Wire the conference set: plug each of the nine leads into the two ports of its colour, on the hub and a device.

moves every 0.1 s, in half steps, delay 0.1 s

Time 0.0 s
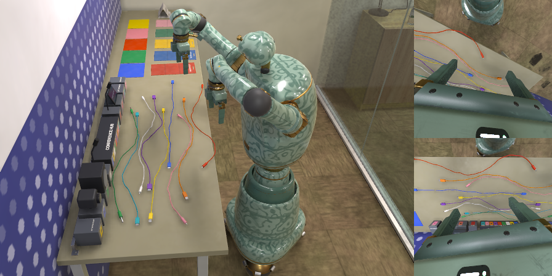C538 R471705647500600499530499405110e489678711 L509725580500600500531500405110e539668514

hold
B501500499
B504500496
R500500500 L500500500 B508500492
B512501488
B516501484
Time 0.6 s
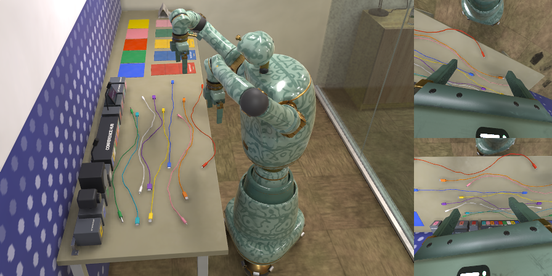C538 R469705648500600499528499404110e488679712 L505725581500600500529500404110e534668514

B519500481
B522500479
B524501477
B526501475
B526500474
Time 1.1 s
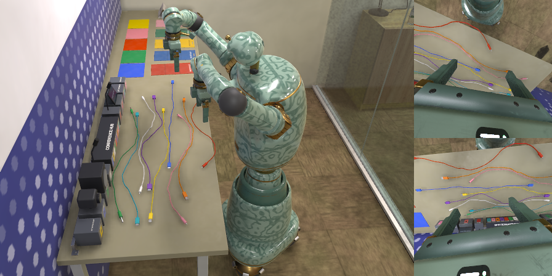C538 R460705653500600499520499402110e484679716 L491725583500600500521500402110e515668515

B526500474
B526501474
B525501476
B523501478
B520500480
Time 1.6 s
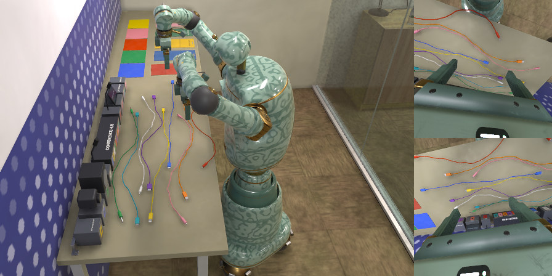C538 R451706660500600499512499401110e481679721 L475725588500600500512500401110e493668518

B517500483
B513500487
B510501491
B505500495
hold
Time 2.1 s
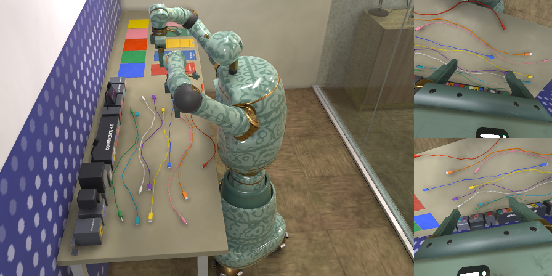C538 R446706664500600499507499400110e479679723 L468725591500600500508500400110e482668520

hold
hold
hold
hold
hold
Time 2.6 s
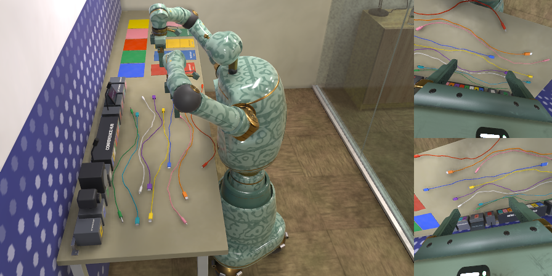C538 R447706664500600499507499400110e479679724 L468725591500600500508500400110e482668520

hold
E507503
E529513
E557525
E578535
E579535
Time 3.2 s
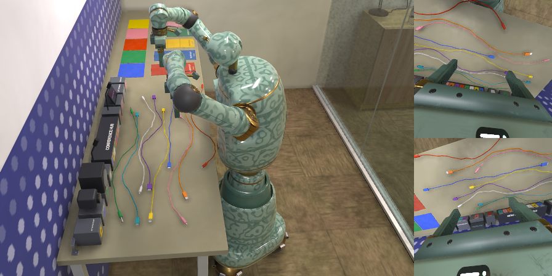C538 R447705664500600499507499400110e479679724 L468725591500600500508500400110e482668520

E557525
hold
hold
hold
hold
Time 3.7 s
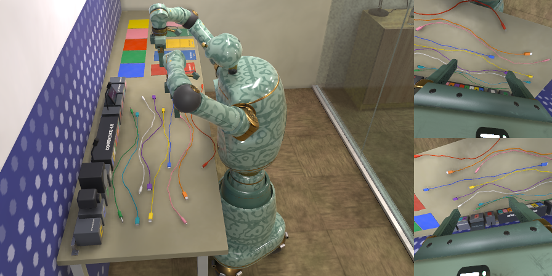C538 R447705664500600499507499400110e479679724 L468725591500600500508500400110e482668520

hold
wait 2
R504488500e508484501 L502490500e512482503
R504472500e516462499 L504472500e524456506
R506454500500500502500e522444496 L506454500500500502500e532438506
R506450500e520442495 L506450500e528440506
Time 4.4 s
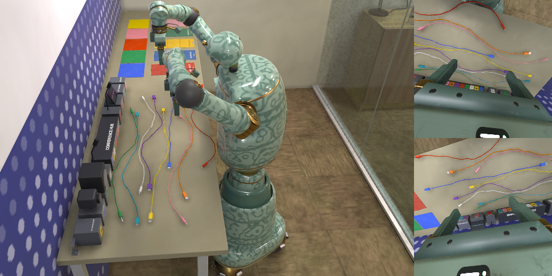C538 R447700664500600499507499400110e482672723 L469719591500600500508500400110e487660521

R502456500e517446493 L500456500e522446506
R496466500e512452495 L496466500e516454505
R496482500500500498500e506470494 L496482500e508472505
R498496500 Le504490502
L500500500500500498500
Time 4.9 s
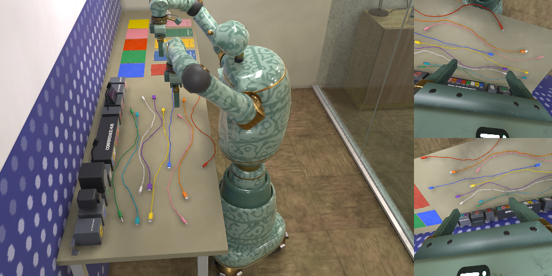C538 R447693665500600499507499400110e485662722 L468712591500600500508500400110e490651522

hold
hold
L502498498
L500498500500500502500
L496500500
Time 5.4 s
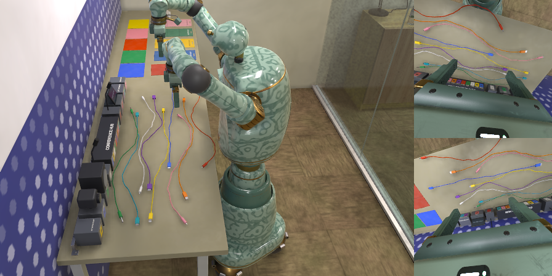C538 R447693665500600499507499400110e485662722 L468712591500600500508500400110e490651522

L492500503502502504500
L486502505505504508500
L479502507507506511500e498504494
L473500508507508513500e500502494
L467500510509510517500e498506494
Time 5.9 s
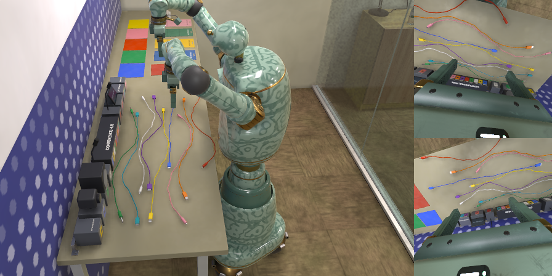C538 R447693665500600499507499400110e485662722 L463713592493600504504504400110e489652522

L461500513511512519500e497510490
R500498498 L455498513510514523500e497510488
L449494516512516527500e495512490
L447490518512518529500e495514488
L442486520514520533500e495516486
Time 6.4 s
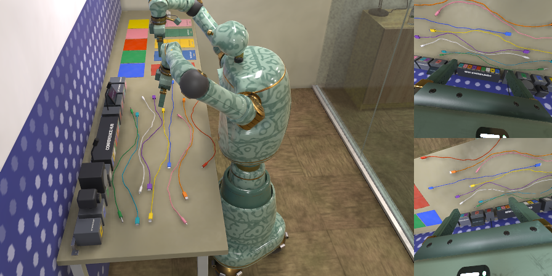C538 R447693664500600499507499400110e485662722 L451712596474595516488513402110e488655519

L438482524513524537500e495516484
L438476526513526541500e495516484
L438470526513530543500e495518486
L438464528511532547500e495520482
L442458528510534551500e494526477
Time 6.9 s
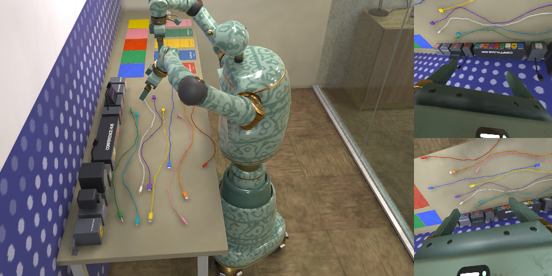C538 R447693664500600499507499400110e485662722 L434706603449578535460514410110e487660515

L448450528508536555500e495524480
L456444529506538559500e498524478
L464440529501542562500e497524480
L474438528499544566500e498528478
L486438529497544570500e498528478
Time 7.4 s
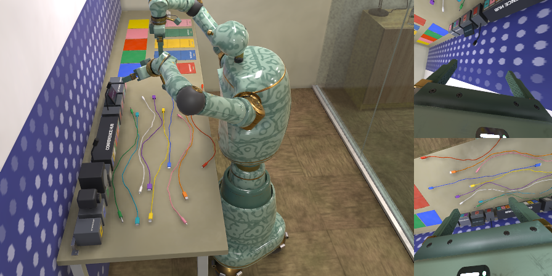C538 R447693664500600499507499400110e485662722 L423692610433545559430486430110e486666510

L500442526493544572500e498530478
L512444525489544575500e497530480
L525448520484546581500e500534476
L537454511478546589500
L548462499471546598500
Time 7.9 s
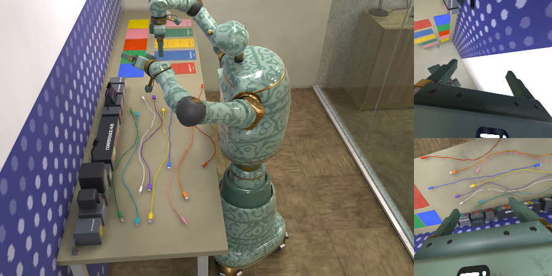C538 R447693664500600499507499400110e485662722 L427678616443510582438429466110e486673504

L557476492466544604500
L561494486462540604500
L563516483460538603500
L564536477456540603500
L558556470454538603500e520534469
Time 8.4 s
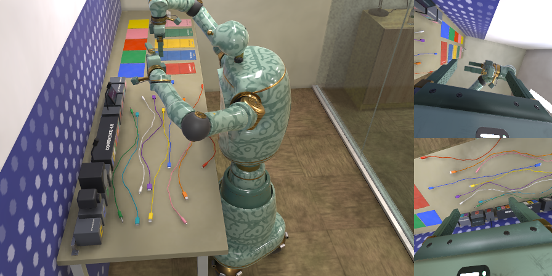C538 R447693664500600499507499400110e485662722 L442679612474503597520402508110e491681495

L549572461453538599500e522532470
L540588453449538597500e522530474
L530596444445538590500e522528476
L521606433444538586500e526524476
L510608421442536580500e528522476
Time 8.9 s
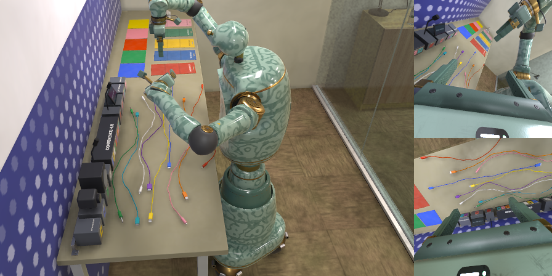C538 R447693664500600499507499400110e485662722 L452701599492535593590462522110e497688488

L500608412438536574500e528520478
L493604403437536566500e526518480
Re500502500 L488600395436536557500e525520482
Re500500502 L484588389436532550500e527518484
L482578382437530544500e527516486
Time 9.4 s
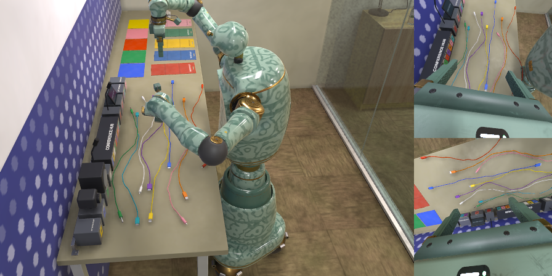C538 R447693664500600499507499400110e484662722 L450728573486574566597524494110e505694483

L482568382437528536500e527514486
L482558382438526530500e523514490
L486546383440522524500e525510490
L490536385445520518500e523512492
L494526391447516512500e519510493
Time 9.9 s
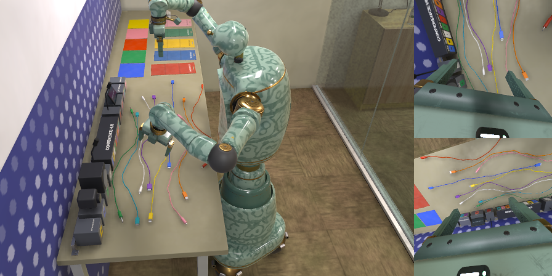C538 R447693664500600499507499400110e484662722 L446743543474593525583534457110e512698479

L497520398451512508500e521506493
L501512406455510507500e518506495
L504508412460508503500e521508493
L506504422462506501500e514508495
L507500430466506500500e512506497
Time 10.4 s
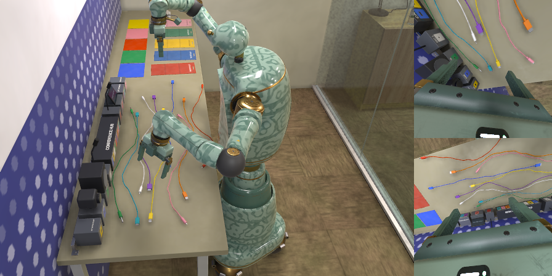C538 R447693664500600499507499400110e484662722 L446746518471595490577518439110e518700478

L510500441472504498500
L508496448476502498500
L507496458480502499500
L508496467484500499500
L508496475488500499500
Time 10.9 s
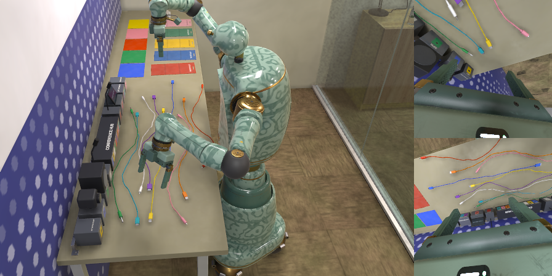C538 R447693664500600499507499400110e484662722 L448746506472592472576503435110e521701477

L505498482492500499500
L503500490494500498500
hold
L500498500500500500500
hold
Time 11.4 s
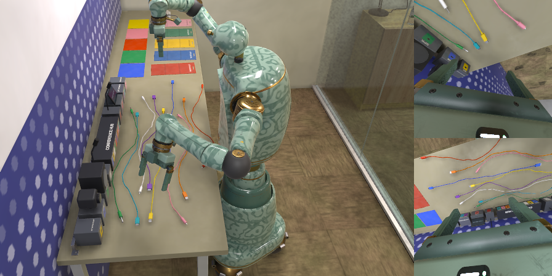C538 R447693664500600499507499400110e484662722 L449746503473591468576500434110e521701477

hold
hold
hold
R486524503500500504460 L486508503500508500460
R468550506499500508460 L469518506500516500460
R451574506499500512460 L457526507500522500460
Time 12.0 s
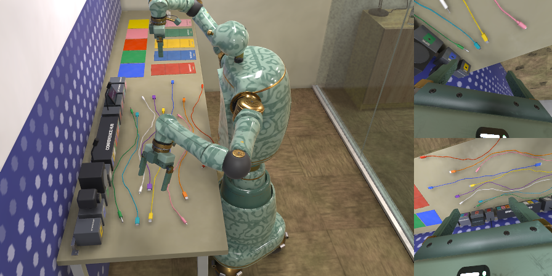C538 R445696665499600499507499400083e483665723 L447747503471591469573500432095e520701477

R445584508499500514460 L453528509500526500460
R443588508499500516460 L453528507500526500460
R441588508497500516470 L453526507500526502460
R439590508497500516500 L453528507500526502500
R439592508499500516500 L453528509500526500500
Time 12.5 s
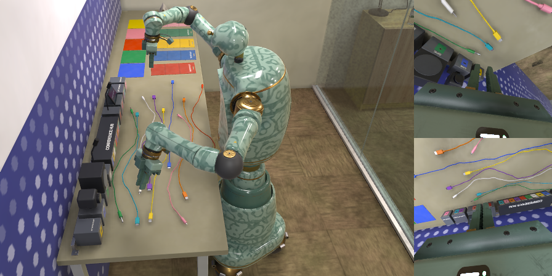C538 R430719667487599498507499400000e478678727 L435754505465591476556500417000e514703479

R439592508499500516500 L453528509500526500500
R441590508499500516500 L453526507500524500500
R439590510499500516500 L453528507500526502500
R439590508499500516500 L453528509500526502500
R439590508497500516500 L455528509500526500500
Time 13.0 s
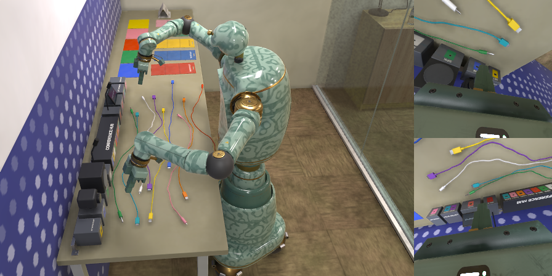C538 R414743669474597498507500400000e473691727 L422762507461591485535500406000e506706481

R439590508497500518500 L453528507500526500500
R441588508499500518500 L455528507500526500500
R443584508499500516500 L457526509500524502500
R453568507499500512500 L463522507502520502500
R466552506499500510500 L469516506502516500500
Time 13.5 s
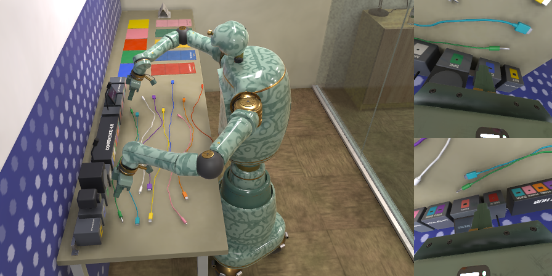C538 R399767671461592497507500400000e469703724 L410770509458591494513499401000e499709485

R480528503 L482510503500510500500
R492510501
R498498500500500502500
hold
hold
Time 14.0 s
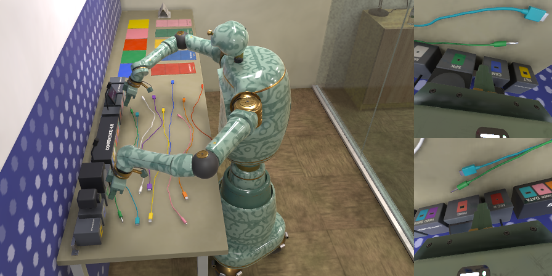C538 R395772672458591497507500400000e469706723 L407771510458591497507500400000e497710487

hold
R505520508 L498520502500502500500
R509540517 L496540504
R507554515 L496554506
R503554508 L498552502
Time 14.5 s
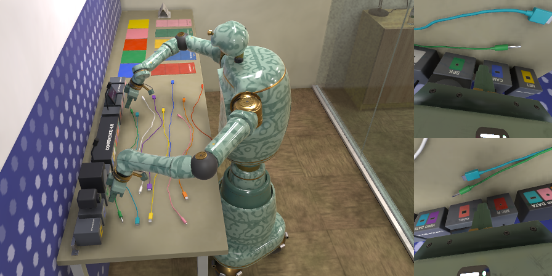C538 R396779674458591497507500400000e470709724 L406778510458591497507500400000e495713488

R502550500 L500548500
R502542500 L502540500
R500530500 L502528500
R500520500 L502520500
R502510500 L500510500
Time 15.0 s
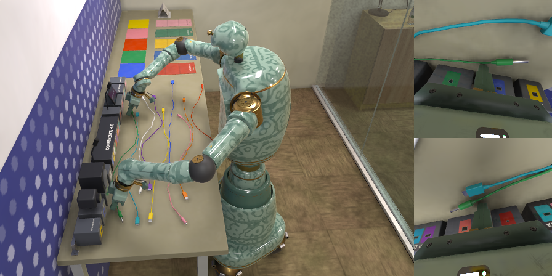C538 R396789674458591497507500400000e469714723 L406788510458591497507500400000e494717489

hold
hold
R516502501 L520502501
R532500502 L540500503
R546500503 L556500504
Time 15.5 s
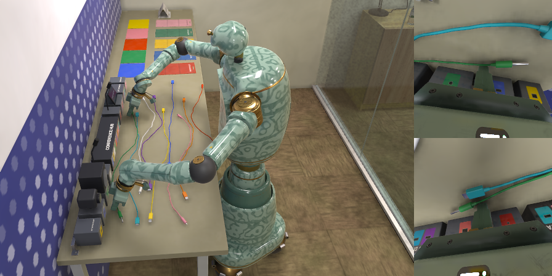C538 R398789675457590497507500400000e470714725 L408788511457590497507500400000e497717487

R546498503500502498500 L560500504
R528490504500510498500 L558500504
R506480502500520500500 L550498504500498500500
R498478502500530500500 L528490500500488500500
R498484504500534500519 L508480497500478500500
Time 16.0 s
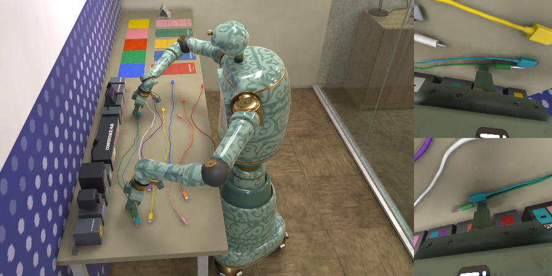C538 R404786675457590503494500400000e472712726 L421788511457590495510500401000e506715482

R498488506500536500500 L498480496500470500500
R498488506500538500500 L496486496500464500500
R500488504500538500500 L498490496500462500500
R502488504500536500500 L500490496500460500519
R502488506500536500500 L502490496500460500500
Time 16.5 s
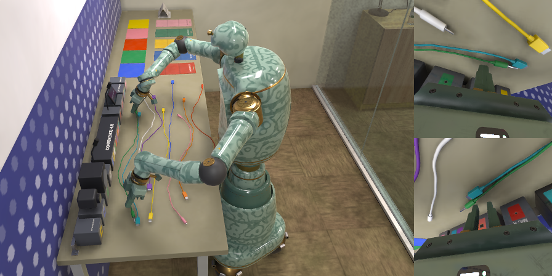C538 R404783677461590516461500408019e468711722 L421784510461590482541500409015e502715484

R501488508500536498500 L502490498500462500500
R503488508500538498500 L502490496500462500500
R503488508500538500500 L502490494500462500500
R503488508500536500500 L504490494500460500500
R503490508500536500500 L504490496500460500500
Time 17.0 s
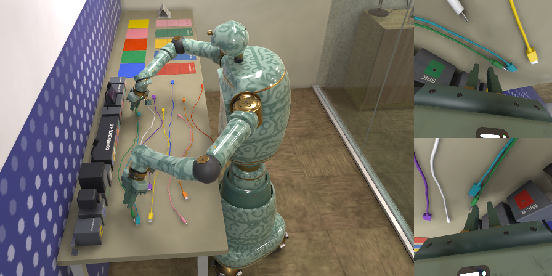C538 R404781679469591528433500426019e465710718 L421782509470591471570500428019e497715487

R505490510500538500500 L506492496500462500500
R505490510500538500500 L506492494498462500500
R507490511500536500500 L506492494498462500500
R507492511500536500500 L508492495500460500500
R505492508500536500500 L508492495500460500500
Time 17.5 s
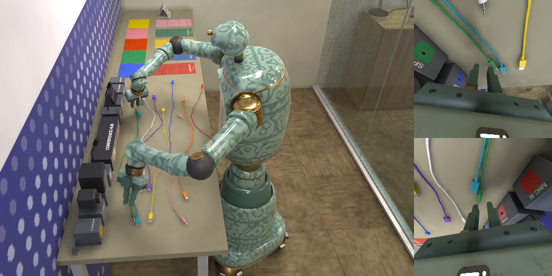C538 R406778681479591537412500452019e462709714 L423780508482591462590500457019e492714490

R506490506500532500500 L508492495500462500500e481486513
R504494504500520500500 L510492495500462500500e477476514
R502496502500508500500 L510492495500460500500e481480513
L510494497500462500500
R502498502502502500500 L510494495500462500500
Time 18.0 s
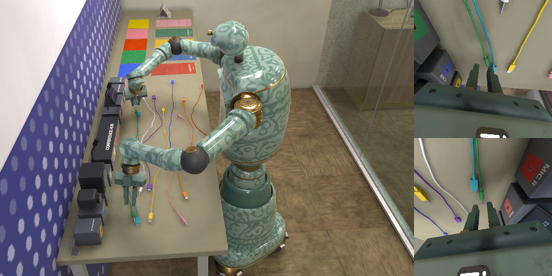C538 R406777682486591539406499467019e461708713 L425778506496591458600500491019e488711493

L510494495500462500500
R500500500500500500500 L510494497498462500500
R500500500 L510494497498460500500e489490511
L510492497500460500500e487486511
L510492497500462500500
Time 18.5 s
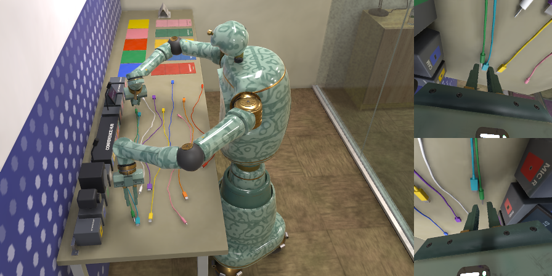C538 R406777682486591540406500467019e461708712 L428777505511591459596500527019e484709496

L510496497500468500500
L506496498500480500500
L502498500500490500500
hold
hold
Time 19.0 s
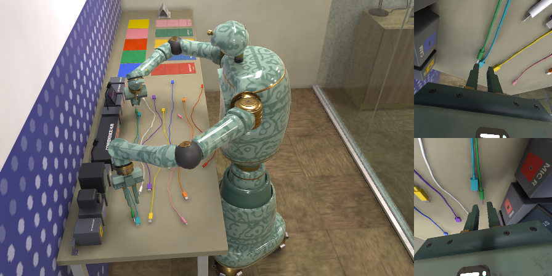C538 R406777682486591540406500467019e461708712 L429776505518591462590500543019e483709497

hold
R499516508500512500500 L494516494500510500500
R497534516500520500500 L489534491500518500500
R497542514500520500500 L488542493500516500500
R497538508500514500500 L492536495500508502500
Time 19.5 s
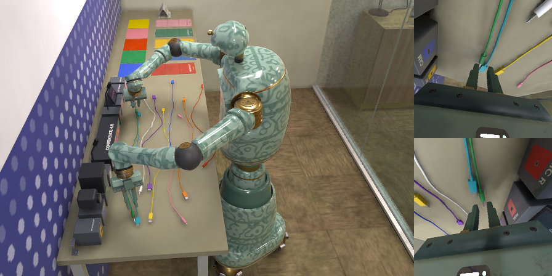C538 R406783685490591541403500477019e461712711 L427782504515591460594500535019e483712498

R500532502500508500500 L500528498
R502526500 L502520500500502500497
R502520500
R500514500 L500502502500500500500
R500506500
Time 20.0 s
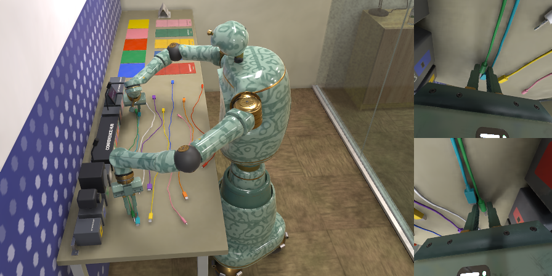C538 R405789685492591542402500481019e460716709 L426787503514591460594500533016e482714499

hold
L500500500
hold
L500500500500500500497
L500504500
L500512500
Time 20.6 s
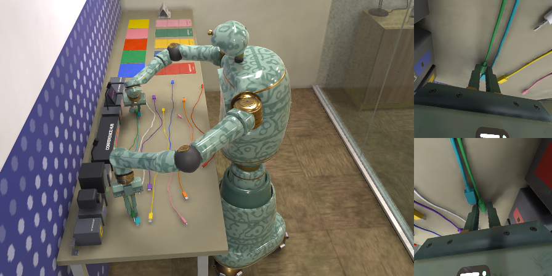C538 R405789685492591542402500481019e460716709 L427787503514591460594500534013e482715499

L500514500
hold
L500504500
hold
R500506500
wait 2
R502502496
R503500492
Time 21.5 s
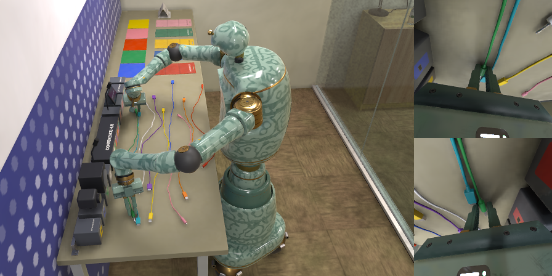C538 R406789685492590542402500481019e460716709 L427788503514591460594500534013e482715499

R503500490
hold
L500504500
hold
hold
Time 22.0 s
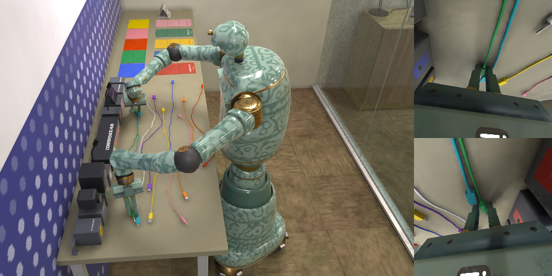C538 R406789684492591542402500481019e460716708 L427788503514591460594500534013e482715499

R498500498500500500497 L500504500500500500493
R498500498500500500481 L500504500500500500493
L500504500500500500494
R498500500
hold
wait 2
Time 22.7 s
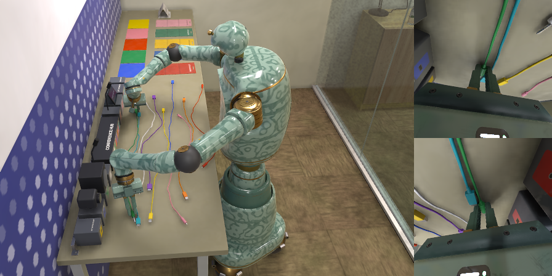C538 R405789683492591542402500481012e460716708 L426788503514590460594501534012e482715499

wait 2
R502476496500496500500 L500480500502506500500
R507452490500490500500 L498458502502514500500
R508442478500482500500 L496444504500524500500
R508448467500474500500 L493446508500534500500
R505456452500468500500 L489454511500538500500
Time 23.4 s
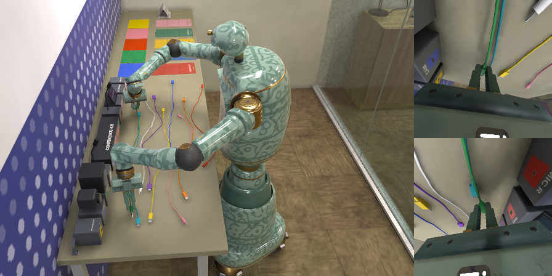C538 R406779679486591540405500469012e460709710 L425779504507591458598501518012e484709496

R506466444500468500500 L487466513500540500500
R504476438500470500500 L489476513500540500500
R505480436500468500500 L489482515500540500500
R505486434500468500500 L491486517500538500500
R503490434500468500500 L491490519500540500500
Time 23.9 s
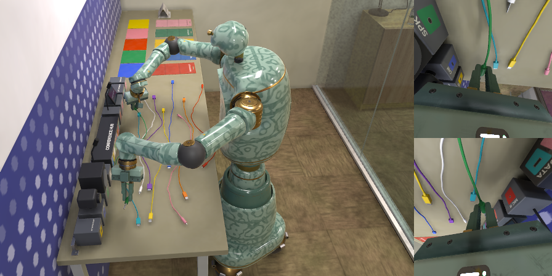C538 R407773663476590535418500443012e457705704 L422773508492590458598501482012e486705494

R503492432500470500500 L491492519502540500500
R505494432500470500500 L491494517502540500500
R505496432500468500500 L493496518502538500500
R503498432500468500500e490508467 L493498520500540500500
R503500432500468500500 L493500520500540502500
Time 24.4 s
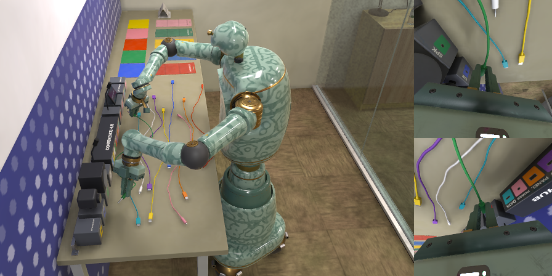C538 R408771645467590527437501422012e454704695 L420771513478591464586501448012e489704492

R505502432500468500500 L495502520500540502500
R505500432498468500500 L495502520502540500500
R503502432498468500500 L495502520502540500500
R503504432500470500500 L495502520500540500500
R505504430500470500500 L495504520500540500500
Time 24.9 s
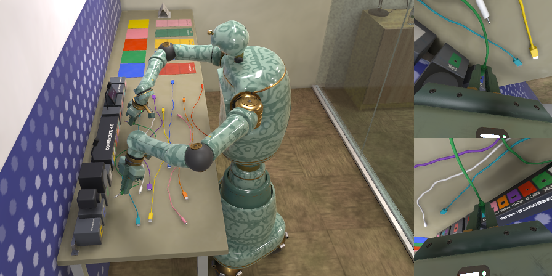C538 R409772627461591517462501408012e452705685 L418772518466591475561501421012e493705489

R505504430500468502500 L496506522500540500500
R505506432498468502500 L496506522500538500500
R505508434498468500500 L497506520502538500500
R505508432500468500500 L497508520502540500500
R503510430500468500500e499518458 L496512522500540500500
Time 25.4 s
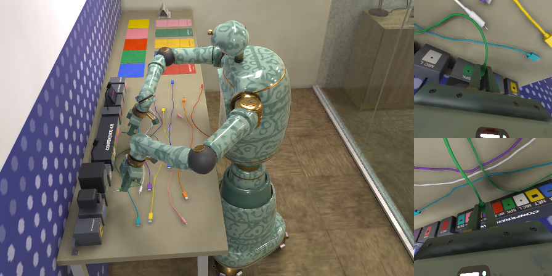C538 R409774609458591505490501401012e451707675 L417774523459591489530502405012e495706487

R501514434500470500500e501524460 L497514520500538502500
R495524454498478500500 L491524515500528500500
R490530471498488502500 L487532509502516500500
R491524487500494502500 L490524503500508500500
L496508502
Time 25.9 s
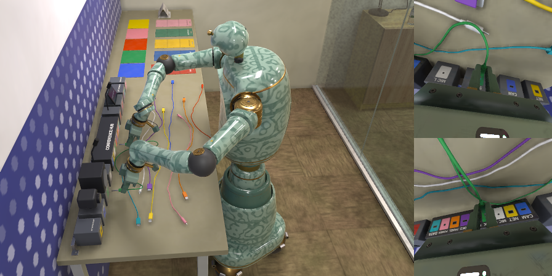C538 R408780598457590498507501400012e451713667 L414780527457590498508502400012e495709488

R500500500
L502500500
hold
hold
hold
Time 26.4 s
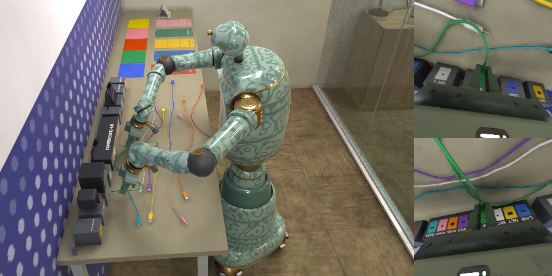C538 R408780598457590498507501400012e452713667 L414780527457590498508502400012e494709488

hold
hold
L502498500
R502498500
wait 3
R494502504 L494498500
R486504505 L490498499
R484504505 L488498499
R488500501 L488498499
R492498499 L490498499
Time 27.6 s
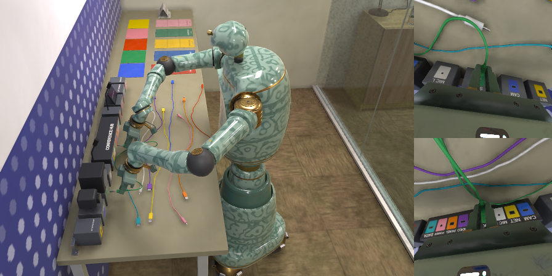C538 R405781599457590498507501400012e452714667 L412780526457590498508502400012e493709489

R492498499 L492500499
R492500499 L492500499
R492498499 L494498500
L496498500
hold
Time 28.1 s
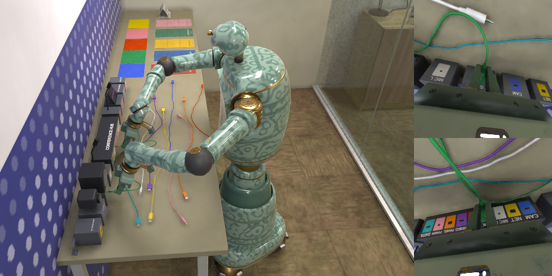C538 R403781599458591498507501400012e452714666 L410780526457590498508502400012e492710490

hold
hold
R494496500 L494498500
R486498499 L486498499
R480498499 L480498499
R476498498 L478498498
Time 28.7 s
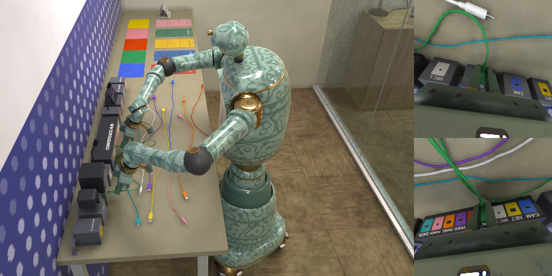C538 R402781599458591498507501400012e452714665 L408780526458591498508502400012e490710491

R468498498 L470500498
R464498497 L466500498
R468498498 L468500498500500504500
R464500497497498510500 L464500497499502508500
R462500495497498512500 L464502497499502512500
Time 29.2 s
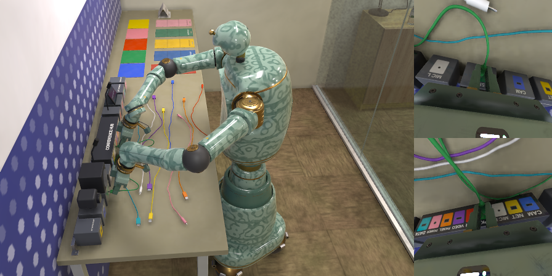C538 R400781598460592498506501400012e453715662 L406780526459591498509502400012e488710493

R462500495497498514500 L464502497499500514500
L464502497499500510500
R462500497497498510500 L466500498502502506500
hold
R464500497499498508500 L468500498500502506500
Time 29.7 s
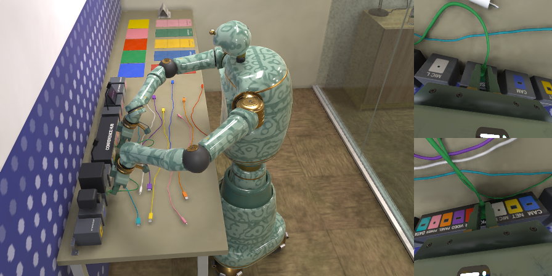C538 R399781598459591498506501400012e452715662 L405780526457590498509502400012e488710493

hold
hold
R480498499498498506500 L482500499500500504500
R492496499498498504500 L494498502500500502500
R494496500 L496498502
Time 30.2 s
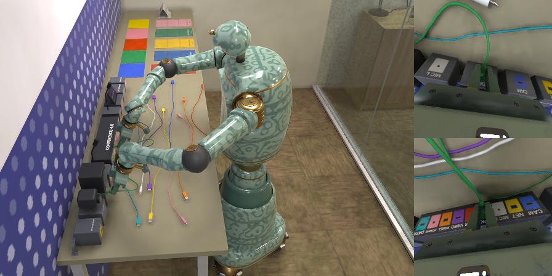C538 R399781598459591498507501400012e452714663 L405780526458591498508502400012e488710493

R494496500 L496498502
hold
hold
R488496499 L490498501
R482496499 L486498501
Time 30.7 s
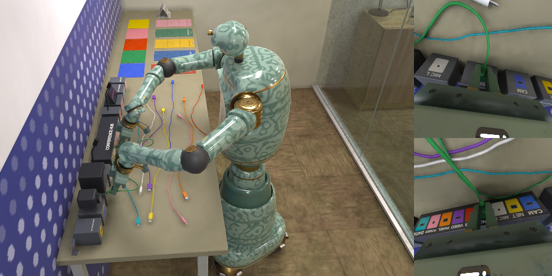C538 R399781598459591498507501400012e452714663 L405780526458591498509501400012e488710493

R478498498 L480498501
R474498498499500508500 L478498500500502506500
R472498498499500510500 L476500500499502508500
R472500498499500512500 L476500500499500510500
R470498498
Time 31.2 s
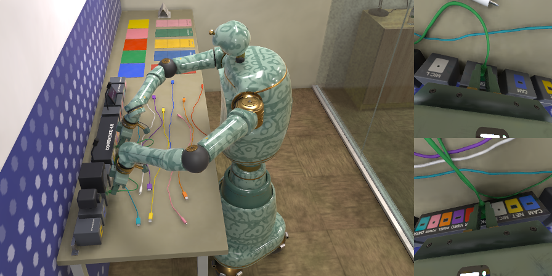C538 R399781598458591498506501400012e452715662 L405780526457590498509501400012e488710493

R470498498497498508500 L476498498502502504500
R470498498498498506500
hold
R470498498
hold
R472498498 L476498500
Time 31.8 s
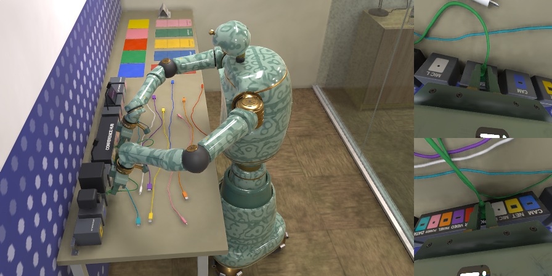C538 R399781598458591498506501400012e452715662 L405780526458591498508502400012e488710493

R484498499500498506500 L486498501500500504500
R494496500500498504500 L496498502500500502500
R498496500 L500498502
R498496500 L500498502500502502500
hold
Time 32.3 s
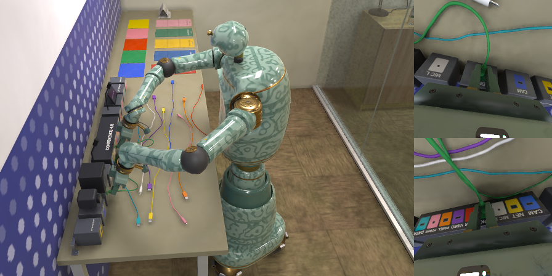C538 R399781598458591498507501400012e452714664 L405780526457590498508502400012e489710492

hold
R498496500
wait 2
R498498500498500502510 L500498502500500502510
R498498500498500502506 L500498502500500502507
L502498500
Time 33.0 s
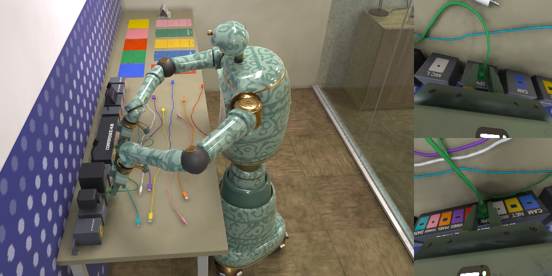C538 R398781598458590497507500400018e452714664 L405780526457590498508502400019e489710492

hold
R504500500
R516500503 L512500501500500498500
R528502504500500498500 L524504502
R534504504 L530504502
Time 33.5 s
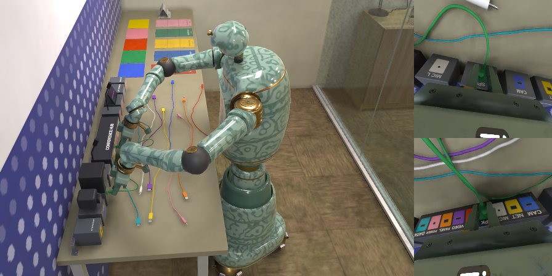C538 R401781599458591497507500400018e452714665 L407780526457590498508502400019e490710491

R532504502e499506512 L528504502
R520502501 L518502501
hold
hold
R502500500500500500491 L500500502500500500490
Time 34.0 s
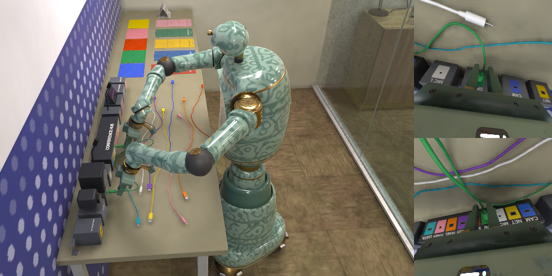C538 R405782599458591497507500400018e452715667 L411781526457590498508502400019e492710490

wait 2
R500498500 L502498500
hold
R500498500 L500498500
R498498500 L496498500
R492498499 L492498499
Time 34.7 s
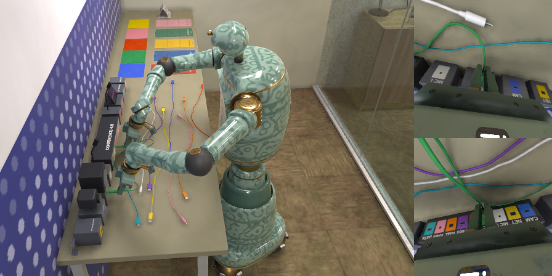C538 R405782599458591497507500400008e452715667 L410781526457590498508502400008e492710490

R486500499 L488500499
R482500499 L486500499
R476500498 L480500499
R474498500 L478498498
R470498498 L476498498500502502500
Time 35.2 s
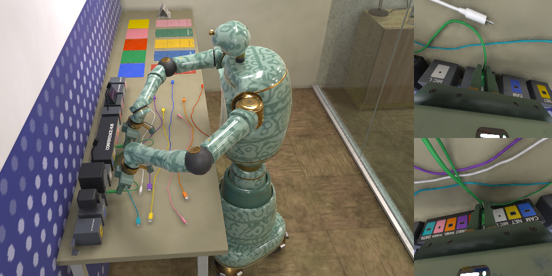C538 R405782599460592497507500400008e452715666 L410781526459591498509502400008e491710491

L474500498
R470500498
R470502498
hold
L474502498
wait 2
R468504500
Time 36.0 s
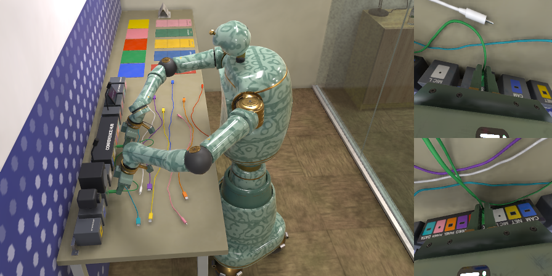C538 R405782599461592498507500400008e452715665 L410781526460592498508502400008e490710492

R468506500 L472504498
R468508500 L472506498
R466508500 L470508498
hold
L470508498
R468508498
hold
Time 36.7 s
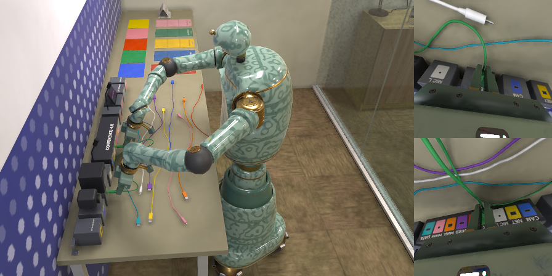C538 R404782599460592498507500400008e452715665 L410781526460591498508502400008e490710492

hold
R466508498 L468508498
L466510498
R464510499 L464510497
R462510497
L462510497
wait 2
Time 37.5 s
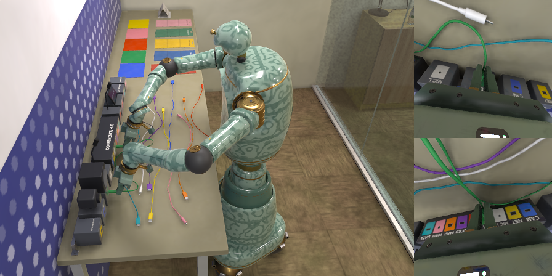C538 R404782599461592498507500400008e452715664 L410781526460592498508502400008e489710492

R482504499 L482504499
R498498500500498506511 L498498500500500506511
R502498502 L502498502500500506500
R504498502500500504500 L500496502
hold
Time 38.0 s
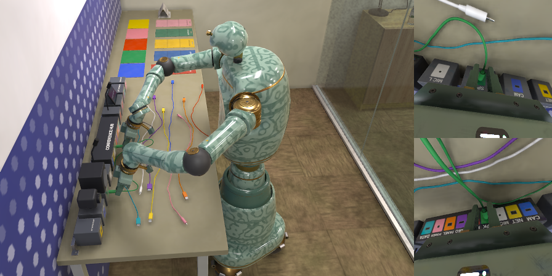C538 R404782599458591498507501400019e451714667 L409781527458591498508502400019e491710490

R504494500 L504494498
R506482498 L504482498
R510466503 L510464499
R523458518500508500500 L527458488500492500500
R531462536500516500500 L536462469500486500500
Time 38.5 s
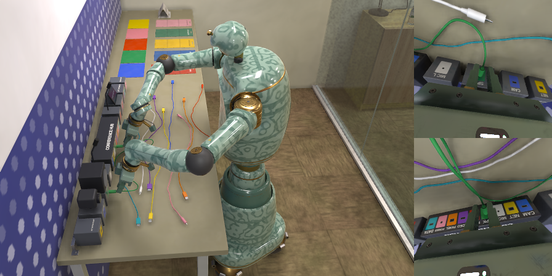C538 R406776600458591498505500400019e451710669 L412775525457590497510502401019e494707488

R516478559500520500500 L524478442498480500500
R492492578500522500503e502496560 L504494422498478500504
R480502577500520498500 L491504425498480498500
R484502559500516498500 L490502441498486498500
R492500531500510500500 L496500468498492500500
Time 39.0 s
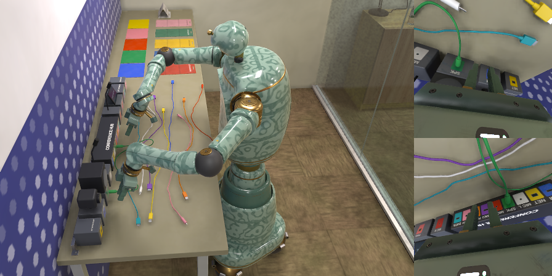C538 R406774617458591505488500401022e451708681 L414773509459591489526500403023e500706484

L499500486
R500500502
R500500502 L500498500
hold
hold
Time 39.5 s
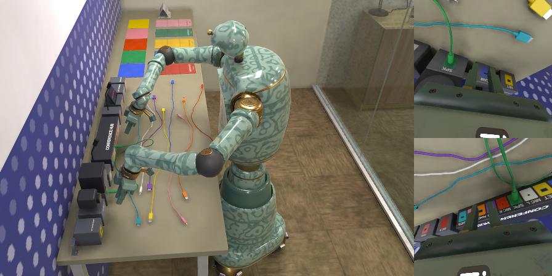C538 R405774618458591506486500401022e451707682 L414773507459591488527500404023e501706484

hold
R505500514500514500500 L509500491500484500500
R508500529500526500500 L517500481500470500500
R509500537500532500500 L524498476500464500500
R509500537500530500500 L524498476500464500500
R509500537500532500500 L522500476500462500500
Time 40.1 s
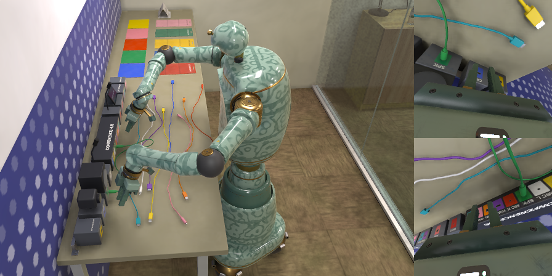C538 R407774624460591513469500405022e452707684 L417773503462591481546500411023e502706484

R509498539500532500500 L522500478500462500500
R509498537500532500500 L522500478498464500500
R509500535500530500500 L524500478498464500500
R510500535500530498500 L524500478500464500500
R511500537500532498500 L524498476500464500500
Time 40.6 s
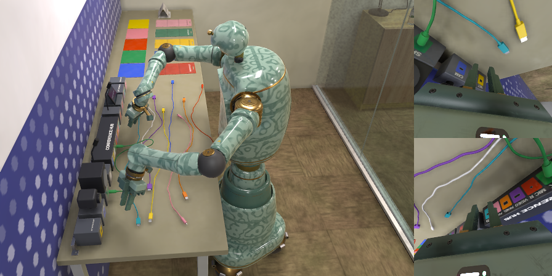C538 R409774634466591524442500419022e452706687 L423773497472591468575500434023e502706483

R511500537500532500500e501488508 L524498476500464500500
R511500535502530500500 L524500478500464500500
R509500535502530500500 L524500478500464500500
R511500537500532500500 L524500478500462500500
R511500537500532500500 L524498480498462500500
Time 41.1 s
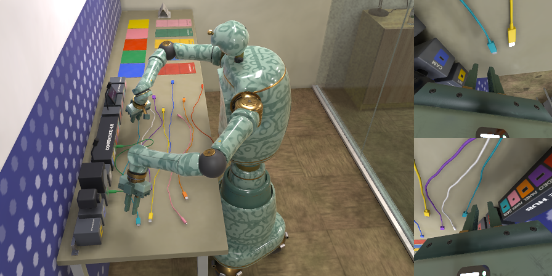C538 R411774643473591533423500436022e453704690 L429773491482591462591500459023e503706483

R511500535500532498500 L524498480498464500500
R509500535500532498500 L524498480500464500500
R510500533500530500500 L524500478500464500500
R512498533500530500500 L524500480500464500500
R513498535500532500500 L526500480500464500500
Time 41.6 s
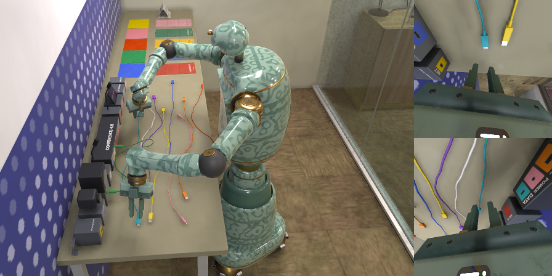C538 R414774652483591538408500461022e454704694 L435773485496591458600500491023e503706483

R511500535502532500500 L526498480500464500500
R510500531502528500500 L523498482498466500500
R507500521500518500500 L515500489498478500500
hold
hold
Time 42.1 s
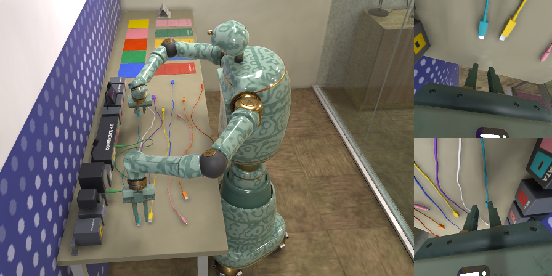C538 R416774659493591541402500483022e455705697 L440773481507590458598500518023e503706483

L500498500
hold
hold
B501496500
B506484499
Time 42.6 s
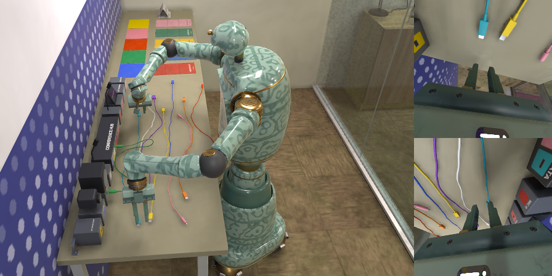C538 R416774659493591541402500482022e454705698 L440773481507591458598500517023e503706484

B511471499
B513463499
B512465498
B508478499
hold
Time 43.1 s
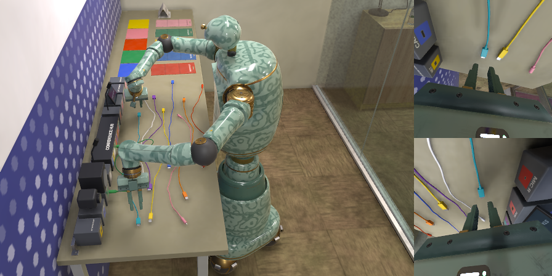C538 R410775676493591541401500483022e448705713 L432773498507590457599500517023e496706499

L505504492502500500500
hold
hold
L498496504
L500498500
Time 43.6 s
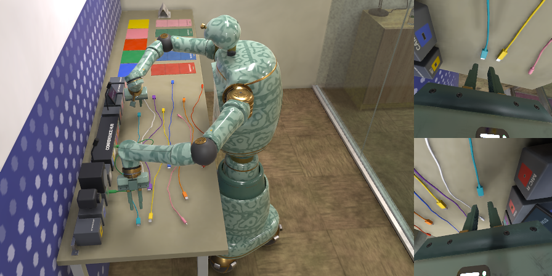C538 R410774675493591541401500483022e448705713 L432773497507591458599500517023e496706498

hold
hold
hold
R502518502500504500500 L502516496
R502534502500508500500 L503536492
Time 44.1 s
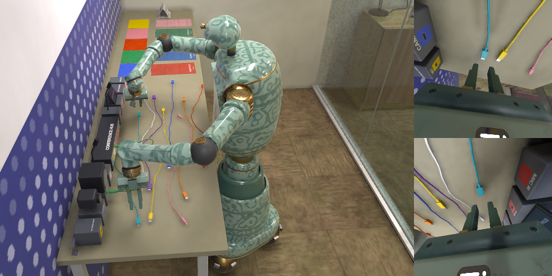C538 R410776675493591541401500484022e448705713 L433774496507591458599500517023e496706498

R504542502500510500500 L503544490
R502540502500510500500 L501540492
R502536502500508500500 L502534496
R502530502 L502530500
R502526500 L502526500
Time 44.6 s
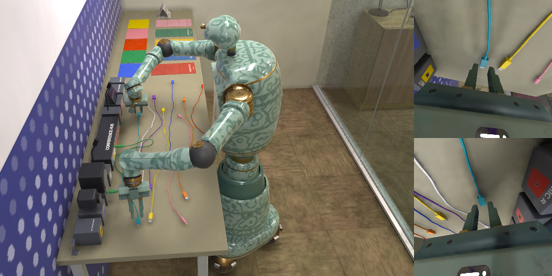C538 R410786675496591542400500491022e448712711 L433785495507591458599500517023e495711499

R502522500 L500522502
R502516500 L500516500
R500510500 L502510500
R500504500 L502504500
R500504500
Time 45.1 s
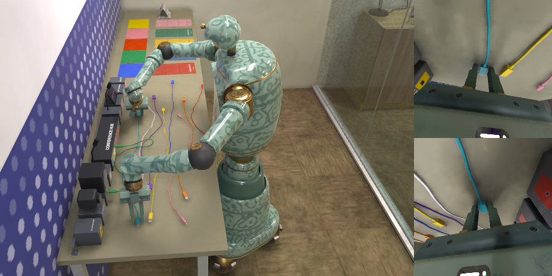C538 R410789675496591542400500491022e448714710 L433788495507591458599501517023e494712500

hold
L502504500
hold
hold
R500502500500500500497 L502502500500500498496
R500500500500500500478 L502500500500500498477
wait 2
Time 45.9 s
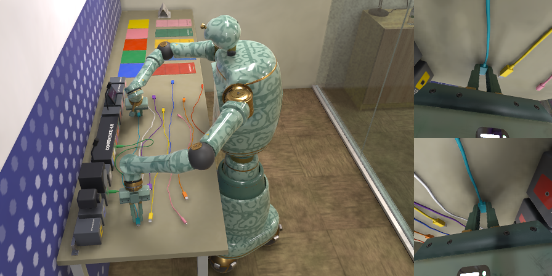C538 R410789675496591542400500491015e448714710 L433788495507590458599500517015e494712500

R500500500
R500496500 L502494502
R498474504500496500500 L499474508500502500500
R497452508500490500500 L493452520500508500500
R497440518500482500500 L483440549500520500500
R494442528500474500500 L475442576500530500500
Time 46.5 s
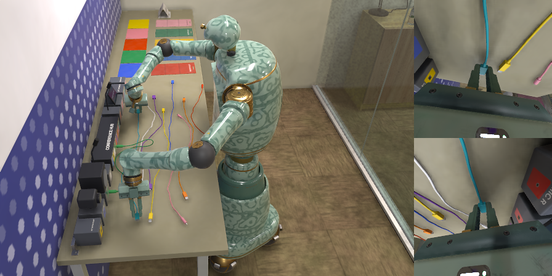C538 R410781677493591542401500484015e448708713 L431780500504591458599500510015e494709499

R490454533500468500500 L469454596500534500500
R488468535500466500500 L469466606502536500500
R490478535500464500500 L468478612502538500500
R490484535500466500500e521492544 L470484612502538502500
R491488537500466500500 L474488614500538502500
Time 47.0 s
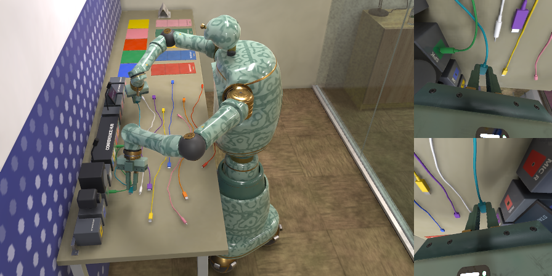C538 R407773686481591538411500455015e453702725 L423772527490591459597500477015e484705506

R491492537500466500500 L476492615500536500500
R491492537500466502500 L476494615502536500500
R492494536500466502500 L478496615502536500500
R492496536502466500500 L480498615502538500500
R494500536502466500500 L480498615500538500500
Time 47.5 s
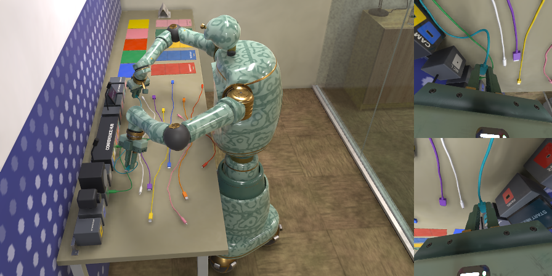C538 R404771695470590530429500430015e460700736 L417771557477591464585500447015e470704519

R494500536500466500500 L480500617502538500500
R494500536500466500500 L480500617502536502500
R494500536500466500500 L482502619502538502500
R494502536500466502500 L484504615500536500500e465496574
R496504536500466502500 L484504617500538500500
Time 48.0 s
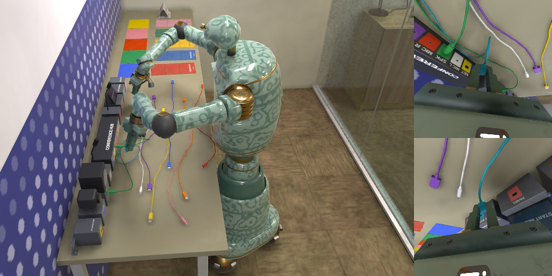C538 R402772705462590520454500411015e469701746 L412771588467591474562501422015e459704538

R496504536500466500500 L484504619502538502500
R496504534500466500500 L488504617502536502500
R494506534500466500500 L488506617502538500500
R496508536500466500500 L488508617502538500500
R494508536500466500500 L486510617502538500500
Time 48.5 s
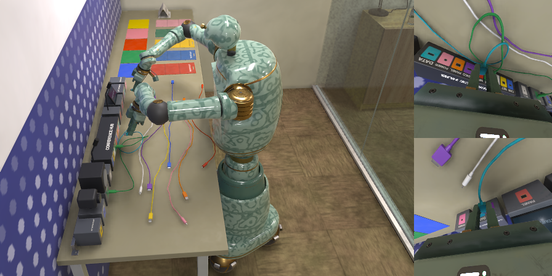C538 R401774714458590507484500401015e479703753 L408773619460591487532501405015e453706560

R490510533500466500500 L484512613502536502500e496526582
R486516529500470500500 L481514603502534502500e501530578
R481526519500478500500 L479524573502524500500
R477530510500488500500 L477530539502512500500
R484520503 L483524513
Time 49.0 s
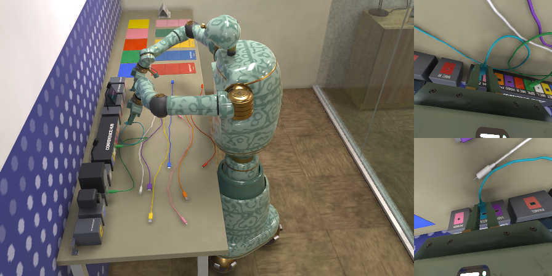C538 R396780721458591497507500400015e480705755 L403778641458591498509502400015e454712577

R494506500
hold
L500498498
hold
R500500500
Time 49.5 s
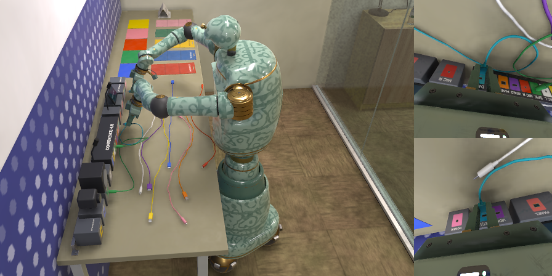C538 R396780721458590497507500400015e480706754 L402780642457590498508502400015e454713578

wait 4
R502498498
hold
hold
hold
R490500503 L488500499
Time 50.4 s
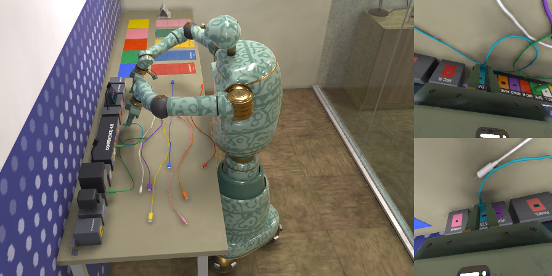C538 R396781721458591497507500400015e479706754 L402780642457590498508502400015e454713578

R480500505 L476500500498502502500
R480502503 L476500500
R486500501 L486500499500500500500
R490498499 L492498499
R490496497 L492498499
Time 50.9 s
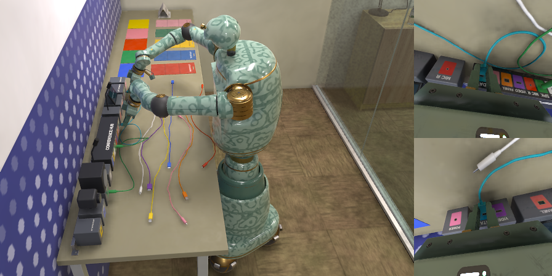C538 R392781721458591497507500400015e477706752 L397780642457590498508502400015e454714580

R490498497 L490500499
R488498499 L488500499
R488498499 L488500499
hold
hold
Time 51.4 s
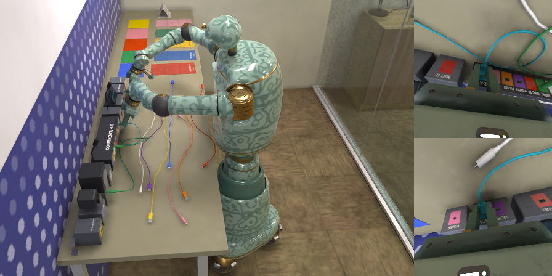C538 R391781721459591497507500400015e475706751 L397780642458591498508501400015e455714582

hold
L488502499
L484502499
hold
R490500497500498504500 L482502499
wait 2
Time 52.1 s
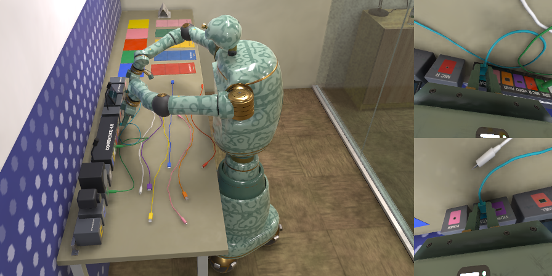C538 R391781721458591498507501400015e475706751 L397780641459591498509501400015e455714582

L482502499
hold
hold
L490500499
L498498500
hold
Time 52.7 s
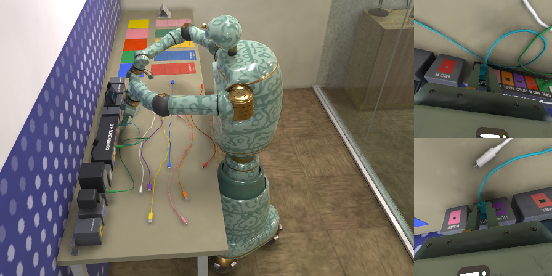C538 R391781721458591497507500400015e476706751 L396780641458591498508501400015e454714581

L498498498
hold
L498498496
hold
hold
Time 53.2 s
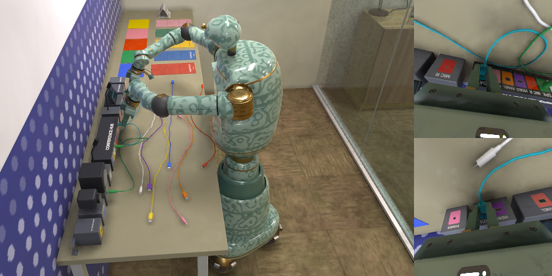C538 R391781721458591497507500400015e476706751 L396780641457590498507502400015e454714581

L498498500
L496498502
hold
hold
R484498497 L490498499
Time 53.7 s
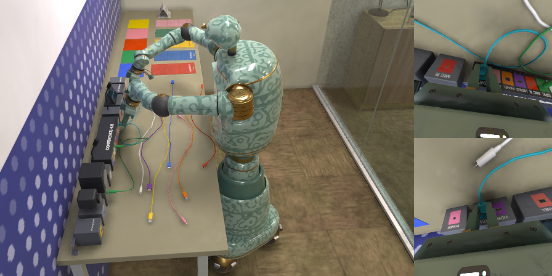C538 R391781721458591497507501400015e476706751 L396780641458591498508501400015e455714581

R478498496 L484498499
R474500496 L478498498500500504500
R470500496499500508500 L474500500499500508500
R470502496499500514500 L472500500501502514500
R470502496499498516500 L470500500501502516500
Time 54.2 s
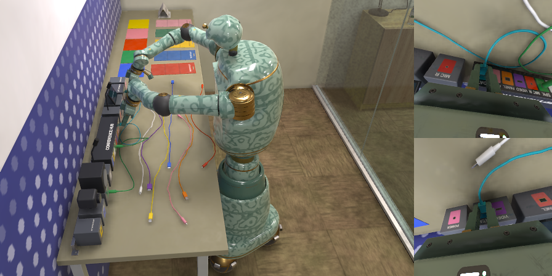C538 R390781721457590498506501400015e475707750 L396780641457590497509501400015e455714583

R472500496499498510500 L470500500501502510500
R472498496500498502500 L470498500502502504500
hold
hold
hold
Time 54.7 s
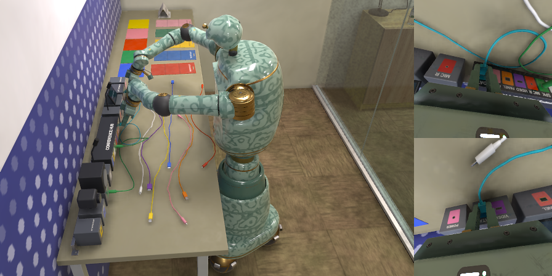C538 R389781721457590498507501400015e474707750 L396780641458591497509501400015e455714582

R476500496
R478500496 L472500500
R488498497 L484498499
R498498498500498504510 L496498500499502508510
R500498498500500504506 L498498500500502506506
L498498500
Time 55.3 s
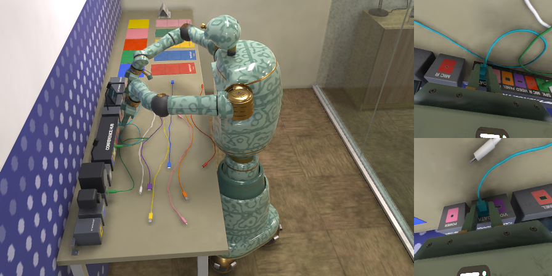C538 R388781721456590497508501400021e475706751 L396780641456590497508501400021e454713581

hold
R506498500 L504498500
R514504501500500498500 L514502501500500498500
R524506502500500494500 L526506502500500494500
R530506502 L532506502
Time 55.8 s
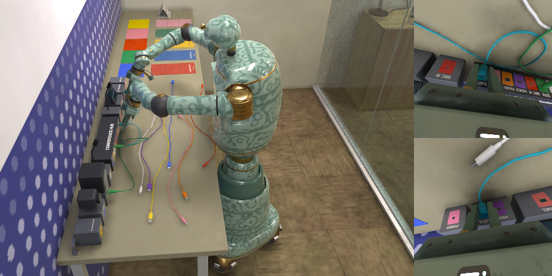C538 R392782721457590498507501400021e477707752 L399780642457590498508501400021e454713580

R528506502 L530506502
R520504501 L520504501
Le500508496
hold
hold
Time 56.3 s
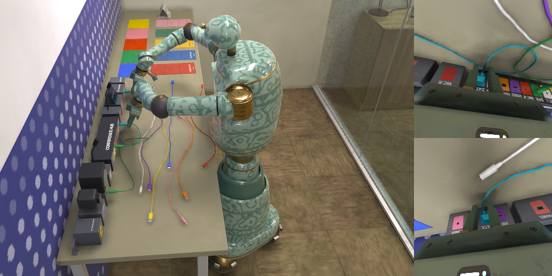C538 R396783722458591498507501400021e479707754 L403781642457590498508501400021e454714579

hold
R500498500500500500487 L502498500500500500487
hold
hold
L500500500
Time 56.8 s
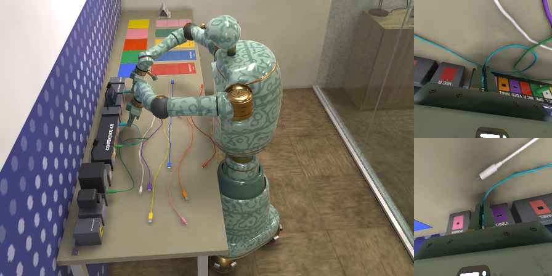C538 R395783722458591498507501400006e479707754 L403781642457590498508501400006e454714579

hold
R498500500 L498500500
R494500498 L494500500
R488500497 L486500499
R482500497 L480500499
R478500499 L476500498
R476500498 L476500496
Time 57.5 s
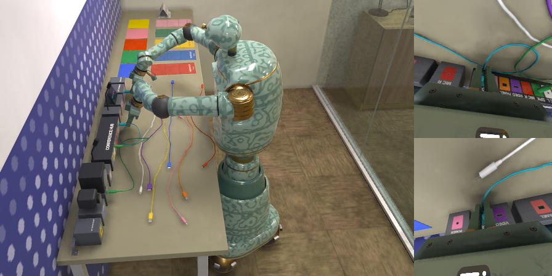C538 R395783722459591498507501400007e478707753 L402781642458591498508501400007e454715580

R474500498 L472500498502500502500
R474502498 L472502498
R474504498 L472504498
L472506496
hold
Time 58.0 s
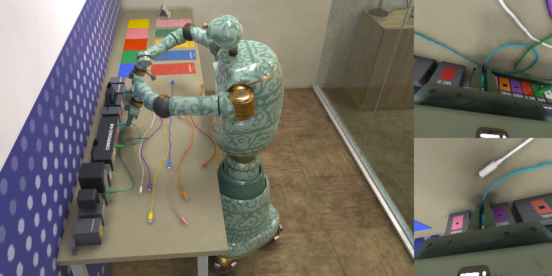C538 R395783722460591498507500400007e477707752 L401782642460592498508502400007e455715581

hold
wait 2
L468502496
L466502498
L464502498
L462502497
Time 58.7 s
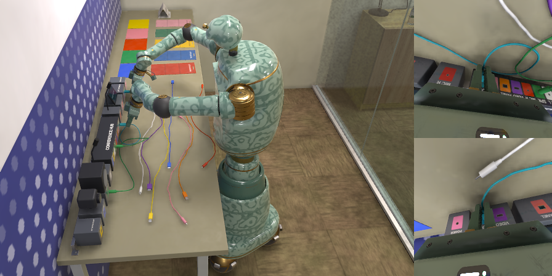C538 R395783722460592498507501400007e477707752 L401782642461592498509502400007e455716581

hold
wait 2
L462498497
hold
L462496497
L462494497
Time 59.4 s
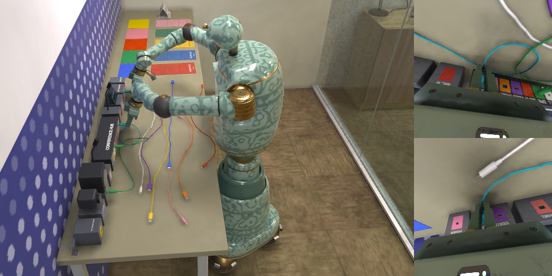C538 R395783722460592498506501400007e477707752 L401782642462592498509502400007e455716582

L460494497
hold
hold
hold
hold
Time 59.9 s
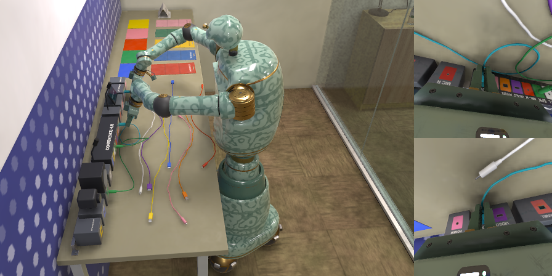C538 R395783722460592498507501400007e477707752 L401781642461592498509501400007e455715582

R484502499 L480500497
R494500500 L496500500
R496498498 L502500500
L504500498
L504498498
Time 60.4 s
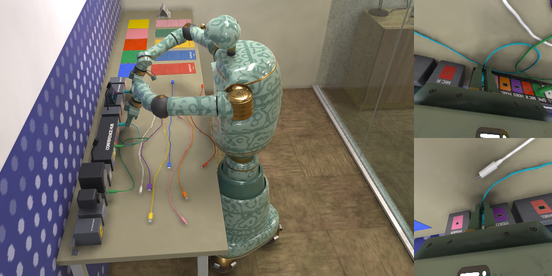C538 R395783722459591498507501400007e478707753 L401781642458591498509502400007e454714579

L502496498
L498498500
L492498499
L486500499
L480500499
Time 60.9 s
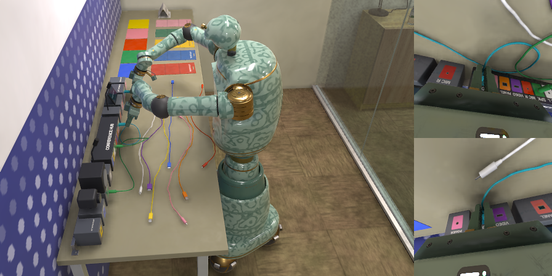C538 R395783722458591498507501400007e478707753 L401781642458591498508502400007e454714580

L476500498
L470500496
hold
hold
hold
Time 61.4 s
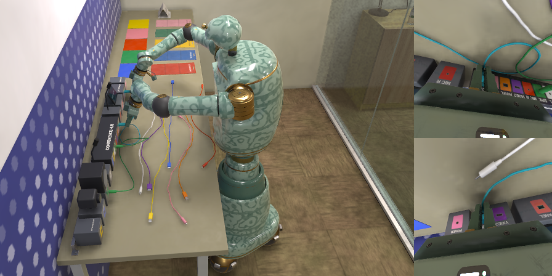C538 R395782722458591498507501400007e478707753 L401782642461592498509502400007e455715581

L470498496
L468496496
L466496494
L464496494
hold
hold
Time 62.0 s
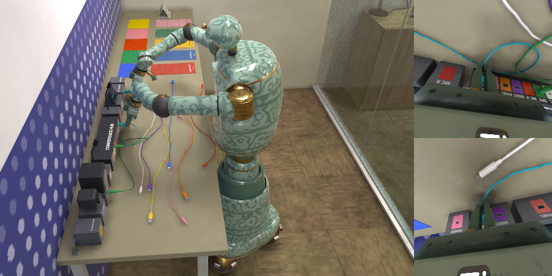C538 R395782722458591498507501400007e478707753 L401782642462592498509502400007e455715581

L478498496
L492498499
L498498498
L502496498
L502494500
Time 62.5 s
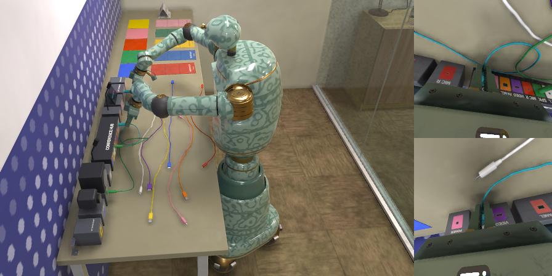C538 R395783722458591498507501400007e478707753 L401781642458591498508502400007e454714580

hold
hold
R494500500
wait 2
L496498500
L488498497
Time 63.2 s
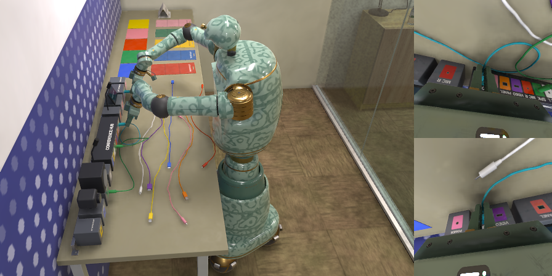C538 R395783722458591498507501400007e478707753 L401781642458591498508502400007e454714579

L482498497
L476500494
L472500494
L468500492
hold
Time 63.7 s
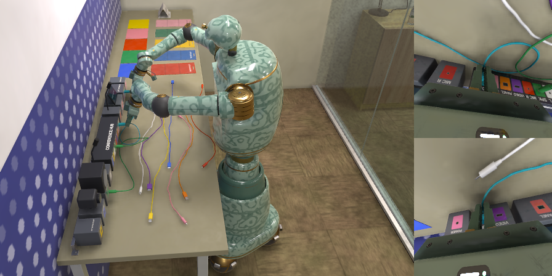C538 R395783722458591498507501400007e478707753 L401781642460592498508502400007e455714581

hold
R500500500 L486498495
R502500500500498500515 L500498500499500508515
L502498500
R502500500 L502500500
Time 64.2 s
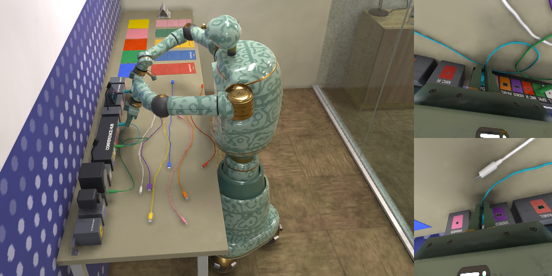C538 R395783722458591497508501400021e479707754 L401781642459591498508502400022e454714580

hold
R504496498 L502496500
R504484500 L508476501e499490492
R508468501500502500500 L518456497500498500500e495476486
R514466501500510500500 L536452478500484500500e494468474
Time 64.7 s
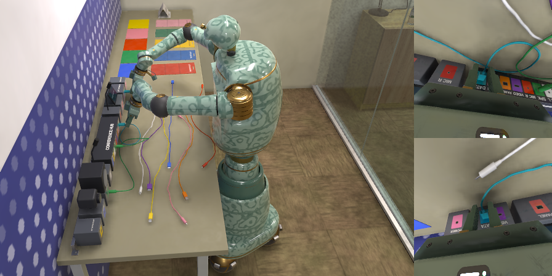C538 R395781722458591497508501400022e480706754 L402778642458591498508502400022e454711578

R516472503500516500500 L547466455500470500500
R512482503500524500500 L541482431500462500500
R510490505500528500496 L528494412498460500496
R510494503500530500500 L521498405498460498500
R510494505500530500500 L519498403498460498500
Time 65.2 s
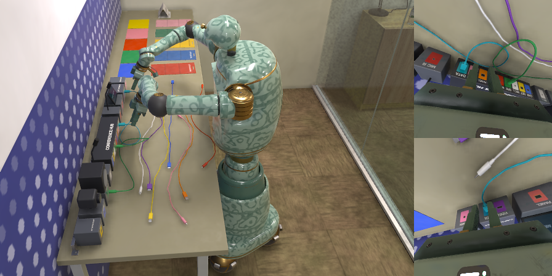C538 R398775722458591505489500401018e481704755 L411772627459590487535502406018e453705565

R512494503500530500500 L521500403498460498500
R512496503500532500500 L521502403498458500500e508498436
R512496503500530500500 L521502403500458500500e510502439
R512496503500530500500 L521502403500460500500e514500437
R512496503500530500500 L521500405498460498500e516496439
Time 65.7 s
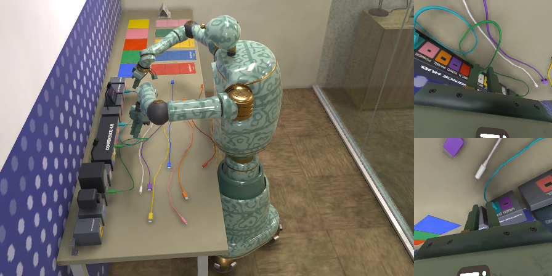C538 R401774723461591516462500408018e480704754 L416772602467591473566502425018e455704548

R514496503500530500500e485490489 L522500407498460498500
R512498503500530500500e485492489 L523502405498460500500
R512496501500530500500 L521500405498460500500
R514500501500530500500 L522502407500460498500
R514500503500530500500 L522500409500462498500
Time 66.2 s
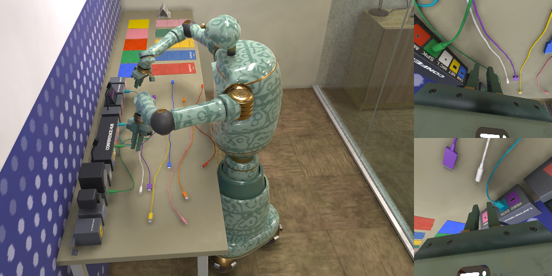C538 R405774724467591527436500423018e477702752 L421773575481591463590501456018e461703533

R514500501500530500500 L522502409498462500500
R514500501500530500500 L522500409498460500500
R514500501500532498500 L522500409498460500500
R514500501500532498500 L522500411498462500500
R514500499500530500500 L519500421498466500500e535508456
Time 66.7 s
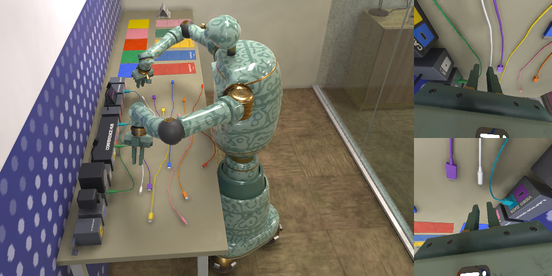C538 R408774724476591534418500442018e474702750 L427773554494591458599500487018e471703519

R514500501500528500500 L514500435500472500500
R508500501500518500500 L509500463500484500500
L505500486
hold
hold
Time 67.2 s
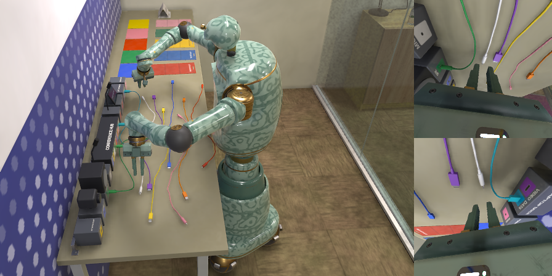C538 R410774724481591538410500456018e472702749 L429773543501591458600500503018e475704514

B500501500
L500498500 B500508501
B499518502
B499523502
B499517502
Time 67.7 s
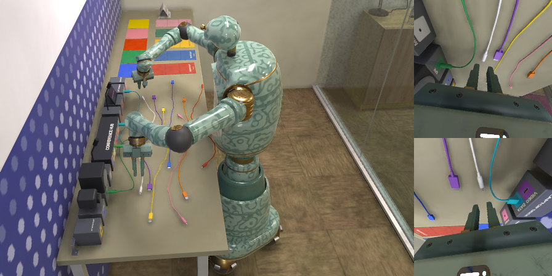C538 R410775719481591538410500456018e473703743 L430773538501590457600500503018e476704508

hold
hold
hold
hold
hold
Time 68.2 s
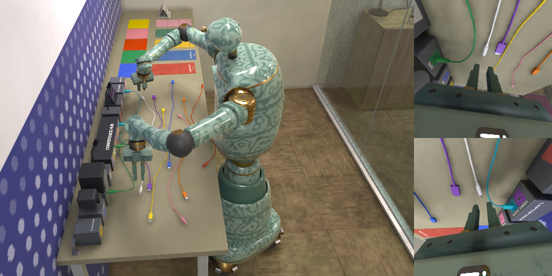C538 R410775716481591538410500456018e473703741 L430773535501591458600500504018e476704506

hold
hold
hold
hold
R504516500 L500518504500502500500
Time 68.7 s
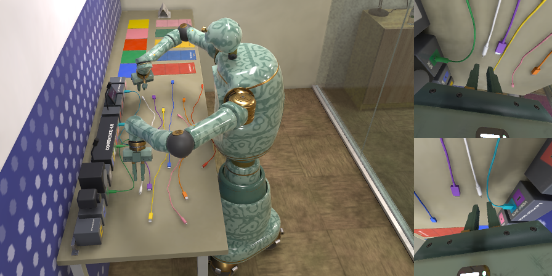C538 R410774716481591538410500455018e473703741 L430773534501591458600500504018e476704506

R506534502500502500500 L499536508500504500500
R506544502500504500500 L499542508500504500500
R504540502 L500540506500504500500
R506534500500502500500 L500536504500504500500
R504528500 L500530502
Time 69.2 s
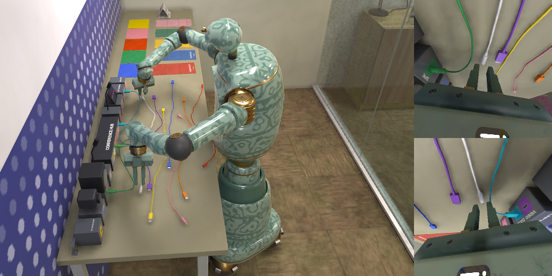C538 R411783716482591538410500457018e472707740 L430783536500591457600500501018e475710508

R502524500 L500524500
R500522500 L502522500
R500516498 L502516500
R500510500 L502512500
R500504500
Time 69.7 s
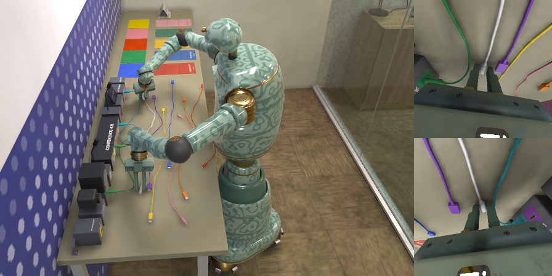C538 R411789716482591538410500457018e471709739 L430788536500591457600500500018e474713508

L500504500
hold
hold
hold
R500502500500500500497 L500502500500500498496
R500500500 L502500500500500498482
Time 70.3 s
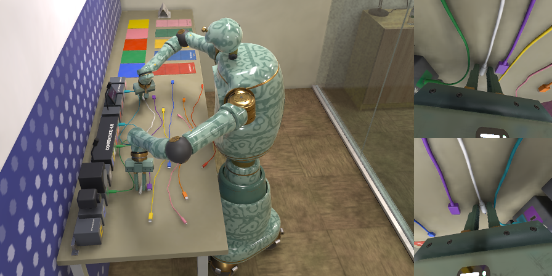C538 R411789716482591539409500458015e471709739 L430788536500590457600500500014e474713509

R498500500500500500485
L502500500502500500500
hold
R500494500 L500496498
R498474494500496502500 L498474500500504500500
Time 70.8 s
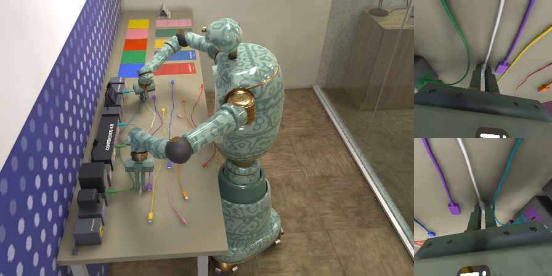C538 R411789716482591539410501457010e470709739 L430788536500591458600500500010e475713508

R498450480500492502500 L494450502500510500500
R496436452500482500500 L486438505500522500500
R492440421500474500500 L475440506500532500500
R490452399500470500500 L469452510500538500500
R492468389500468500500 L471468512500538500500
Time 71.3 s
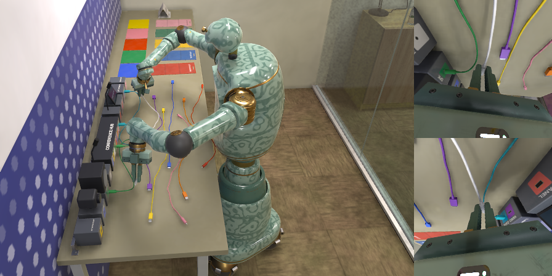C538 R409775701475590535418500442010e467703735 L425775537491591459598500478010e475704507

R497478385500468498500 L475480512500538500500
R497484383500468500500 L477484512500540502500
R497490381500468500500 L479490512502540502500
R497494381500468500500 L481494515502540500500
R499496382500468500500 L483496515500540500500
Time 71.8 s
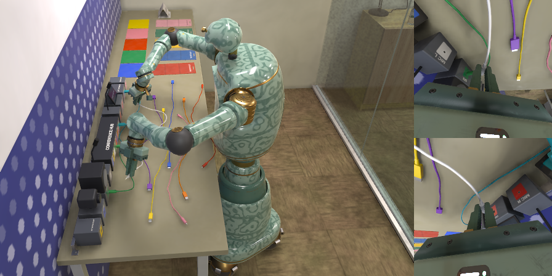C538 R408772670467590527438501421010e455700719 L419771541476591465584501445010e476701506

R501498384498468500500 L485498515500538500500
R503500382498468500500 L485500515500538500500
R503502382500468500500 L487500515502540500500
R503502382500468500500 L489502515502540502500
R503502382498468500500e482516416 L491504515502538502500
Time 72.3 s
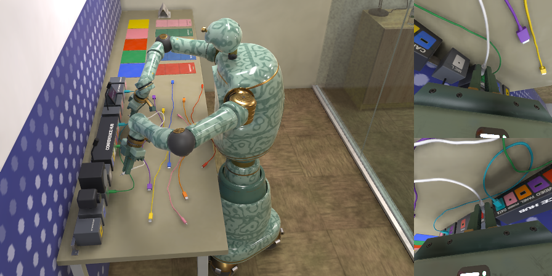C538 R408772639461590517463501407010e447701697 L415771545465591476559501419010e478702504

R505504382498468502500 L493506518500538500500
R505508384498468502500 L493506518500540500500
R505508380500468500500 L493508518500540500500
R505510382500468500500 L495510516502538500500
R503512386500468502500 L493512516502538500500
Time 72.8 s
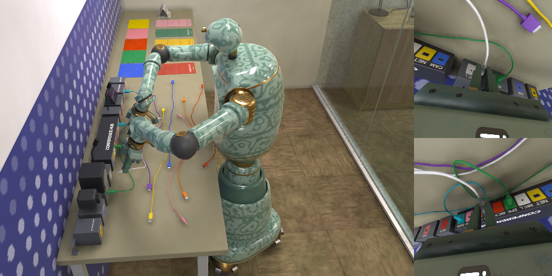C538 R409774608458591505491501400010e445705674 L413774549459591490527502404010e480703502

R498516394498470502500e514530421 L491516515500536502500
R490526423498480500500e514536441 L485526511500524502500e500522502
R483534457498490500500 L482532505500514500500
R485524485 L486522501
R494510498500498502500 L494506502
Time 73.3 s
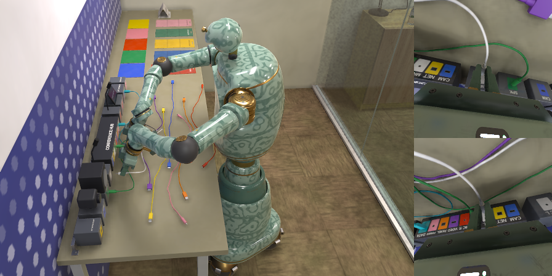C538 R406781590458591498507501400010e448712659 L409780551458591498508502400010e480707502

R500500502
L502500502
hold
hold
hold
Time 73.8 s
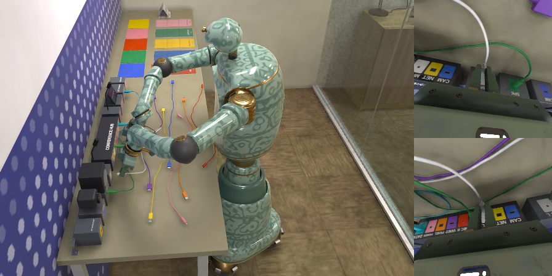C538 R406781590457590498507501400010e448712659 L409780552457590498508502400010e480708503

hold
hold
hold
R500498502
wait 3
R488500499 L492498497
R478500498498500498500 L484498495
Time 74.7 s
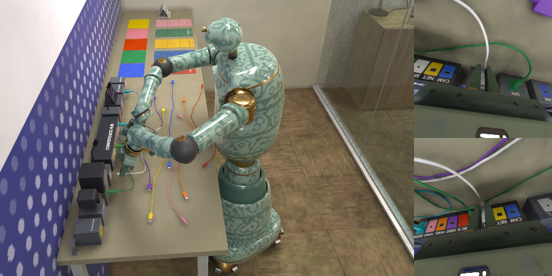C538 R405781591457590498507501400010e448712659 L408780551457590498508502400010e479708503

R478500496 L482500497
R486500497 L488500499
R490498499 L490498499
R492498499 L492498499
R492498499 L492500499
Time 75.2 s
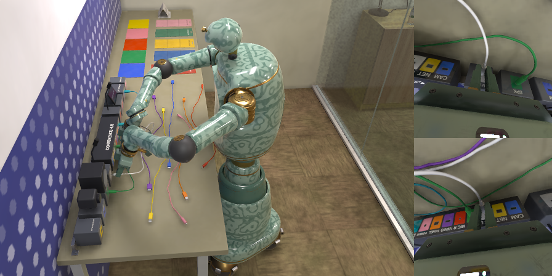C538 R401781590458591497507500400010e449713658 L405780551457590498508502400010e478708504

R492498499 L492500499
hold
hold
hold
hold
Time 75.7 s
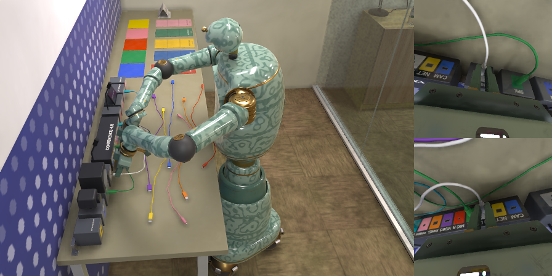C538 R401781590459591497507500400010e449713657 L404780551458591498508502400010e478708505

hold
hold
hold
hold
R486500501500500504500 L488500499500500504500
R478502502 L480502499
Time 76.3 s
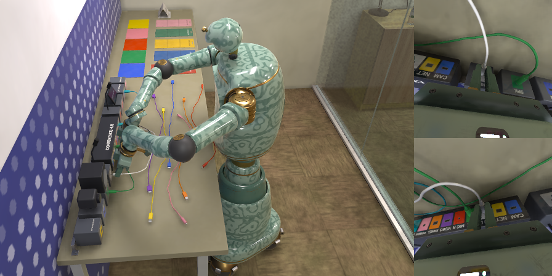C538 R401781590459591497507500400010e449713657 L404780551458591498508502400010e477708505

R472502502500500506500 L472502496
R464502501 L466502495500500504500
R462502503 L466502495
R458504503 L462502495
R456506503499500510500 L460504495499500510500
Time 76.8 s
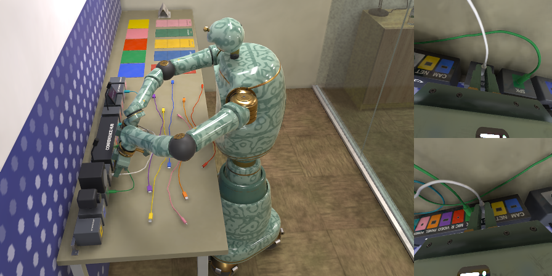C538 R399781590459591497507500400010e450714655 L403780551458591498509502400010e476708507

R456506503499500514500 L460504495499500514500
hold
R458504503499500508500 L462504495500502506500
R460504503500500506500
hold
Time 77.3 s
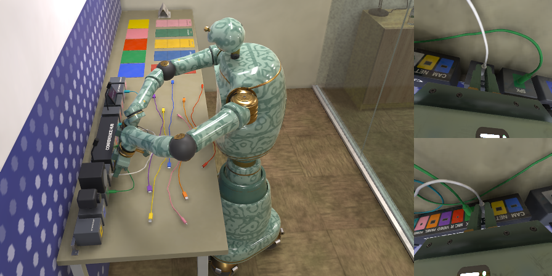C538 R399781590458591497507500400010e450714655 L402780551457590498508502400010e476709507

hold
L464502495
R464504503 L468502496
R480502502500500504500 L482500497500500504500
R496498502500500502500 L496498500500500502500
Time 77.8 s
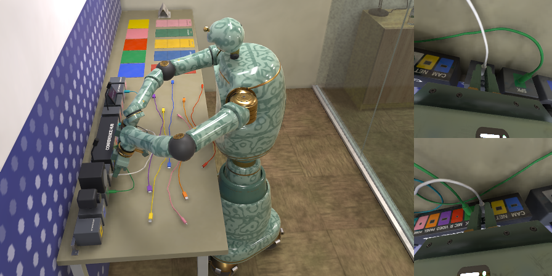C538 R398781590458591497507500400010e450714655 L402780551457590498508502400010e476708506

R504498502 L502498500500500500500
R506498502 L506498500
R506498502
hold
hold
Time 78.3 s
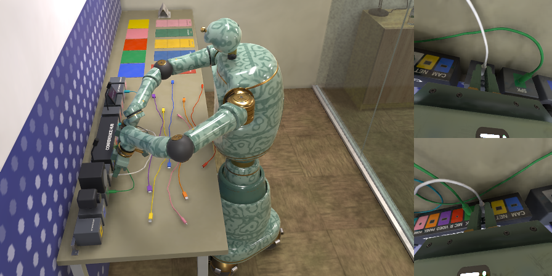C538 R398781590457590497507500400010e449713657 L402780551457590498508502400010e477708505

R502498502 L502498500
R500500502502500498510 L500498500500500500510
R498500502502500498508 L498498500500500500507
hold
L500500500
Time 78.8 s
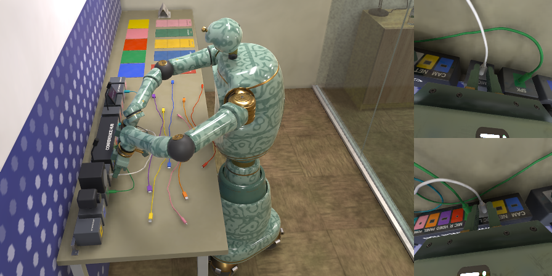C538 R398781590458591498508501400018e450713656 L402780550457590498508502400017e477708506

R502496500 L502496500
R504486500 L508476501
R508474501 L516458497
R518464503 L530456476
R528460506 L536468449498500500500
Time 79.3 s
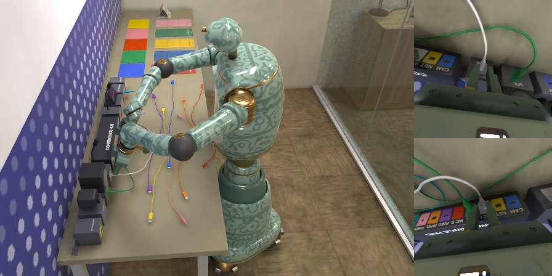C538 R399776590458590497507501400018e449710657 L405774549457590498508502400017e480705502

R524472522e489482539 L524484420
R513486537498500500505 L505498404498502498506
R499498542 L495504411
R489502535 L495504431
R493502519 L499502462498500500500
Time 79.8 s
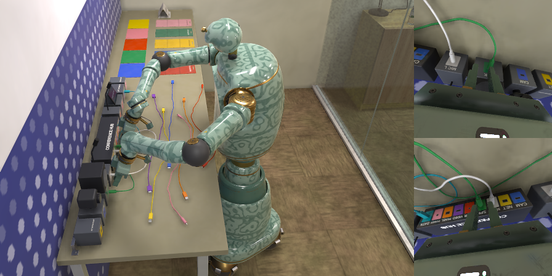C538 R402773598458590497508500400023e446707667 L407772528458591498507501400023e491704494

R497500508 L499500484
L500498498
R500500502
hold
hold
R492512499 L494512500
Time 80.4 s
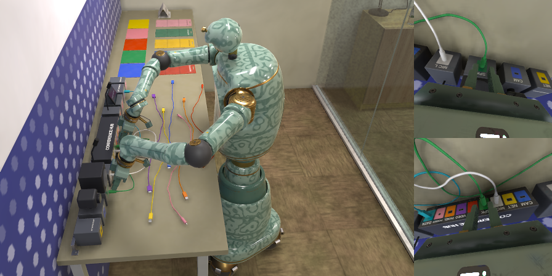C538 R401773599458591497508500400023e446707668 L407772526458591497507500400023e492704494

R486526499 L488526501502498500500
R488532499 L488532499
R492526499500502500500 L494526500502498500500
R498520500 L498518502
R502514500 L500514502
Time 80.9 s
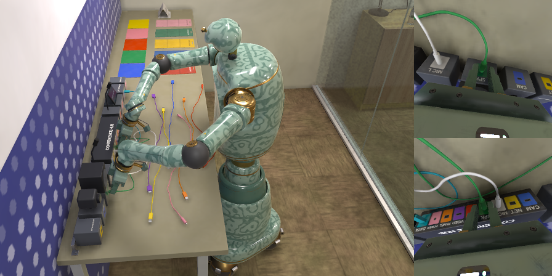C538 R398780599458591497507500400023e447712666 L405779526458591498508501400023e489707495

R500508500
L502502500
hold
L502500500
hold
hold
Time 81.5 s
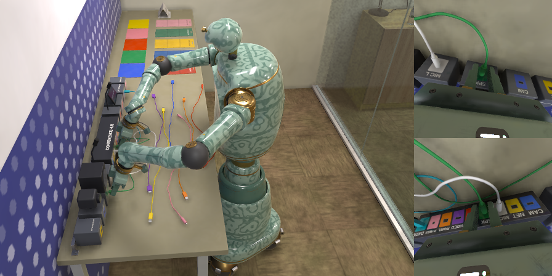C538 R398781598458591497507500400023e447712666 L404780526458591498508501400023e489708496

hold
R502500500500500500478 L502498500502500500477
hold
hold
hold
hold
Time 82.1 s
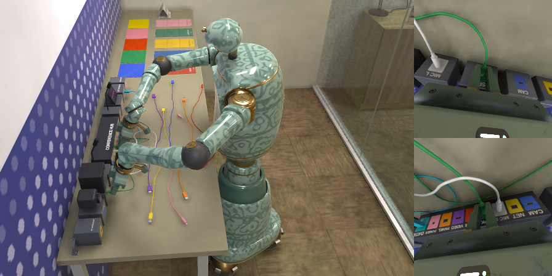C538 R399781598458591497507500400012e447713666 L404780526458591498508502400012e489708495

hold
R494500502500500502500 L494500500500500502500
R486502503 L488500499500500504500
R478502502 L480502499
R472502502500500504500 L474502498
R466504501 L470502498498500504500
R462504501500500506500 L466502495498500506500
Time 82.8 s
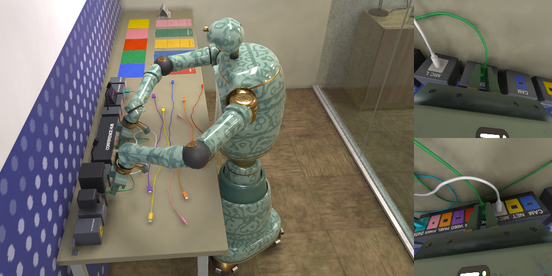C538 R399781598458591497507500400012e447713664 L404780526458591498509502400012e488708496

R460506501499500510500 L464504497499500510500
R458506501 L462504497
R460504501500500506500 L464502495500502506500
R464504501500500502500 L466502497500502502500
R476502502500500502500 L478500498500500502500
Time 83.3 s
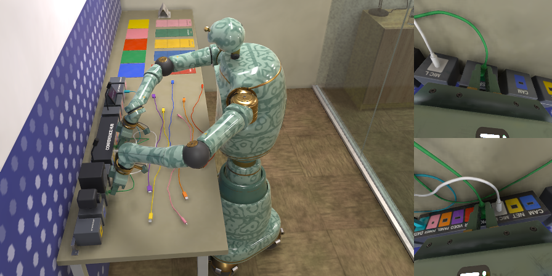C538 R398781598459591498507500400012e448713664 L404780526458591498508502400012e487708497

R490500501500500502500 L492500499498500502500
R498500502 L498500500
R502500502 L502500502
hold
hold
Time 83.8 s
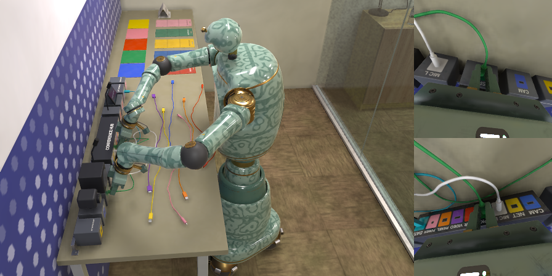C538 R398781598458591497507500400012e447712665 L404780526458591498509501400012e488708496

R494500504500500502500 L494500502502502502500
R488502503500500504500 L490500501502500504500
R482502503 L484502501500500504500
R476502502 L478502500
R472504502500500504500 L474502498
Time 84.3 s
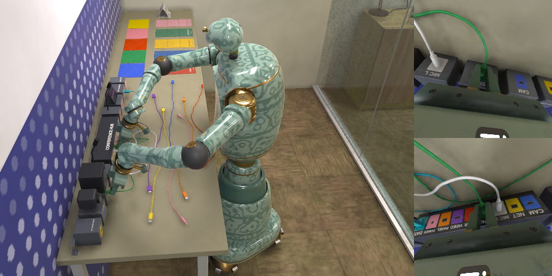C538 R398781598458591497507500400012e447713664 L404780526457590498509502400012e488708496

R468504502500500506500 L472502498500500506500
R466506501499500508500 L470504498499500508500
R466506503499500510500 L468504498
R466504503500500506500 L468502498500502506500
R468502502500500500500 L470502498500502502500
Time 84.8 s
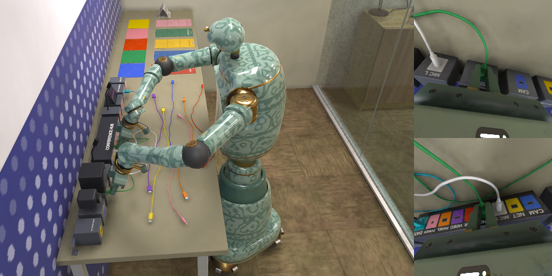C538 R398781598457590497507500400012e447713664 L404780526457590498509502400012e487709497

R480502500500500500500 L482500499500500500500
R494500500 L494500500
R502500502500500504500 L502500500
R506500502 L506500502
R506500502
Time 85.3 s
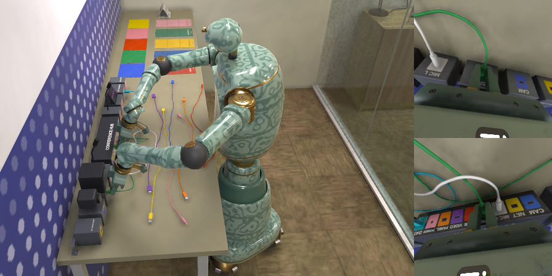C538 R397781598458591497507500400012e447712665 L404780526458591498509502400012e488708496

L504498502
hold
hold
R502500502 L502500500
R500500502500502498510 L500500500500502500510
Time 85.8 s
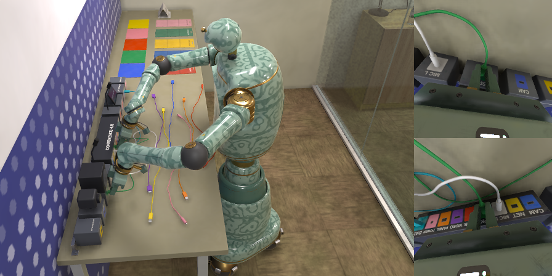C538 R397781598457590497507500400012e447712665 L404780526458591498509502400012e489708496

R500500502500502498507 L500500500500500500507
L498498500500500500500
hold
R502494500 L502494500
R506476500 L508476501
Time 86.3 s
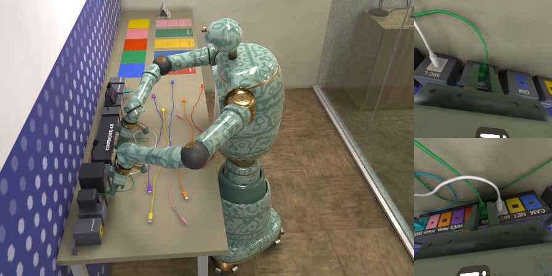C538 R397782599458591497507500400019e447712665 L403780526458591498508502400019e489708496

R514460505500502502500e495478514 L514460501500498500500
R532456522500512502500e492472525 L520460499500486500500
R547464546500522500500e491470539 L524472500500472500500
R541478573500530498500e492474556 L526484500500464500500
R527492594500534498506 L526492504498462500506
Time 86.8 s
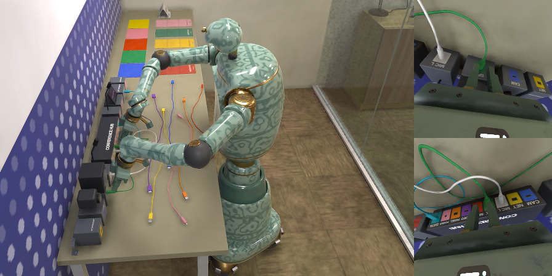C538 R404773605457590502496500400019e445705674 L408773525458591493521502402019e491705494

R520500606500538500500 L526496506498462500500
R518500610502538500500 L527498508500462500500
R520500610502538498500 L529500508500460500500
R520502608500536498500 L527502510498460500500
R518504608500536500500e512500575 L525502512498462500500
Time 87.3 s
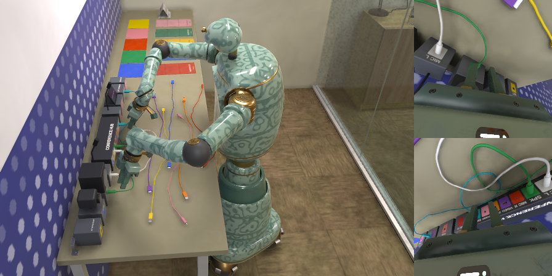C538 R410772631460591515465500406025e446701694 L415772527464591478554502416025e489704495

R518506608502536500500e517502573 L525502512500464500500e481492513
R520506608502538498500 L527502512500462500500
R520506606500538498500 L529504512500462498500
R518506606500536500500 L527504512500462498500
R518506606502536500500 L527504514500462500500
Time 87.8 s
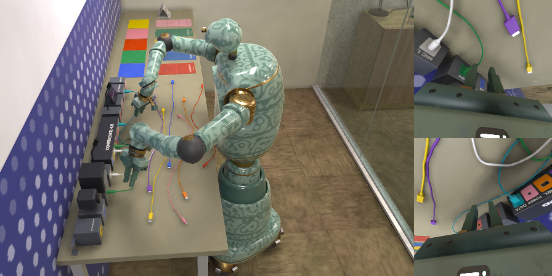C538 R414774659468591526437500423025e452701713 L422774530474591468579501439025e484703499

R520506604502536500500 L527502514500462500500
R520504604500538500500 L527504514500462500500
R520504604500536500500 L527504512498462498500
R520506604500536498500 L529504514498462498500
R518506602500536498500 L529504514500462500500
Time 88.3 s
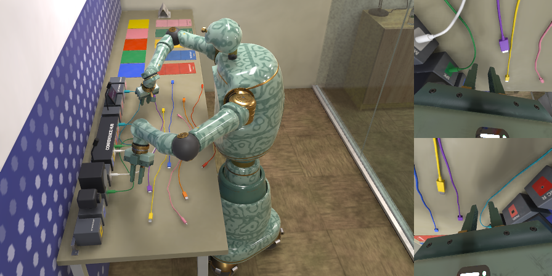C538 R419775686477591535415500447025e462702730 L428775534487591460595500469025e480703503

R518504604502536500500 L529504514500462500500
R519504600502534500500 L529504514500462500500
R519504592500532500500 L527504514500462500500
R516504577500528500500 L527504514500462500500
R512502559502522500500 L525504514500466498500
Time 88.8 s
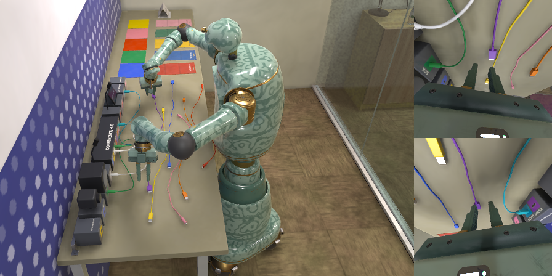C538 R424777712490591540403500475025e475703743 L436776537501591458600501504025e477705505

R506500531 L516502507500480498500
R503500512500504500500 L506500502500492500500
hold
L502500500500498500500
L502500500
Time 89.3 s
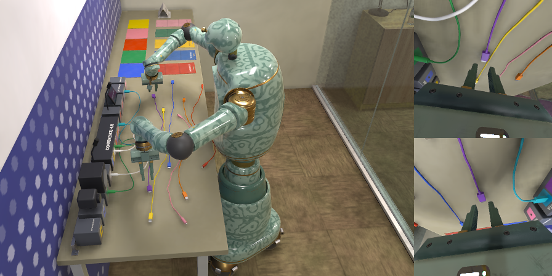C538 R425777718493591541402500483025e477703745 L438776539507591459599500517025e476706506

hold
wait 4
R502498498
hold
hold
R500500500
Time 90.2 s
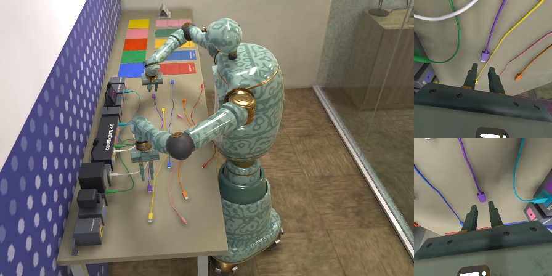C538 R425777718493591541402500483025e477703744 L439776539508591459598500518025e476706506

R500502502 L502502500
R501516512500498500500 L502518498500496500500
R502530522500494500500 L502536496500492500500
R502538520 L502542496500492500500
R501538512500496500500 L502536498
R500534504 L502526498
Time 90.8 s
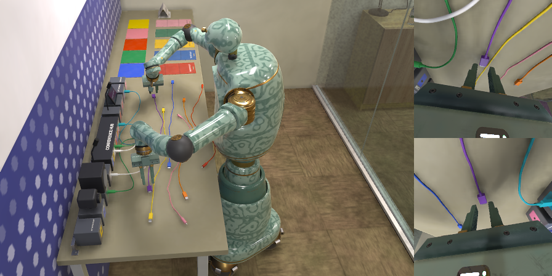C538 R425784721492591541402500480025e478706745 L439783538510591459598500522025e476711507

R500528500 L502520498500500502497
R502520500 L502510500
R502512500 L500502500500500500500
R502506500 L500498500
hold
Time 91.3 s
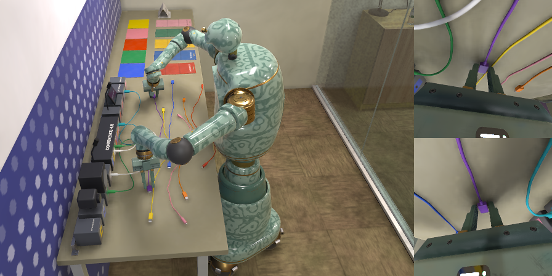C538 R425789722491591541402500479025e478708745 L439787538509591459597500522022e476712507

hold
L500500500500500500497
hold
R500504500 L500504500
L500512502
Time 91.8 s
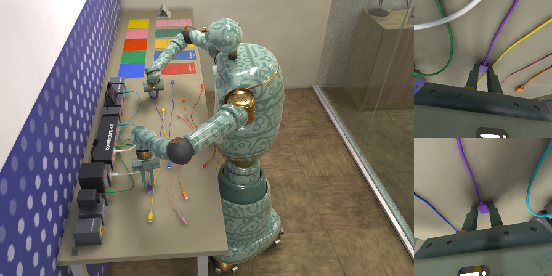C538 R425789722491591541402500479025e477708745 L439787538509591459597500522019e476713507

L500514502
L500510500
hold
hold
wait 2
R500502500500500500497 L500510500500500500490
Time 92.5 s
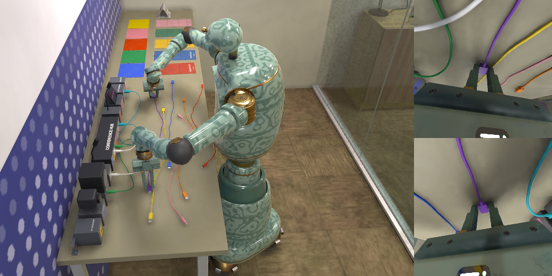C538 R425789722491591541402500479025e477708744 L439788538510591459597500522019e475713507

R500500498500500500475 L500510500500500500490
L500510500500500500491
hold
R498500500 L500510500502500502500
hold
hold
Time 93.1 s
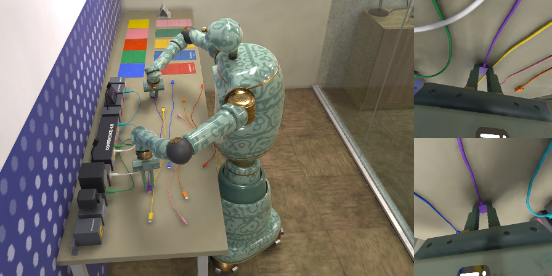C538 R426789722491591541402500479018e477708745 L439788538510590459597500523018e475713507

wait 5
R498502500
hold
hold
R494480500500496502500 L496486504500506500500
R490458499500490502500 L489464507500512500500
R482446497500482500500 L481448517500522502500
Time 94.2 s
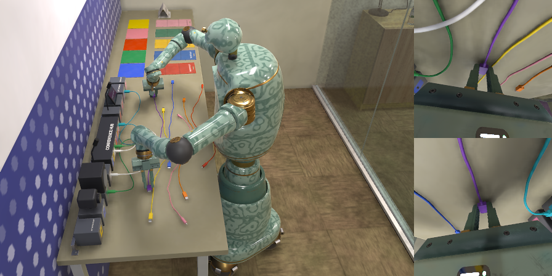C538 R424785722489591541403500476018e478706745 L438785539508591458598500518018e475711507

R478450496500474500500 L476448526500530500500
R470458496502470500500 L467456536500536500500
R466468495502468500500 L463464543500538500500
R466474493500468500500 L462472549502538500500e478488528
R469480492500468500500 L464478553502538500500
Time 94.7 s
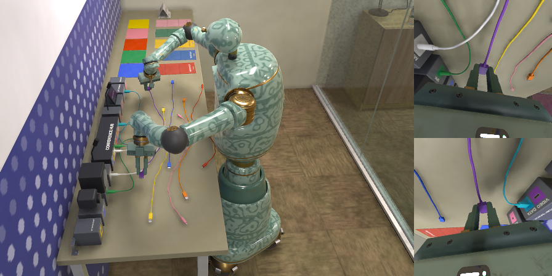C538 R416775720479591537414500449018e479702746 L429773550493591459599500484018e470704513

R471484492500470500500 L466484558500536502500
R473488492500470500500 L467486560500538502500
R474492494500468502500 L469490562500538500500
R477494492500468502500 L471492562502538500500
R479496492500470500500 L473496562502536502500
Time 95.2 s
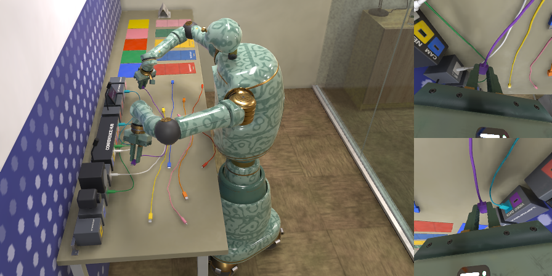C538 R409772718470590530430500429018e480701746 L421771564481591462589500455018e464701523

R481498493500470500500 L473498564502538502500
R481498493500468500500 L475500566500538500500
R482500493500468500500 L477500566500538500500
R484500493500468502500 L479500567502538500500e485510535
R489502491500470502500 L481502567502538500500
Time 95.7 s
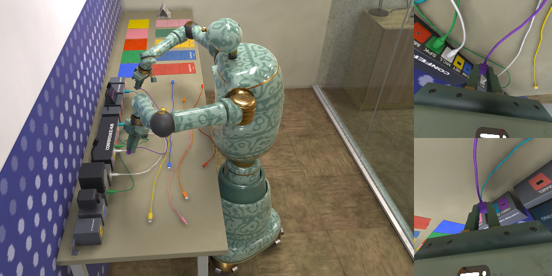C538 R404772717463590521453500412018e481702747 L414771581469591471569501427018e459702533

R489502491500470500500 L483504567502538502500
R490504493500468500500 L483504567500538502500
R492506493500468500500 L485506567500538500500
R495506492500470500500 L489506569500538500500
R495508492500470500500 L491508570502536500500
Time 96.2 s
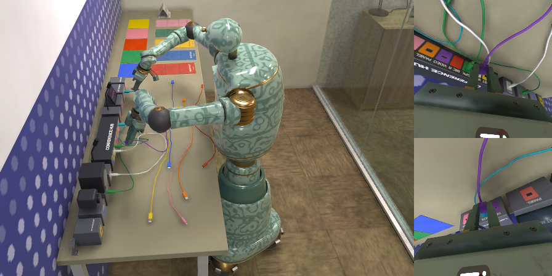C538 R402774714458590510479501402018e482703748 L410772599461591483540501408018e456704543

R493508491500468500500 L489510567502536502500
R490512493500468500500 L483512565502538502500
R486516493500472502500 L479516561502536500500e496526532
R481524493500480502500 L477524542500526500500
R476530494500488500500 L476530520500514500500
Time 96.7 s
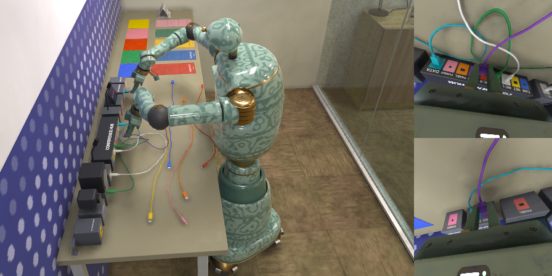C538 R398778713457590499504501400018e482705747 L405776615458590497511501401018e455709552

R484522497 L484522505500506500500
R494508498500498500500
L500500500
hold
hold
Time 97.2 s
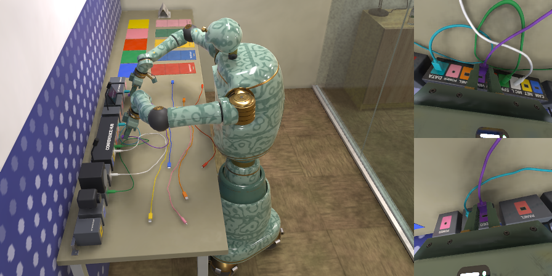C538 R396781712457590498507501400018e479706746 L403779616457590498508501400018e455711553

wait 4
R502498500
hold
hold
hold
R492498503 L492500499
R484498505 L486500499
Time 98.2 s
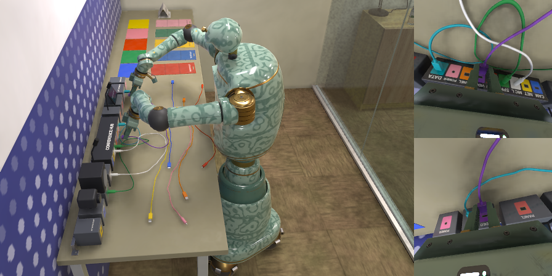C538 R396781712457590498507501400018e479706746 L403779616458590498508501400018e455711553

R484498503 L484500501
R488500499 L488498499
R490500499 L492498499
R490498499 L492498499
R490498499 L490500499
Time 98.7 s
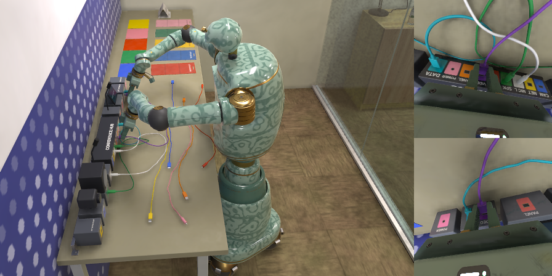C538 R392781713457590498507501400018e477706744 L399779615458590498508501400018e455711554

R490498499 L488500499
R490498499 L490500499502500502500
L490500499
hold
hold
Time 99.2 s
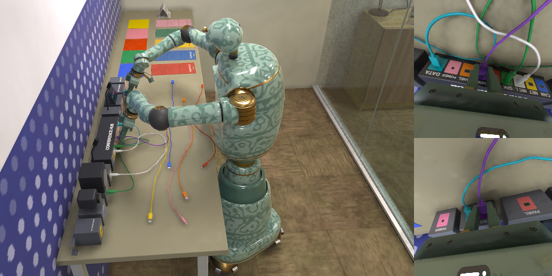C538 R391781713458591498507501400018e476706743 L399779616458591498509502400018e455712555

L486502497500502504500
R492498499 L480504497500502506500
R484500499500500504500 L474504494500500506500
R476500496500500506500 L468504494
R468500496 L464504493500500506500
R464502497500498506500 L462504493499500508500
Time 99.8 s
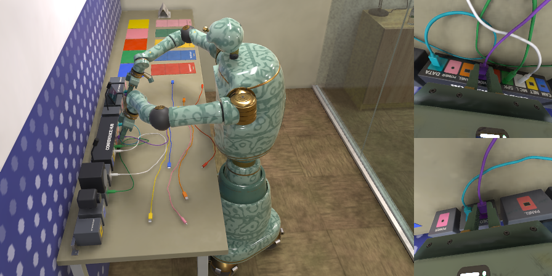C538 R391781713458591498506501400018e475706742 L398779616458591498508502400018e455712556

R464502497499498510500 L460506493499500512500
R464502497
R464502497502500506500 L462504493501500508500
R468500498502500500500 L466504494502500502500
R480500499 L478502496500500500500
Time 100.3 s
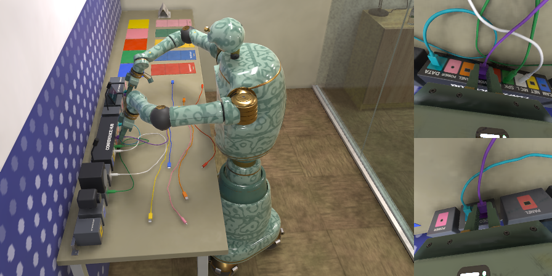C538 R390781713458591498506501400018e474706742 L398779615457590499508502400018e455712556

R494498502500498504500 L492500499
R500498500 L500500500
R504498500 L504500498
R504498498 L504500498
hold
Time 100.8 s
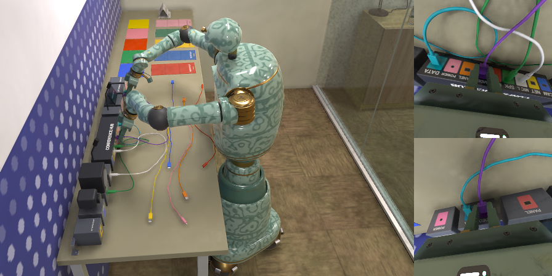C538 R390781713458591498507501400018e475706743 L397779615457590498508502400018e454711554

hold
R502498498 L502500498
R500500500500500500510 L500500498500500498510
R500500500500500498505 L500500498500500498505
hold
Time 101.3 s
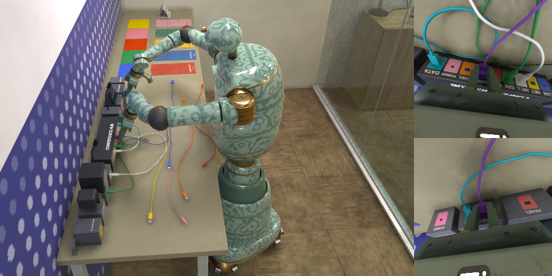C538 R390781713457590498507501400026e475706743 L397780615457590498508502400027e455712555

R500498500500500500500 L500498500
R500494500 L502494500
R506478500 L508474501
R512462501500502500500 L516458499500496500500
R520462503500512500500 L533456492500484500500
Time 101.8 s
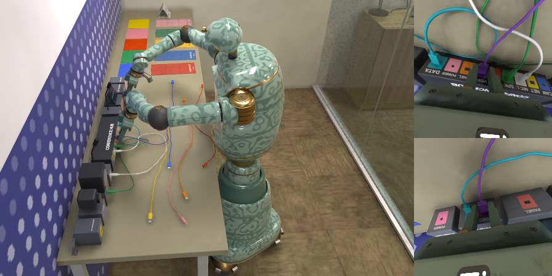C538 R391778713458591498507501400023e477705744 L398776615457590498508502400023e454708554

R526470504500524500500 L544466481500472500500e501478484
R527482508500532500500 L543482463500464500500
R527488510500534500497 L538492449500460500497
R527496512500534500500 L533498440498460498500
R529498514500536500500 L529498438498462498500
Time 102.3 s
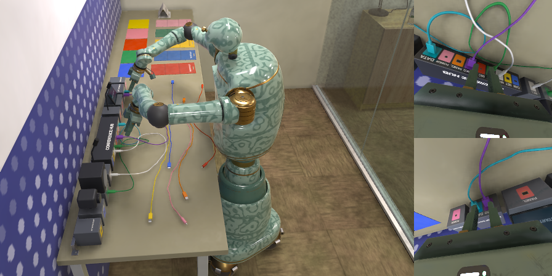C538 R397773715458590508483501401020e480703747 L408770607459590487535502406020e455704548

R529498516500536500500 L527500436498462500500
R529498514500536500500 L525502436500460500500
R529500516500534500500 L523502436500460498500
R529502518500536500500 L521502433500460498500
R529502518500536500500 L521502433498462500500
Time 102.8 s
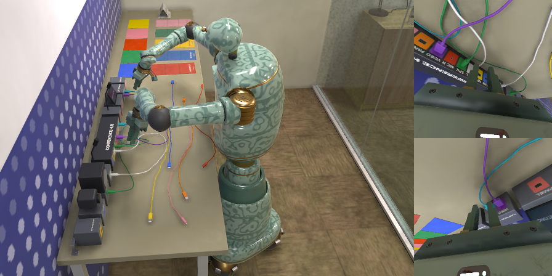C538 R404773719462590520453500412020e482703748 L414771591467591474565502424020e457702539

R529502516500536500500 L519502435498462500500
R529502516500534498500 L519502435500462500500e513508463
R529502516500534498500 L517504437500462498500
R529502514500534500500 L517504435498462498500
R529500516500536500500e500492500 L517504435498462500500
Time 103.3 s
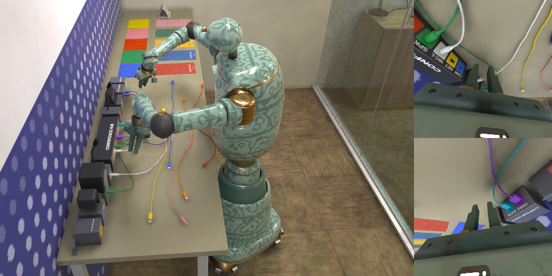C538 R412773723471591531427500431020e483703748 L419772573479591464587501451020e461703529

R529502516500536500500 L519504437500462500500
R529502516500536500500 L519504437500460500500
R531502514500534500500 L519504437498460500500
R531502516500534500500 L521504437498462498500
R529502516500534500500 L518502441500464498500
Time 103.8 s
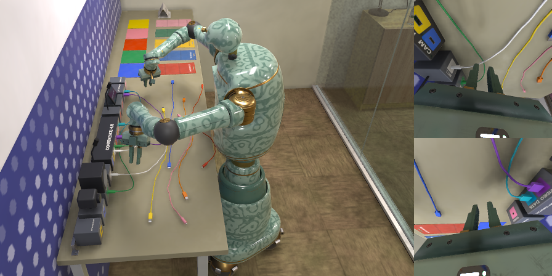C538 R419774727482590539409500458020e484702749 L423773557493591458599501484020e465704520

R527502514500534498500 L516502445500466500500
R518500507500522498500 L511502467500480500500
R508500503 L505500488500492500500
hold
hold
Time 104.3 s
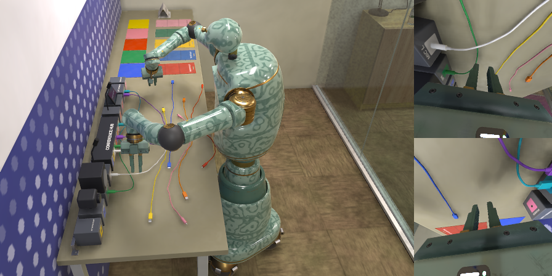C538 R424774730490591541403500476020e484702749 L426774548502591458600500504020e468704516

hold
B498506500
B495515500
L502500496 B491526500
L503500492500500500500 B488536500
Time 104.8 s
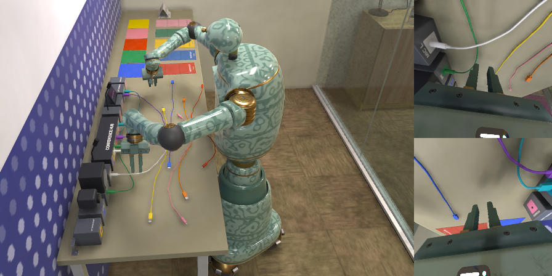C538 R425775726490591541403501476020e487703744 L427774545502591458600500504020e470704510

L502500496 B486543499
B484548499
B483550499
B483549499
B485547500
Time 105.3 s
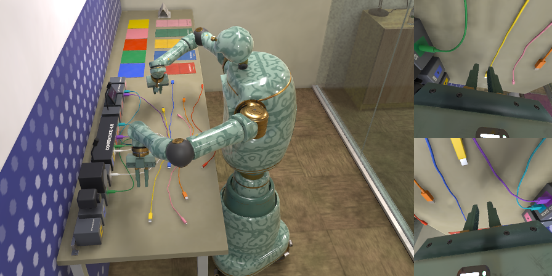C538 R435774703490590541403500476020e497702720 L437774521501591458600500503020e480704487

B487541500
B489533500
B492523500
B496512500
hold
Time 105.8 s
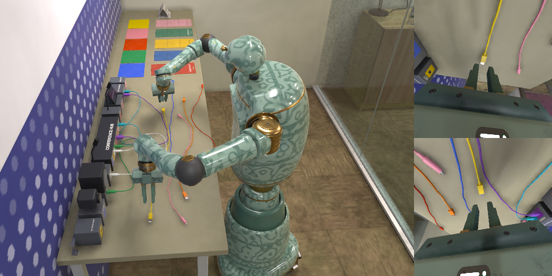C538 R443774685490590542403500476020e503702705 L444774504501591458600500503020e486704472

hold
hold
hold
hold
hold
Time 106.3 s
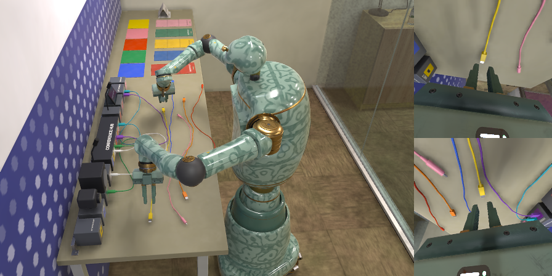C538 R443774686490590541403500476020e503702705 L444774504501591458600500503020e486704472

R500502500 L500502500
R500518500500504500500 L501516490500498500500
R500534500500506500500 L501532482500496500500
R498540500500506500500 L499538482500496500500
R498540498498506502500 L501538486500496500500
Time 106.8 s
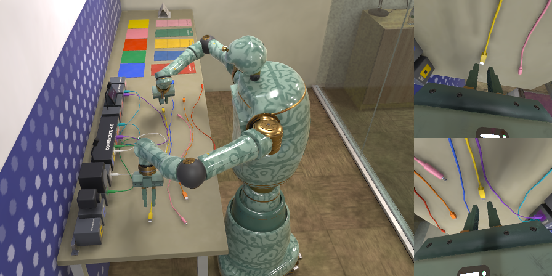C538 R442779686492590542402501479020e501705704 L444778502502591458600500505020e487707471

R500536498 L501536492
R502530500500502500500 L502532496
R500524500 L500526500
R500522500 L502522500
R500516500 L500516500
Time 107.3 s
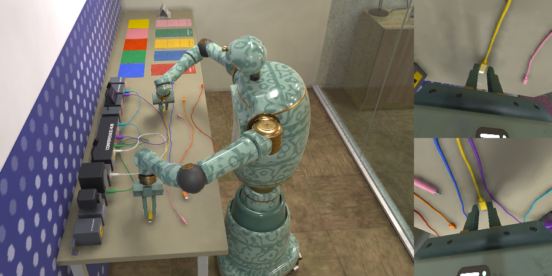C538 R442788686492591542402500481020e499708702 L444787500503591458600500507020e487712472

R502510500 L500512500
hold
L502504500
R500506500
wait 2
R500502500498500500497 L502502500500500498497
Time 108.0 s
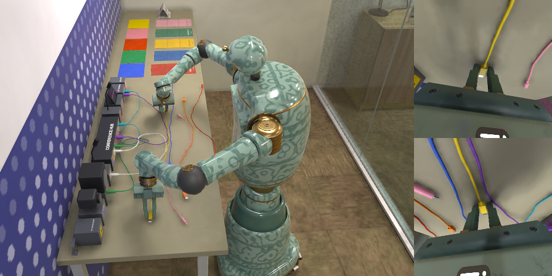C538 R442789686492590542402500481020e499708702 L444788500502591458600500507020e487713472

R500500500 L502500500500500498480
R500500500500500500480
hold
hold
R498496498 L502496500500500500500
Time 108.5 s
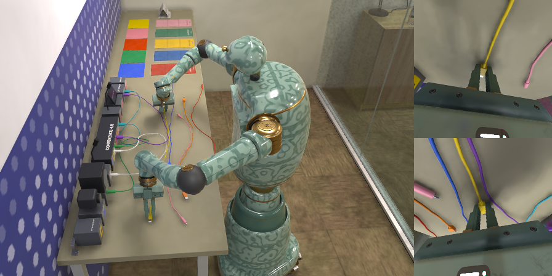C538 R442789686493590542402501481013e499708702 L444788500503591458600500507013e486713472

R494476494500498502500 L498476498500504500500
R487454487500492502500 L490454495500508500500
R474442470500480500500 L478442492500520500500
R459446453500472500500 L471444488500530500500
R448454438500466500500 L463454483500536500500
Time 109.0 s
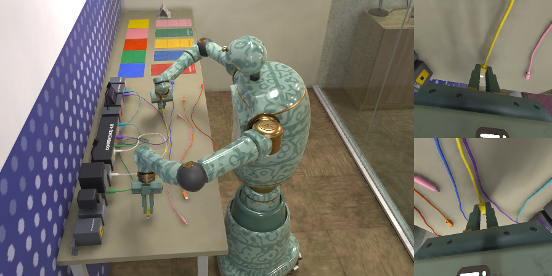C538 R438780681488591541404500472013e496704701 L441779499499591458600500496013e487705470

R449466430500466500500 L461466481500538500500
R451476424500466500500 L463476481500538500500
R454480420500464500500 L465480483500536502500
R458486417500464500500 L469486482500536502500
R462490415500466500500 L471490480502538500500
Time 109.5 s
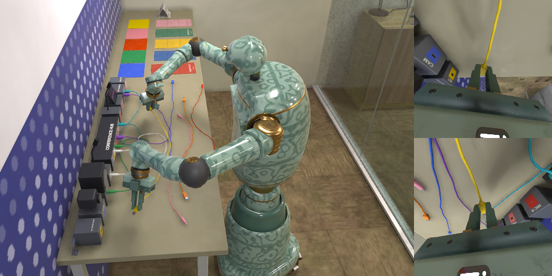C538 R424773662477591535418501443013e485701691 L431772494484590460593500464013e490701467

R466492411500466502500 L473492482502538500500
R468494410500464502500 L473494480500538502500
R472496410500464500500 L475496482500536502500e518512479
R474498410500464500500 L479498482500536500500e520510479
R477500408498466500500 L481502481500538500500
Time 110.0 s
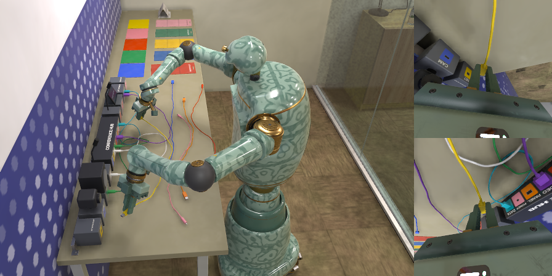C538 R416771638467590527439501420013e475701678 L424770490472591469575501434013e494702462

R478500408498466500500 L481500481500538500500
R485504407500464500500 L485504481502536500500
R485504405500464502500 L487504481502536500500
R489506403500464502500 L491506481500538500500
R495506403498464500500 L493506483500538502500
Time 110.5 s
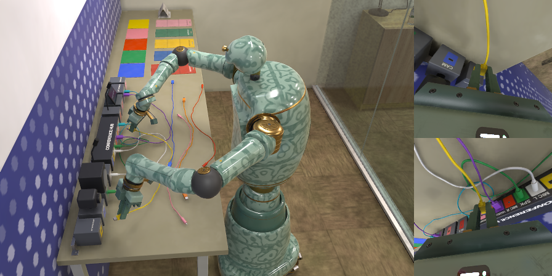C538 R410772614460590515467501406013e468702664 L420771484463591480549501413013e500703457

R499508406498466500500 L495508484502538502500
R497510408500466502500 L495510484502536500500
R497514406500466502500 L497514484500536500500
R494518413500468500500 L497520484500534500500
R488526439498476500500 L493528487500526500500
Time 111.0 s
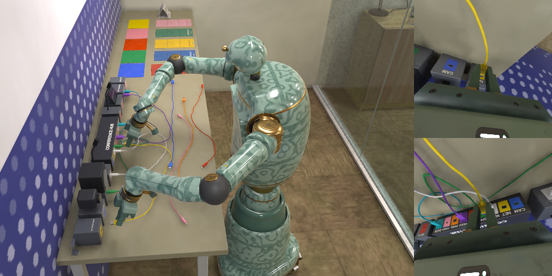C538 R409776589457590502498501400013e464706648 L418774480458590494518501402013e505706453

R482532467498486500500 L488534493500514500500
R487524489 L490524499
R494510500
hold
hold
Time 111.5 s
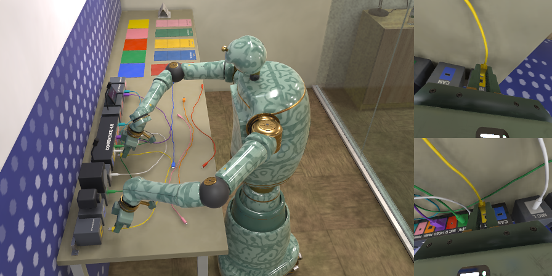C538 R406781582458590497507500400013e464710644 L416780479457590498508501400013e504708454

hold
hold
R490498497 L490498497
R480498495 L480498495
R480500495 L476498494
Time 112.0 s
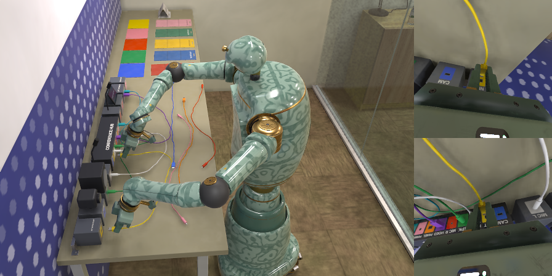C538 R405781582457590497507500400013e464710642 L415780478457590498509501400013e502709455

R486500499 L480498495
R490498501 L486498497
R492498499 L490498497
R492498499 L490498499
R492498499 L490498499
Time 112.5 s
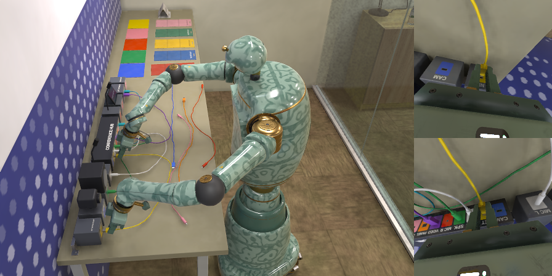C538 R401781582458591497507500400013e464711640 L410780477457590498509501400013e500709457

R494498500 L492500499
L492498499
L494498500
hold
hold
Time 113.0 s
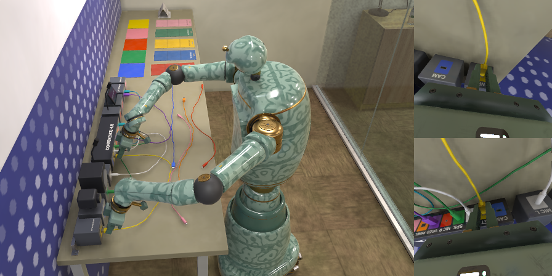C538 R401781581458591498507501400013e464711640 L409780477458591498509502400013e499709458

R490498501 L490500499
R482500501500500504500 L482500499500500504500
R476500500 L476500498
R472500500500500506500 L472502498500500506500
R468502500 L468502498
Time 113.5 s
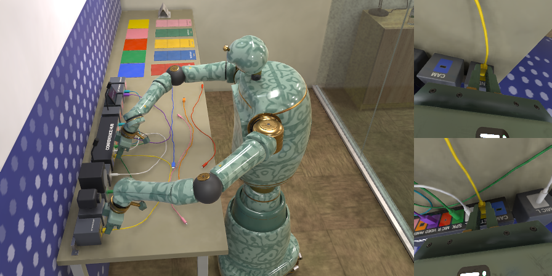C538 R399781581457590497507501400013e464712638 L408780477458591498509502400013e497710459

R470502500500500506500 L466502498
R470502500499500508500 L464502497499502510500
R468504500499500510500 L464504497
R468502500500500506500 L466502498500500506500
R470502500500500502500 L470502498500500502500
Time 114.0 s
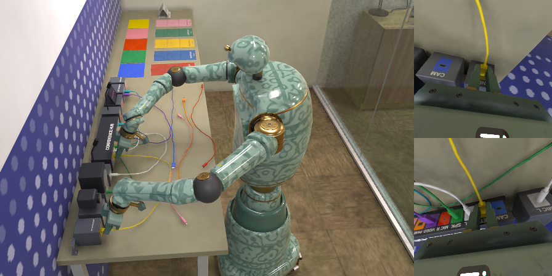C538 R399781581458591497507501400013e464712637 L407780477457590498509502400013e496711461

R482500501500500502500 L482500499500502502500
R494498500 L494498500500502504500
R500498500 L502498500
R504498502 L504498500500500502500
R504498502 L504498502
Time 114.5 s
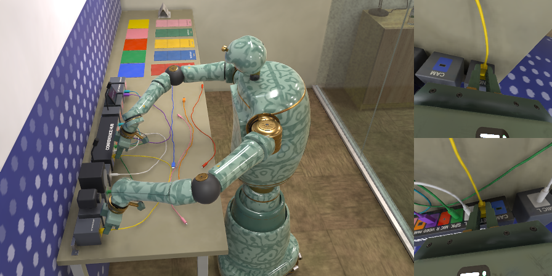C538 R399781581457590497507501400013e464711639 L407780477458591498508502400013e497710459

hold
hold
R500498502 L502498502
R498500502500500498510 L500498502500500500510
R498500502500500498507 L498498500500500500507
L500500500
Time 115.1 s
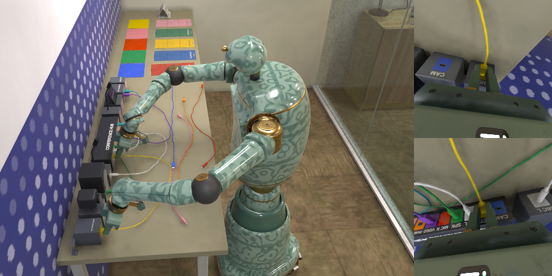C538 R399781582458591497507501400022e464711639 L407780477457590498509502400023e497710459

hold
R502494498 L502496500
R510472501 L504482500
R522454508500504502500 L510468501
R540452533500512502500e502466552 L524460504500494500500
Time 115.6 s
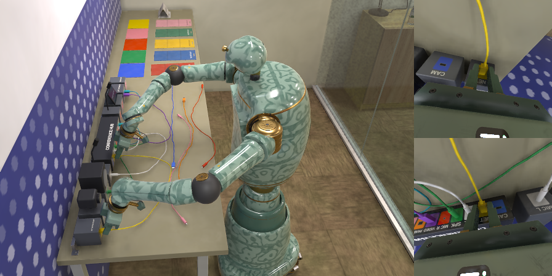C538 R400778582458591497507500400020e464708641 L407778477457590498509502400020e498708458

R552466562500522500500e507472571 L539460509500488500500
R546482591500526498500 L544472527500480500500
R534494609500528498503 L543484547500474500503
R530500618500530500500 L538494561498472500500
R528500618500530500500 L533498565498472500500
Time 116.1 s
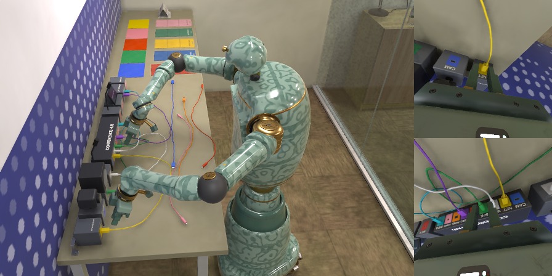C538 R410772602458590506487500401023e468702662 L417771484458590491524502403023e501704455

R528500616500530498500 L531498564500472500500
R528502616502530498500 L532498562500472500500
R528500618502530500500 L533498565500472500500
R528502616500528500500 L533500567500472500500
R528502616500528500500 L533502567500472498500
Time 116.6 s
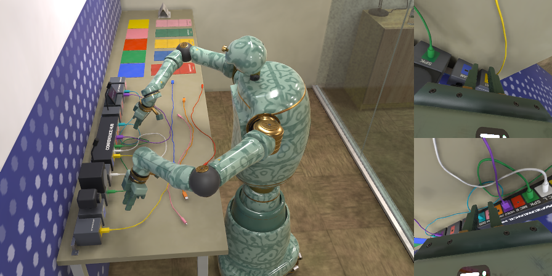C538 R417772632460590517461500408023e478700683 L425771501462590481548502412023e494702462

R528502616500528498500 L531502566500472498500
R528502614500528498500 L531502564500472500500
R528504612500530500500 L533504565500472500500
R528504612502530500500 L533504565500474500500
R528504612502528500500 L531504564500474500500
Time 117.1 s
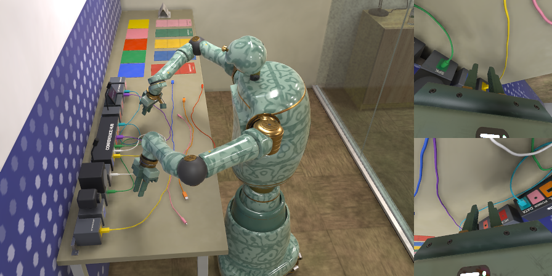C538 R424773662466591526439500421023e493701698 L434772518468591472569501427023e485702474

R528504614500528500500 L533504567500472500500
R528504616500530500500 L533504567500472498500
R528504614500530500500 L533504565500472498500
R528502614502528500500 L533504565500472500500
R528502612502528500500 L533504567500472500500
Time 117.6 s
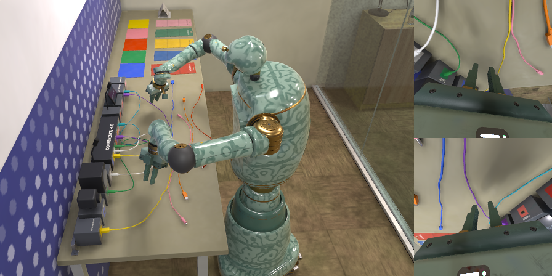C538 R432774692474591533420500439023e509703708 L442773535477591464585500447023e477703491

R528504610500528500500 L533504567500474500500
R528504612500528500500 L533504567500474500500
R528504614500530500500 L533504567500472500500
R528504612502530500500 L533504565500472500500
R530504612502528500500 L533504567500472500500
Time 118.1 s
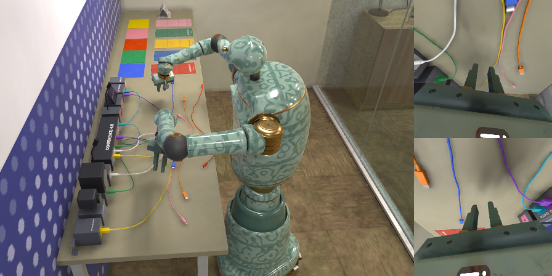C538 R439776722484591539408500462023e518705711 L451774553487590460595500470023e473706508

R528502610500528500500 L533504567502472500500
R528504612500528500500 L533504567502472500500
R526504608500528500500 L532504562500476500500
R527504604500526500500 L530504558500476500500
R522504586502522500500 L525504548500480500500
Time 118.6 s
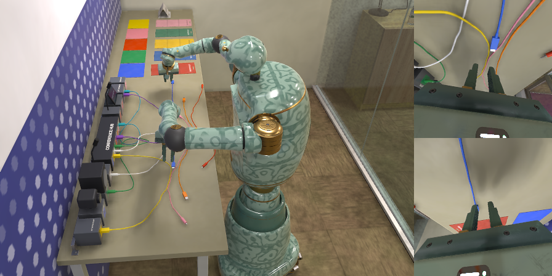C538 R447777751494591541401500486023e517707711 L459776570497591458600500494023e473710525

R516502563502516500500 L520502535500484500500
R508498535 L511502521
hold
R500498500 L502500500
R500500498500502500500
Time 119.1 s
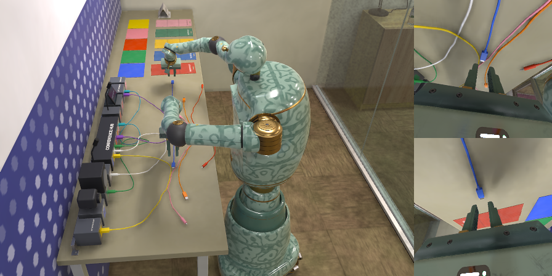C538 R450777763498591542400500496023e515707710 L462776576501590457600500503023e474711530

hold
L500498500
R502498500
hold
R502500500 L500502500
R502518500 L498518496
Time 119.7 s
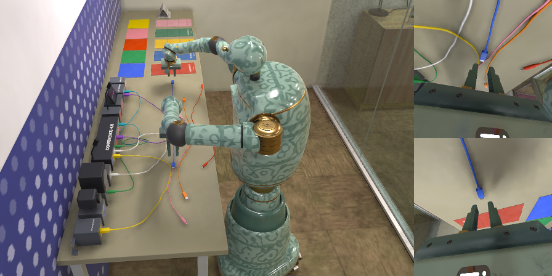C538 R450777763498591542400500497023e514707710 L462776576501591458600500503023e474711530

R506536498 L498536494500504500500
R506542498500502498500 L498542494
R504538500 L500536496
R500532500e485504491 L500528498
R502526500 L502520500500500500497
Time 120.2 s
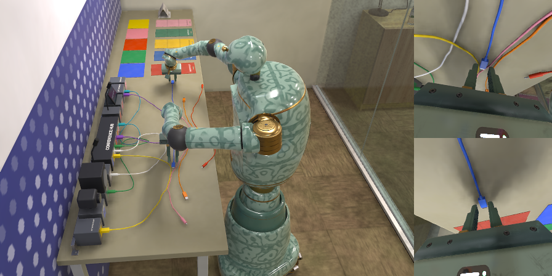C538 R451787763500591542400501498023e511710709 L462786575501590457600500501023e474717530

R500516498
R502512500
R502510500
L498500502500500500496
L498500502
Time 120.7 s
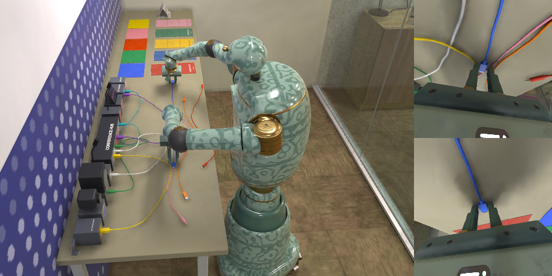C538 R451788763499590543400500498023e510710708 L462787575501591458600500501016e475718530

R502512500 L500502502
L500510500
L500520500
L500516502
hold
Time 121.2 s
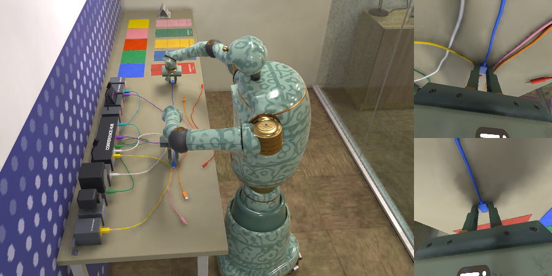C538 R451788763499590543400500498023e510711708 L462788575501590457600500502016e475719531

hold
hold
hold
R500506498498500500496 L498512502502500502492
R498500500498500500477 L498512502502500502492
R496498500 L498512502502500502492
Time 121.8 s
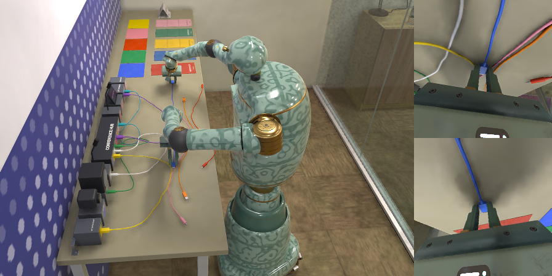C538 R451788763499590543400500498015e510710708 L462788575501590457600499501015e475719531

hold
hold
hold
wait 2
R498502502
hold
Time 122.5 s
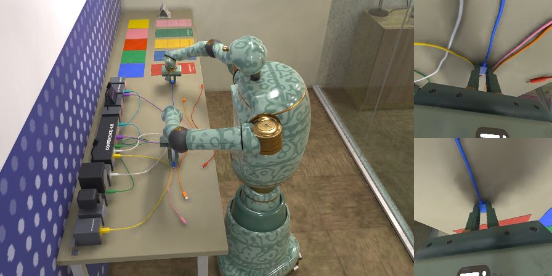C538 R450788763499591542400500498015e510710708 L462788575501590457600499501015e475719531

R498502500
hold
hold
R492478493500498500500 L492488497502502502500
R485452483500494500500 L484462493502506502500
R473434462502486500500 L471440482502512502500
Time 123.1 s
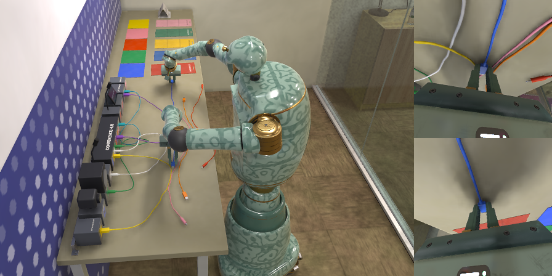C538 R449784761498591542400500496015e511709709 L460785575500591458600500499015e474716529

R462430439502480500500 L462428473500518500500
R455438425500476500500 L452434467500522500500
R452448416500474500500 L448444464500524500500
R450456408500474500500 L449452460500524500500
R453462402500474500500 L451458458500522500500
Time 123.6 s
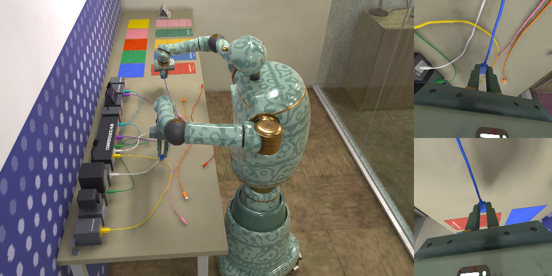C538 R437769742489590541403500475015e513704710 L448769567491591459598500480015e472702521

R457468399500474500500 L453464457500522500500
R459474397500474500500 L455470457500524500500e501480460
R463480397498476500500 L459476457500524500500
R463482395498476500500 L461480457500524502500
R467486395500474500500e469484484 L465484455500524502500
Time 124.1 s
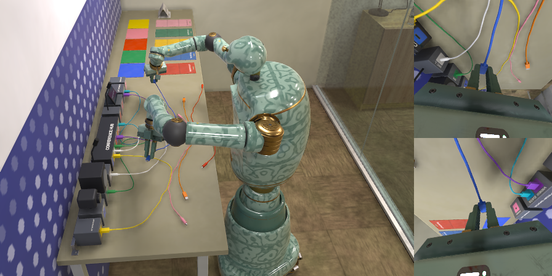C538 R426763715480590538411500454015e508701707 L437762555483591462591501460015e473696511

R470488392500474500500e463482479 L467488456500524500500
R472490390500474500500 L467490456500524500500
R474494388500474500500 L469492456500524500500
R478498390500474500500 L473496456500522500500
R478498390498474500500 L475498456500522500500
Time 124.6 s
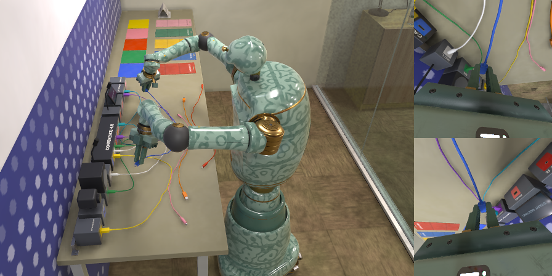C538 R418761686472590533425501434015e497698701 L428759544475591467581501441015e475694499

R478498390498474500500 L475498456500524502500
R480498388500474500500 L475498454500524502500
R484500389500474500500 L479500454500524500500
R486502389500474500500 L481502457500524500500
R486504389498474500500 L481504457500524500500
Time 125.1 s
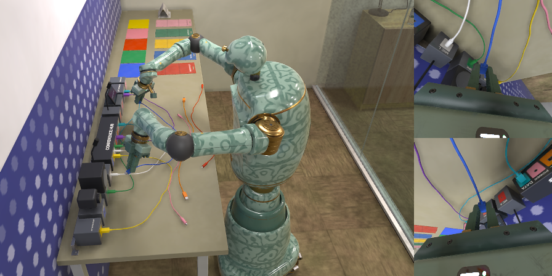C538 R413761657465590526442501418015e485696690 L422759532468591473566501425015e479694488

R486504389498474500500 L483506457500522500500
R490506387500474500500 L487506457500522500500
R492506385500474500500 L489506457500524500500
R494508387500474500500 L489508457500524500500e523516456
R496510389498474500500 L491510457500524500500
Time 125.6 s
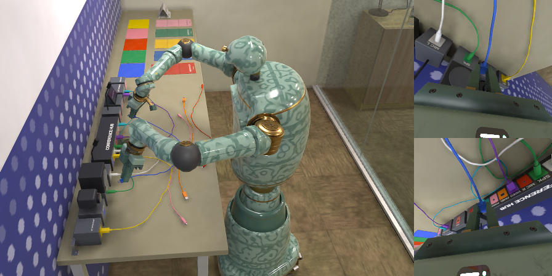C538 R410763627461590517463501407015e474697675 L418761521463591481548501412015e484696477

R498512388498474502500 L493512457500524500500
R500512388500474502500 L495512458502524502500
R502514386500474500500 L497516456502524500500
R500516388500474500500 L497518458500522500500
R500522390498474500500 L495520458500522500500
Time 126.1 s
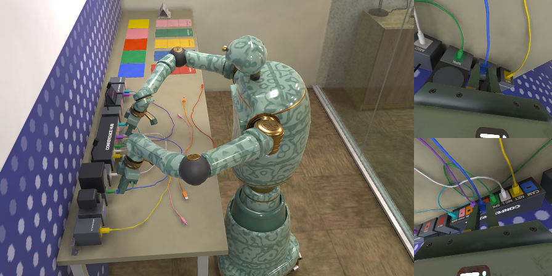C538 R409767598458590508485501401015e466699656 L416765509459591489528502404015e490700467

R500528392498474500500 L495526460500524500500
R493536401500476502500 L491536463500524500500
R486544413500476502500 L484546467500522500500
R482548445498484500500 L481550479500514500500
R480546474498492500500 L481544491500506502500
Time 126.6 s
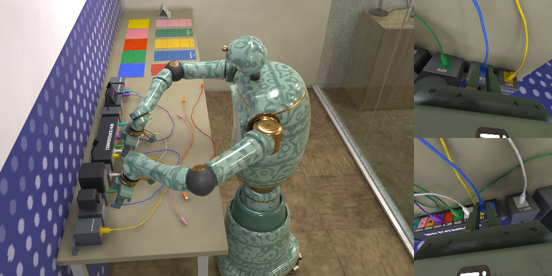C538 R407777574458591499506501400015e464708636 L413776500458591497510502400015e494706463

R486528495 L488526499500502502500
R494510502 L496508500
hold
hold
hold
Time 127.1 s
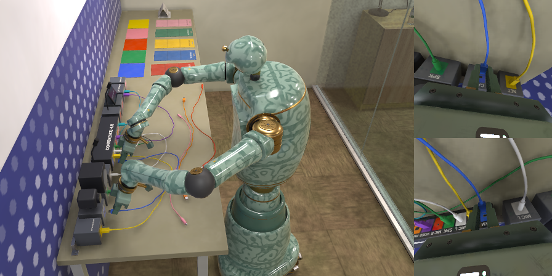C538 R405781573457590498507501400015e464711634 L411779500457590498509502400015e493708464

hold
hold
R504498500
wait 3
R494498500 L492500499
R486498499 L484500499
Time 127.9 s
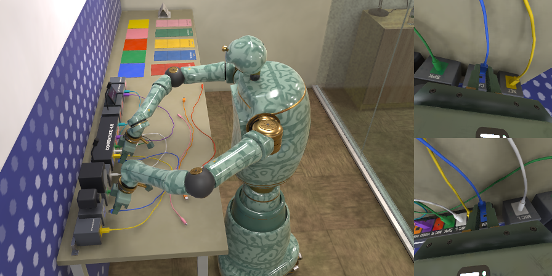C538 R405781573457590498507501400015e464711634 L411779500457590498509502400015e493708464

R486498499 L482500501
R488498499 L486498499500502500500
R490498499 L490498499
R490498499 L492498499
R492500499 L492500499
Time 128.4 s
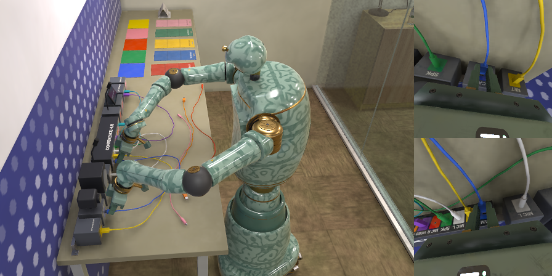C538 R401781573457590498507501400015e464711632 L407779500457590498508502400015e491709466

R490500499 L488500499
hold
R492500499
hold
hold
R484502501500498504500 L484502499500500504500
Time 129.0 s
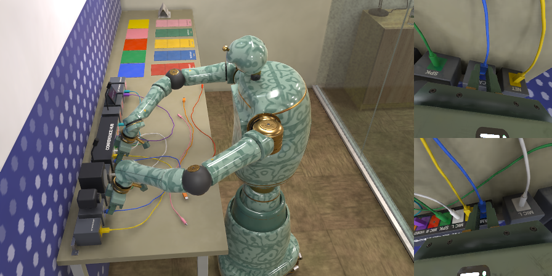C538 R401781573458591498507501400015e464712631 L407779500458591498508502400015e490709467

R476502502500498506500 L474504498500500506500
R468504502500500506500 L468504498499500508500
R464504499500500506500 L462504497499500508500
R462504499499500510500 L462504495499500510500
R462506499
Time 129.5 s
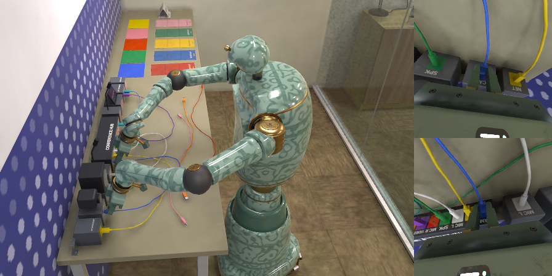C538 R400781573458591498507501400015e465713629 L406779500458591498509502400015e489710468

R464504499500498506500 L464504495499502508500
R468504500500498502500 L466504496500502502500
R480502501500500502500 L480502499500500502500
R492500499500500502500 L492502499500500504500
R500500500 L500500500
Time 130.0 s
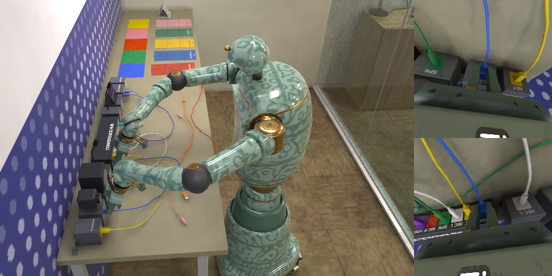C538 R400780573458591498507501400015e464712630 L405779500458591498509502400015e489709468

R504500500 L504500500
R504500500
hold
hold
R502500500 L500500502
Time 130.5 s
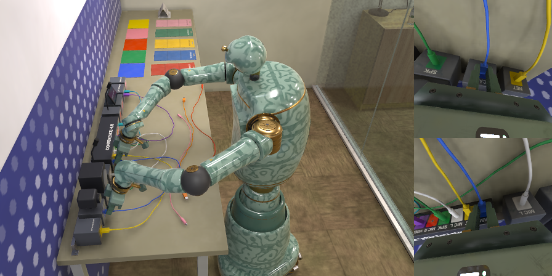C538 R400781573457590498507501400015e464711631 L405779499457590498508502400015e490709467

R500500500500500500510 L500500500500500498510
R500500500500500500507 L500500500500500498507
hold
hold
R502496500 L502494500
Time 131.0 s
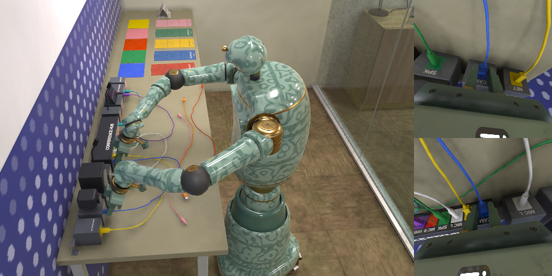C538 R400781573457590498507501400022e464711631 L405779499457590498509502400022e490709467

R502488502 L508474501
R504478502 L516456499500498500500
R510470501 L535454492500484500500
R518468501500502500500 L551468482500470500500
R530470504500508500500e499482520 L557482464500464500500
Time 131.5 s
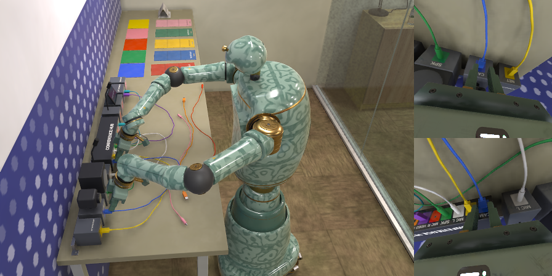C538 R401775573457590498507501400022e464707633 L412771498458590494519502402022e494703463

R539476509500516500496 L554492452500462500496
R547484509500520500500 L550496443500460500500
R551490512500520500500 L548498441500460498500
R553496514500520498500 L548498441500462498500
R553498516500520498500 L548498443498462500500
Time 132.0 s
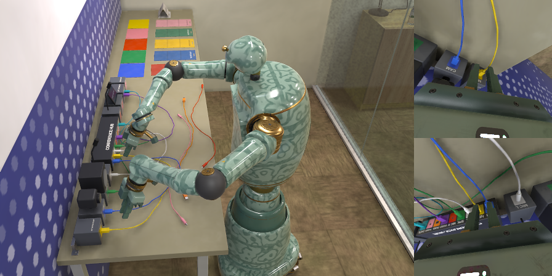C538 R413772575457590504491501400018e464703638 L425770484463591480551502414018e503702455

R553500516500520500500 L548500441498462500500
R553498516500520500500 L548500441500462500500
R553500514500520500500 L548500441500460498500
R553500514500520498500 L548502443500462498500
R553500516500522498500 L548502443498462500500
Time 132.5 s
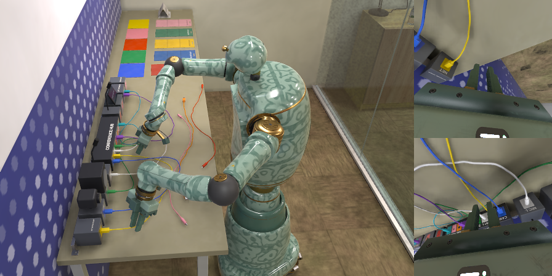C538 R427772579459590512473500404018e464700640 L437771468473591469578502437018e512701448

R553500516500522500500 L550502443498462500500
R553502516500520500500 L550502443498460500500
R553502516500520498500 L550502443500462498500
R553502516502520498500e500500502 L548502443500462498500
R553500514502520500500e498504498 L548502445500462500500
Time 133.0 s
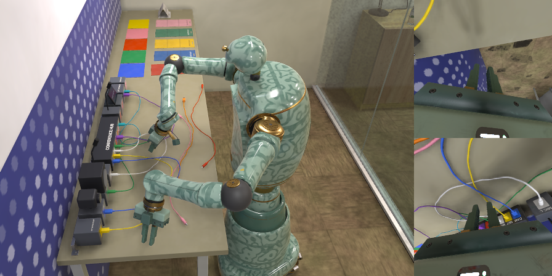C538 R441772583462590519455500411018e464699641 L450771453486591461595501467018e521702444

R555502514500520500500 L550502445498460500500
R553502514500520500500 L552502444498460498500
R553500514500520500500 L550500445500462500500
R555502514500520498500 L550502445500462500500
R553502516500520498500 L550502445498462500500
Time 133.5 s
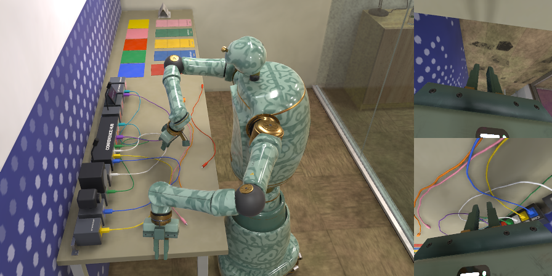C538 R455773586466590525440500420018e464700640 L463772439500591459600501502018e530704441

R553502516500522500500 L550504445498462498500
R553502514500520500500 L550502447500462498500
R551502514500520498500 L550502447500462500500
R547500513500518498500 L550502447498462500500
R543500511500516500500 L548502447498462498500
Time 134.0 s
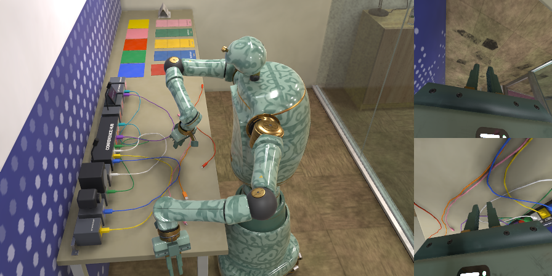C538 R468773590471591531427500432018e464701639 L476773425515591461593500536018e538705439

R535500511500514500500e500514496 L546502451500464498500
R529502508500512500500 L541502457500468500500
R518500505 L526500474498480500500
hold
hold
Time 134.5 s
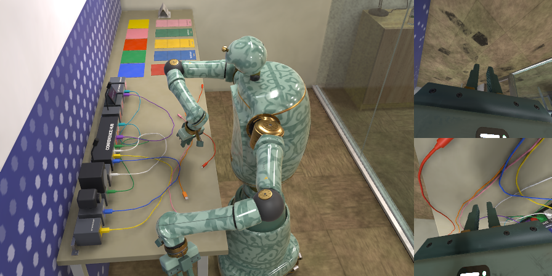C538 R474773591474591533421500438018e464703638 L484774416524591465583500556018e541706439

L500498502500500500500
hold
hold
B500497500
L500500500 B500490500
B501478500
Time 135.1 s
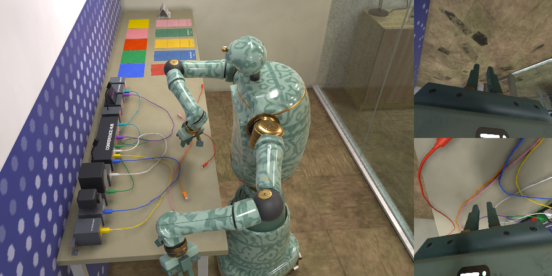C538 R474773592474591533421500438018e463703640 L484774417524591465583500556018e541706440

R502500504500500500500 B502466500
B502456501
R500500504 B502447501
B503440501
B503435500
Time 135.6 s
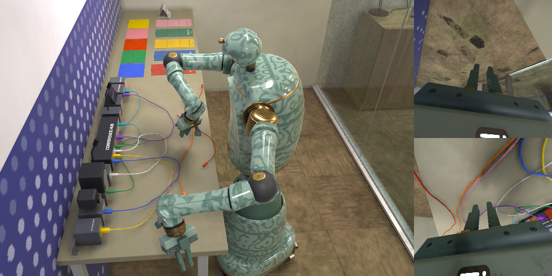C538 R471773616474590533422500438018e460703663 L481774441524591465583500556018e538706464

B503432500
B503432501
B503433501
B503437501
B503443500
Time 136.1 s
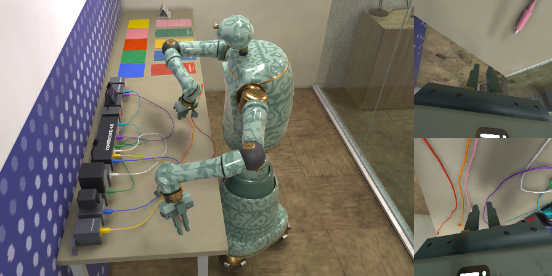C538 R467774651474591533422500438018e456703698 L478774476524591465583500556018e534706499

B502451500
B501460500
B501471501
B501483500
hold
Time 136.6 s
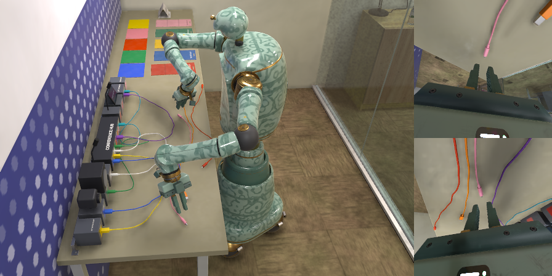C538 R465774670474591533422500438018e454703717 L475773495524590465582500557018e532706517

hold
hold
hold
hold
hold
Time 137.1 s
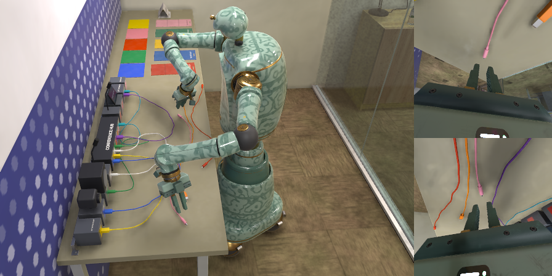C538 R465774670474591533422500438018e454703717 L475774494524591465583500556018e532706517

hold
R500518502500502500500 L502518500
R500538504500504500500 L504536500
R500546502500506500500 L504542500
R500542502500506500500e501516492 L504540500
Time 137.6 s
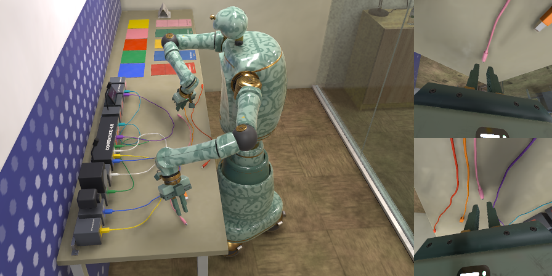C538 R464780670474590534420500440018e454707716 L476780494524590465582500557018e531707518

R502536502e501510492 L502536500
R502532502 L502532500
R502528500 L502526500
R500522500 L500520500
R500516500 L500514502
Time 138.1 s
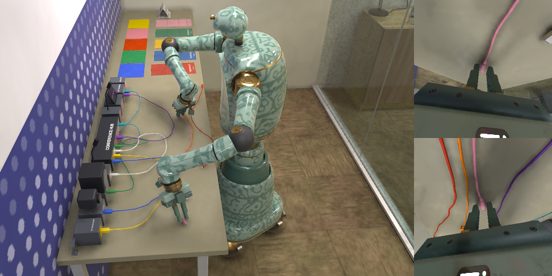C538 R464788671475590535419500441018e454711715 L476788494524591465582500557018e529708518

R500512500 L500510502
R502506500
L502506500
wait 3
R500502500498500498497 L500504500502500500496
R500500500498500498482 L502500500502500500482
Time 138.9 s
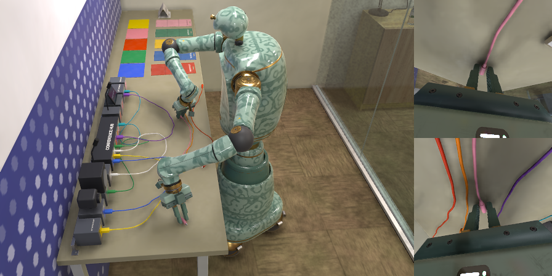C538 R464789671475590534419500441017e454712715 L476788494524590465582501557018e528708518

hold
R498496500 L500496502
R494474502500498502500 L494476506500504500500
R483450507500496502500 L483450511500510500500
R465432513500490500500 L466430525500522500500
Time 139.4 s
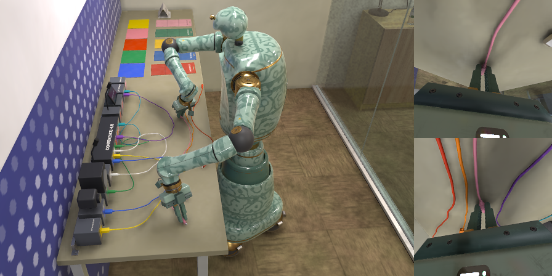C538 R463786671474591534420500440010e454708716 L475785495523591465583500555010e530707518

R448424520502484500500 L449422538500532500500
R436426527502482500500 L434426551500538500500
R431434531500480500500e512450559 L429434561500540500500
R427444535500480500500 L427444569500540500500e453478510
R429452539500480500500 L428450575500540500500
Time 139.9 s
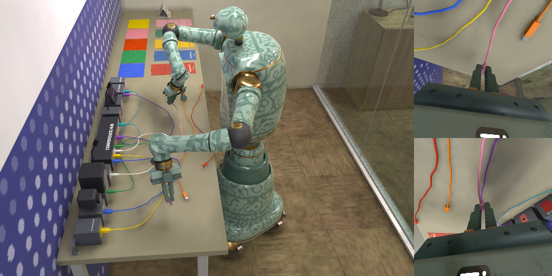C538 R448768677470591529430500429010e456693730 L460767507511591459596501527010e523703519

R431458539502482502500 L430458579500540500500
R435466541502482502500 L433468583500538500500
R437472543500480502500 L433472589502538500500
R438478547500480500500 L437478593502540500500
R442484550500480500500 L440484598500540502500
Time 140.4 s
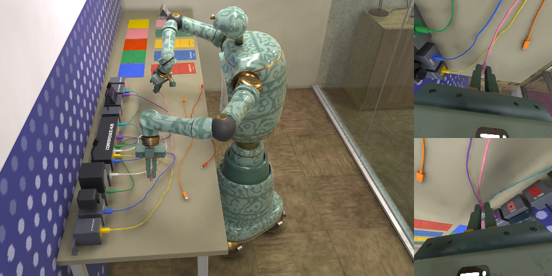C538 R430759688465591524443500418010e462687744 L442758529496591458600500492010e509698524

R444488550500482500500 L442488598500540502500
R448490550500482502500 L444492600502540500500
R452494550500482502500 L448494600502540500500
R454498551500480502500 L452498603502540502500
R458500553500480500500 L454500605502540500500
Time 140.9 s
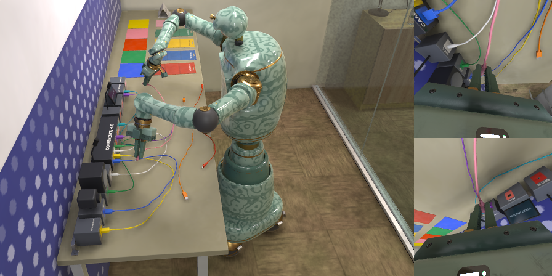C538 R416756701462591518458500409010e468687756 L427755555481591462590501457010e494696534

R460504553500480500500 L456504605500540500500
R464506553500482500500 L458506607500540502500
R468508554500482502500 L464508608502540502500
R470510554500482502500 L468510608502540500500
R476514554500480500500 L472514608502540500500
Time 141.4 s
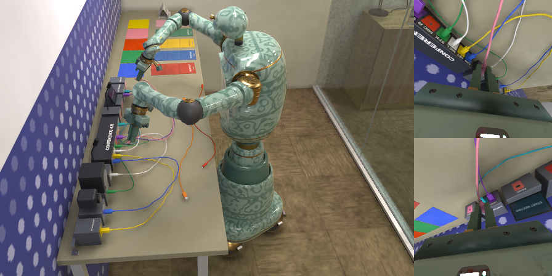C538 R406758716459591511475500403010e474691766 L416757583469591472569501427010e480697547

R478516556502480500500 L474518610502540502500
R482520557500482500500 L477520611502538502500
R486524555500482502500 L481522611500538500500
R490530555500480502500 L484530609500540500500
R492538554500480500500 L484540605502540502500
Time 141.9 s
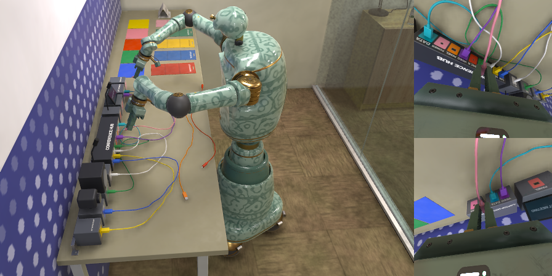C538 R401764731457590504492500400010e480696773 L410763612461591484539501408010e470701563

R493550546500482500500 L483554593502540502500
R491562537500484500500 L480564577502538500500
R490562523500488500500 L480564547500526500500e491552533
R489552509 L483554519500514502500
R492530499 L490532501
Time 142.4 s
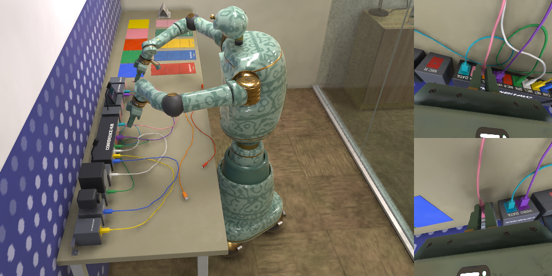C538 R398778741458591497507500400010e481703775 L405777632458591497510501401010e466712575

R498510498 L496512498
R500500500500498502500
R502500500
R502500500500500500500
hold
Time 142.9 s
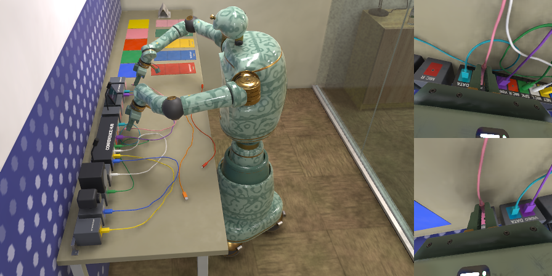C538 R397781740457590497507500400010e480704775 L403780632457590498509502400010e466713575

hold
hold
R486498501 L486498503500502500500
R472498504 L472498504
R470500504 L474500502
R474498504 L484498501
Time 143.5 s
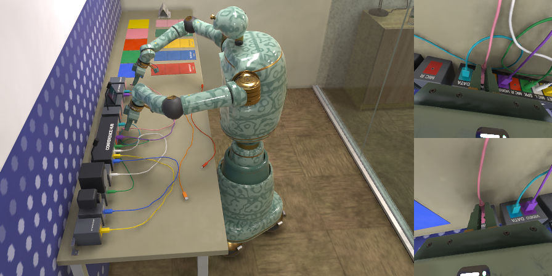C538 R394781741457590497507500400010e478705772 L400780632457590498508501400010e466714578

R482496501 L490496499
R488496499 L492498499
R490500499 L490500499
R490500499 L488500499
R490500499
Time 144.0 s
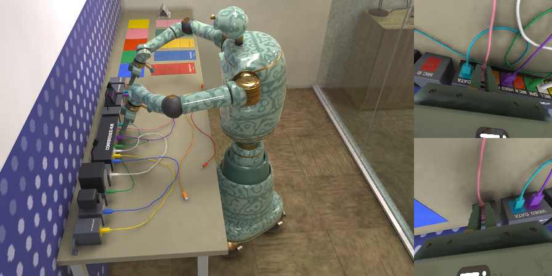C538 R390781741457590497507500400010e475705770 L398780633458591498508502400010e465714579

R488500499
hold
hold
L484500497500500504500
R490500499 L478502494500500506500
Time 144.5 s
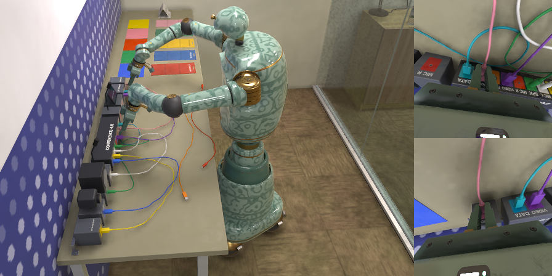C538 R389781741458591497507500400010e475706769 L398780633458591498508502400010e465714580

R482502499 L472502494
R472502498502500504500 L466502493
R466502495502500506500 L464504493500500506500
R462502495499500508500 L462506493499500508500
R462504495497500510500 L462506493499500510500
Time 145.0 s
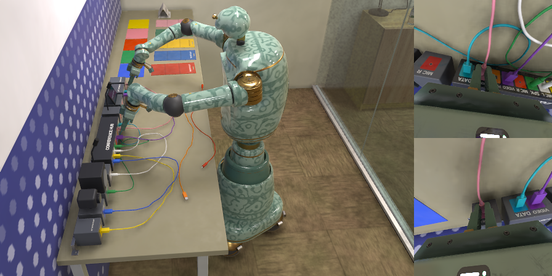C538 R389781741458591498506501400010e473706767 L397780633458591498508502400010e465714581

R462504495499498512500 L460506493499500512500
R462502497499498508500 L462506493499500508500
R466502497500498502500 L466504493500500502500
R478500498500500500500 L478502494500500500500
R490500499 L490502497
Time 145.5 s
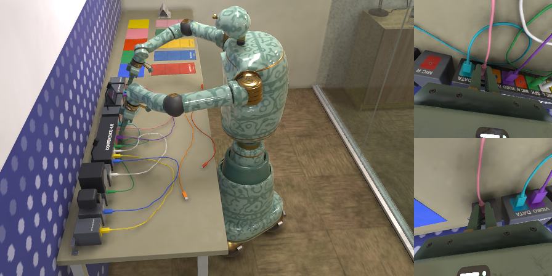C538 R388781741459591498507501400010e473706767 L396780633459591498508502400010e465714581

R496500498 L498502498
R500500498 L502502498500500504500
R500500498
hold
hold
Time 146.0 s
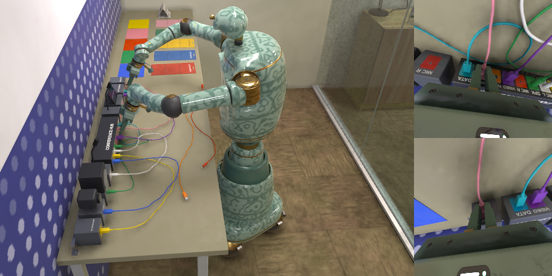C538 R388781741457590498506501400010e474706769 L396780633457590498508502400010e465714579

R494500498500498502500 L496502496500500502500
R490500497500498504500 L490502495
R484502497 L484504495
R478502496 L478504494500498502500
R474502496 L474504494
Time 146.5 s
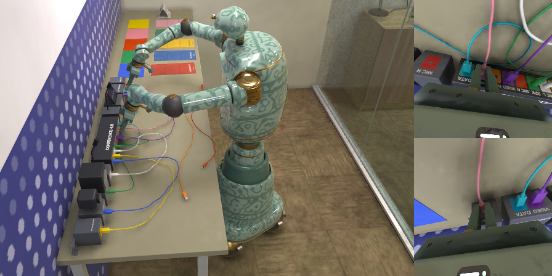C538 R388781741457590498507501400010e474706768 L396780633457590499508502400010e465714580

R470502496500500504500 L470504494500500506500
R470502496499500510500 L468506494499500508500
R468504496 L468506494499500510500
R468502496500498506500 L469506492498500506500
R470502496500498498500 L470504494500500498500
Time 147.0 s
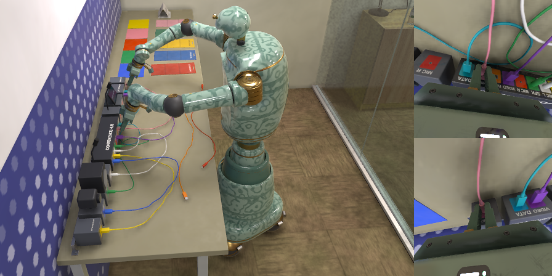C538 R388781741458591498506501400010e473707767 L396780633457590498508502400010e465714581

R480500496 L480502495500500498500
R492500499 L492502497
R500500500 L500502498
R504500498 L504500498
R504500498 L506500498
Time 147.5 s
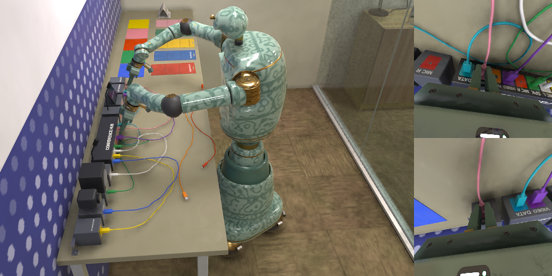C538 R388781741457590498507501400010e474706769 L396780633457590499508502400010e465713579

R504498498500500500500
hold
hold
R502498498 L502500498
R500498498500500498510 L500500498500498498510
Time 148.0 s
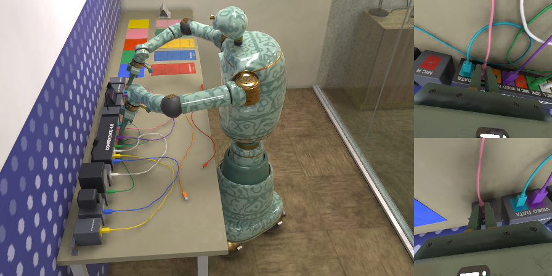C538 R388781741457590498507501400010e475706769 L396780633457590499508502400010e465713579

R500498498500500498508 L498500498500498498507
hold
hold
R502496502 L504494500
R506480500 L510474501
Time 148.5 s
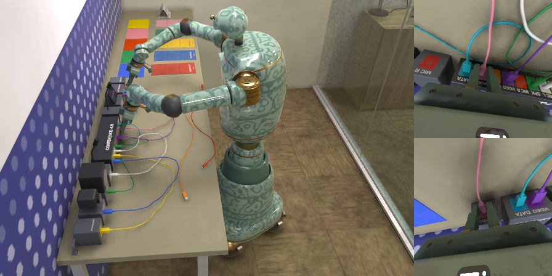C538 R388781741458591498507501400018e474706768 L396780632458591498509502400017e465713580

R514462501500502500500 L518456497500498500500
R530456500500512502500 L541454483500484500500
R548464500500524500500 L563466465500470500500e509474457
R557478492500530500500 L569480443500462500500
R557488484500532500503 L562494426500462500504
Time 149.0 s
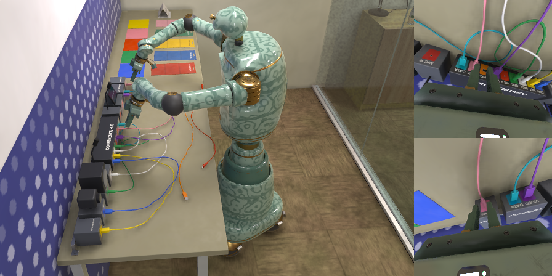C538 R397772741458590504493501400018e480701774 L407771626458590491526502403017e467706570

R560496480500536500500 L559498416498460500500
R560498477500536500500 L559500414498460498500
R558498476500534500500 L559500416500460498500
R558500476500534498500 L559502416500460498500
R560502477500534498500 L557504416498458498500
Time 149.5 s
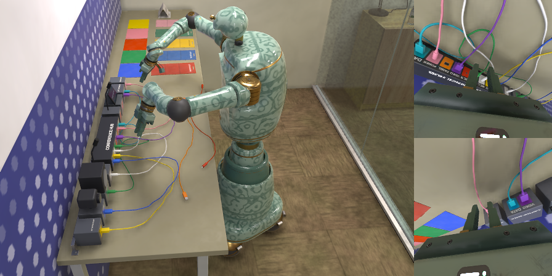C538 R412772735460590517462500407021e481699775 L422771605464591478557502418021e474703555

R560502475500536500500 L559504414498458498500
R560504475500536500500 L559504414498460498500e540504445
R558504476500534500500e483490483 L559506416500460500500
R560506477500534498500 L561508416500458500500
R560504475498534498500 L560506418498460498500
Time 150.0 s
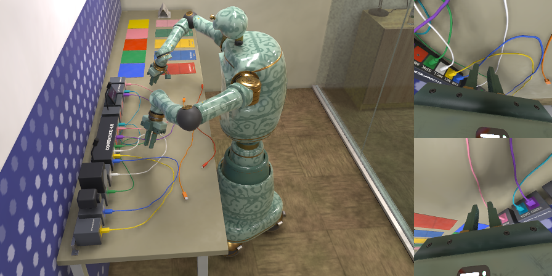C538 R427773728467590528435500424021e478697772 L437772583475591466583502444021e485703540

R560506475498534498500 L558506420498462498500
R558506476500534500500 L558504420498460498500
R560506477500534500500 L560506420500460498500
R560506475500534498500 L560506420500460500500
R560506475500536498500 L560506420498460500500
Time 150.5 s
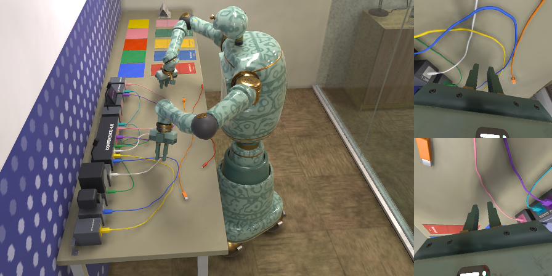C538 R444775721479591537413500450021e473698767 L454774560491591460598501480021e501704528

R560504475500536500500 L558504420498460498500
R562506475500534500500 L558506422498462498500
R560506475500534500500 L558506424498462500500
R560506475500534498500 L560504424498462500500
R558504474500534498500 L558504424500462498500
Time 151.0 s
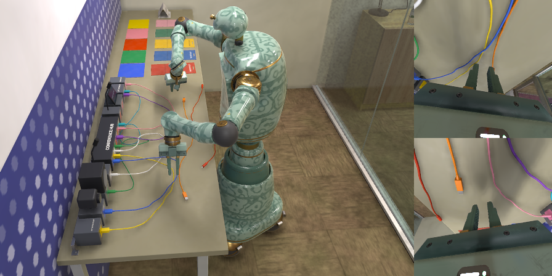C538 R458776714490590541403500477021e468702760 L468776541505591458599500512021e519705520

R556504476500532500500 L549504434500466498500
R548504480498528500500 L540504449498474500500
R529504488498516500500 L524502470498484500500
R512502497500506500500
hold
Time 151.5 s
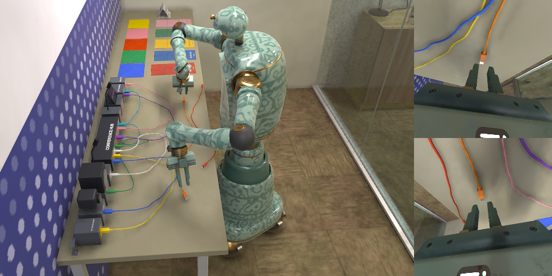C538 R468777710498591542400499496021e465706756 L476777530513591460595500531021e529706518

L500498500
hold
hold
hold
R500518500500504500500 L500518494500498500500
R500536498500508500500 L499536490500496500500
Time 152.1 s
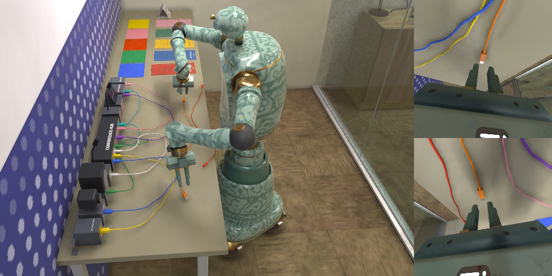C538 R468777710498591542400500496021e465707756 L476777530513591460595500531021e529706518

R502542498 L499542490500496500500
R502538498498504500500 L498538496
R502532500 L502532500500498502500
R500526500 L502526500
R500518500500500500500 L500518500
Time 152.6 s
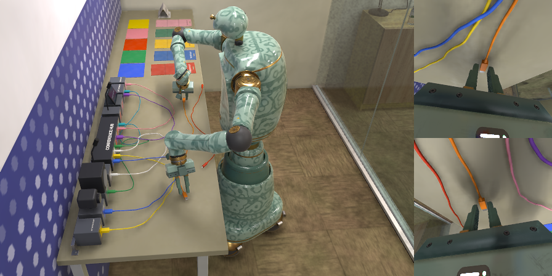C538 R468787710500591542400500501021e465714755 L476787528514591460594500534021e527709518

R500512500 L500512500
R500506500
L502504500
hold
R500504500
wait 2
R500502500500500500497 L502502500500500498496
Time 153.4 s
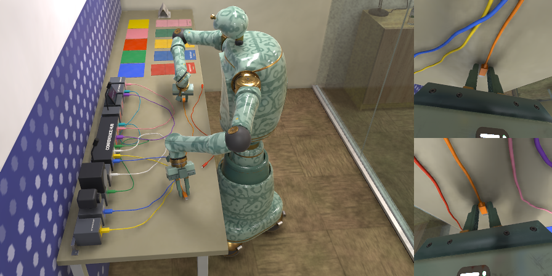C538 R468789710500591542400500501020e465714755 L476789528514591460594501534021e526709519

R500500500500500500480 L502500500500500498479
hold
R498494500 L502496502502502500500
R492476499500496500500 L498476504502504500500
R484452499500492500500 L485452507500508500500
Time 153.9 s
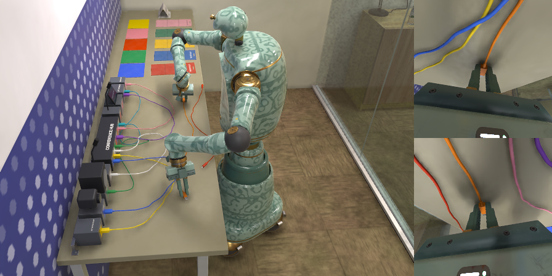C538 R468789710500591542400500500013e465713755 L476788528514591460594500533013e527709518

R468434498500482500500 L467434514500520500500
R450426494500472500500e498442500 L450426522500530500500
R438428491502468500500e498444498 L439428531500536500500
R431432489502466500500e498444494 L433432537500538500500
R427438486500466500500 L429438541500538500500
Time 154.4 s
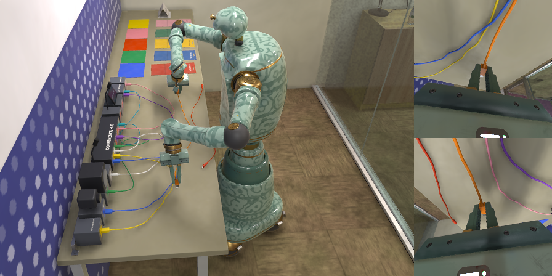C538 R456771708492591541402500479013e464699755 L465771534504591458599500511013e521704520

R429446487500466500500 L428444545500538500500
R429452487500466502500 L428450553500538502500
R427458486500466502500 L427456559500538502500
R427466484500466500500 L429466563500536500500e440476529
R429472483500466500500 L429472569502538500500e439478533
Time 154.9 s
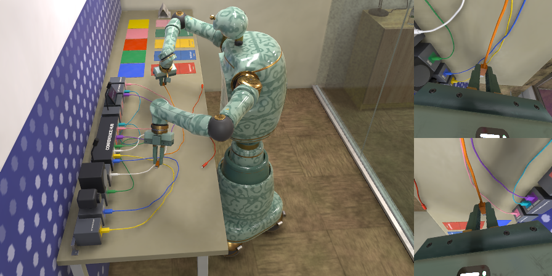C538 R437758704480591537413500451013e465689752 L446757547490591459597500476013e506698526

R433478481500466502500 L432478573502538502500e443482536
R435482481500466502500 L434482577502538502500
R439488481500466502500 L438488581500538502500
R441496481500466502500 L439496584500538500500
R445500482500466502500 L443500586502538500500
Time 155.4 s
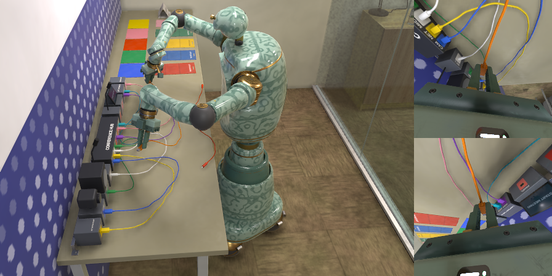C538 R420754700469591529432501427013e463687749 L428753567476591465584500445013e490695537

R451502480500466500500 L447504586502538502500
R457508481500466500500 L453508589502538502500
R461512481500466502500 L455512593500538502500
R467516481500466502500 L461516593500538502500
R473520480500466500500 L467520596502538500500
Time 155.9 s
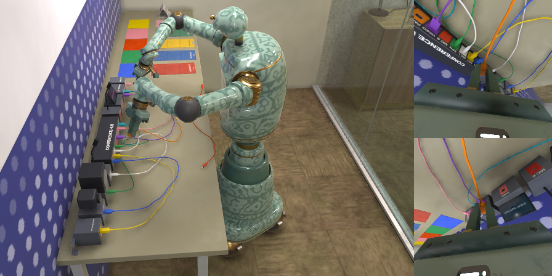C538 R407756695461590519458501409013e462690747 L415755590466591475560501420013e478696550

R481526483498466500500 L473526594502538500500
R485530483498466500500 L477532595502538502500
R489540483500466500500 L481542591502538502500e472538546
R491550483500468500500 L483550585500538500500
R489564485500468502500 L483566569500538500500
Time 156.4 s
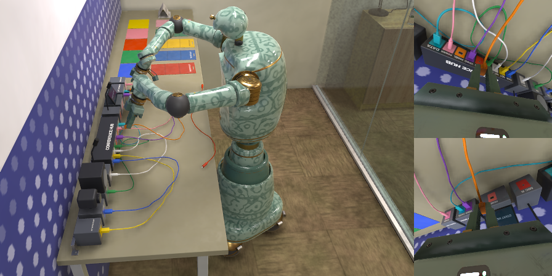C538 R403764690458591506487501401013e461697747 L408763615459591489530502405013e470703563

R485570489498470502500 L480574551502534502500
R485566493498478500500 L480570529502524502500
R486552495500488500500 L483554511500512500500
R492530497 L492530499500506500500
L498510498
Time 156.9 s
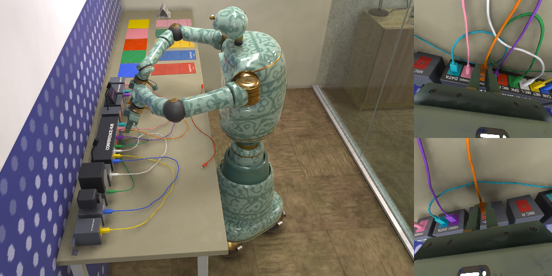C538 R399781688458591498507501400013e460706746 L403780625458591498509501400013e468713569

hold
R500498500
L500500500
hold
R502498500
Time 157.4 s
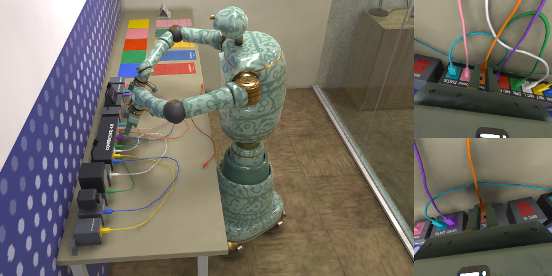C538 R398781688457590498507501400013e460706746 L403780624457590498508502400013e468713569

hold
R500498500 L500498500
R492498499 L492500499
R484498499498498500500 L486500499
R484500499 L486500499
R486500499500500500500 L488498499
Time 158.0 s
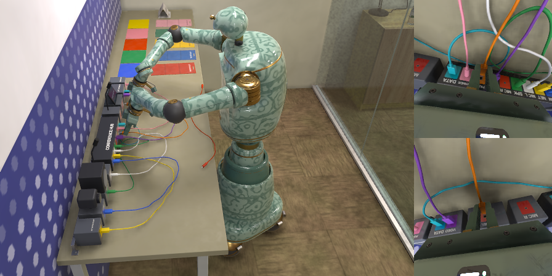C538 R396781688458590497507500400013e459707745 L401780624458591498508502400013e468714570

R490500499 L490498499
R492498499 L492498497
R494498500 L494500498
R492498499 L492502497
R492498499 L492502497
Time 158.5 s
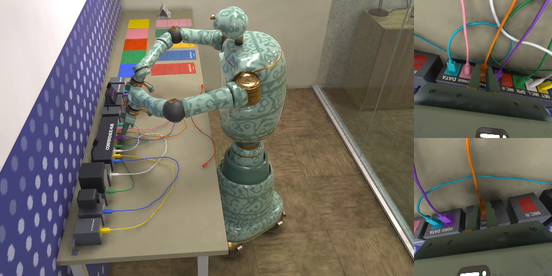C538 R394781688458591497507500400013e459707743 L399780624458591498508502400013e467714571

hold
hold
hold
R488500499500500504500 L488502497500498502500
R482500499 L480504496500498504500
R474500500 L474504494500500504500
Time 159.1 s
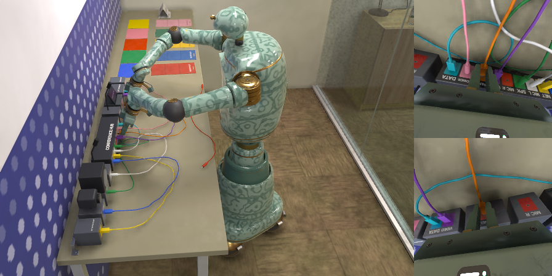C538 R393781688458591498507501400013e459707742 L398780624458591498509502400013e467714572

R468502500500500504500 L468504494
R464502499500500506500 L464506493500500506500
R462502499499500508500 L460506493
R460504499499498510500 L460506493499500510500
R460504499499498512500 L461508491
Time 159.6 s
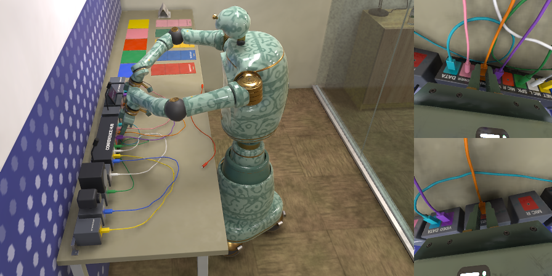C538 R392781688458591498507501400013e458708741 L397780624458591498509502400013e467715574

R464502499499500508500 L460506493499500508500
R468502500500500502500 L464504493500500502500
R480500498500500500500 L476504494500500500500
R492500499 L490502497
R500498500 L496502498
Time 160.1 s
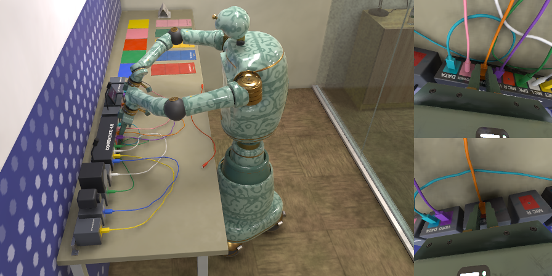C538 R392781688459591498507501400013e458707741 L396780624459591498508502400013e467714573

R504498500 L500502498
L500502498
hold
R502498498500500500500
hold
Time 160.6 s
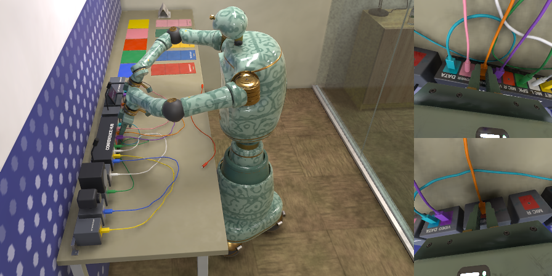C538 R392781688457590498507501400013e458707742 L396780624457590498508502400013e467714572

R504498500 L502502498
hold
hold
R502498500 L500500498
R500500500500500500510 L500498498500500500510
R500500500500500500507 L500498500500500500507
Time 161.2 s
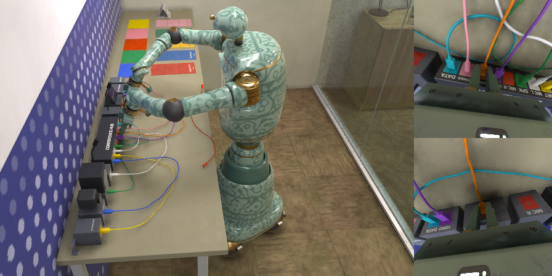C538 R392781688457590498507501400015e458707742 L396780624457590499508502400018e467714572

hold
hold
R502494500 L502496500
R508474501 L504486500
R518456503500502500500 L506474498
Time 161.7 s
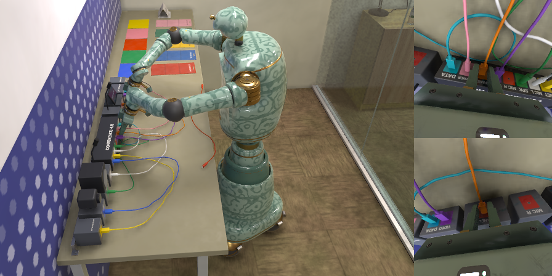C538 R392779688457590498507501400020e459706743 L396779624457590498508502400020e467713572

R537456513500516500500 L518464499500496500500
R554466524500530500500e514478531 L530462500500492500500e503480484
R561480539500538500500 L545470491500486500500e508482475
R558492549500540500497 L558482480500482500497e513484465
R556498556500540500500 L563490469498478500500e515486461
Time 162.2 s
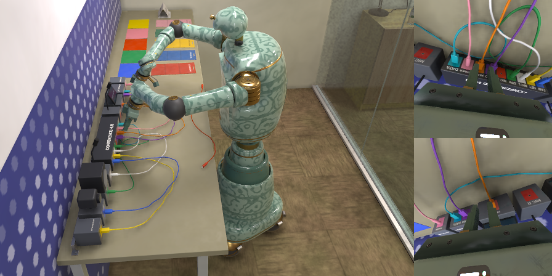C538 R404772695458590508483500402017e462700751 L405771622457590495517502401017e469708566

R556500558500540498500 L563496461498476498500
R554500560500540498500 L563498459500476498500
R554500558500540498500 L563498457500476498500
R556502558500540500500 L563502457500476498500
R556502556500540500500 L563502457498476498500
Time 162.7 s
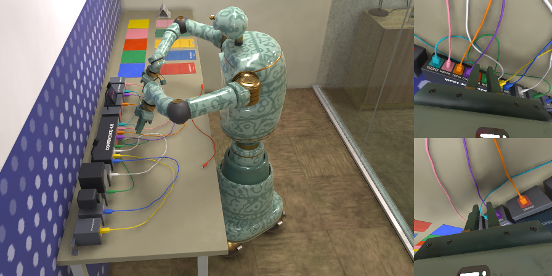C538 R419772710463591521449500414017e468699761 L422771612460591486537502407017e474705555

R556502558502540500500 L561502459498476500500
R556502558502540498500 L561502459498476500500
R556502556500538498500 L563504457500476498500
R556502556500538500500 L563504457500476498500
R556502556500538500500 L563504459500476498500
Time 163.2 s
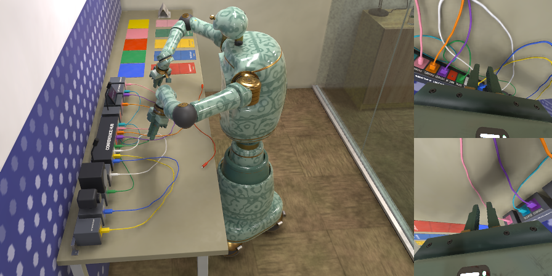C538 R433773725473591533423500436017e476699770 L438772601464591477556501417017e480704547

R556502556500540498500 L563504459498476500500
R556502554500540498500 L561502459498476500500
R558504555500540500500 L561502459498476498500e524486474
R558502555502538500500 L563502459500476498500e528488472
R556502554502538498500 L563504461500478500500
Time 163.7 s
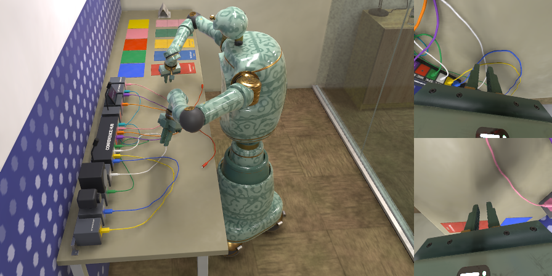C538 R448774739486591540405500467017e486700779 L454773590470591470573501431017e487702539

R556502554500540498500 L557504462498480500500
R556502552500538500500 L549502468498482498500
R552502550500536500500 L540502473500484498500
R545502542500532500500 L532500478500486500500
R528500524500520500500 L519500487
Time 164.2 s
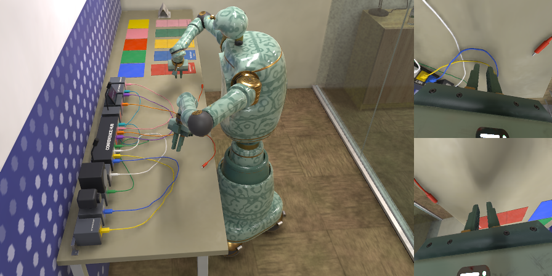C538 R462774753500591542400500500017e500703787 L466774582476591466583501443017e494703533

hold
R500500502
hold
L502500500 B499500500
B491502500
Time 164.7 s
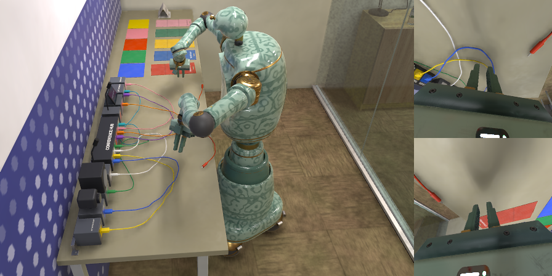C538 R463775754501591542400500503017e502703788 L467774581476591465583500444017e494703533

B477505500
B462509500
B451511500
B448512500
B452511500
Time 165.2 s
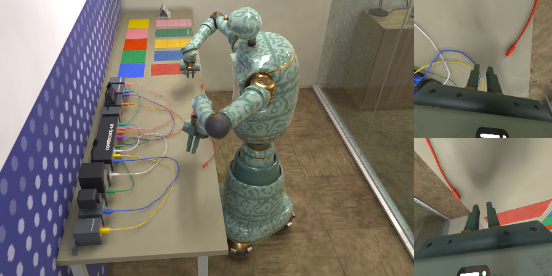C538 R483774751501591542400500503017e522703785 L487774578476591465583501444017e514703530

B464508500
B479505500
hold
hold
R498500500
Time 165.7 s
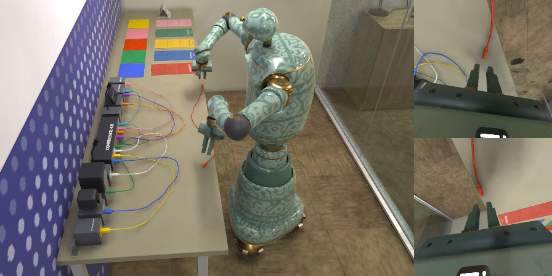C538 R493775749501591542400500503017e532703783 L497774577476591465583500444017e525703528

hold
hold
hold
hold
hold
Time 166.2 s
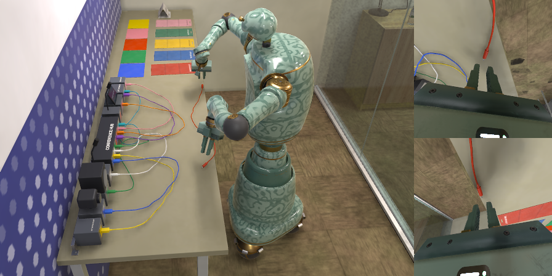C538 R493775749501591542400500503017e532703783 L497774577476591465583500444017e525703528

hold
R502516500 L500518496
R504536502500498500500 L498536494500502500500
R504542502 L498542494
R504538500 L500538494500502500500
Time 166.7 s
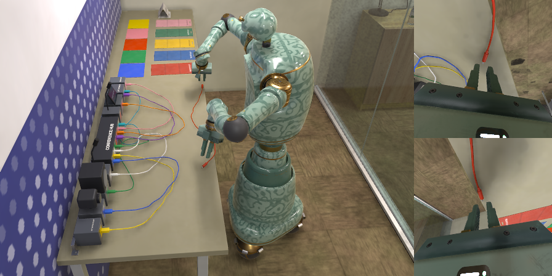C538 R494780750501591542400500502017e531705783 L497780576476591465583500444017e525706528

R502534500 L500534496
R502530500 L500530498
R500526500 L500526500e491506507
R500522500 L502522500e491502507
R502516500 L500516502e492498505
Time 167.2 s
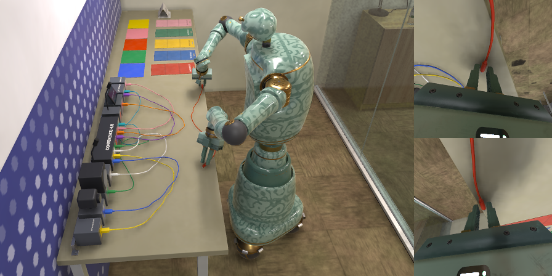C538 R494788750501591542400500502017e529708782 L497788575476591465582500443017e523709529

R502510498 L500510500e494498506
L500504500
R500504500
hold
L500504500
hold
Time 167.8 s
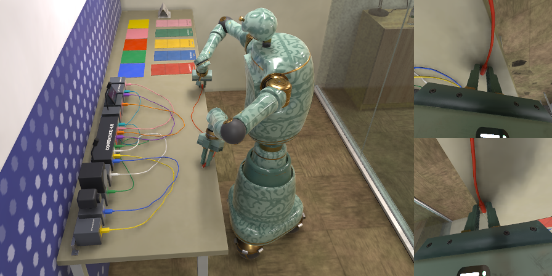C538 R494789750501591542400500502017e528708782 L497789575475591465582501443017e522709530

hold
R500502500500500500497 L502502498500500498497
R500500500 L502500498500500498483
R498500500500500500486
L502500498
hold
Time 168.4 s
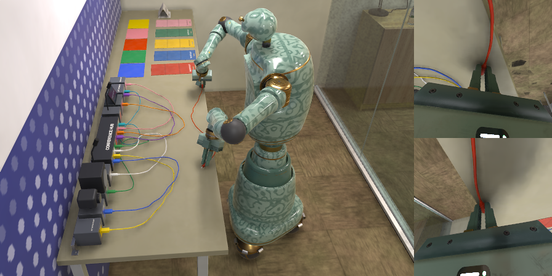C538 R494789750501591542400500502010e528708782 L497789575476591465582500443010e523709530

R500496500 L502496498
R498476500 L498476500
R492454499 L492454499
R476434498 L474434498
R458424499 L456424497
R444418498 L442418496
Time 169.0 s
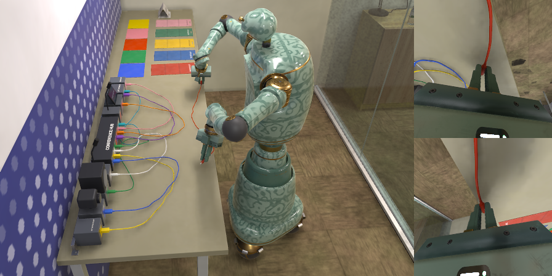C538 R490779749501591542400500502010e529704782 L494778575476591466582500443010e524701528

R438420495 L438418495
R446428496 L444428496
R458442497 L456444497
R476466498 L476468498
L492486499
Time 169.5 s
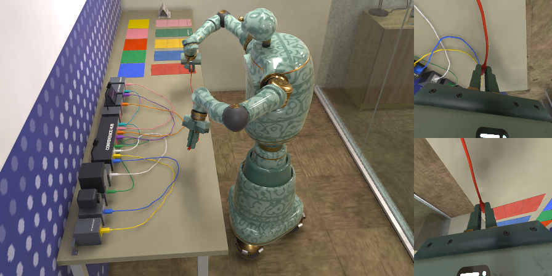C538 R477761748501591542400500502010e523697779 L480760574476591466582500443010e524692530

R500500500
hold
hold
hold
hold
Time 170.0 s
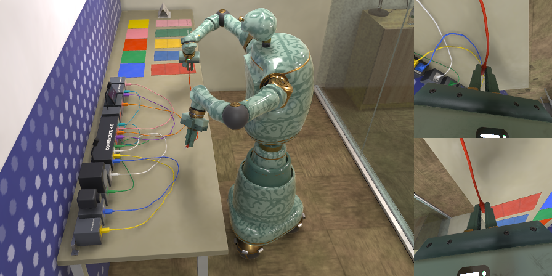C538 R476761748501591542400500502010e523697779 L480760574476591466582500443010e524692530

L500502500
R500500500
hold
hold
R502500500
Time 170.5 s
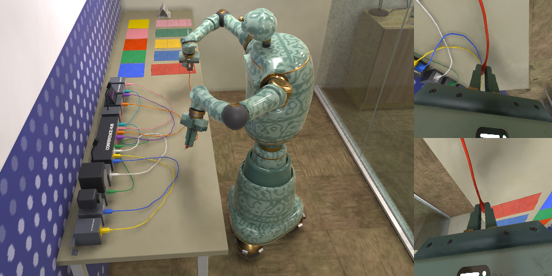C538 R476761748501591542400500503010e523697779 L479760574476591466582500443010e524692530

hold
B501500500
B505500500
B510501500
B515501500
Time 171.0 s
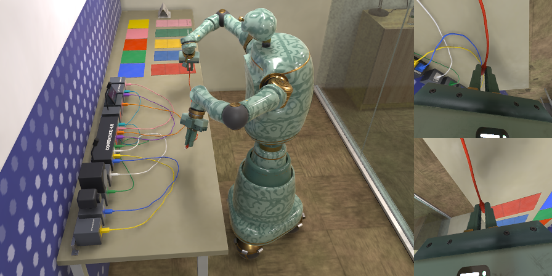C538 R476761748501591542400500502010e521697778 L479760574476591466582500443010e522692530

B519502499
B523502499
B525502499
B526502500
B525502500
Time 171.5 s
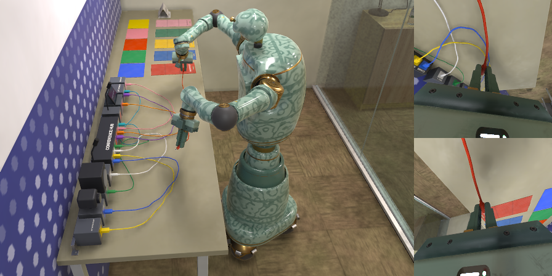C538 R464761747501591542400500503010e510697777 L467760572476591466582500443010e510692528

B523502500
B520501499
B516501499
B512501500
hold
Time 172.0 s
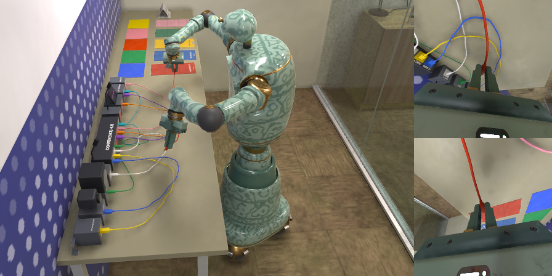C538 R454761745502591542400500503010e501697775 L456760571476591466582500443010e500692526

L504498498
hold
hold
hold
hold
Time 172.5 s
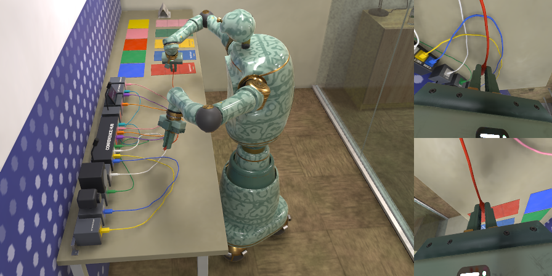C538 R453761745501591542400500503010e500697775 L456760570476591466582500443010e500692526

hold
hold
R496500498 L498498500
R479500486500494500500 L482498505500502500500
R458498473500488500500 L461498509500506500500
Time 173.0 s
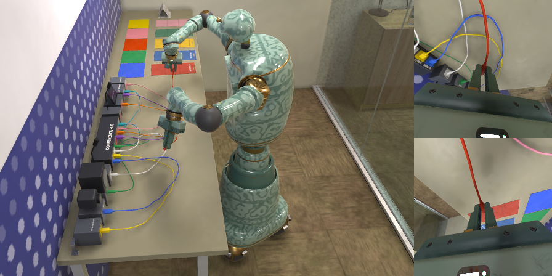C538 R453761745501591542400500502010e498697774 L455760570476591466582500443010e499692527

R441498464500478500500 L447500514500512500500
R431498457500466500500 L441500518500518500500
R433498451500460502500 L440498520500522502500
R436498447500460502500 L442498522502522502500
R438498443500460502500 L444498524502522502500
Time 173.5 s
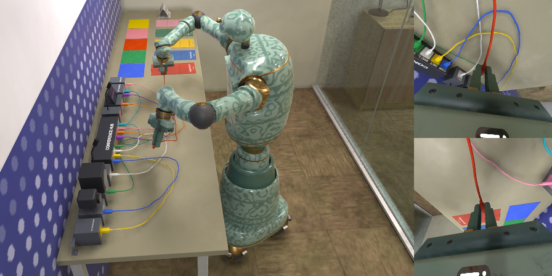C538 R437761734491591541403501477010e486695765 L441760575472591469573500432010e493692532

R438500439500460502500 L446500526502522502500
R442500438498460502500 L450500526500520502500
R449498436498460500500 L452498527500520500500
R453498434500460500500 L454498531500522500500
R453500430500460502500 L456500531502522502500
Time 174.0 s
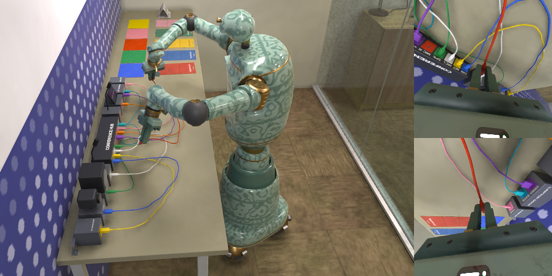C538 R421761718477591535417501444010e476695753 L427760581466591475559500420010e487693539

R455502429500460502500 L460502531502520502500
R459502427500460502500 L461502533500520502500
R463504425500460500500 L463504535500522500500
R467506425498460500500 L465506536500522500500
R472506422498460502500 L469508538502520502500
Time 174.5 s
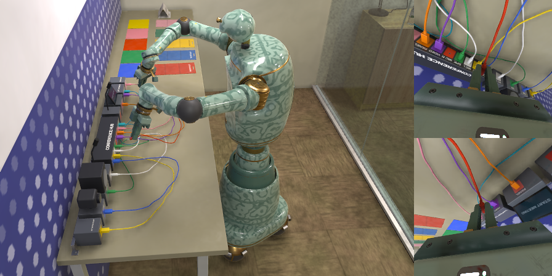C538 R410762699466591525442501418010e469696742 L417761590462591483543501410010e482695546

R478510422500460502500 L475510538502520502500
R482514418500460500500 L479514539500522500500
R486518419500460500500 L483518539500522500500
R492524421500460502500 L487524539502520502500
R498528424498460502500 L491530537502520502500
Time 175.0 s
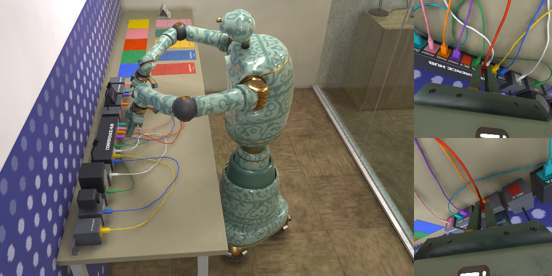C538 R404766677459591511476501403010e464700730 L410765601459591491525501403010e478699552

R499540432498462500500 L492540533500522500500
R496550442500464500500 L492550529500520500500
R489556463500472500500e495546480 L489554519500514500500
R487550483500484502500 L487548509500508502500
R490530495 L492530501
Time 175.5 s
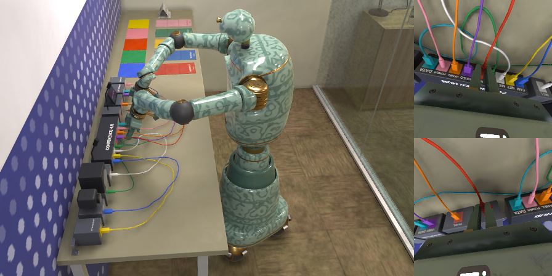C538 R402778663458591499505501400010e462709724 L407777607458591497509501400010e476707557

R498510500500498500500 L498512500
R500498500 L502500500502500500500
hold
hold
hold
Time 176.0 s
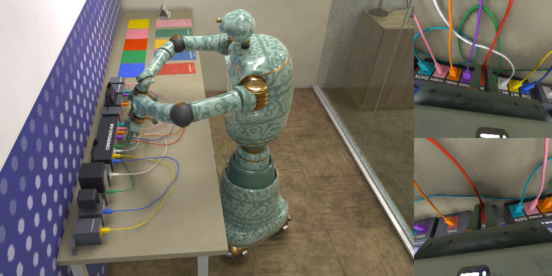C538 R402781663458591498507501400010e462710723 L406780608457590498508502400010e476709557

hold
R502498502
L500496500
hold
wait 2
R488498497 L488498499
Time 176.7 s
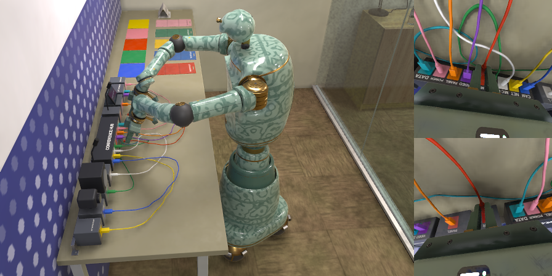C538 R402781663458590498507501400010e462710723 L406780608457590498508502400010e476709557

R476498496 L474496496
R476500496 L476498496
R484500499 L484498499
R492498499 L490498499
R492498499 L492498499
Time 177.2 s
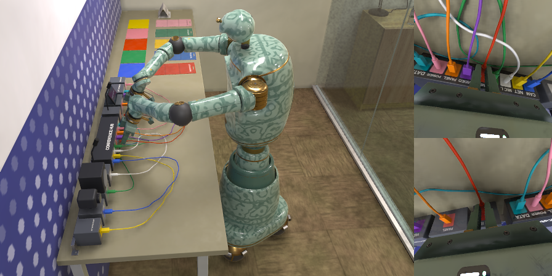C538 R397781662458591498507501400010e462711720 L401779607457590498508502400010e475709560

R492500499 L494500500
R492500499 L492498499
hold
hold
L496496500
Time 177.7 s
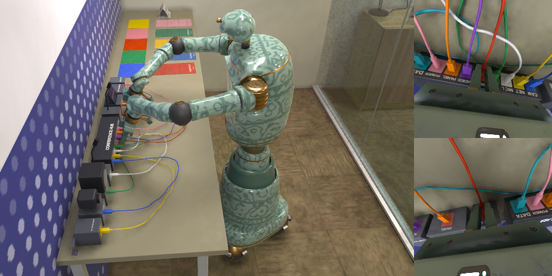C538 R396781662458591498507501400010e462711719 L400780607458591498509502400010e474710561

hold
R496498500 L494496500
R490498499 L490496499
R482498501498500504500 L482498497498502504500
R476500500498500506500 L474498496500502506500
R470500502 L470498496500500506500
R468500502502500506500 L468500496500500506500
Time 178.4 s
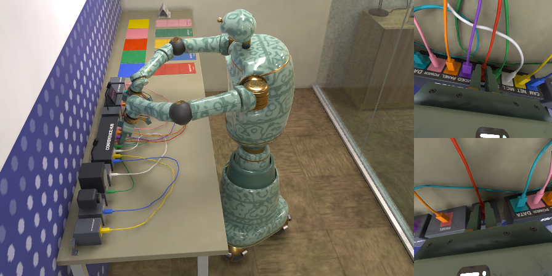C538 R394781662458591497507500400010e462712717 L399780607458591498508502400010e474710562

R464502501499500508500 L464500495499500508500
R464502501499500510500 L464500495499500512500
R464502501499500512500 L464502495
R464502501499500508500 L464500495499502508500
R466500501500500502500 L468498496500502504500
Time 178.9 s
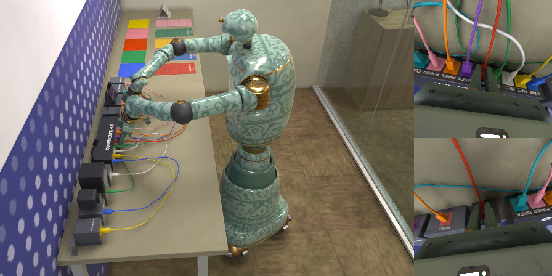C538 R394781662457590497507500400010e462713716 L398780607458591498508502400010e474711563

R478498500500500502500 L480498497500500502500
R492498499500500504500 L492496499
R498498500 L498496500
R502498500 L502496500
R502498500 L502496500
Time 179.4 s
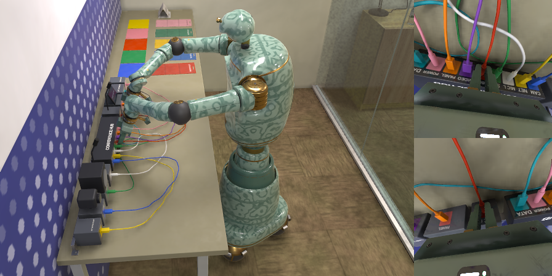C538 R394781662458591497507500400010e461712718 L398780607458591498508502400010e474710562

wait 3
R504496500
R506496500
hold
hold
R500496500500500502500 L498496500
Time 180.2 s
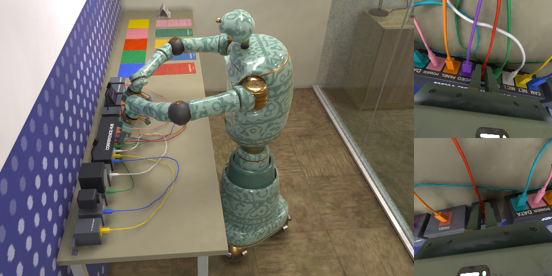C538 R394781662457590497507500400010e462712718 L398780607457590498508502400010e474710562

R494498500 L492498499500500502500
R488498499 L486500497500500504500
R482498501500500504500 L480500497
R476500500 L474500496500500506500
R472500500499498508500 L470502496499500508500
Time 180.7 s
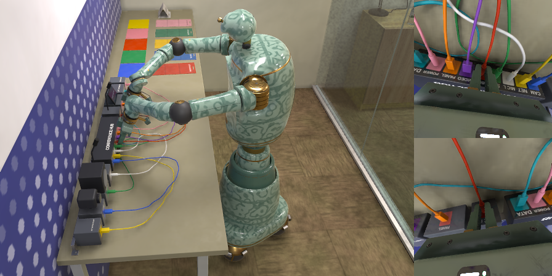C538 R394781662458591497507500400010e462712717 L398780607458591498509502400010e474711563

R470502500499498510500 L468502496499500510500
R470502500499500512500 L468502496499502512500
R468500500500500506500 L466502494499502508500
R472500500500500500500 L470500496500502502500
R482498499500500500500 L482498497500500500500
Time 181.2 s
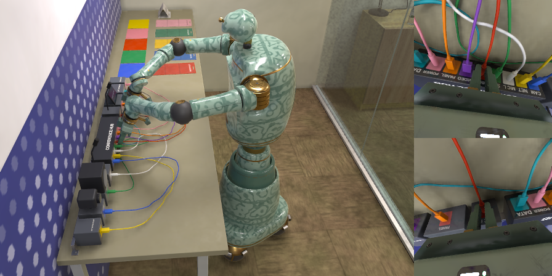C538 R394781662459591497507500400010e462712716 L398780607458591498508502400010e473711564

R496498500 L496498500
R502498500 L504498500
R508496501 L508498503
hold
L508496501
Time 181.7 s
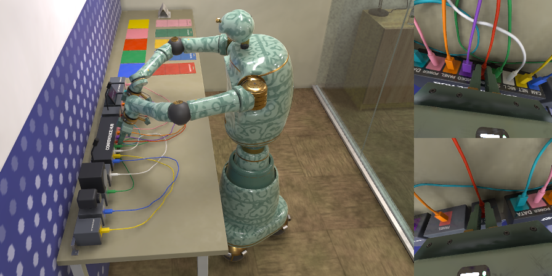C538 R394781662457590497507500400010e461711718 L398780607457590498508502400010e474710561

hold
hold
R502496500 L504496502
R496496500 L502498502500500498510
R488498499500500504500 L500498502500500498507
R482498501
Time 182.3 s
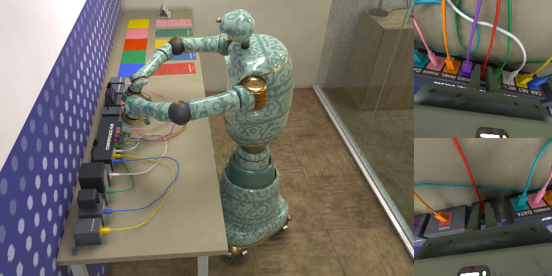C538 R394781662457590497507500400010e462712717 L398780607457590498508502400020e474710562

R476498500500498506500
R472498502499498508500
R470500502499500512500
R468500502499500514500
R468500500499500510500
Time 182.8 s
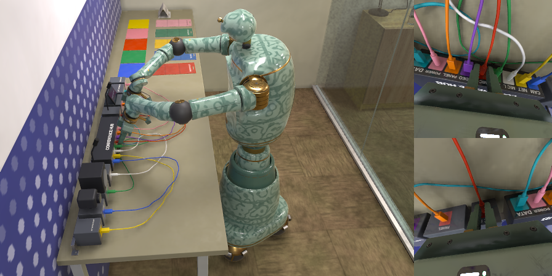C538 R393781662456590497507500400010e462712717 L399779607457590498508502400017e474710562

R470498500500500506500
R470498500500500504500
R470498502500498502500
R470498502500498506500
R474500502499500512500
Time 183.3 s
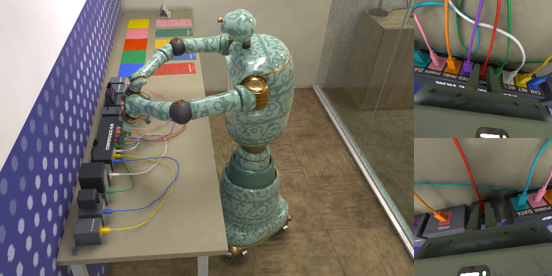C538 R393781662459591497507500400010e461712716 L398779607457590498508502400017e474710562

R486498501499500508500
R498496500500500502500
R506496498
R512496499
R512496499
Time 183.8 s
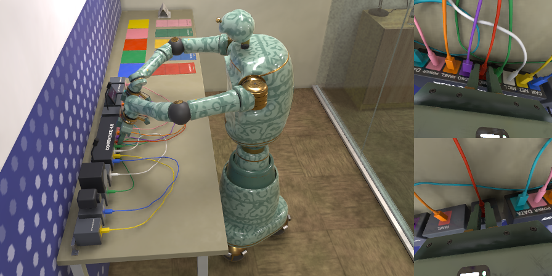C538 R393781662457590497507501400010e461711718 L397780607458591498508502400017e474710562

R512496499
hold
hold
hold
L506496500
L508494501
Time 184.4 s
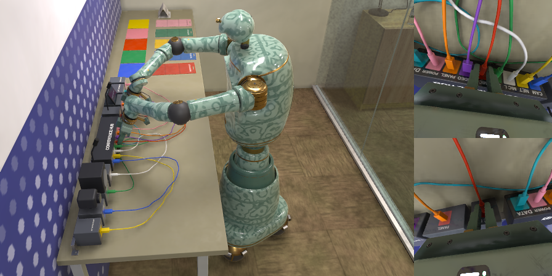C538 R393781662456590497507500400010e462711718 L397780607458591498508502400017e474710562

hold
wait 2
R510496499
R506496500500500498510
R504496500500500498507
R502494500
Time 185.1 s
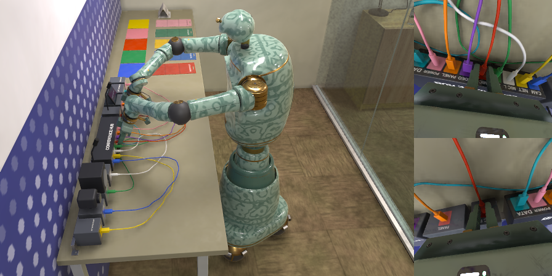C538 R394780662457590497507500400020e462711718 L398779607457590498508502400017e474710562

R508478501 L502492500
R518458505 L504482500
R536452525 L508472501
R553464548 L512472503
R548480578e525488592 L518472501
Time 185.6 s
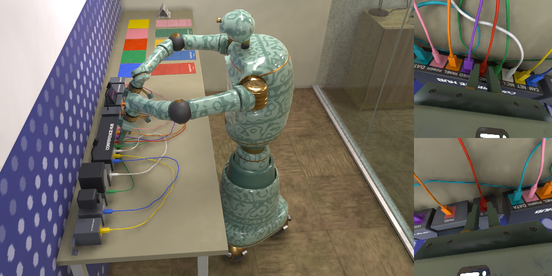C538 R399773665457590497507500400017e463705727 L399776607457590498508502400017e474707561

R535492599500500498503e533496597 L526474506498500500504e507488482
R520502608 L523480520e502494496
R508502611 L515488537e495494518
R494502610 L504494548
R482502609500500500500 L496498550
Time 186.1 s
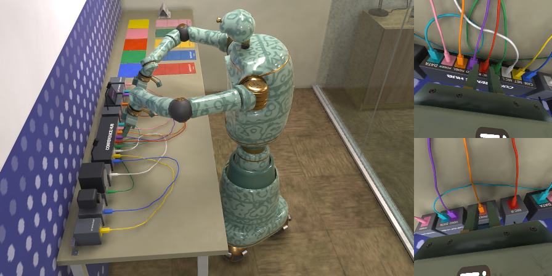C538 R405772691458591497507500400020e473704750 L404771612458590498508501400021e474704562

R474504606 L492502550
R470502606 L490502549500502500500
R470502606 L492502548498502500500
R470502606 L493502546
R470500604500500500500 L493502540
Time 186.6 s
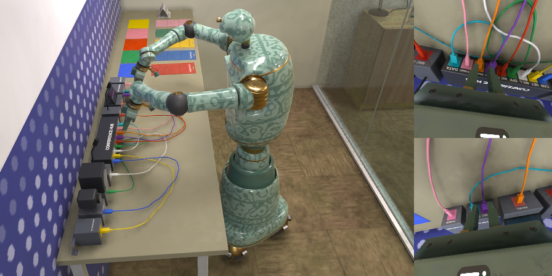C538 R398773719458591497507500400020e481706760 L402772625458591497507500400021e471705574

R473500596 L494502534
R481502573 L496500524
R489500547e504496504 L497500516
R492502531500500500500e494466494 L497498512
R494500524e489452487 L499500508
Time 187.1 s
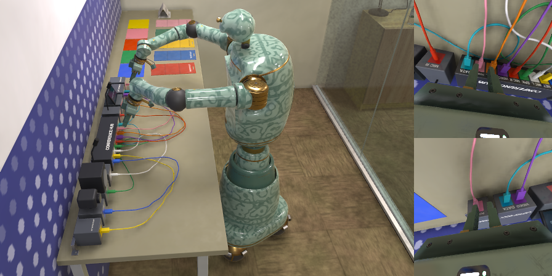C538 R392773739458591496508500400020e482704762 L400772632458591497507500400021e470707581

Re491466489
R502498504 L502498502
hold
L500498500
hold
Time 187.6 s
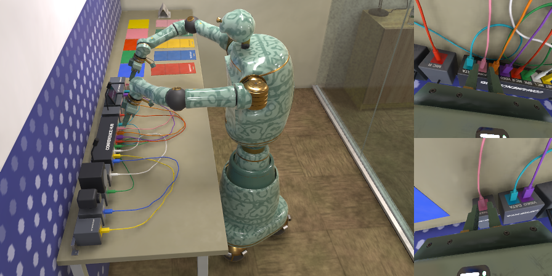C538 R392773741458591497508500400020e481700760 L400772633458591497507500400021e470707582

hold
hold
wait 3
R498500500e493488491 L498500500
hold
L498500498
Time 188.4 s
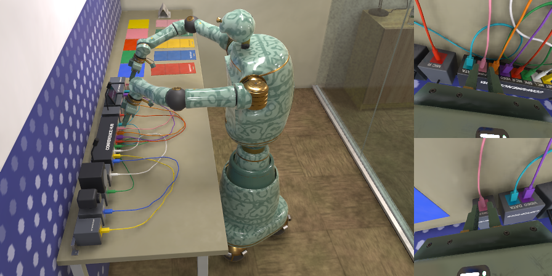C538 R391773741458591497508500400020e481698759 L399773633458591497507500400021e470707582

R502498500 L500498498
hold
R500500498 L500500500
R496508498e489486485 L492512499
R496508500500502500500e487484483 L484522499
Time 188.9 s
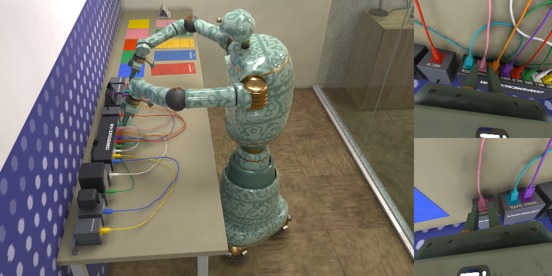C538 R391774741458591497508500400020e480697758 L399773633458591497507500400021e470708582

L488516499502500500500
hold
R502498500 L500498500
hold
hold
R521496484e509498513 L525492484
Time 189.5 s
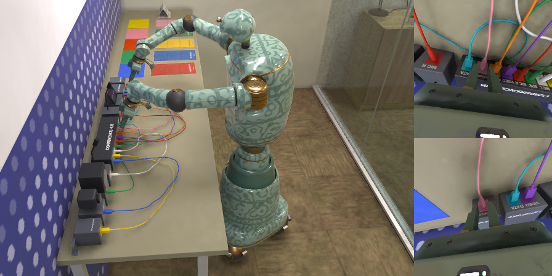C538 R390775741457590497507500400020e479696757 L397776633458591498507501400021e470710584

R543492467e526496528 L549484467498500500500
R551486460500498500500e528498530 L559480458
R547488463e524496524 L555482462
R530496478 L536492477
hold
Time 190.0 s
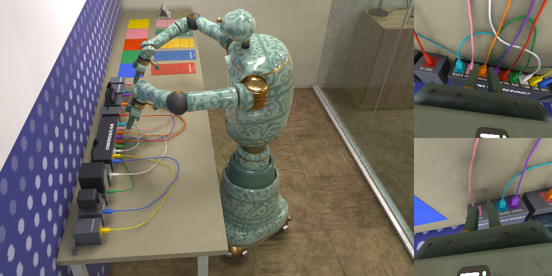C538 R400773733458591497508500400020e485695763 L408772625457590497507500400021e472704569

L502500498
hold
hold
B503496500
B508490500
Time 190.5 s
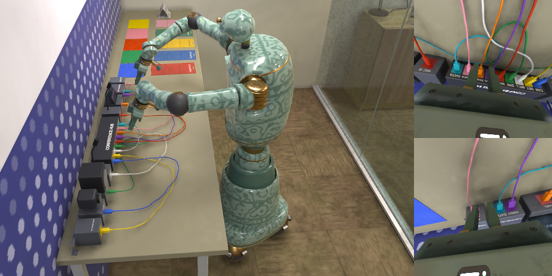C538 R400773733458591497508500400020e484695764 L408772625458591497507500400021e471704569

B514484499
B516481499
B515483499
B511487500
L504496496
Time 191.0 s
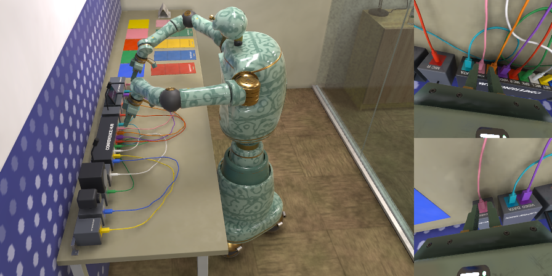C538 R393773742458591497507500400020e477695771 L400772633458591497507500400021e464704577

hold
hold
hold
R500500500
hold
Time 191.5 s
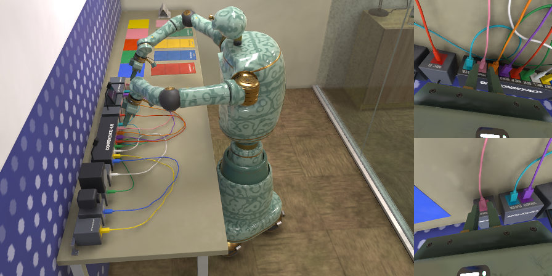C538 R392773742458591497507500400020e477695772 L400772633458591497507500400021e464704577

hold
hold
hold
R486510499 L488512499
R474520496 L478522498502498500500
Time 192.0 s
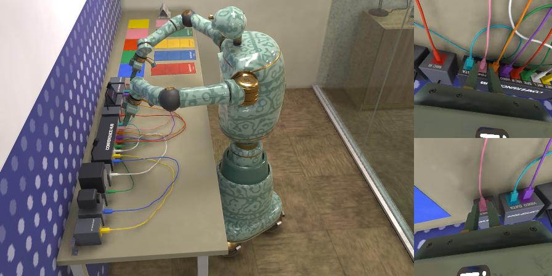C538 R392774742458591497507500400020e476696771 L400773633458591497507500400021e463705578

R476528496502500500500 L480530497
R486528499 L488526499
R496522502 L498522500502500502500
R500514500 L500514500
R502508500 L500510498
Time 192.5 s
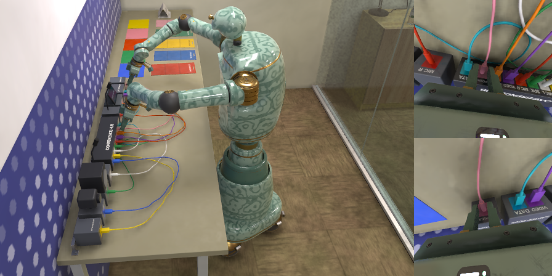C538 R388780741458591498507501400020e472699767 L396780633458591498508502400021e463709579

hold
R502500500
L502498502
R500500500
hold
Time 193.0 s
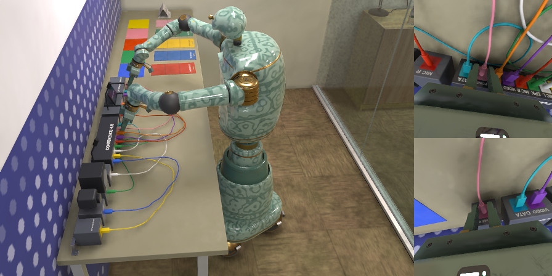C538 R388781741458591498507501400020e472700767 L396780633457590498508502400021e463710580

R502500500500502500500
R502498500
hold
hold
hold
R502498500500500500480 L502498498500500500479
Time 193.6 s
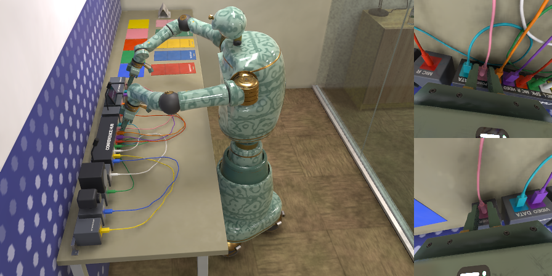C538 R388781741458591498507501400020e472700767 L396780633457590498508502400021e463710580

hold
L500498500
hold
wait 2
R494500498500500502500 L494500500
R486500497 L486500497500500502500
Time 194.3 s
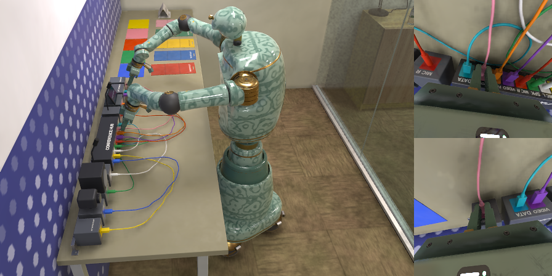C538 R388781741458591498506501400010e472700767 L396780633458591498508502400010e463710580

R478502496500500504500 L478502496500500504500
R472502496500498506500 L470504496500500506500
R466504498 L466504496
R462504497499500508500 L460504495499500508500
R460504497499500510500 L458506495499500512500
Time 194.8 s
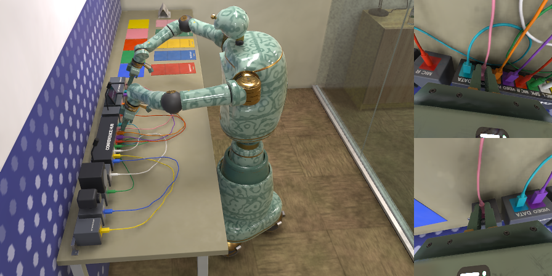C538 R388781741458591498506501400010e471701766 L396780633458591498509502400010e463711582

R458504495499498512500
R458504495499498510500 L460506493
R460504495500498506500 L460506493502502506500
R460502495500498502500 L460504493502502504500
L460504493500500502500
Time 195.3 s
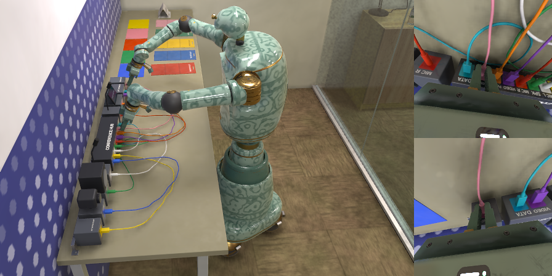C538 R388781741459591498507501400010e470701765 L396780633458591499508502400010e463711581

R460504495 L458506495500500506500
R462504497499500512500 L462506495499500510500
R476502498499500508500 L476502498499500510500
R492500499500498504500 L492500499500500504500
R500500498 L500500500
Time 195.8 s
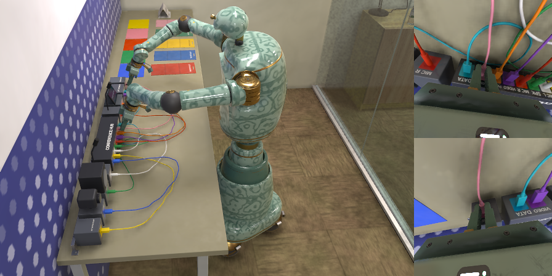C538 R388781741459591498507501400010e471700766 L396780633459591498508502400010e463710580

R504500498 L506500500
R504500498500500502500
hold
hold
R500500498 L502500500
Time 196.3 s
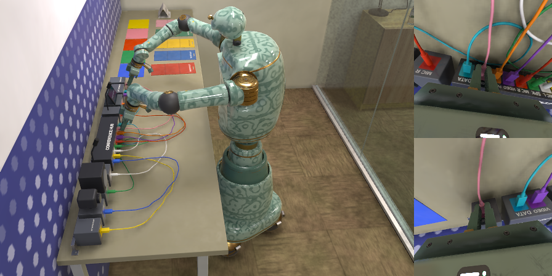C538 R388781741458591498507501400010e472700767 L396780633458591498508502400010e463709579

R498500498500500500510 L498500500500500500510
R498500500500500500508 L498500500500500500507
hold
hold
R502494500 L502496500
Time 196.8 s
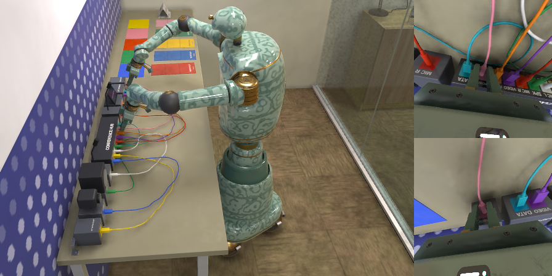C538 R387781741458591498507501400018e472700767 L396780633458591498508502400017e463710580

R506478500 L504484500
R512464497 L508472501
R529458488 L520464499
R542462471 L530462496
R532476444 L530472474
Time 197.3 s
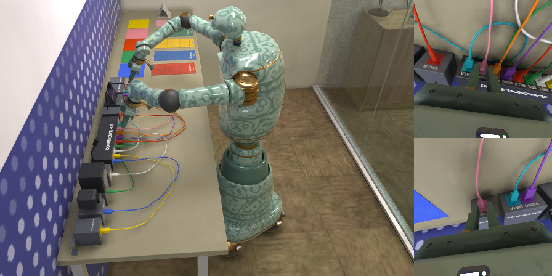C538 R392773739457590498507501400018e476695770 L399774633457590498508502400017e464705577

R516492417498500500507 L522484449498500500508
R505504406 L509498436
R500504410e461490451 L500500438498502498500
R501502428 L498502450
R502500444 L497500460
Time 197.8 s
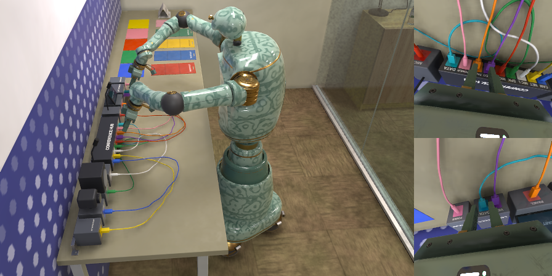C538 R394773716458590497507500400025e468692761 L401772618458591497507501400025e467702565

R502500468 L500500478
L501500492
hold
R500500500
hold
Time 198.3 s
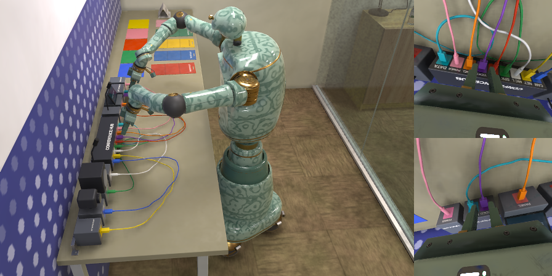C538 R394773713458590497507500400025e466692759 L401772616458591497507500400025e468702563

L500498498
R502498500
hold
R500500500 L500502500
R488510499 L490512499
R476520496 L478522498
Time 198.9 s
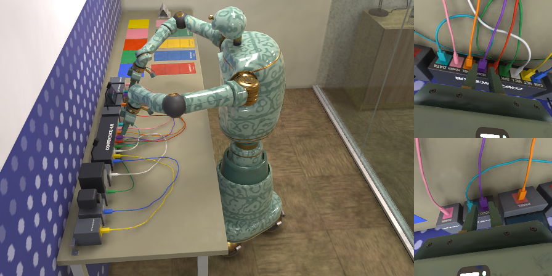C538 R394773713457590497507500400025e466693758 L401773616458591497507500400025e468703564

R476528496 L480526499502498500500
R486528499 L488526499
R496522500502500500500 L498522500
R500514500 L500516500
R502510500
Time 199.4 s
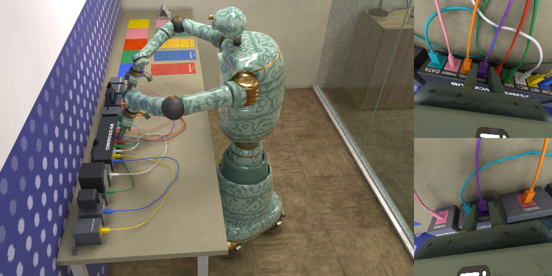C538 R390780712458591498507501400025e463697754 L397779615458591498508501400025e467708566

L500502500
hold
L502500500
L502500500
R500500500
hold
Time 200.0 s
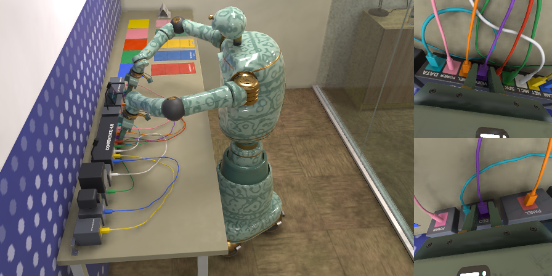C538 R390781712458591498507501400025e463698754 L397780615458591498508501400025e467708566

hold
R502498500500500500475 L502498500502500500475
hold
hold
hold
hold
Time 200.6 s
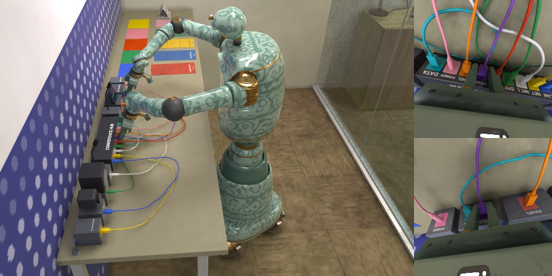C538 R390781712458591498507501400018e463698754 L397780615458591499508502400018e467708566

hold
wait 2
R494498500 L494500500500500502500
R488500499500500502500 L488500497500500504500
R480500499500500504500 L480502497
R472502498 L472502496500500506500
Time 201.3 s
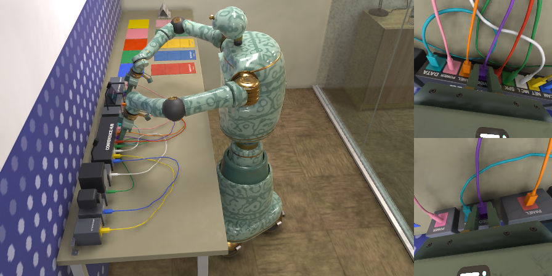C538 R390781712458591498507501400018e463698754 L397780615458591499508502400018e467708566

R468502498500500506500 L468504496
R464502497499498508500 L462504495499500508500
R462504497499498512500 L460504495499500510500
R460504497 L460506493499500512500
L460504493499500510500
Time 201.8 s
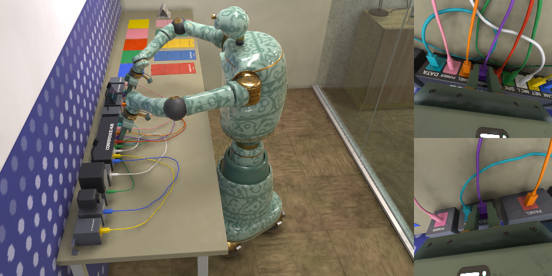C538 R389781712457590498507501400018e462699753 L397780615457590498508502400018e467709567

R462502495500500506500 L460504493500500506500
R460502497500500502500 L460504493500500504500
R460502497 L458504495500500504500
L458504495499500508500
R462504499497500512500 L462504495499500510500
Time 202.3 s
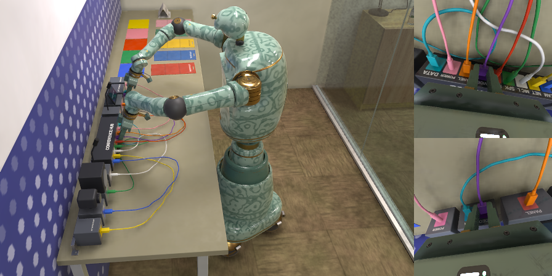C538 R389781712459591498507501400018e462699752 L397780615459591498508502400018e467709568

R476502498497500508500 L476502496499500508500
R492500499500500504500 L492500499500500504500
R500498500500500502500 L500500500
R506498498 L504500500
hold
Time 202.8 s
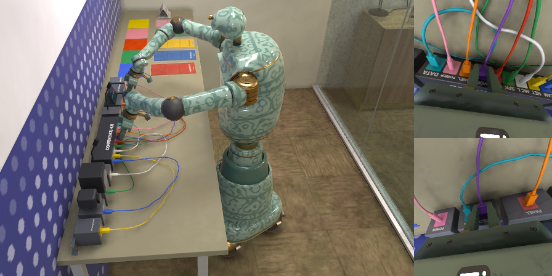C538 R389781712458591498507501400018e463698755 L397780615458591498508502400018e467708565

hold
R502498498 L500498500
R498498500500502500510 L498500500500500500510
R498498500500502500505 L498498500500500500505
hold
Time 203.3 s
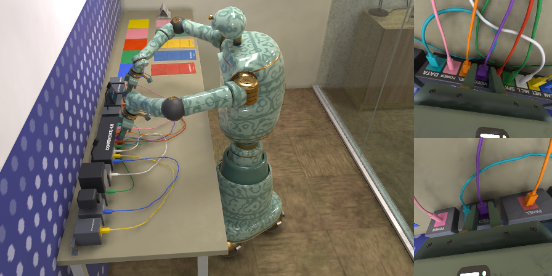C538 R389781713458591498507501400024e463698754 L397780615458591498508502400023e467708566

L500498500
R504496500 L502496500
R508478501 L504484500e502498494
R516458497 L510468499
R537454483 L526460498
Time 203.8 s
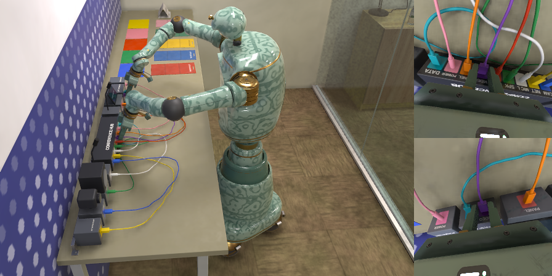C538 R391777712458591498507501400023e464695756 L398777616458591498508502400023e468707565

R557464464 L541460491
R557480436 L548472469
R546492413 L546486443
R539498401 L539496427
R533500398 L534500422
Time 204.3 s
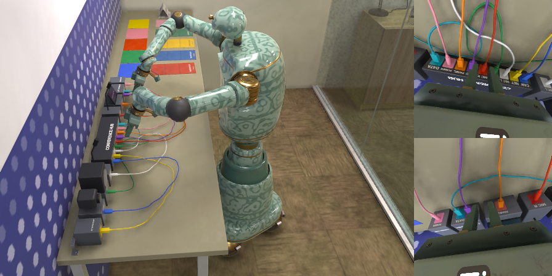C538 R403772695458591498507501400023e462690750 L409771605457590498508502400023e475701551

R525500398 L528500422
R519500397 L522500419498500500500
R514500395 L516502417
R510500394 L510502416
R508502394 L508500416498500498500
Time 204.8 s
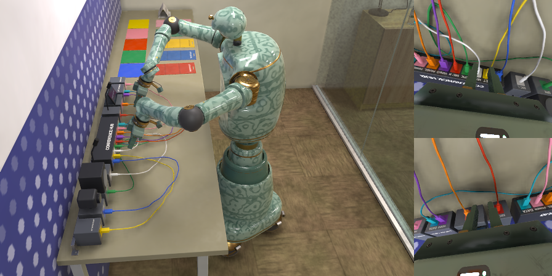C538 R407772667458591498506501400023e455690729 L414772584457590498508501400023e487701537

R508500394 L506500416
R507500396 L506500416
R508500394 L506500416
R507502396 L506500422
R507502402 L505500430
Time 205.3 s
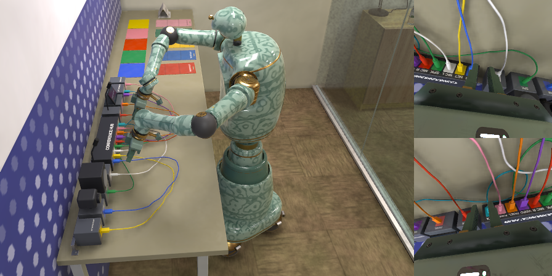C538 R409773639458591498507501400023e454694704 L415772562458591497508500400023e498702529

R506500420 L506500442
R504500438498498500500 L505500454
R504500466 L502500474
R501498490
R500498500
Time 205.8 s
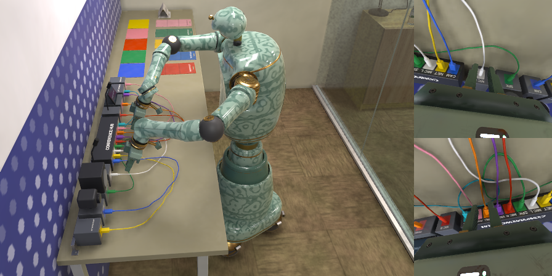C538 R410773625458591497507500400023e457698691 L416772552458591497508500400023e503703526

L502498502
hold
B501506500
B503517500
L500500498500502500500 B506530500
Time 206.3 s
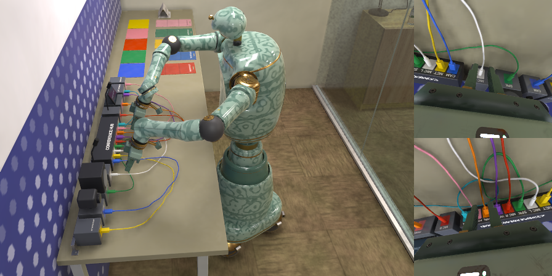C538 R410773624458591496507499400023e457698689 L415772550458591497508500400023e503703523

B509540500
L500502496500500500500 B510549500
B511554500
B512557500
B512558500
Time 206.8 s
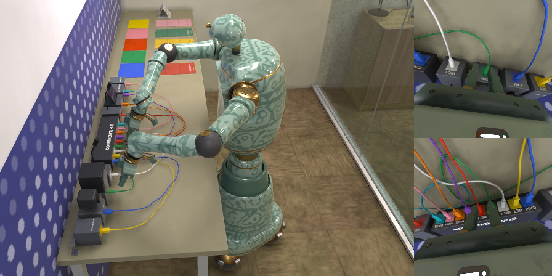C538 R406773597458591497507500400023e453698663 L412772524458591497507500400023e499703498

B511555499
B510548499
B508540500
B506530500
B504518500
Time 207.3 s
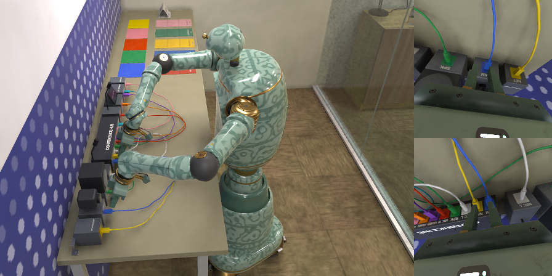C538 R403773573458591497507500400023e450698639 L409772500458591497507500400023e496703474

hold
hold
hold
hold
L500500498
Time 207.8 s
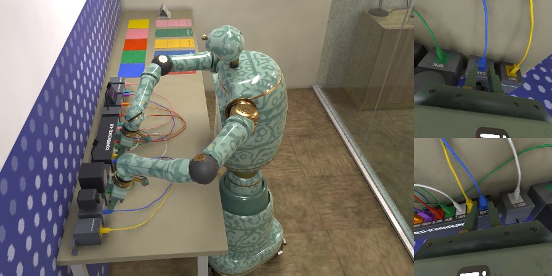C538 R403773572458591497507500400023e450698638 L408772499458591497507500400023e496703473

hold
hold
hold
hold
R490510501 L492512503
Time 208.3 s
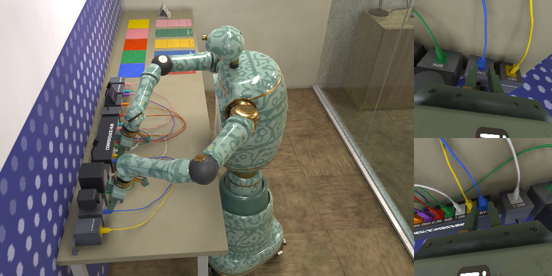C538 R403773572458591497507500400023e450698638 L408772499458591497507500400023e496703473

R482522503 L483524507502498500500
R484528503 L486530505
R490526501 L492526503
R498520502 L500520500502500500500
R500514500 L502514500
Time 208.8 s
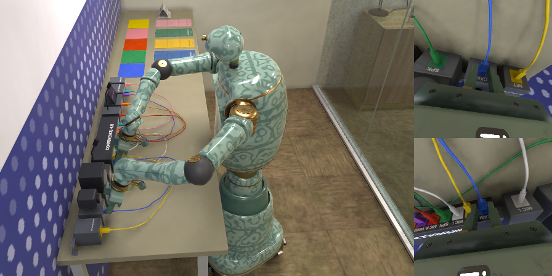C538 R400779572458591497507500400023e450703636 L405779500458591498508501400023e492706475

R500508500 L500508500
hold
hold
R502500500
hold
L502500500
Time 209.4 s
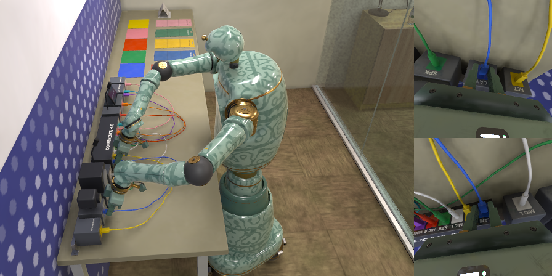C538 R400781572458591497507500400023e450704636 L405780500458591498508502400023e492706475

hold
hold
R502498500502500500477 L502498500500498500477
hold
L500498502
hold
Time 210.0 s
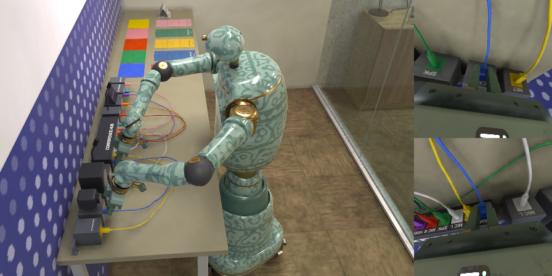C538 R400781572458591498507501400015e450704635 L406780500458591498509502400015e492706475

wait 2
R494498502498500502500 L494500502500502502500
R486500503498500504500 L488500501500502504500
R478502502 L480500501
R470502502500500506500 L472502500500500506500
R464502501 L468502500
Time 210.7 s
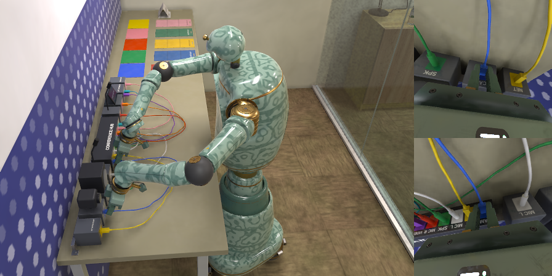C538 R400781572458591497507500400015e451705635 L406780500458591498509502400015e491707475

R458504503499500508500 L464502499499502508500
R456504503499500510500 L462504497499502510500
R456506503499500514500 L460504499499502512500
R456506501499500510500 L460504497
R456504501500500504500 L460502497500502506500
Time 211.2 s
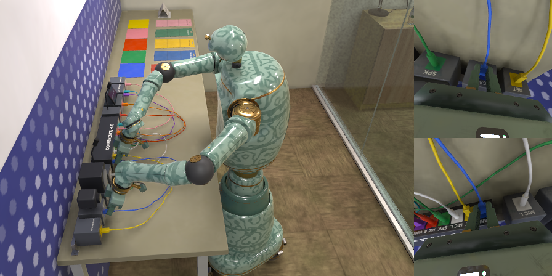C538 R399781572456590497507500400015e451706634 L405780500457590497509501400015e491707476

R458504501498500502500 L460502497500502504500
R458504503498500504500 L460502499500502504500
R456504505499500508500
R460504505499500510500 L462504501499500510500
R476502502499500508500 L476502502499500508500
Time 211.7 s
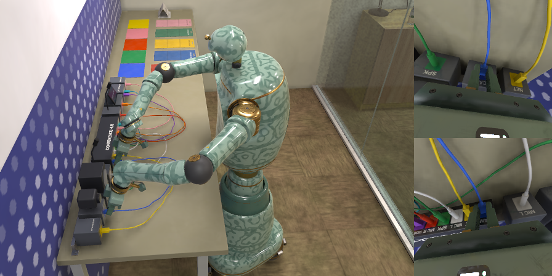C538 R399781572459591497508500400015e451706634 L405780499459591498509501400015e490707476

R492498499500500504500 L492500501500502504500
R502498500500502502500 L500498502
R506498502 L504498504
hold
R506498504
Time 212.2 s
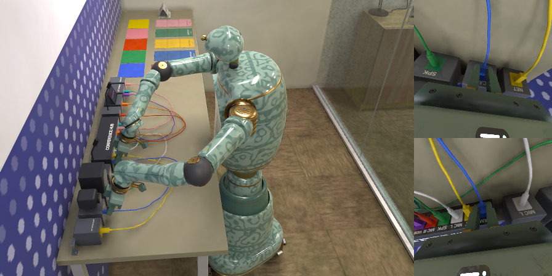C538 R399781572458591497508500400015e450704636 L405780499458591497508501400015e492706474

L502498506502500500500
R506498502
L504498504
hold
R504498502 L502498502
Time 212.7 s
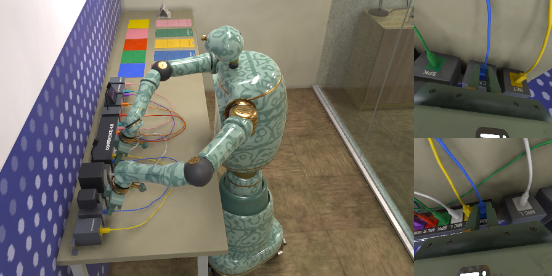C538 R399781572458590497508500400015e450704636 L405780499458591498508501400015e492706474

R500498500500502500510 L500498500500500500510
R500498500500502500507 L500498500500500500507
hold
R500500502
R500498502 L502496500
R504482502 L504482500
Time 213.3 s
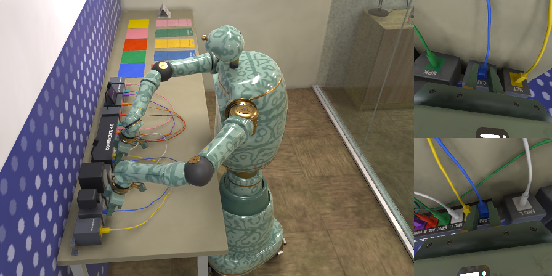C538 R399781572458591497507500400022e450704636 L405780499458591498508501400022e492706474

R512464503 L510466503
R525458512 L525458514
R536462527 L536460529
R524476556 L524476556
R504492581 L503492578498502500500
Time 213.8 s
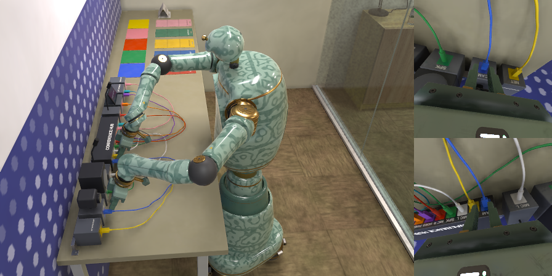C538 R404772576457590497507500400022e449694644 L411772503458590498509501400022e495703473

R492502590 L488502589
R488504585 L486502585
R491502570 L489502569
R494502552 L492502552
R496500530 L496500528
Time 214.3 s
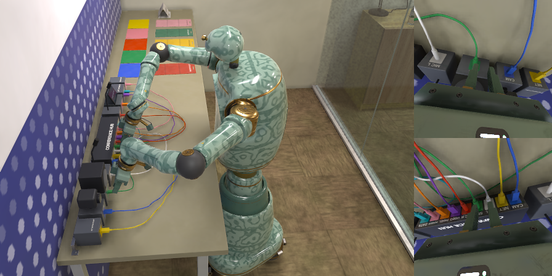C538 R402773596458591497507500400022e447691661 L408772524458591497508500400022e484703480

R499500512 L499498510498502500500
R502500502500500500500
R502500500 L502500500500500500500
hold
hold
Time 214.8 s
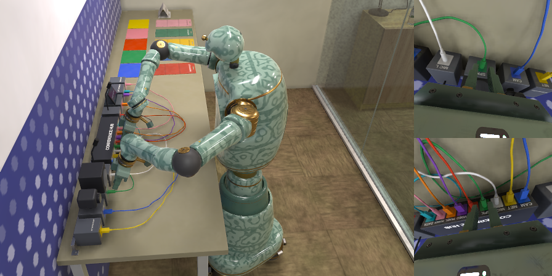C538 R402773599458591497507500400022e447691662 L408772526458591497507500400022e483703481

hold
R488510497 L488512499
R476522496 L478526498502498500500
R476532496 L480532499504498500500
R486530499 L488530501
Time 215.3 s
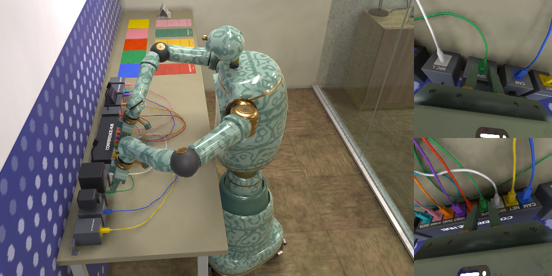C538 R398777598458591497507500400022e446695660 L404777526458591498508501400022e481705483

R496522500 L496522500
R500516500 L500516500
L502510500
hold
R502500500
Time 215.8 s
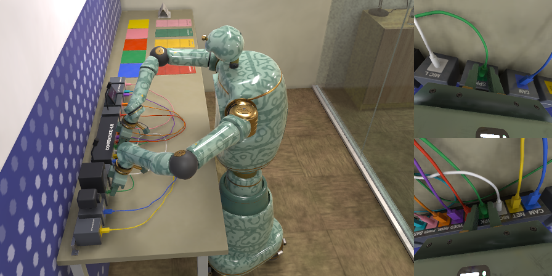C538 R398781598458591497507500400022e446698659 L404781526458591498508502400022e480707483

hold
hold
hold
R500498500500500500478 L500498500502500500478
hold
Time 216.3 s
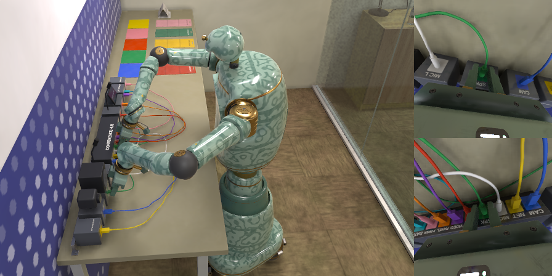C538 R398781598458591497507500400012e446698659 L404781526458591498508502400012e480707483

hold
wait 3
R494500500 L496500502500500502500
R488500501500500502500 L488502501500500504500
R480502501500500504500 L482502501
R472502500 L474502498
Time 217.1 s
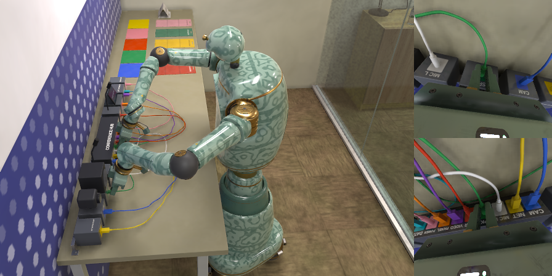C538 R398781598458591497507500400012e446698659 L404781526458591499508502400012e480708484

R466504500500498506500 L470504498500500506500
R462504499499498508500 L466504498
R460506501499500510500 L464504497499500510500
R458506499499500512500 L462506497499500512500
R460504499499500510500 L462504497499500510500
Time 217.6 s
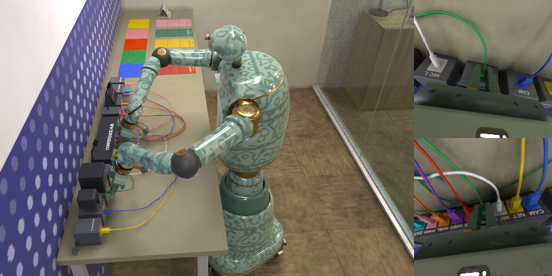C538 R397781598457590498507501400012e446699658 L404781526457590498509502400012e479708484

R460504499498498506500 L462504495500500506500
R460504499498498504500 L462504497500500504500
R458504501500500502500 L462504497500500502500e487494511
R458504501500500506500 L462504499500500506500
R462504501499500508500 L466504500
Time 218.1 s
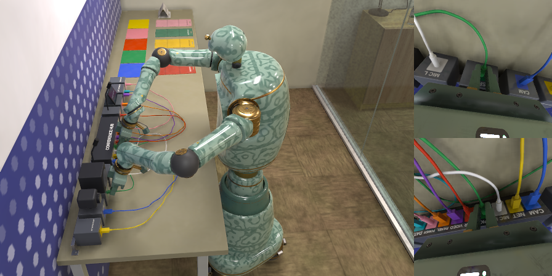C538 R398781598459591498507500400012e446699658 L404781526459591498509502400012e478707485

R476502500500500506500 L480502501500500506500
R492500499500500502500 L494500502500500502500
R502498500 L502500502
R506498500 L506500502
R506498502 L506500504
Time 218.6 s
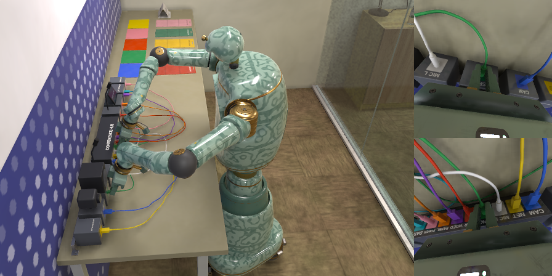C538 R397781598458591498507500400012e446698659 L404781526458591498509502400012e479706483

hold
hold
R502498500 L502498502
R498498500500500500510 L498498500502500500510
R498498500500500500507 L498498500502500500507
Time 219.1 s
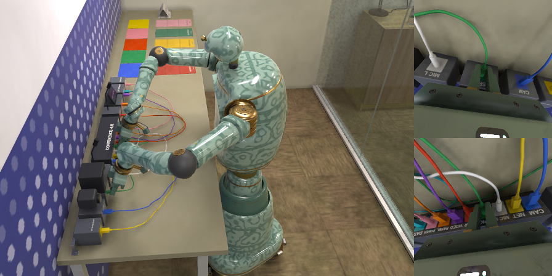C538 R397781598458591497507500400012e446698659 L404781526458591498509502400012e480706484

hold
hold
R502496500 L502496500
R508476501 L508476501
R516456507 L516458505
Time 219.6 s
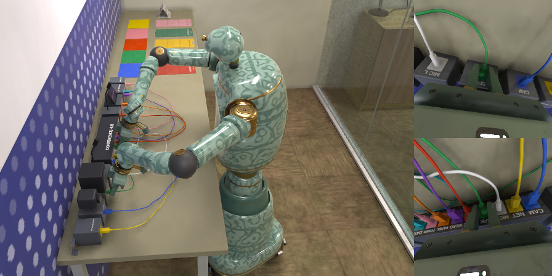C538 R398780598458591497507500400019e446697659 L404779526458591499509503400019e480706483

R528454532 L526456528498502500500
R532468562 L530466556
R514484589 L514482585496502500500
R495496600500500500505 L495494598
R487504593 L486500589
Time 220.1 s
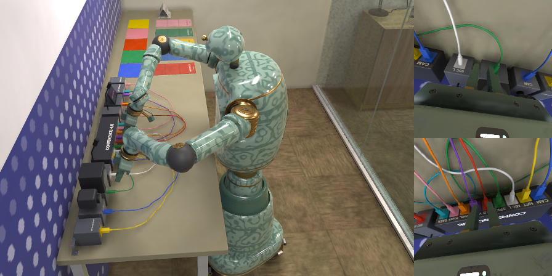C538 R402772615458591497507500400024e449689676 L408772541458591497507501400019e474701489

R489504571 L487500569498500500500
R495500540500500500500 L493500538
L499500514
hold
R502500500
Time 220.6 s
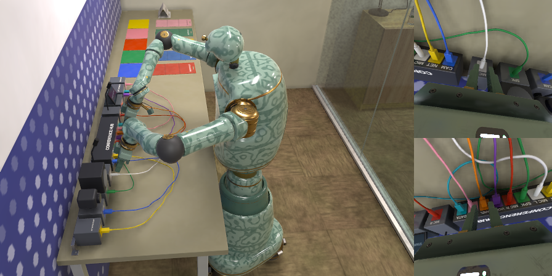C538 R400773625458591497507500400024e451688684 L406772551458591496508500400019e469701496

hold
hold
hold
R500498498
R498500500 L498500500
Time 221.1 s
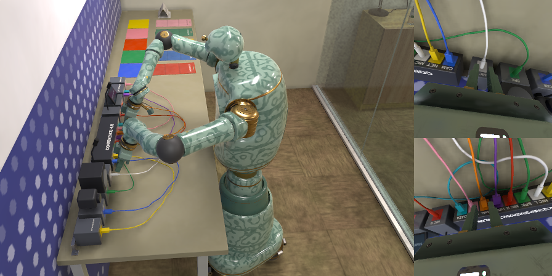C538 R400773625458591497507500400024e451689684 L406772551458591497507500400019e469701496

R488510499 L488512499502500500500
R476522498 L480524501
R476530496 L482530501502500500500
R486528497 L490528501
R496522500 L498520500502498502500
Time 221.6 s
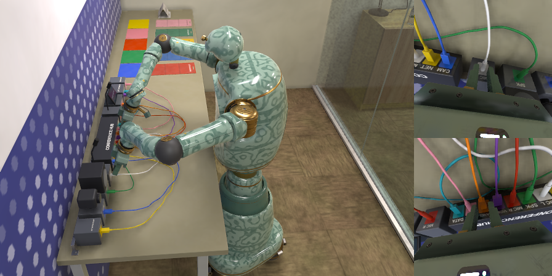C538 R396779624458591497507500400024e449693682 L402778551458591498507501400019e467705498

R500516500 L500514500
L500508500
R500502500 L500504500
R502500500
hold
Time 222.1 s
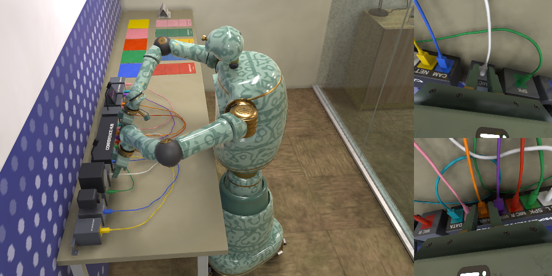C538 R395781624458591497507500400024e449695681 L402780551457590498508502400019e467707498

hold
hold
R500500500500500500476 L502500500500500500481
hold
hold
hold
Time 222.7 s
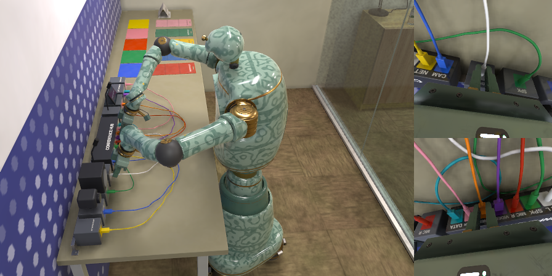C538 R395781624458591497507500400013e449695681 L402780551457590498509502400010e467707498

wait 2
R494500502 L496500502
R488500501500500502500 L488500499500502502500
R480502501500500504500 L482502499
R472502500 L474502498502500504500
R468504500500500506500 L468504498502500506500
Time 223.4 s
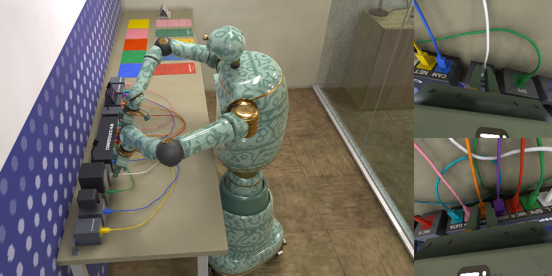C538 R395781624458591497507500400013e448696681 L402780551458591498508502400010e467707499

R462504499 L464504497499500508500
R460504499499500510500 L462504497499502510500
R460506499499500512500 L462504497499502512500
R460504499499500508500 L462504495499502508500
R460504497500500504500 L462504495500500504500
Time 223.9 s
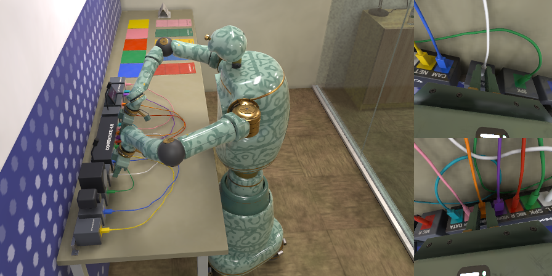C538 R395781624457590497507500400013e448696680 L402780551456590498508502400010e467708499

R460504499500500502500 L460504497500500502500
L460504497
hold
R462504501497500508500 L464504499501502510500
R476502500498500506500 L478502500501502508500
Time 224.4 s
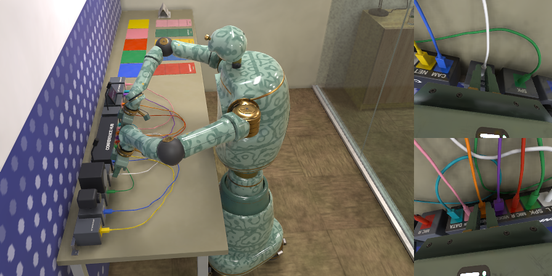C538 R395781624458591497508500400013e448696680 L402780551458591498508501400010e467707499

R492500499500502502500 L494500502502500502500
R502498500 L502498502
R506498500 L506498502
R506498500
R506498500500500500500
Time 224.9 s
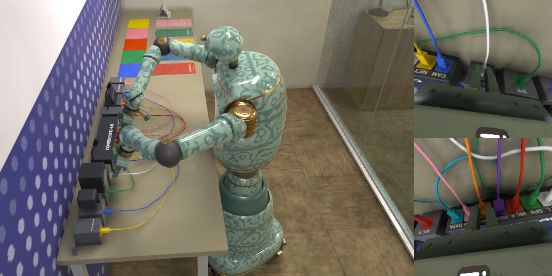C538 R395781624458591497507500400013e448694681 L402780551458591498508502400010e467707497

L506498502
hold
R506498500 L506498502
R502498500 L502498502
R500498500500500498510 L500498500500502500510
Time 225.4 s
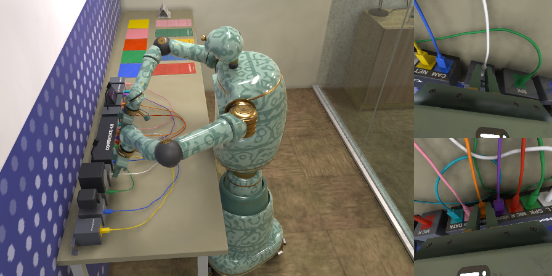C538 R395781624457590497508501400013e449695681 L402780551457590498508502400010e467707498

R498498500500500498507 L498498500500502500507
R500500500500500500500 L498498498500500500500
L500500500
R502496500 L502496500
R506478500 L506480500
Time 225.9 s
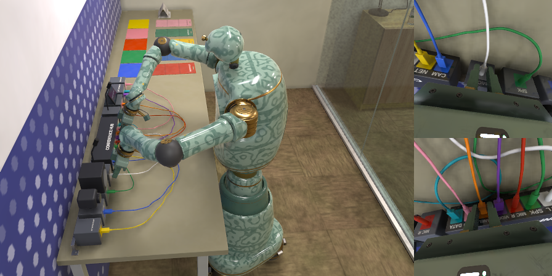C538 R395781624458591497508500400020e449695681 L402780551458591499508502400017e468707498

R514460503500502500500 L514460499500498500500
R533448508500512500500 L534448496500488500500
R553444516500522500500 L553444494498478500500
R560438526500530500500 L559440484498470500500
R556434536500534500540 L556436476498466500540
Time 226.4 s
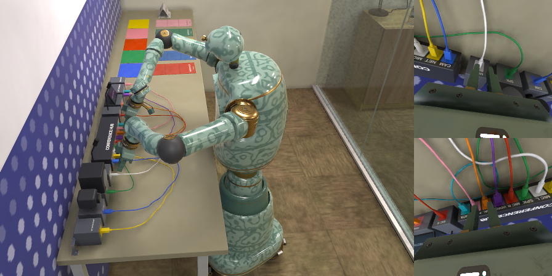C538 R404768627458591502494500400020e452684685 L411768549458590492521502402017e471698494

R553432540500536500500 L554432470498464500540
R549436540502534498500 L550434469498466498525
R542444535502530498500 L544442475498470498500
R534456526500524500500 L533456480498476498500
R519474515500514500500 L521474487498486500500
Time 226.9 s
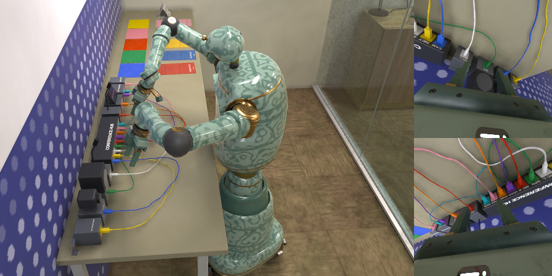C538 R416753636460591513467499406060e459673692 L423752542462591481547500412060e476688490

R508490507 L508488495500494500500
R502498502 L502498498
hold
hold
hold
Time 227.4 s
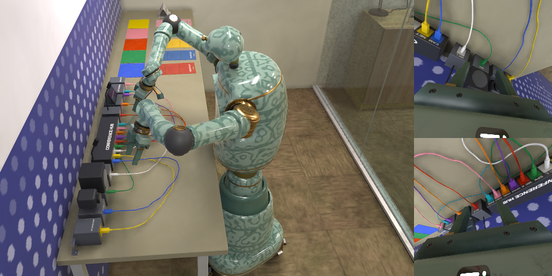C538 R417752637460591515465500406060e459672692 L424751542463591480549501413060e477687490

hold
hold
hold
hold
hold
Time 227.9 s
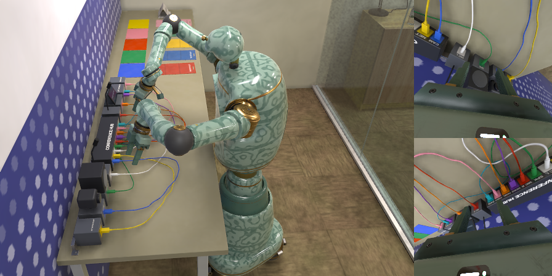C538 R417752637460591515465500406060e459672692 L424751542463591480549500413060e477687490

done
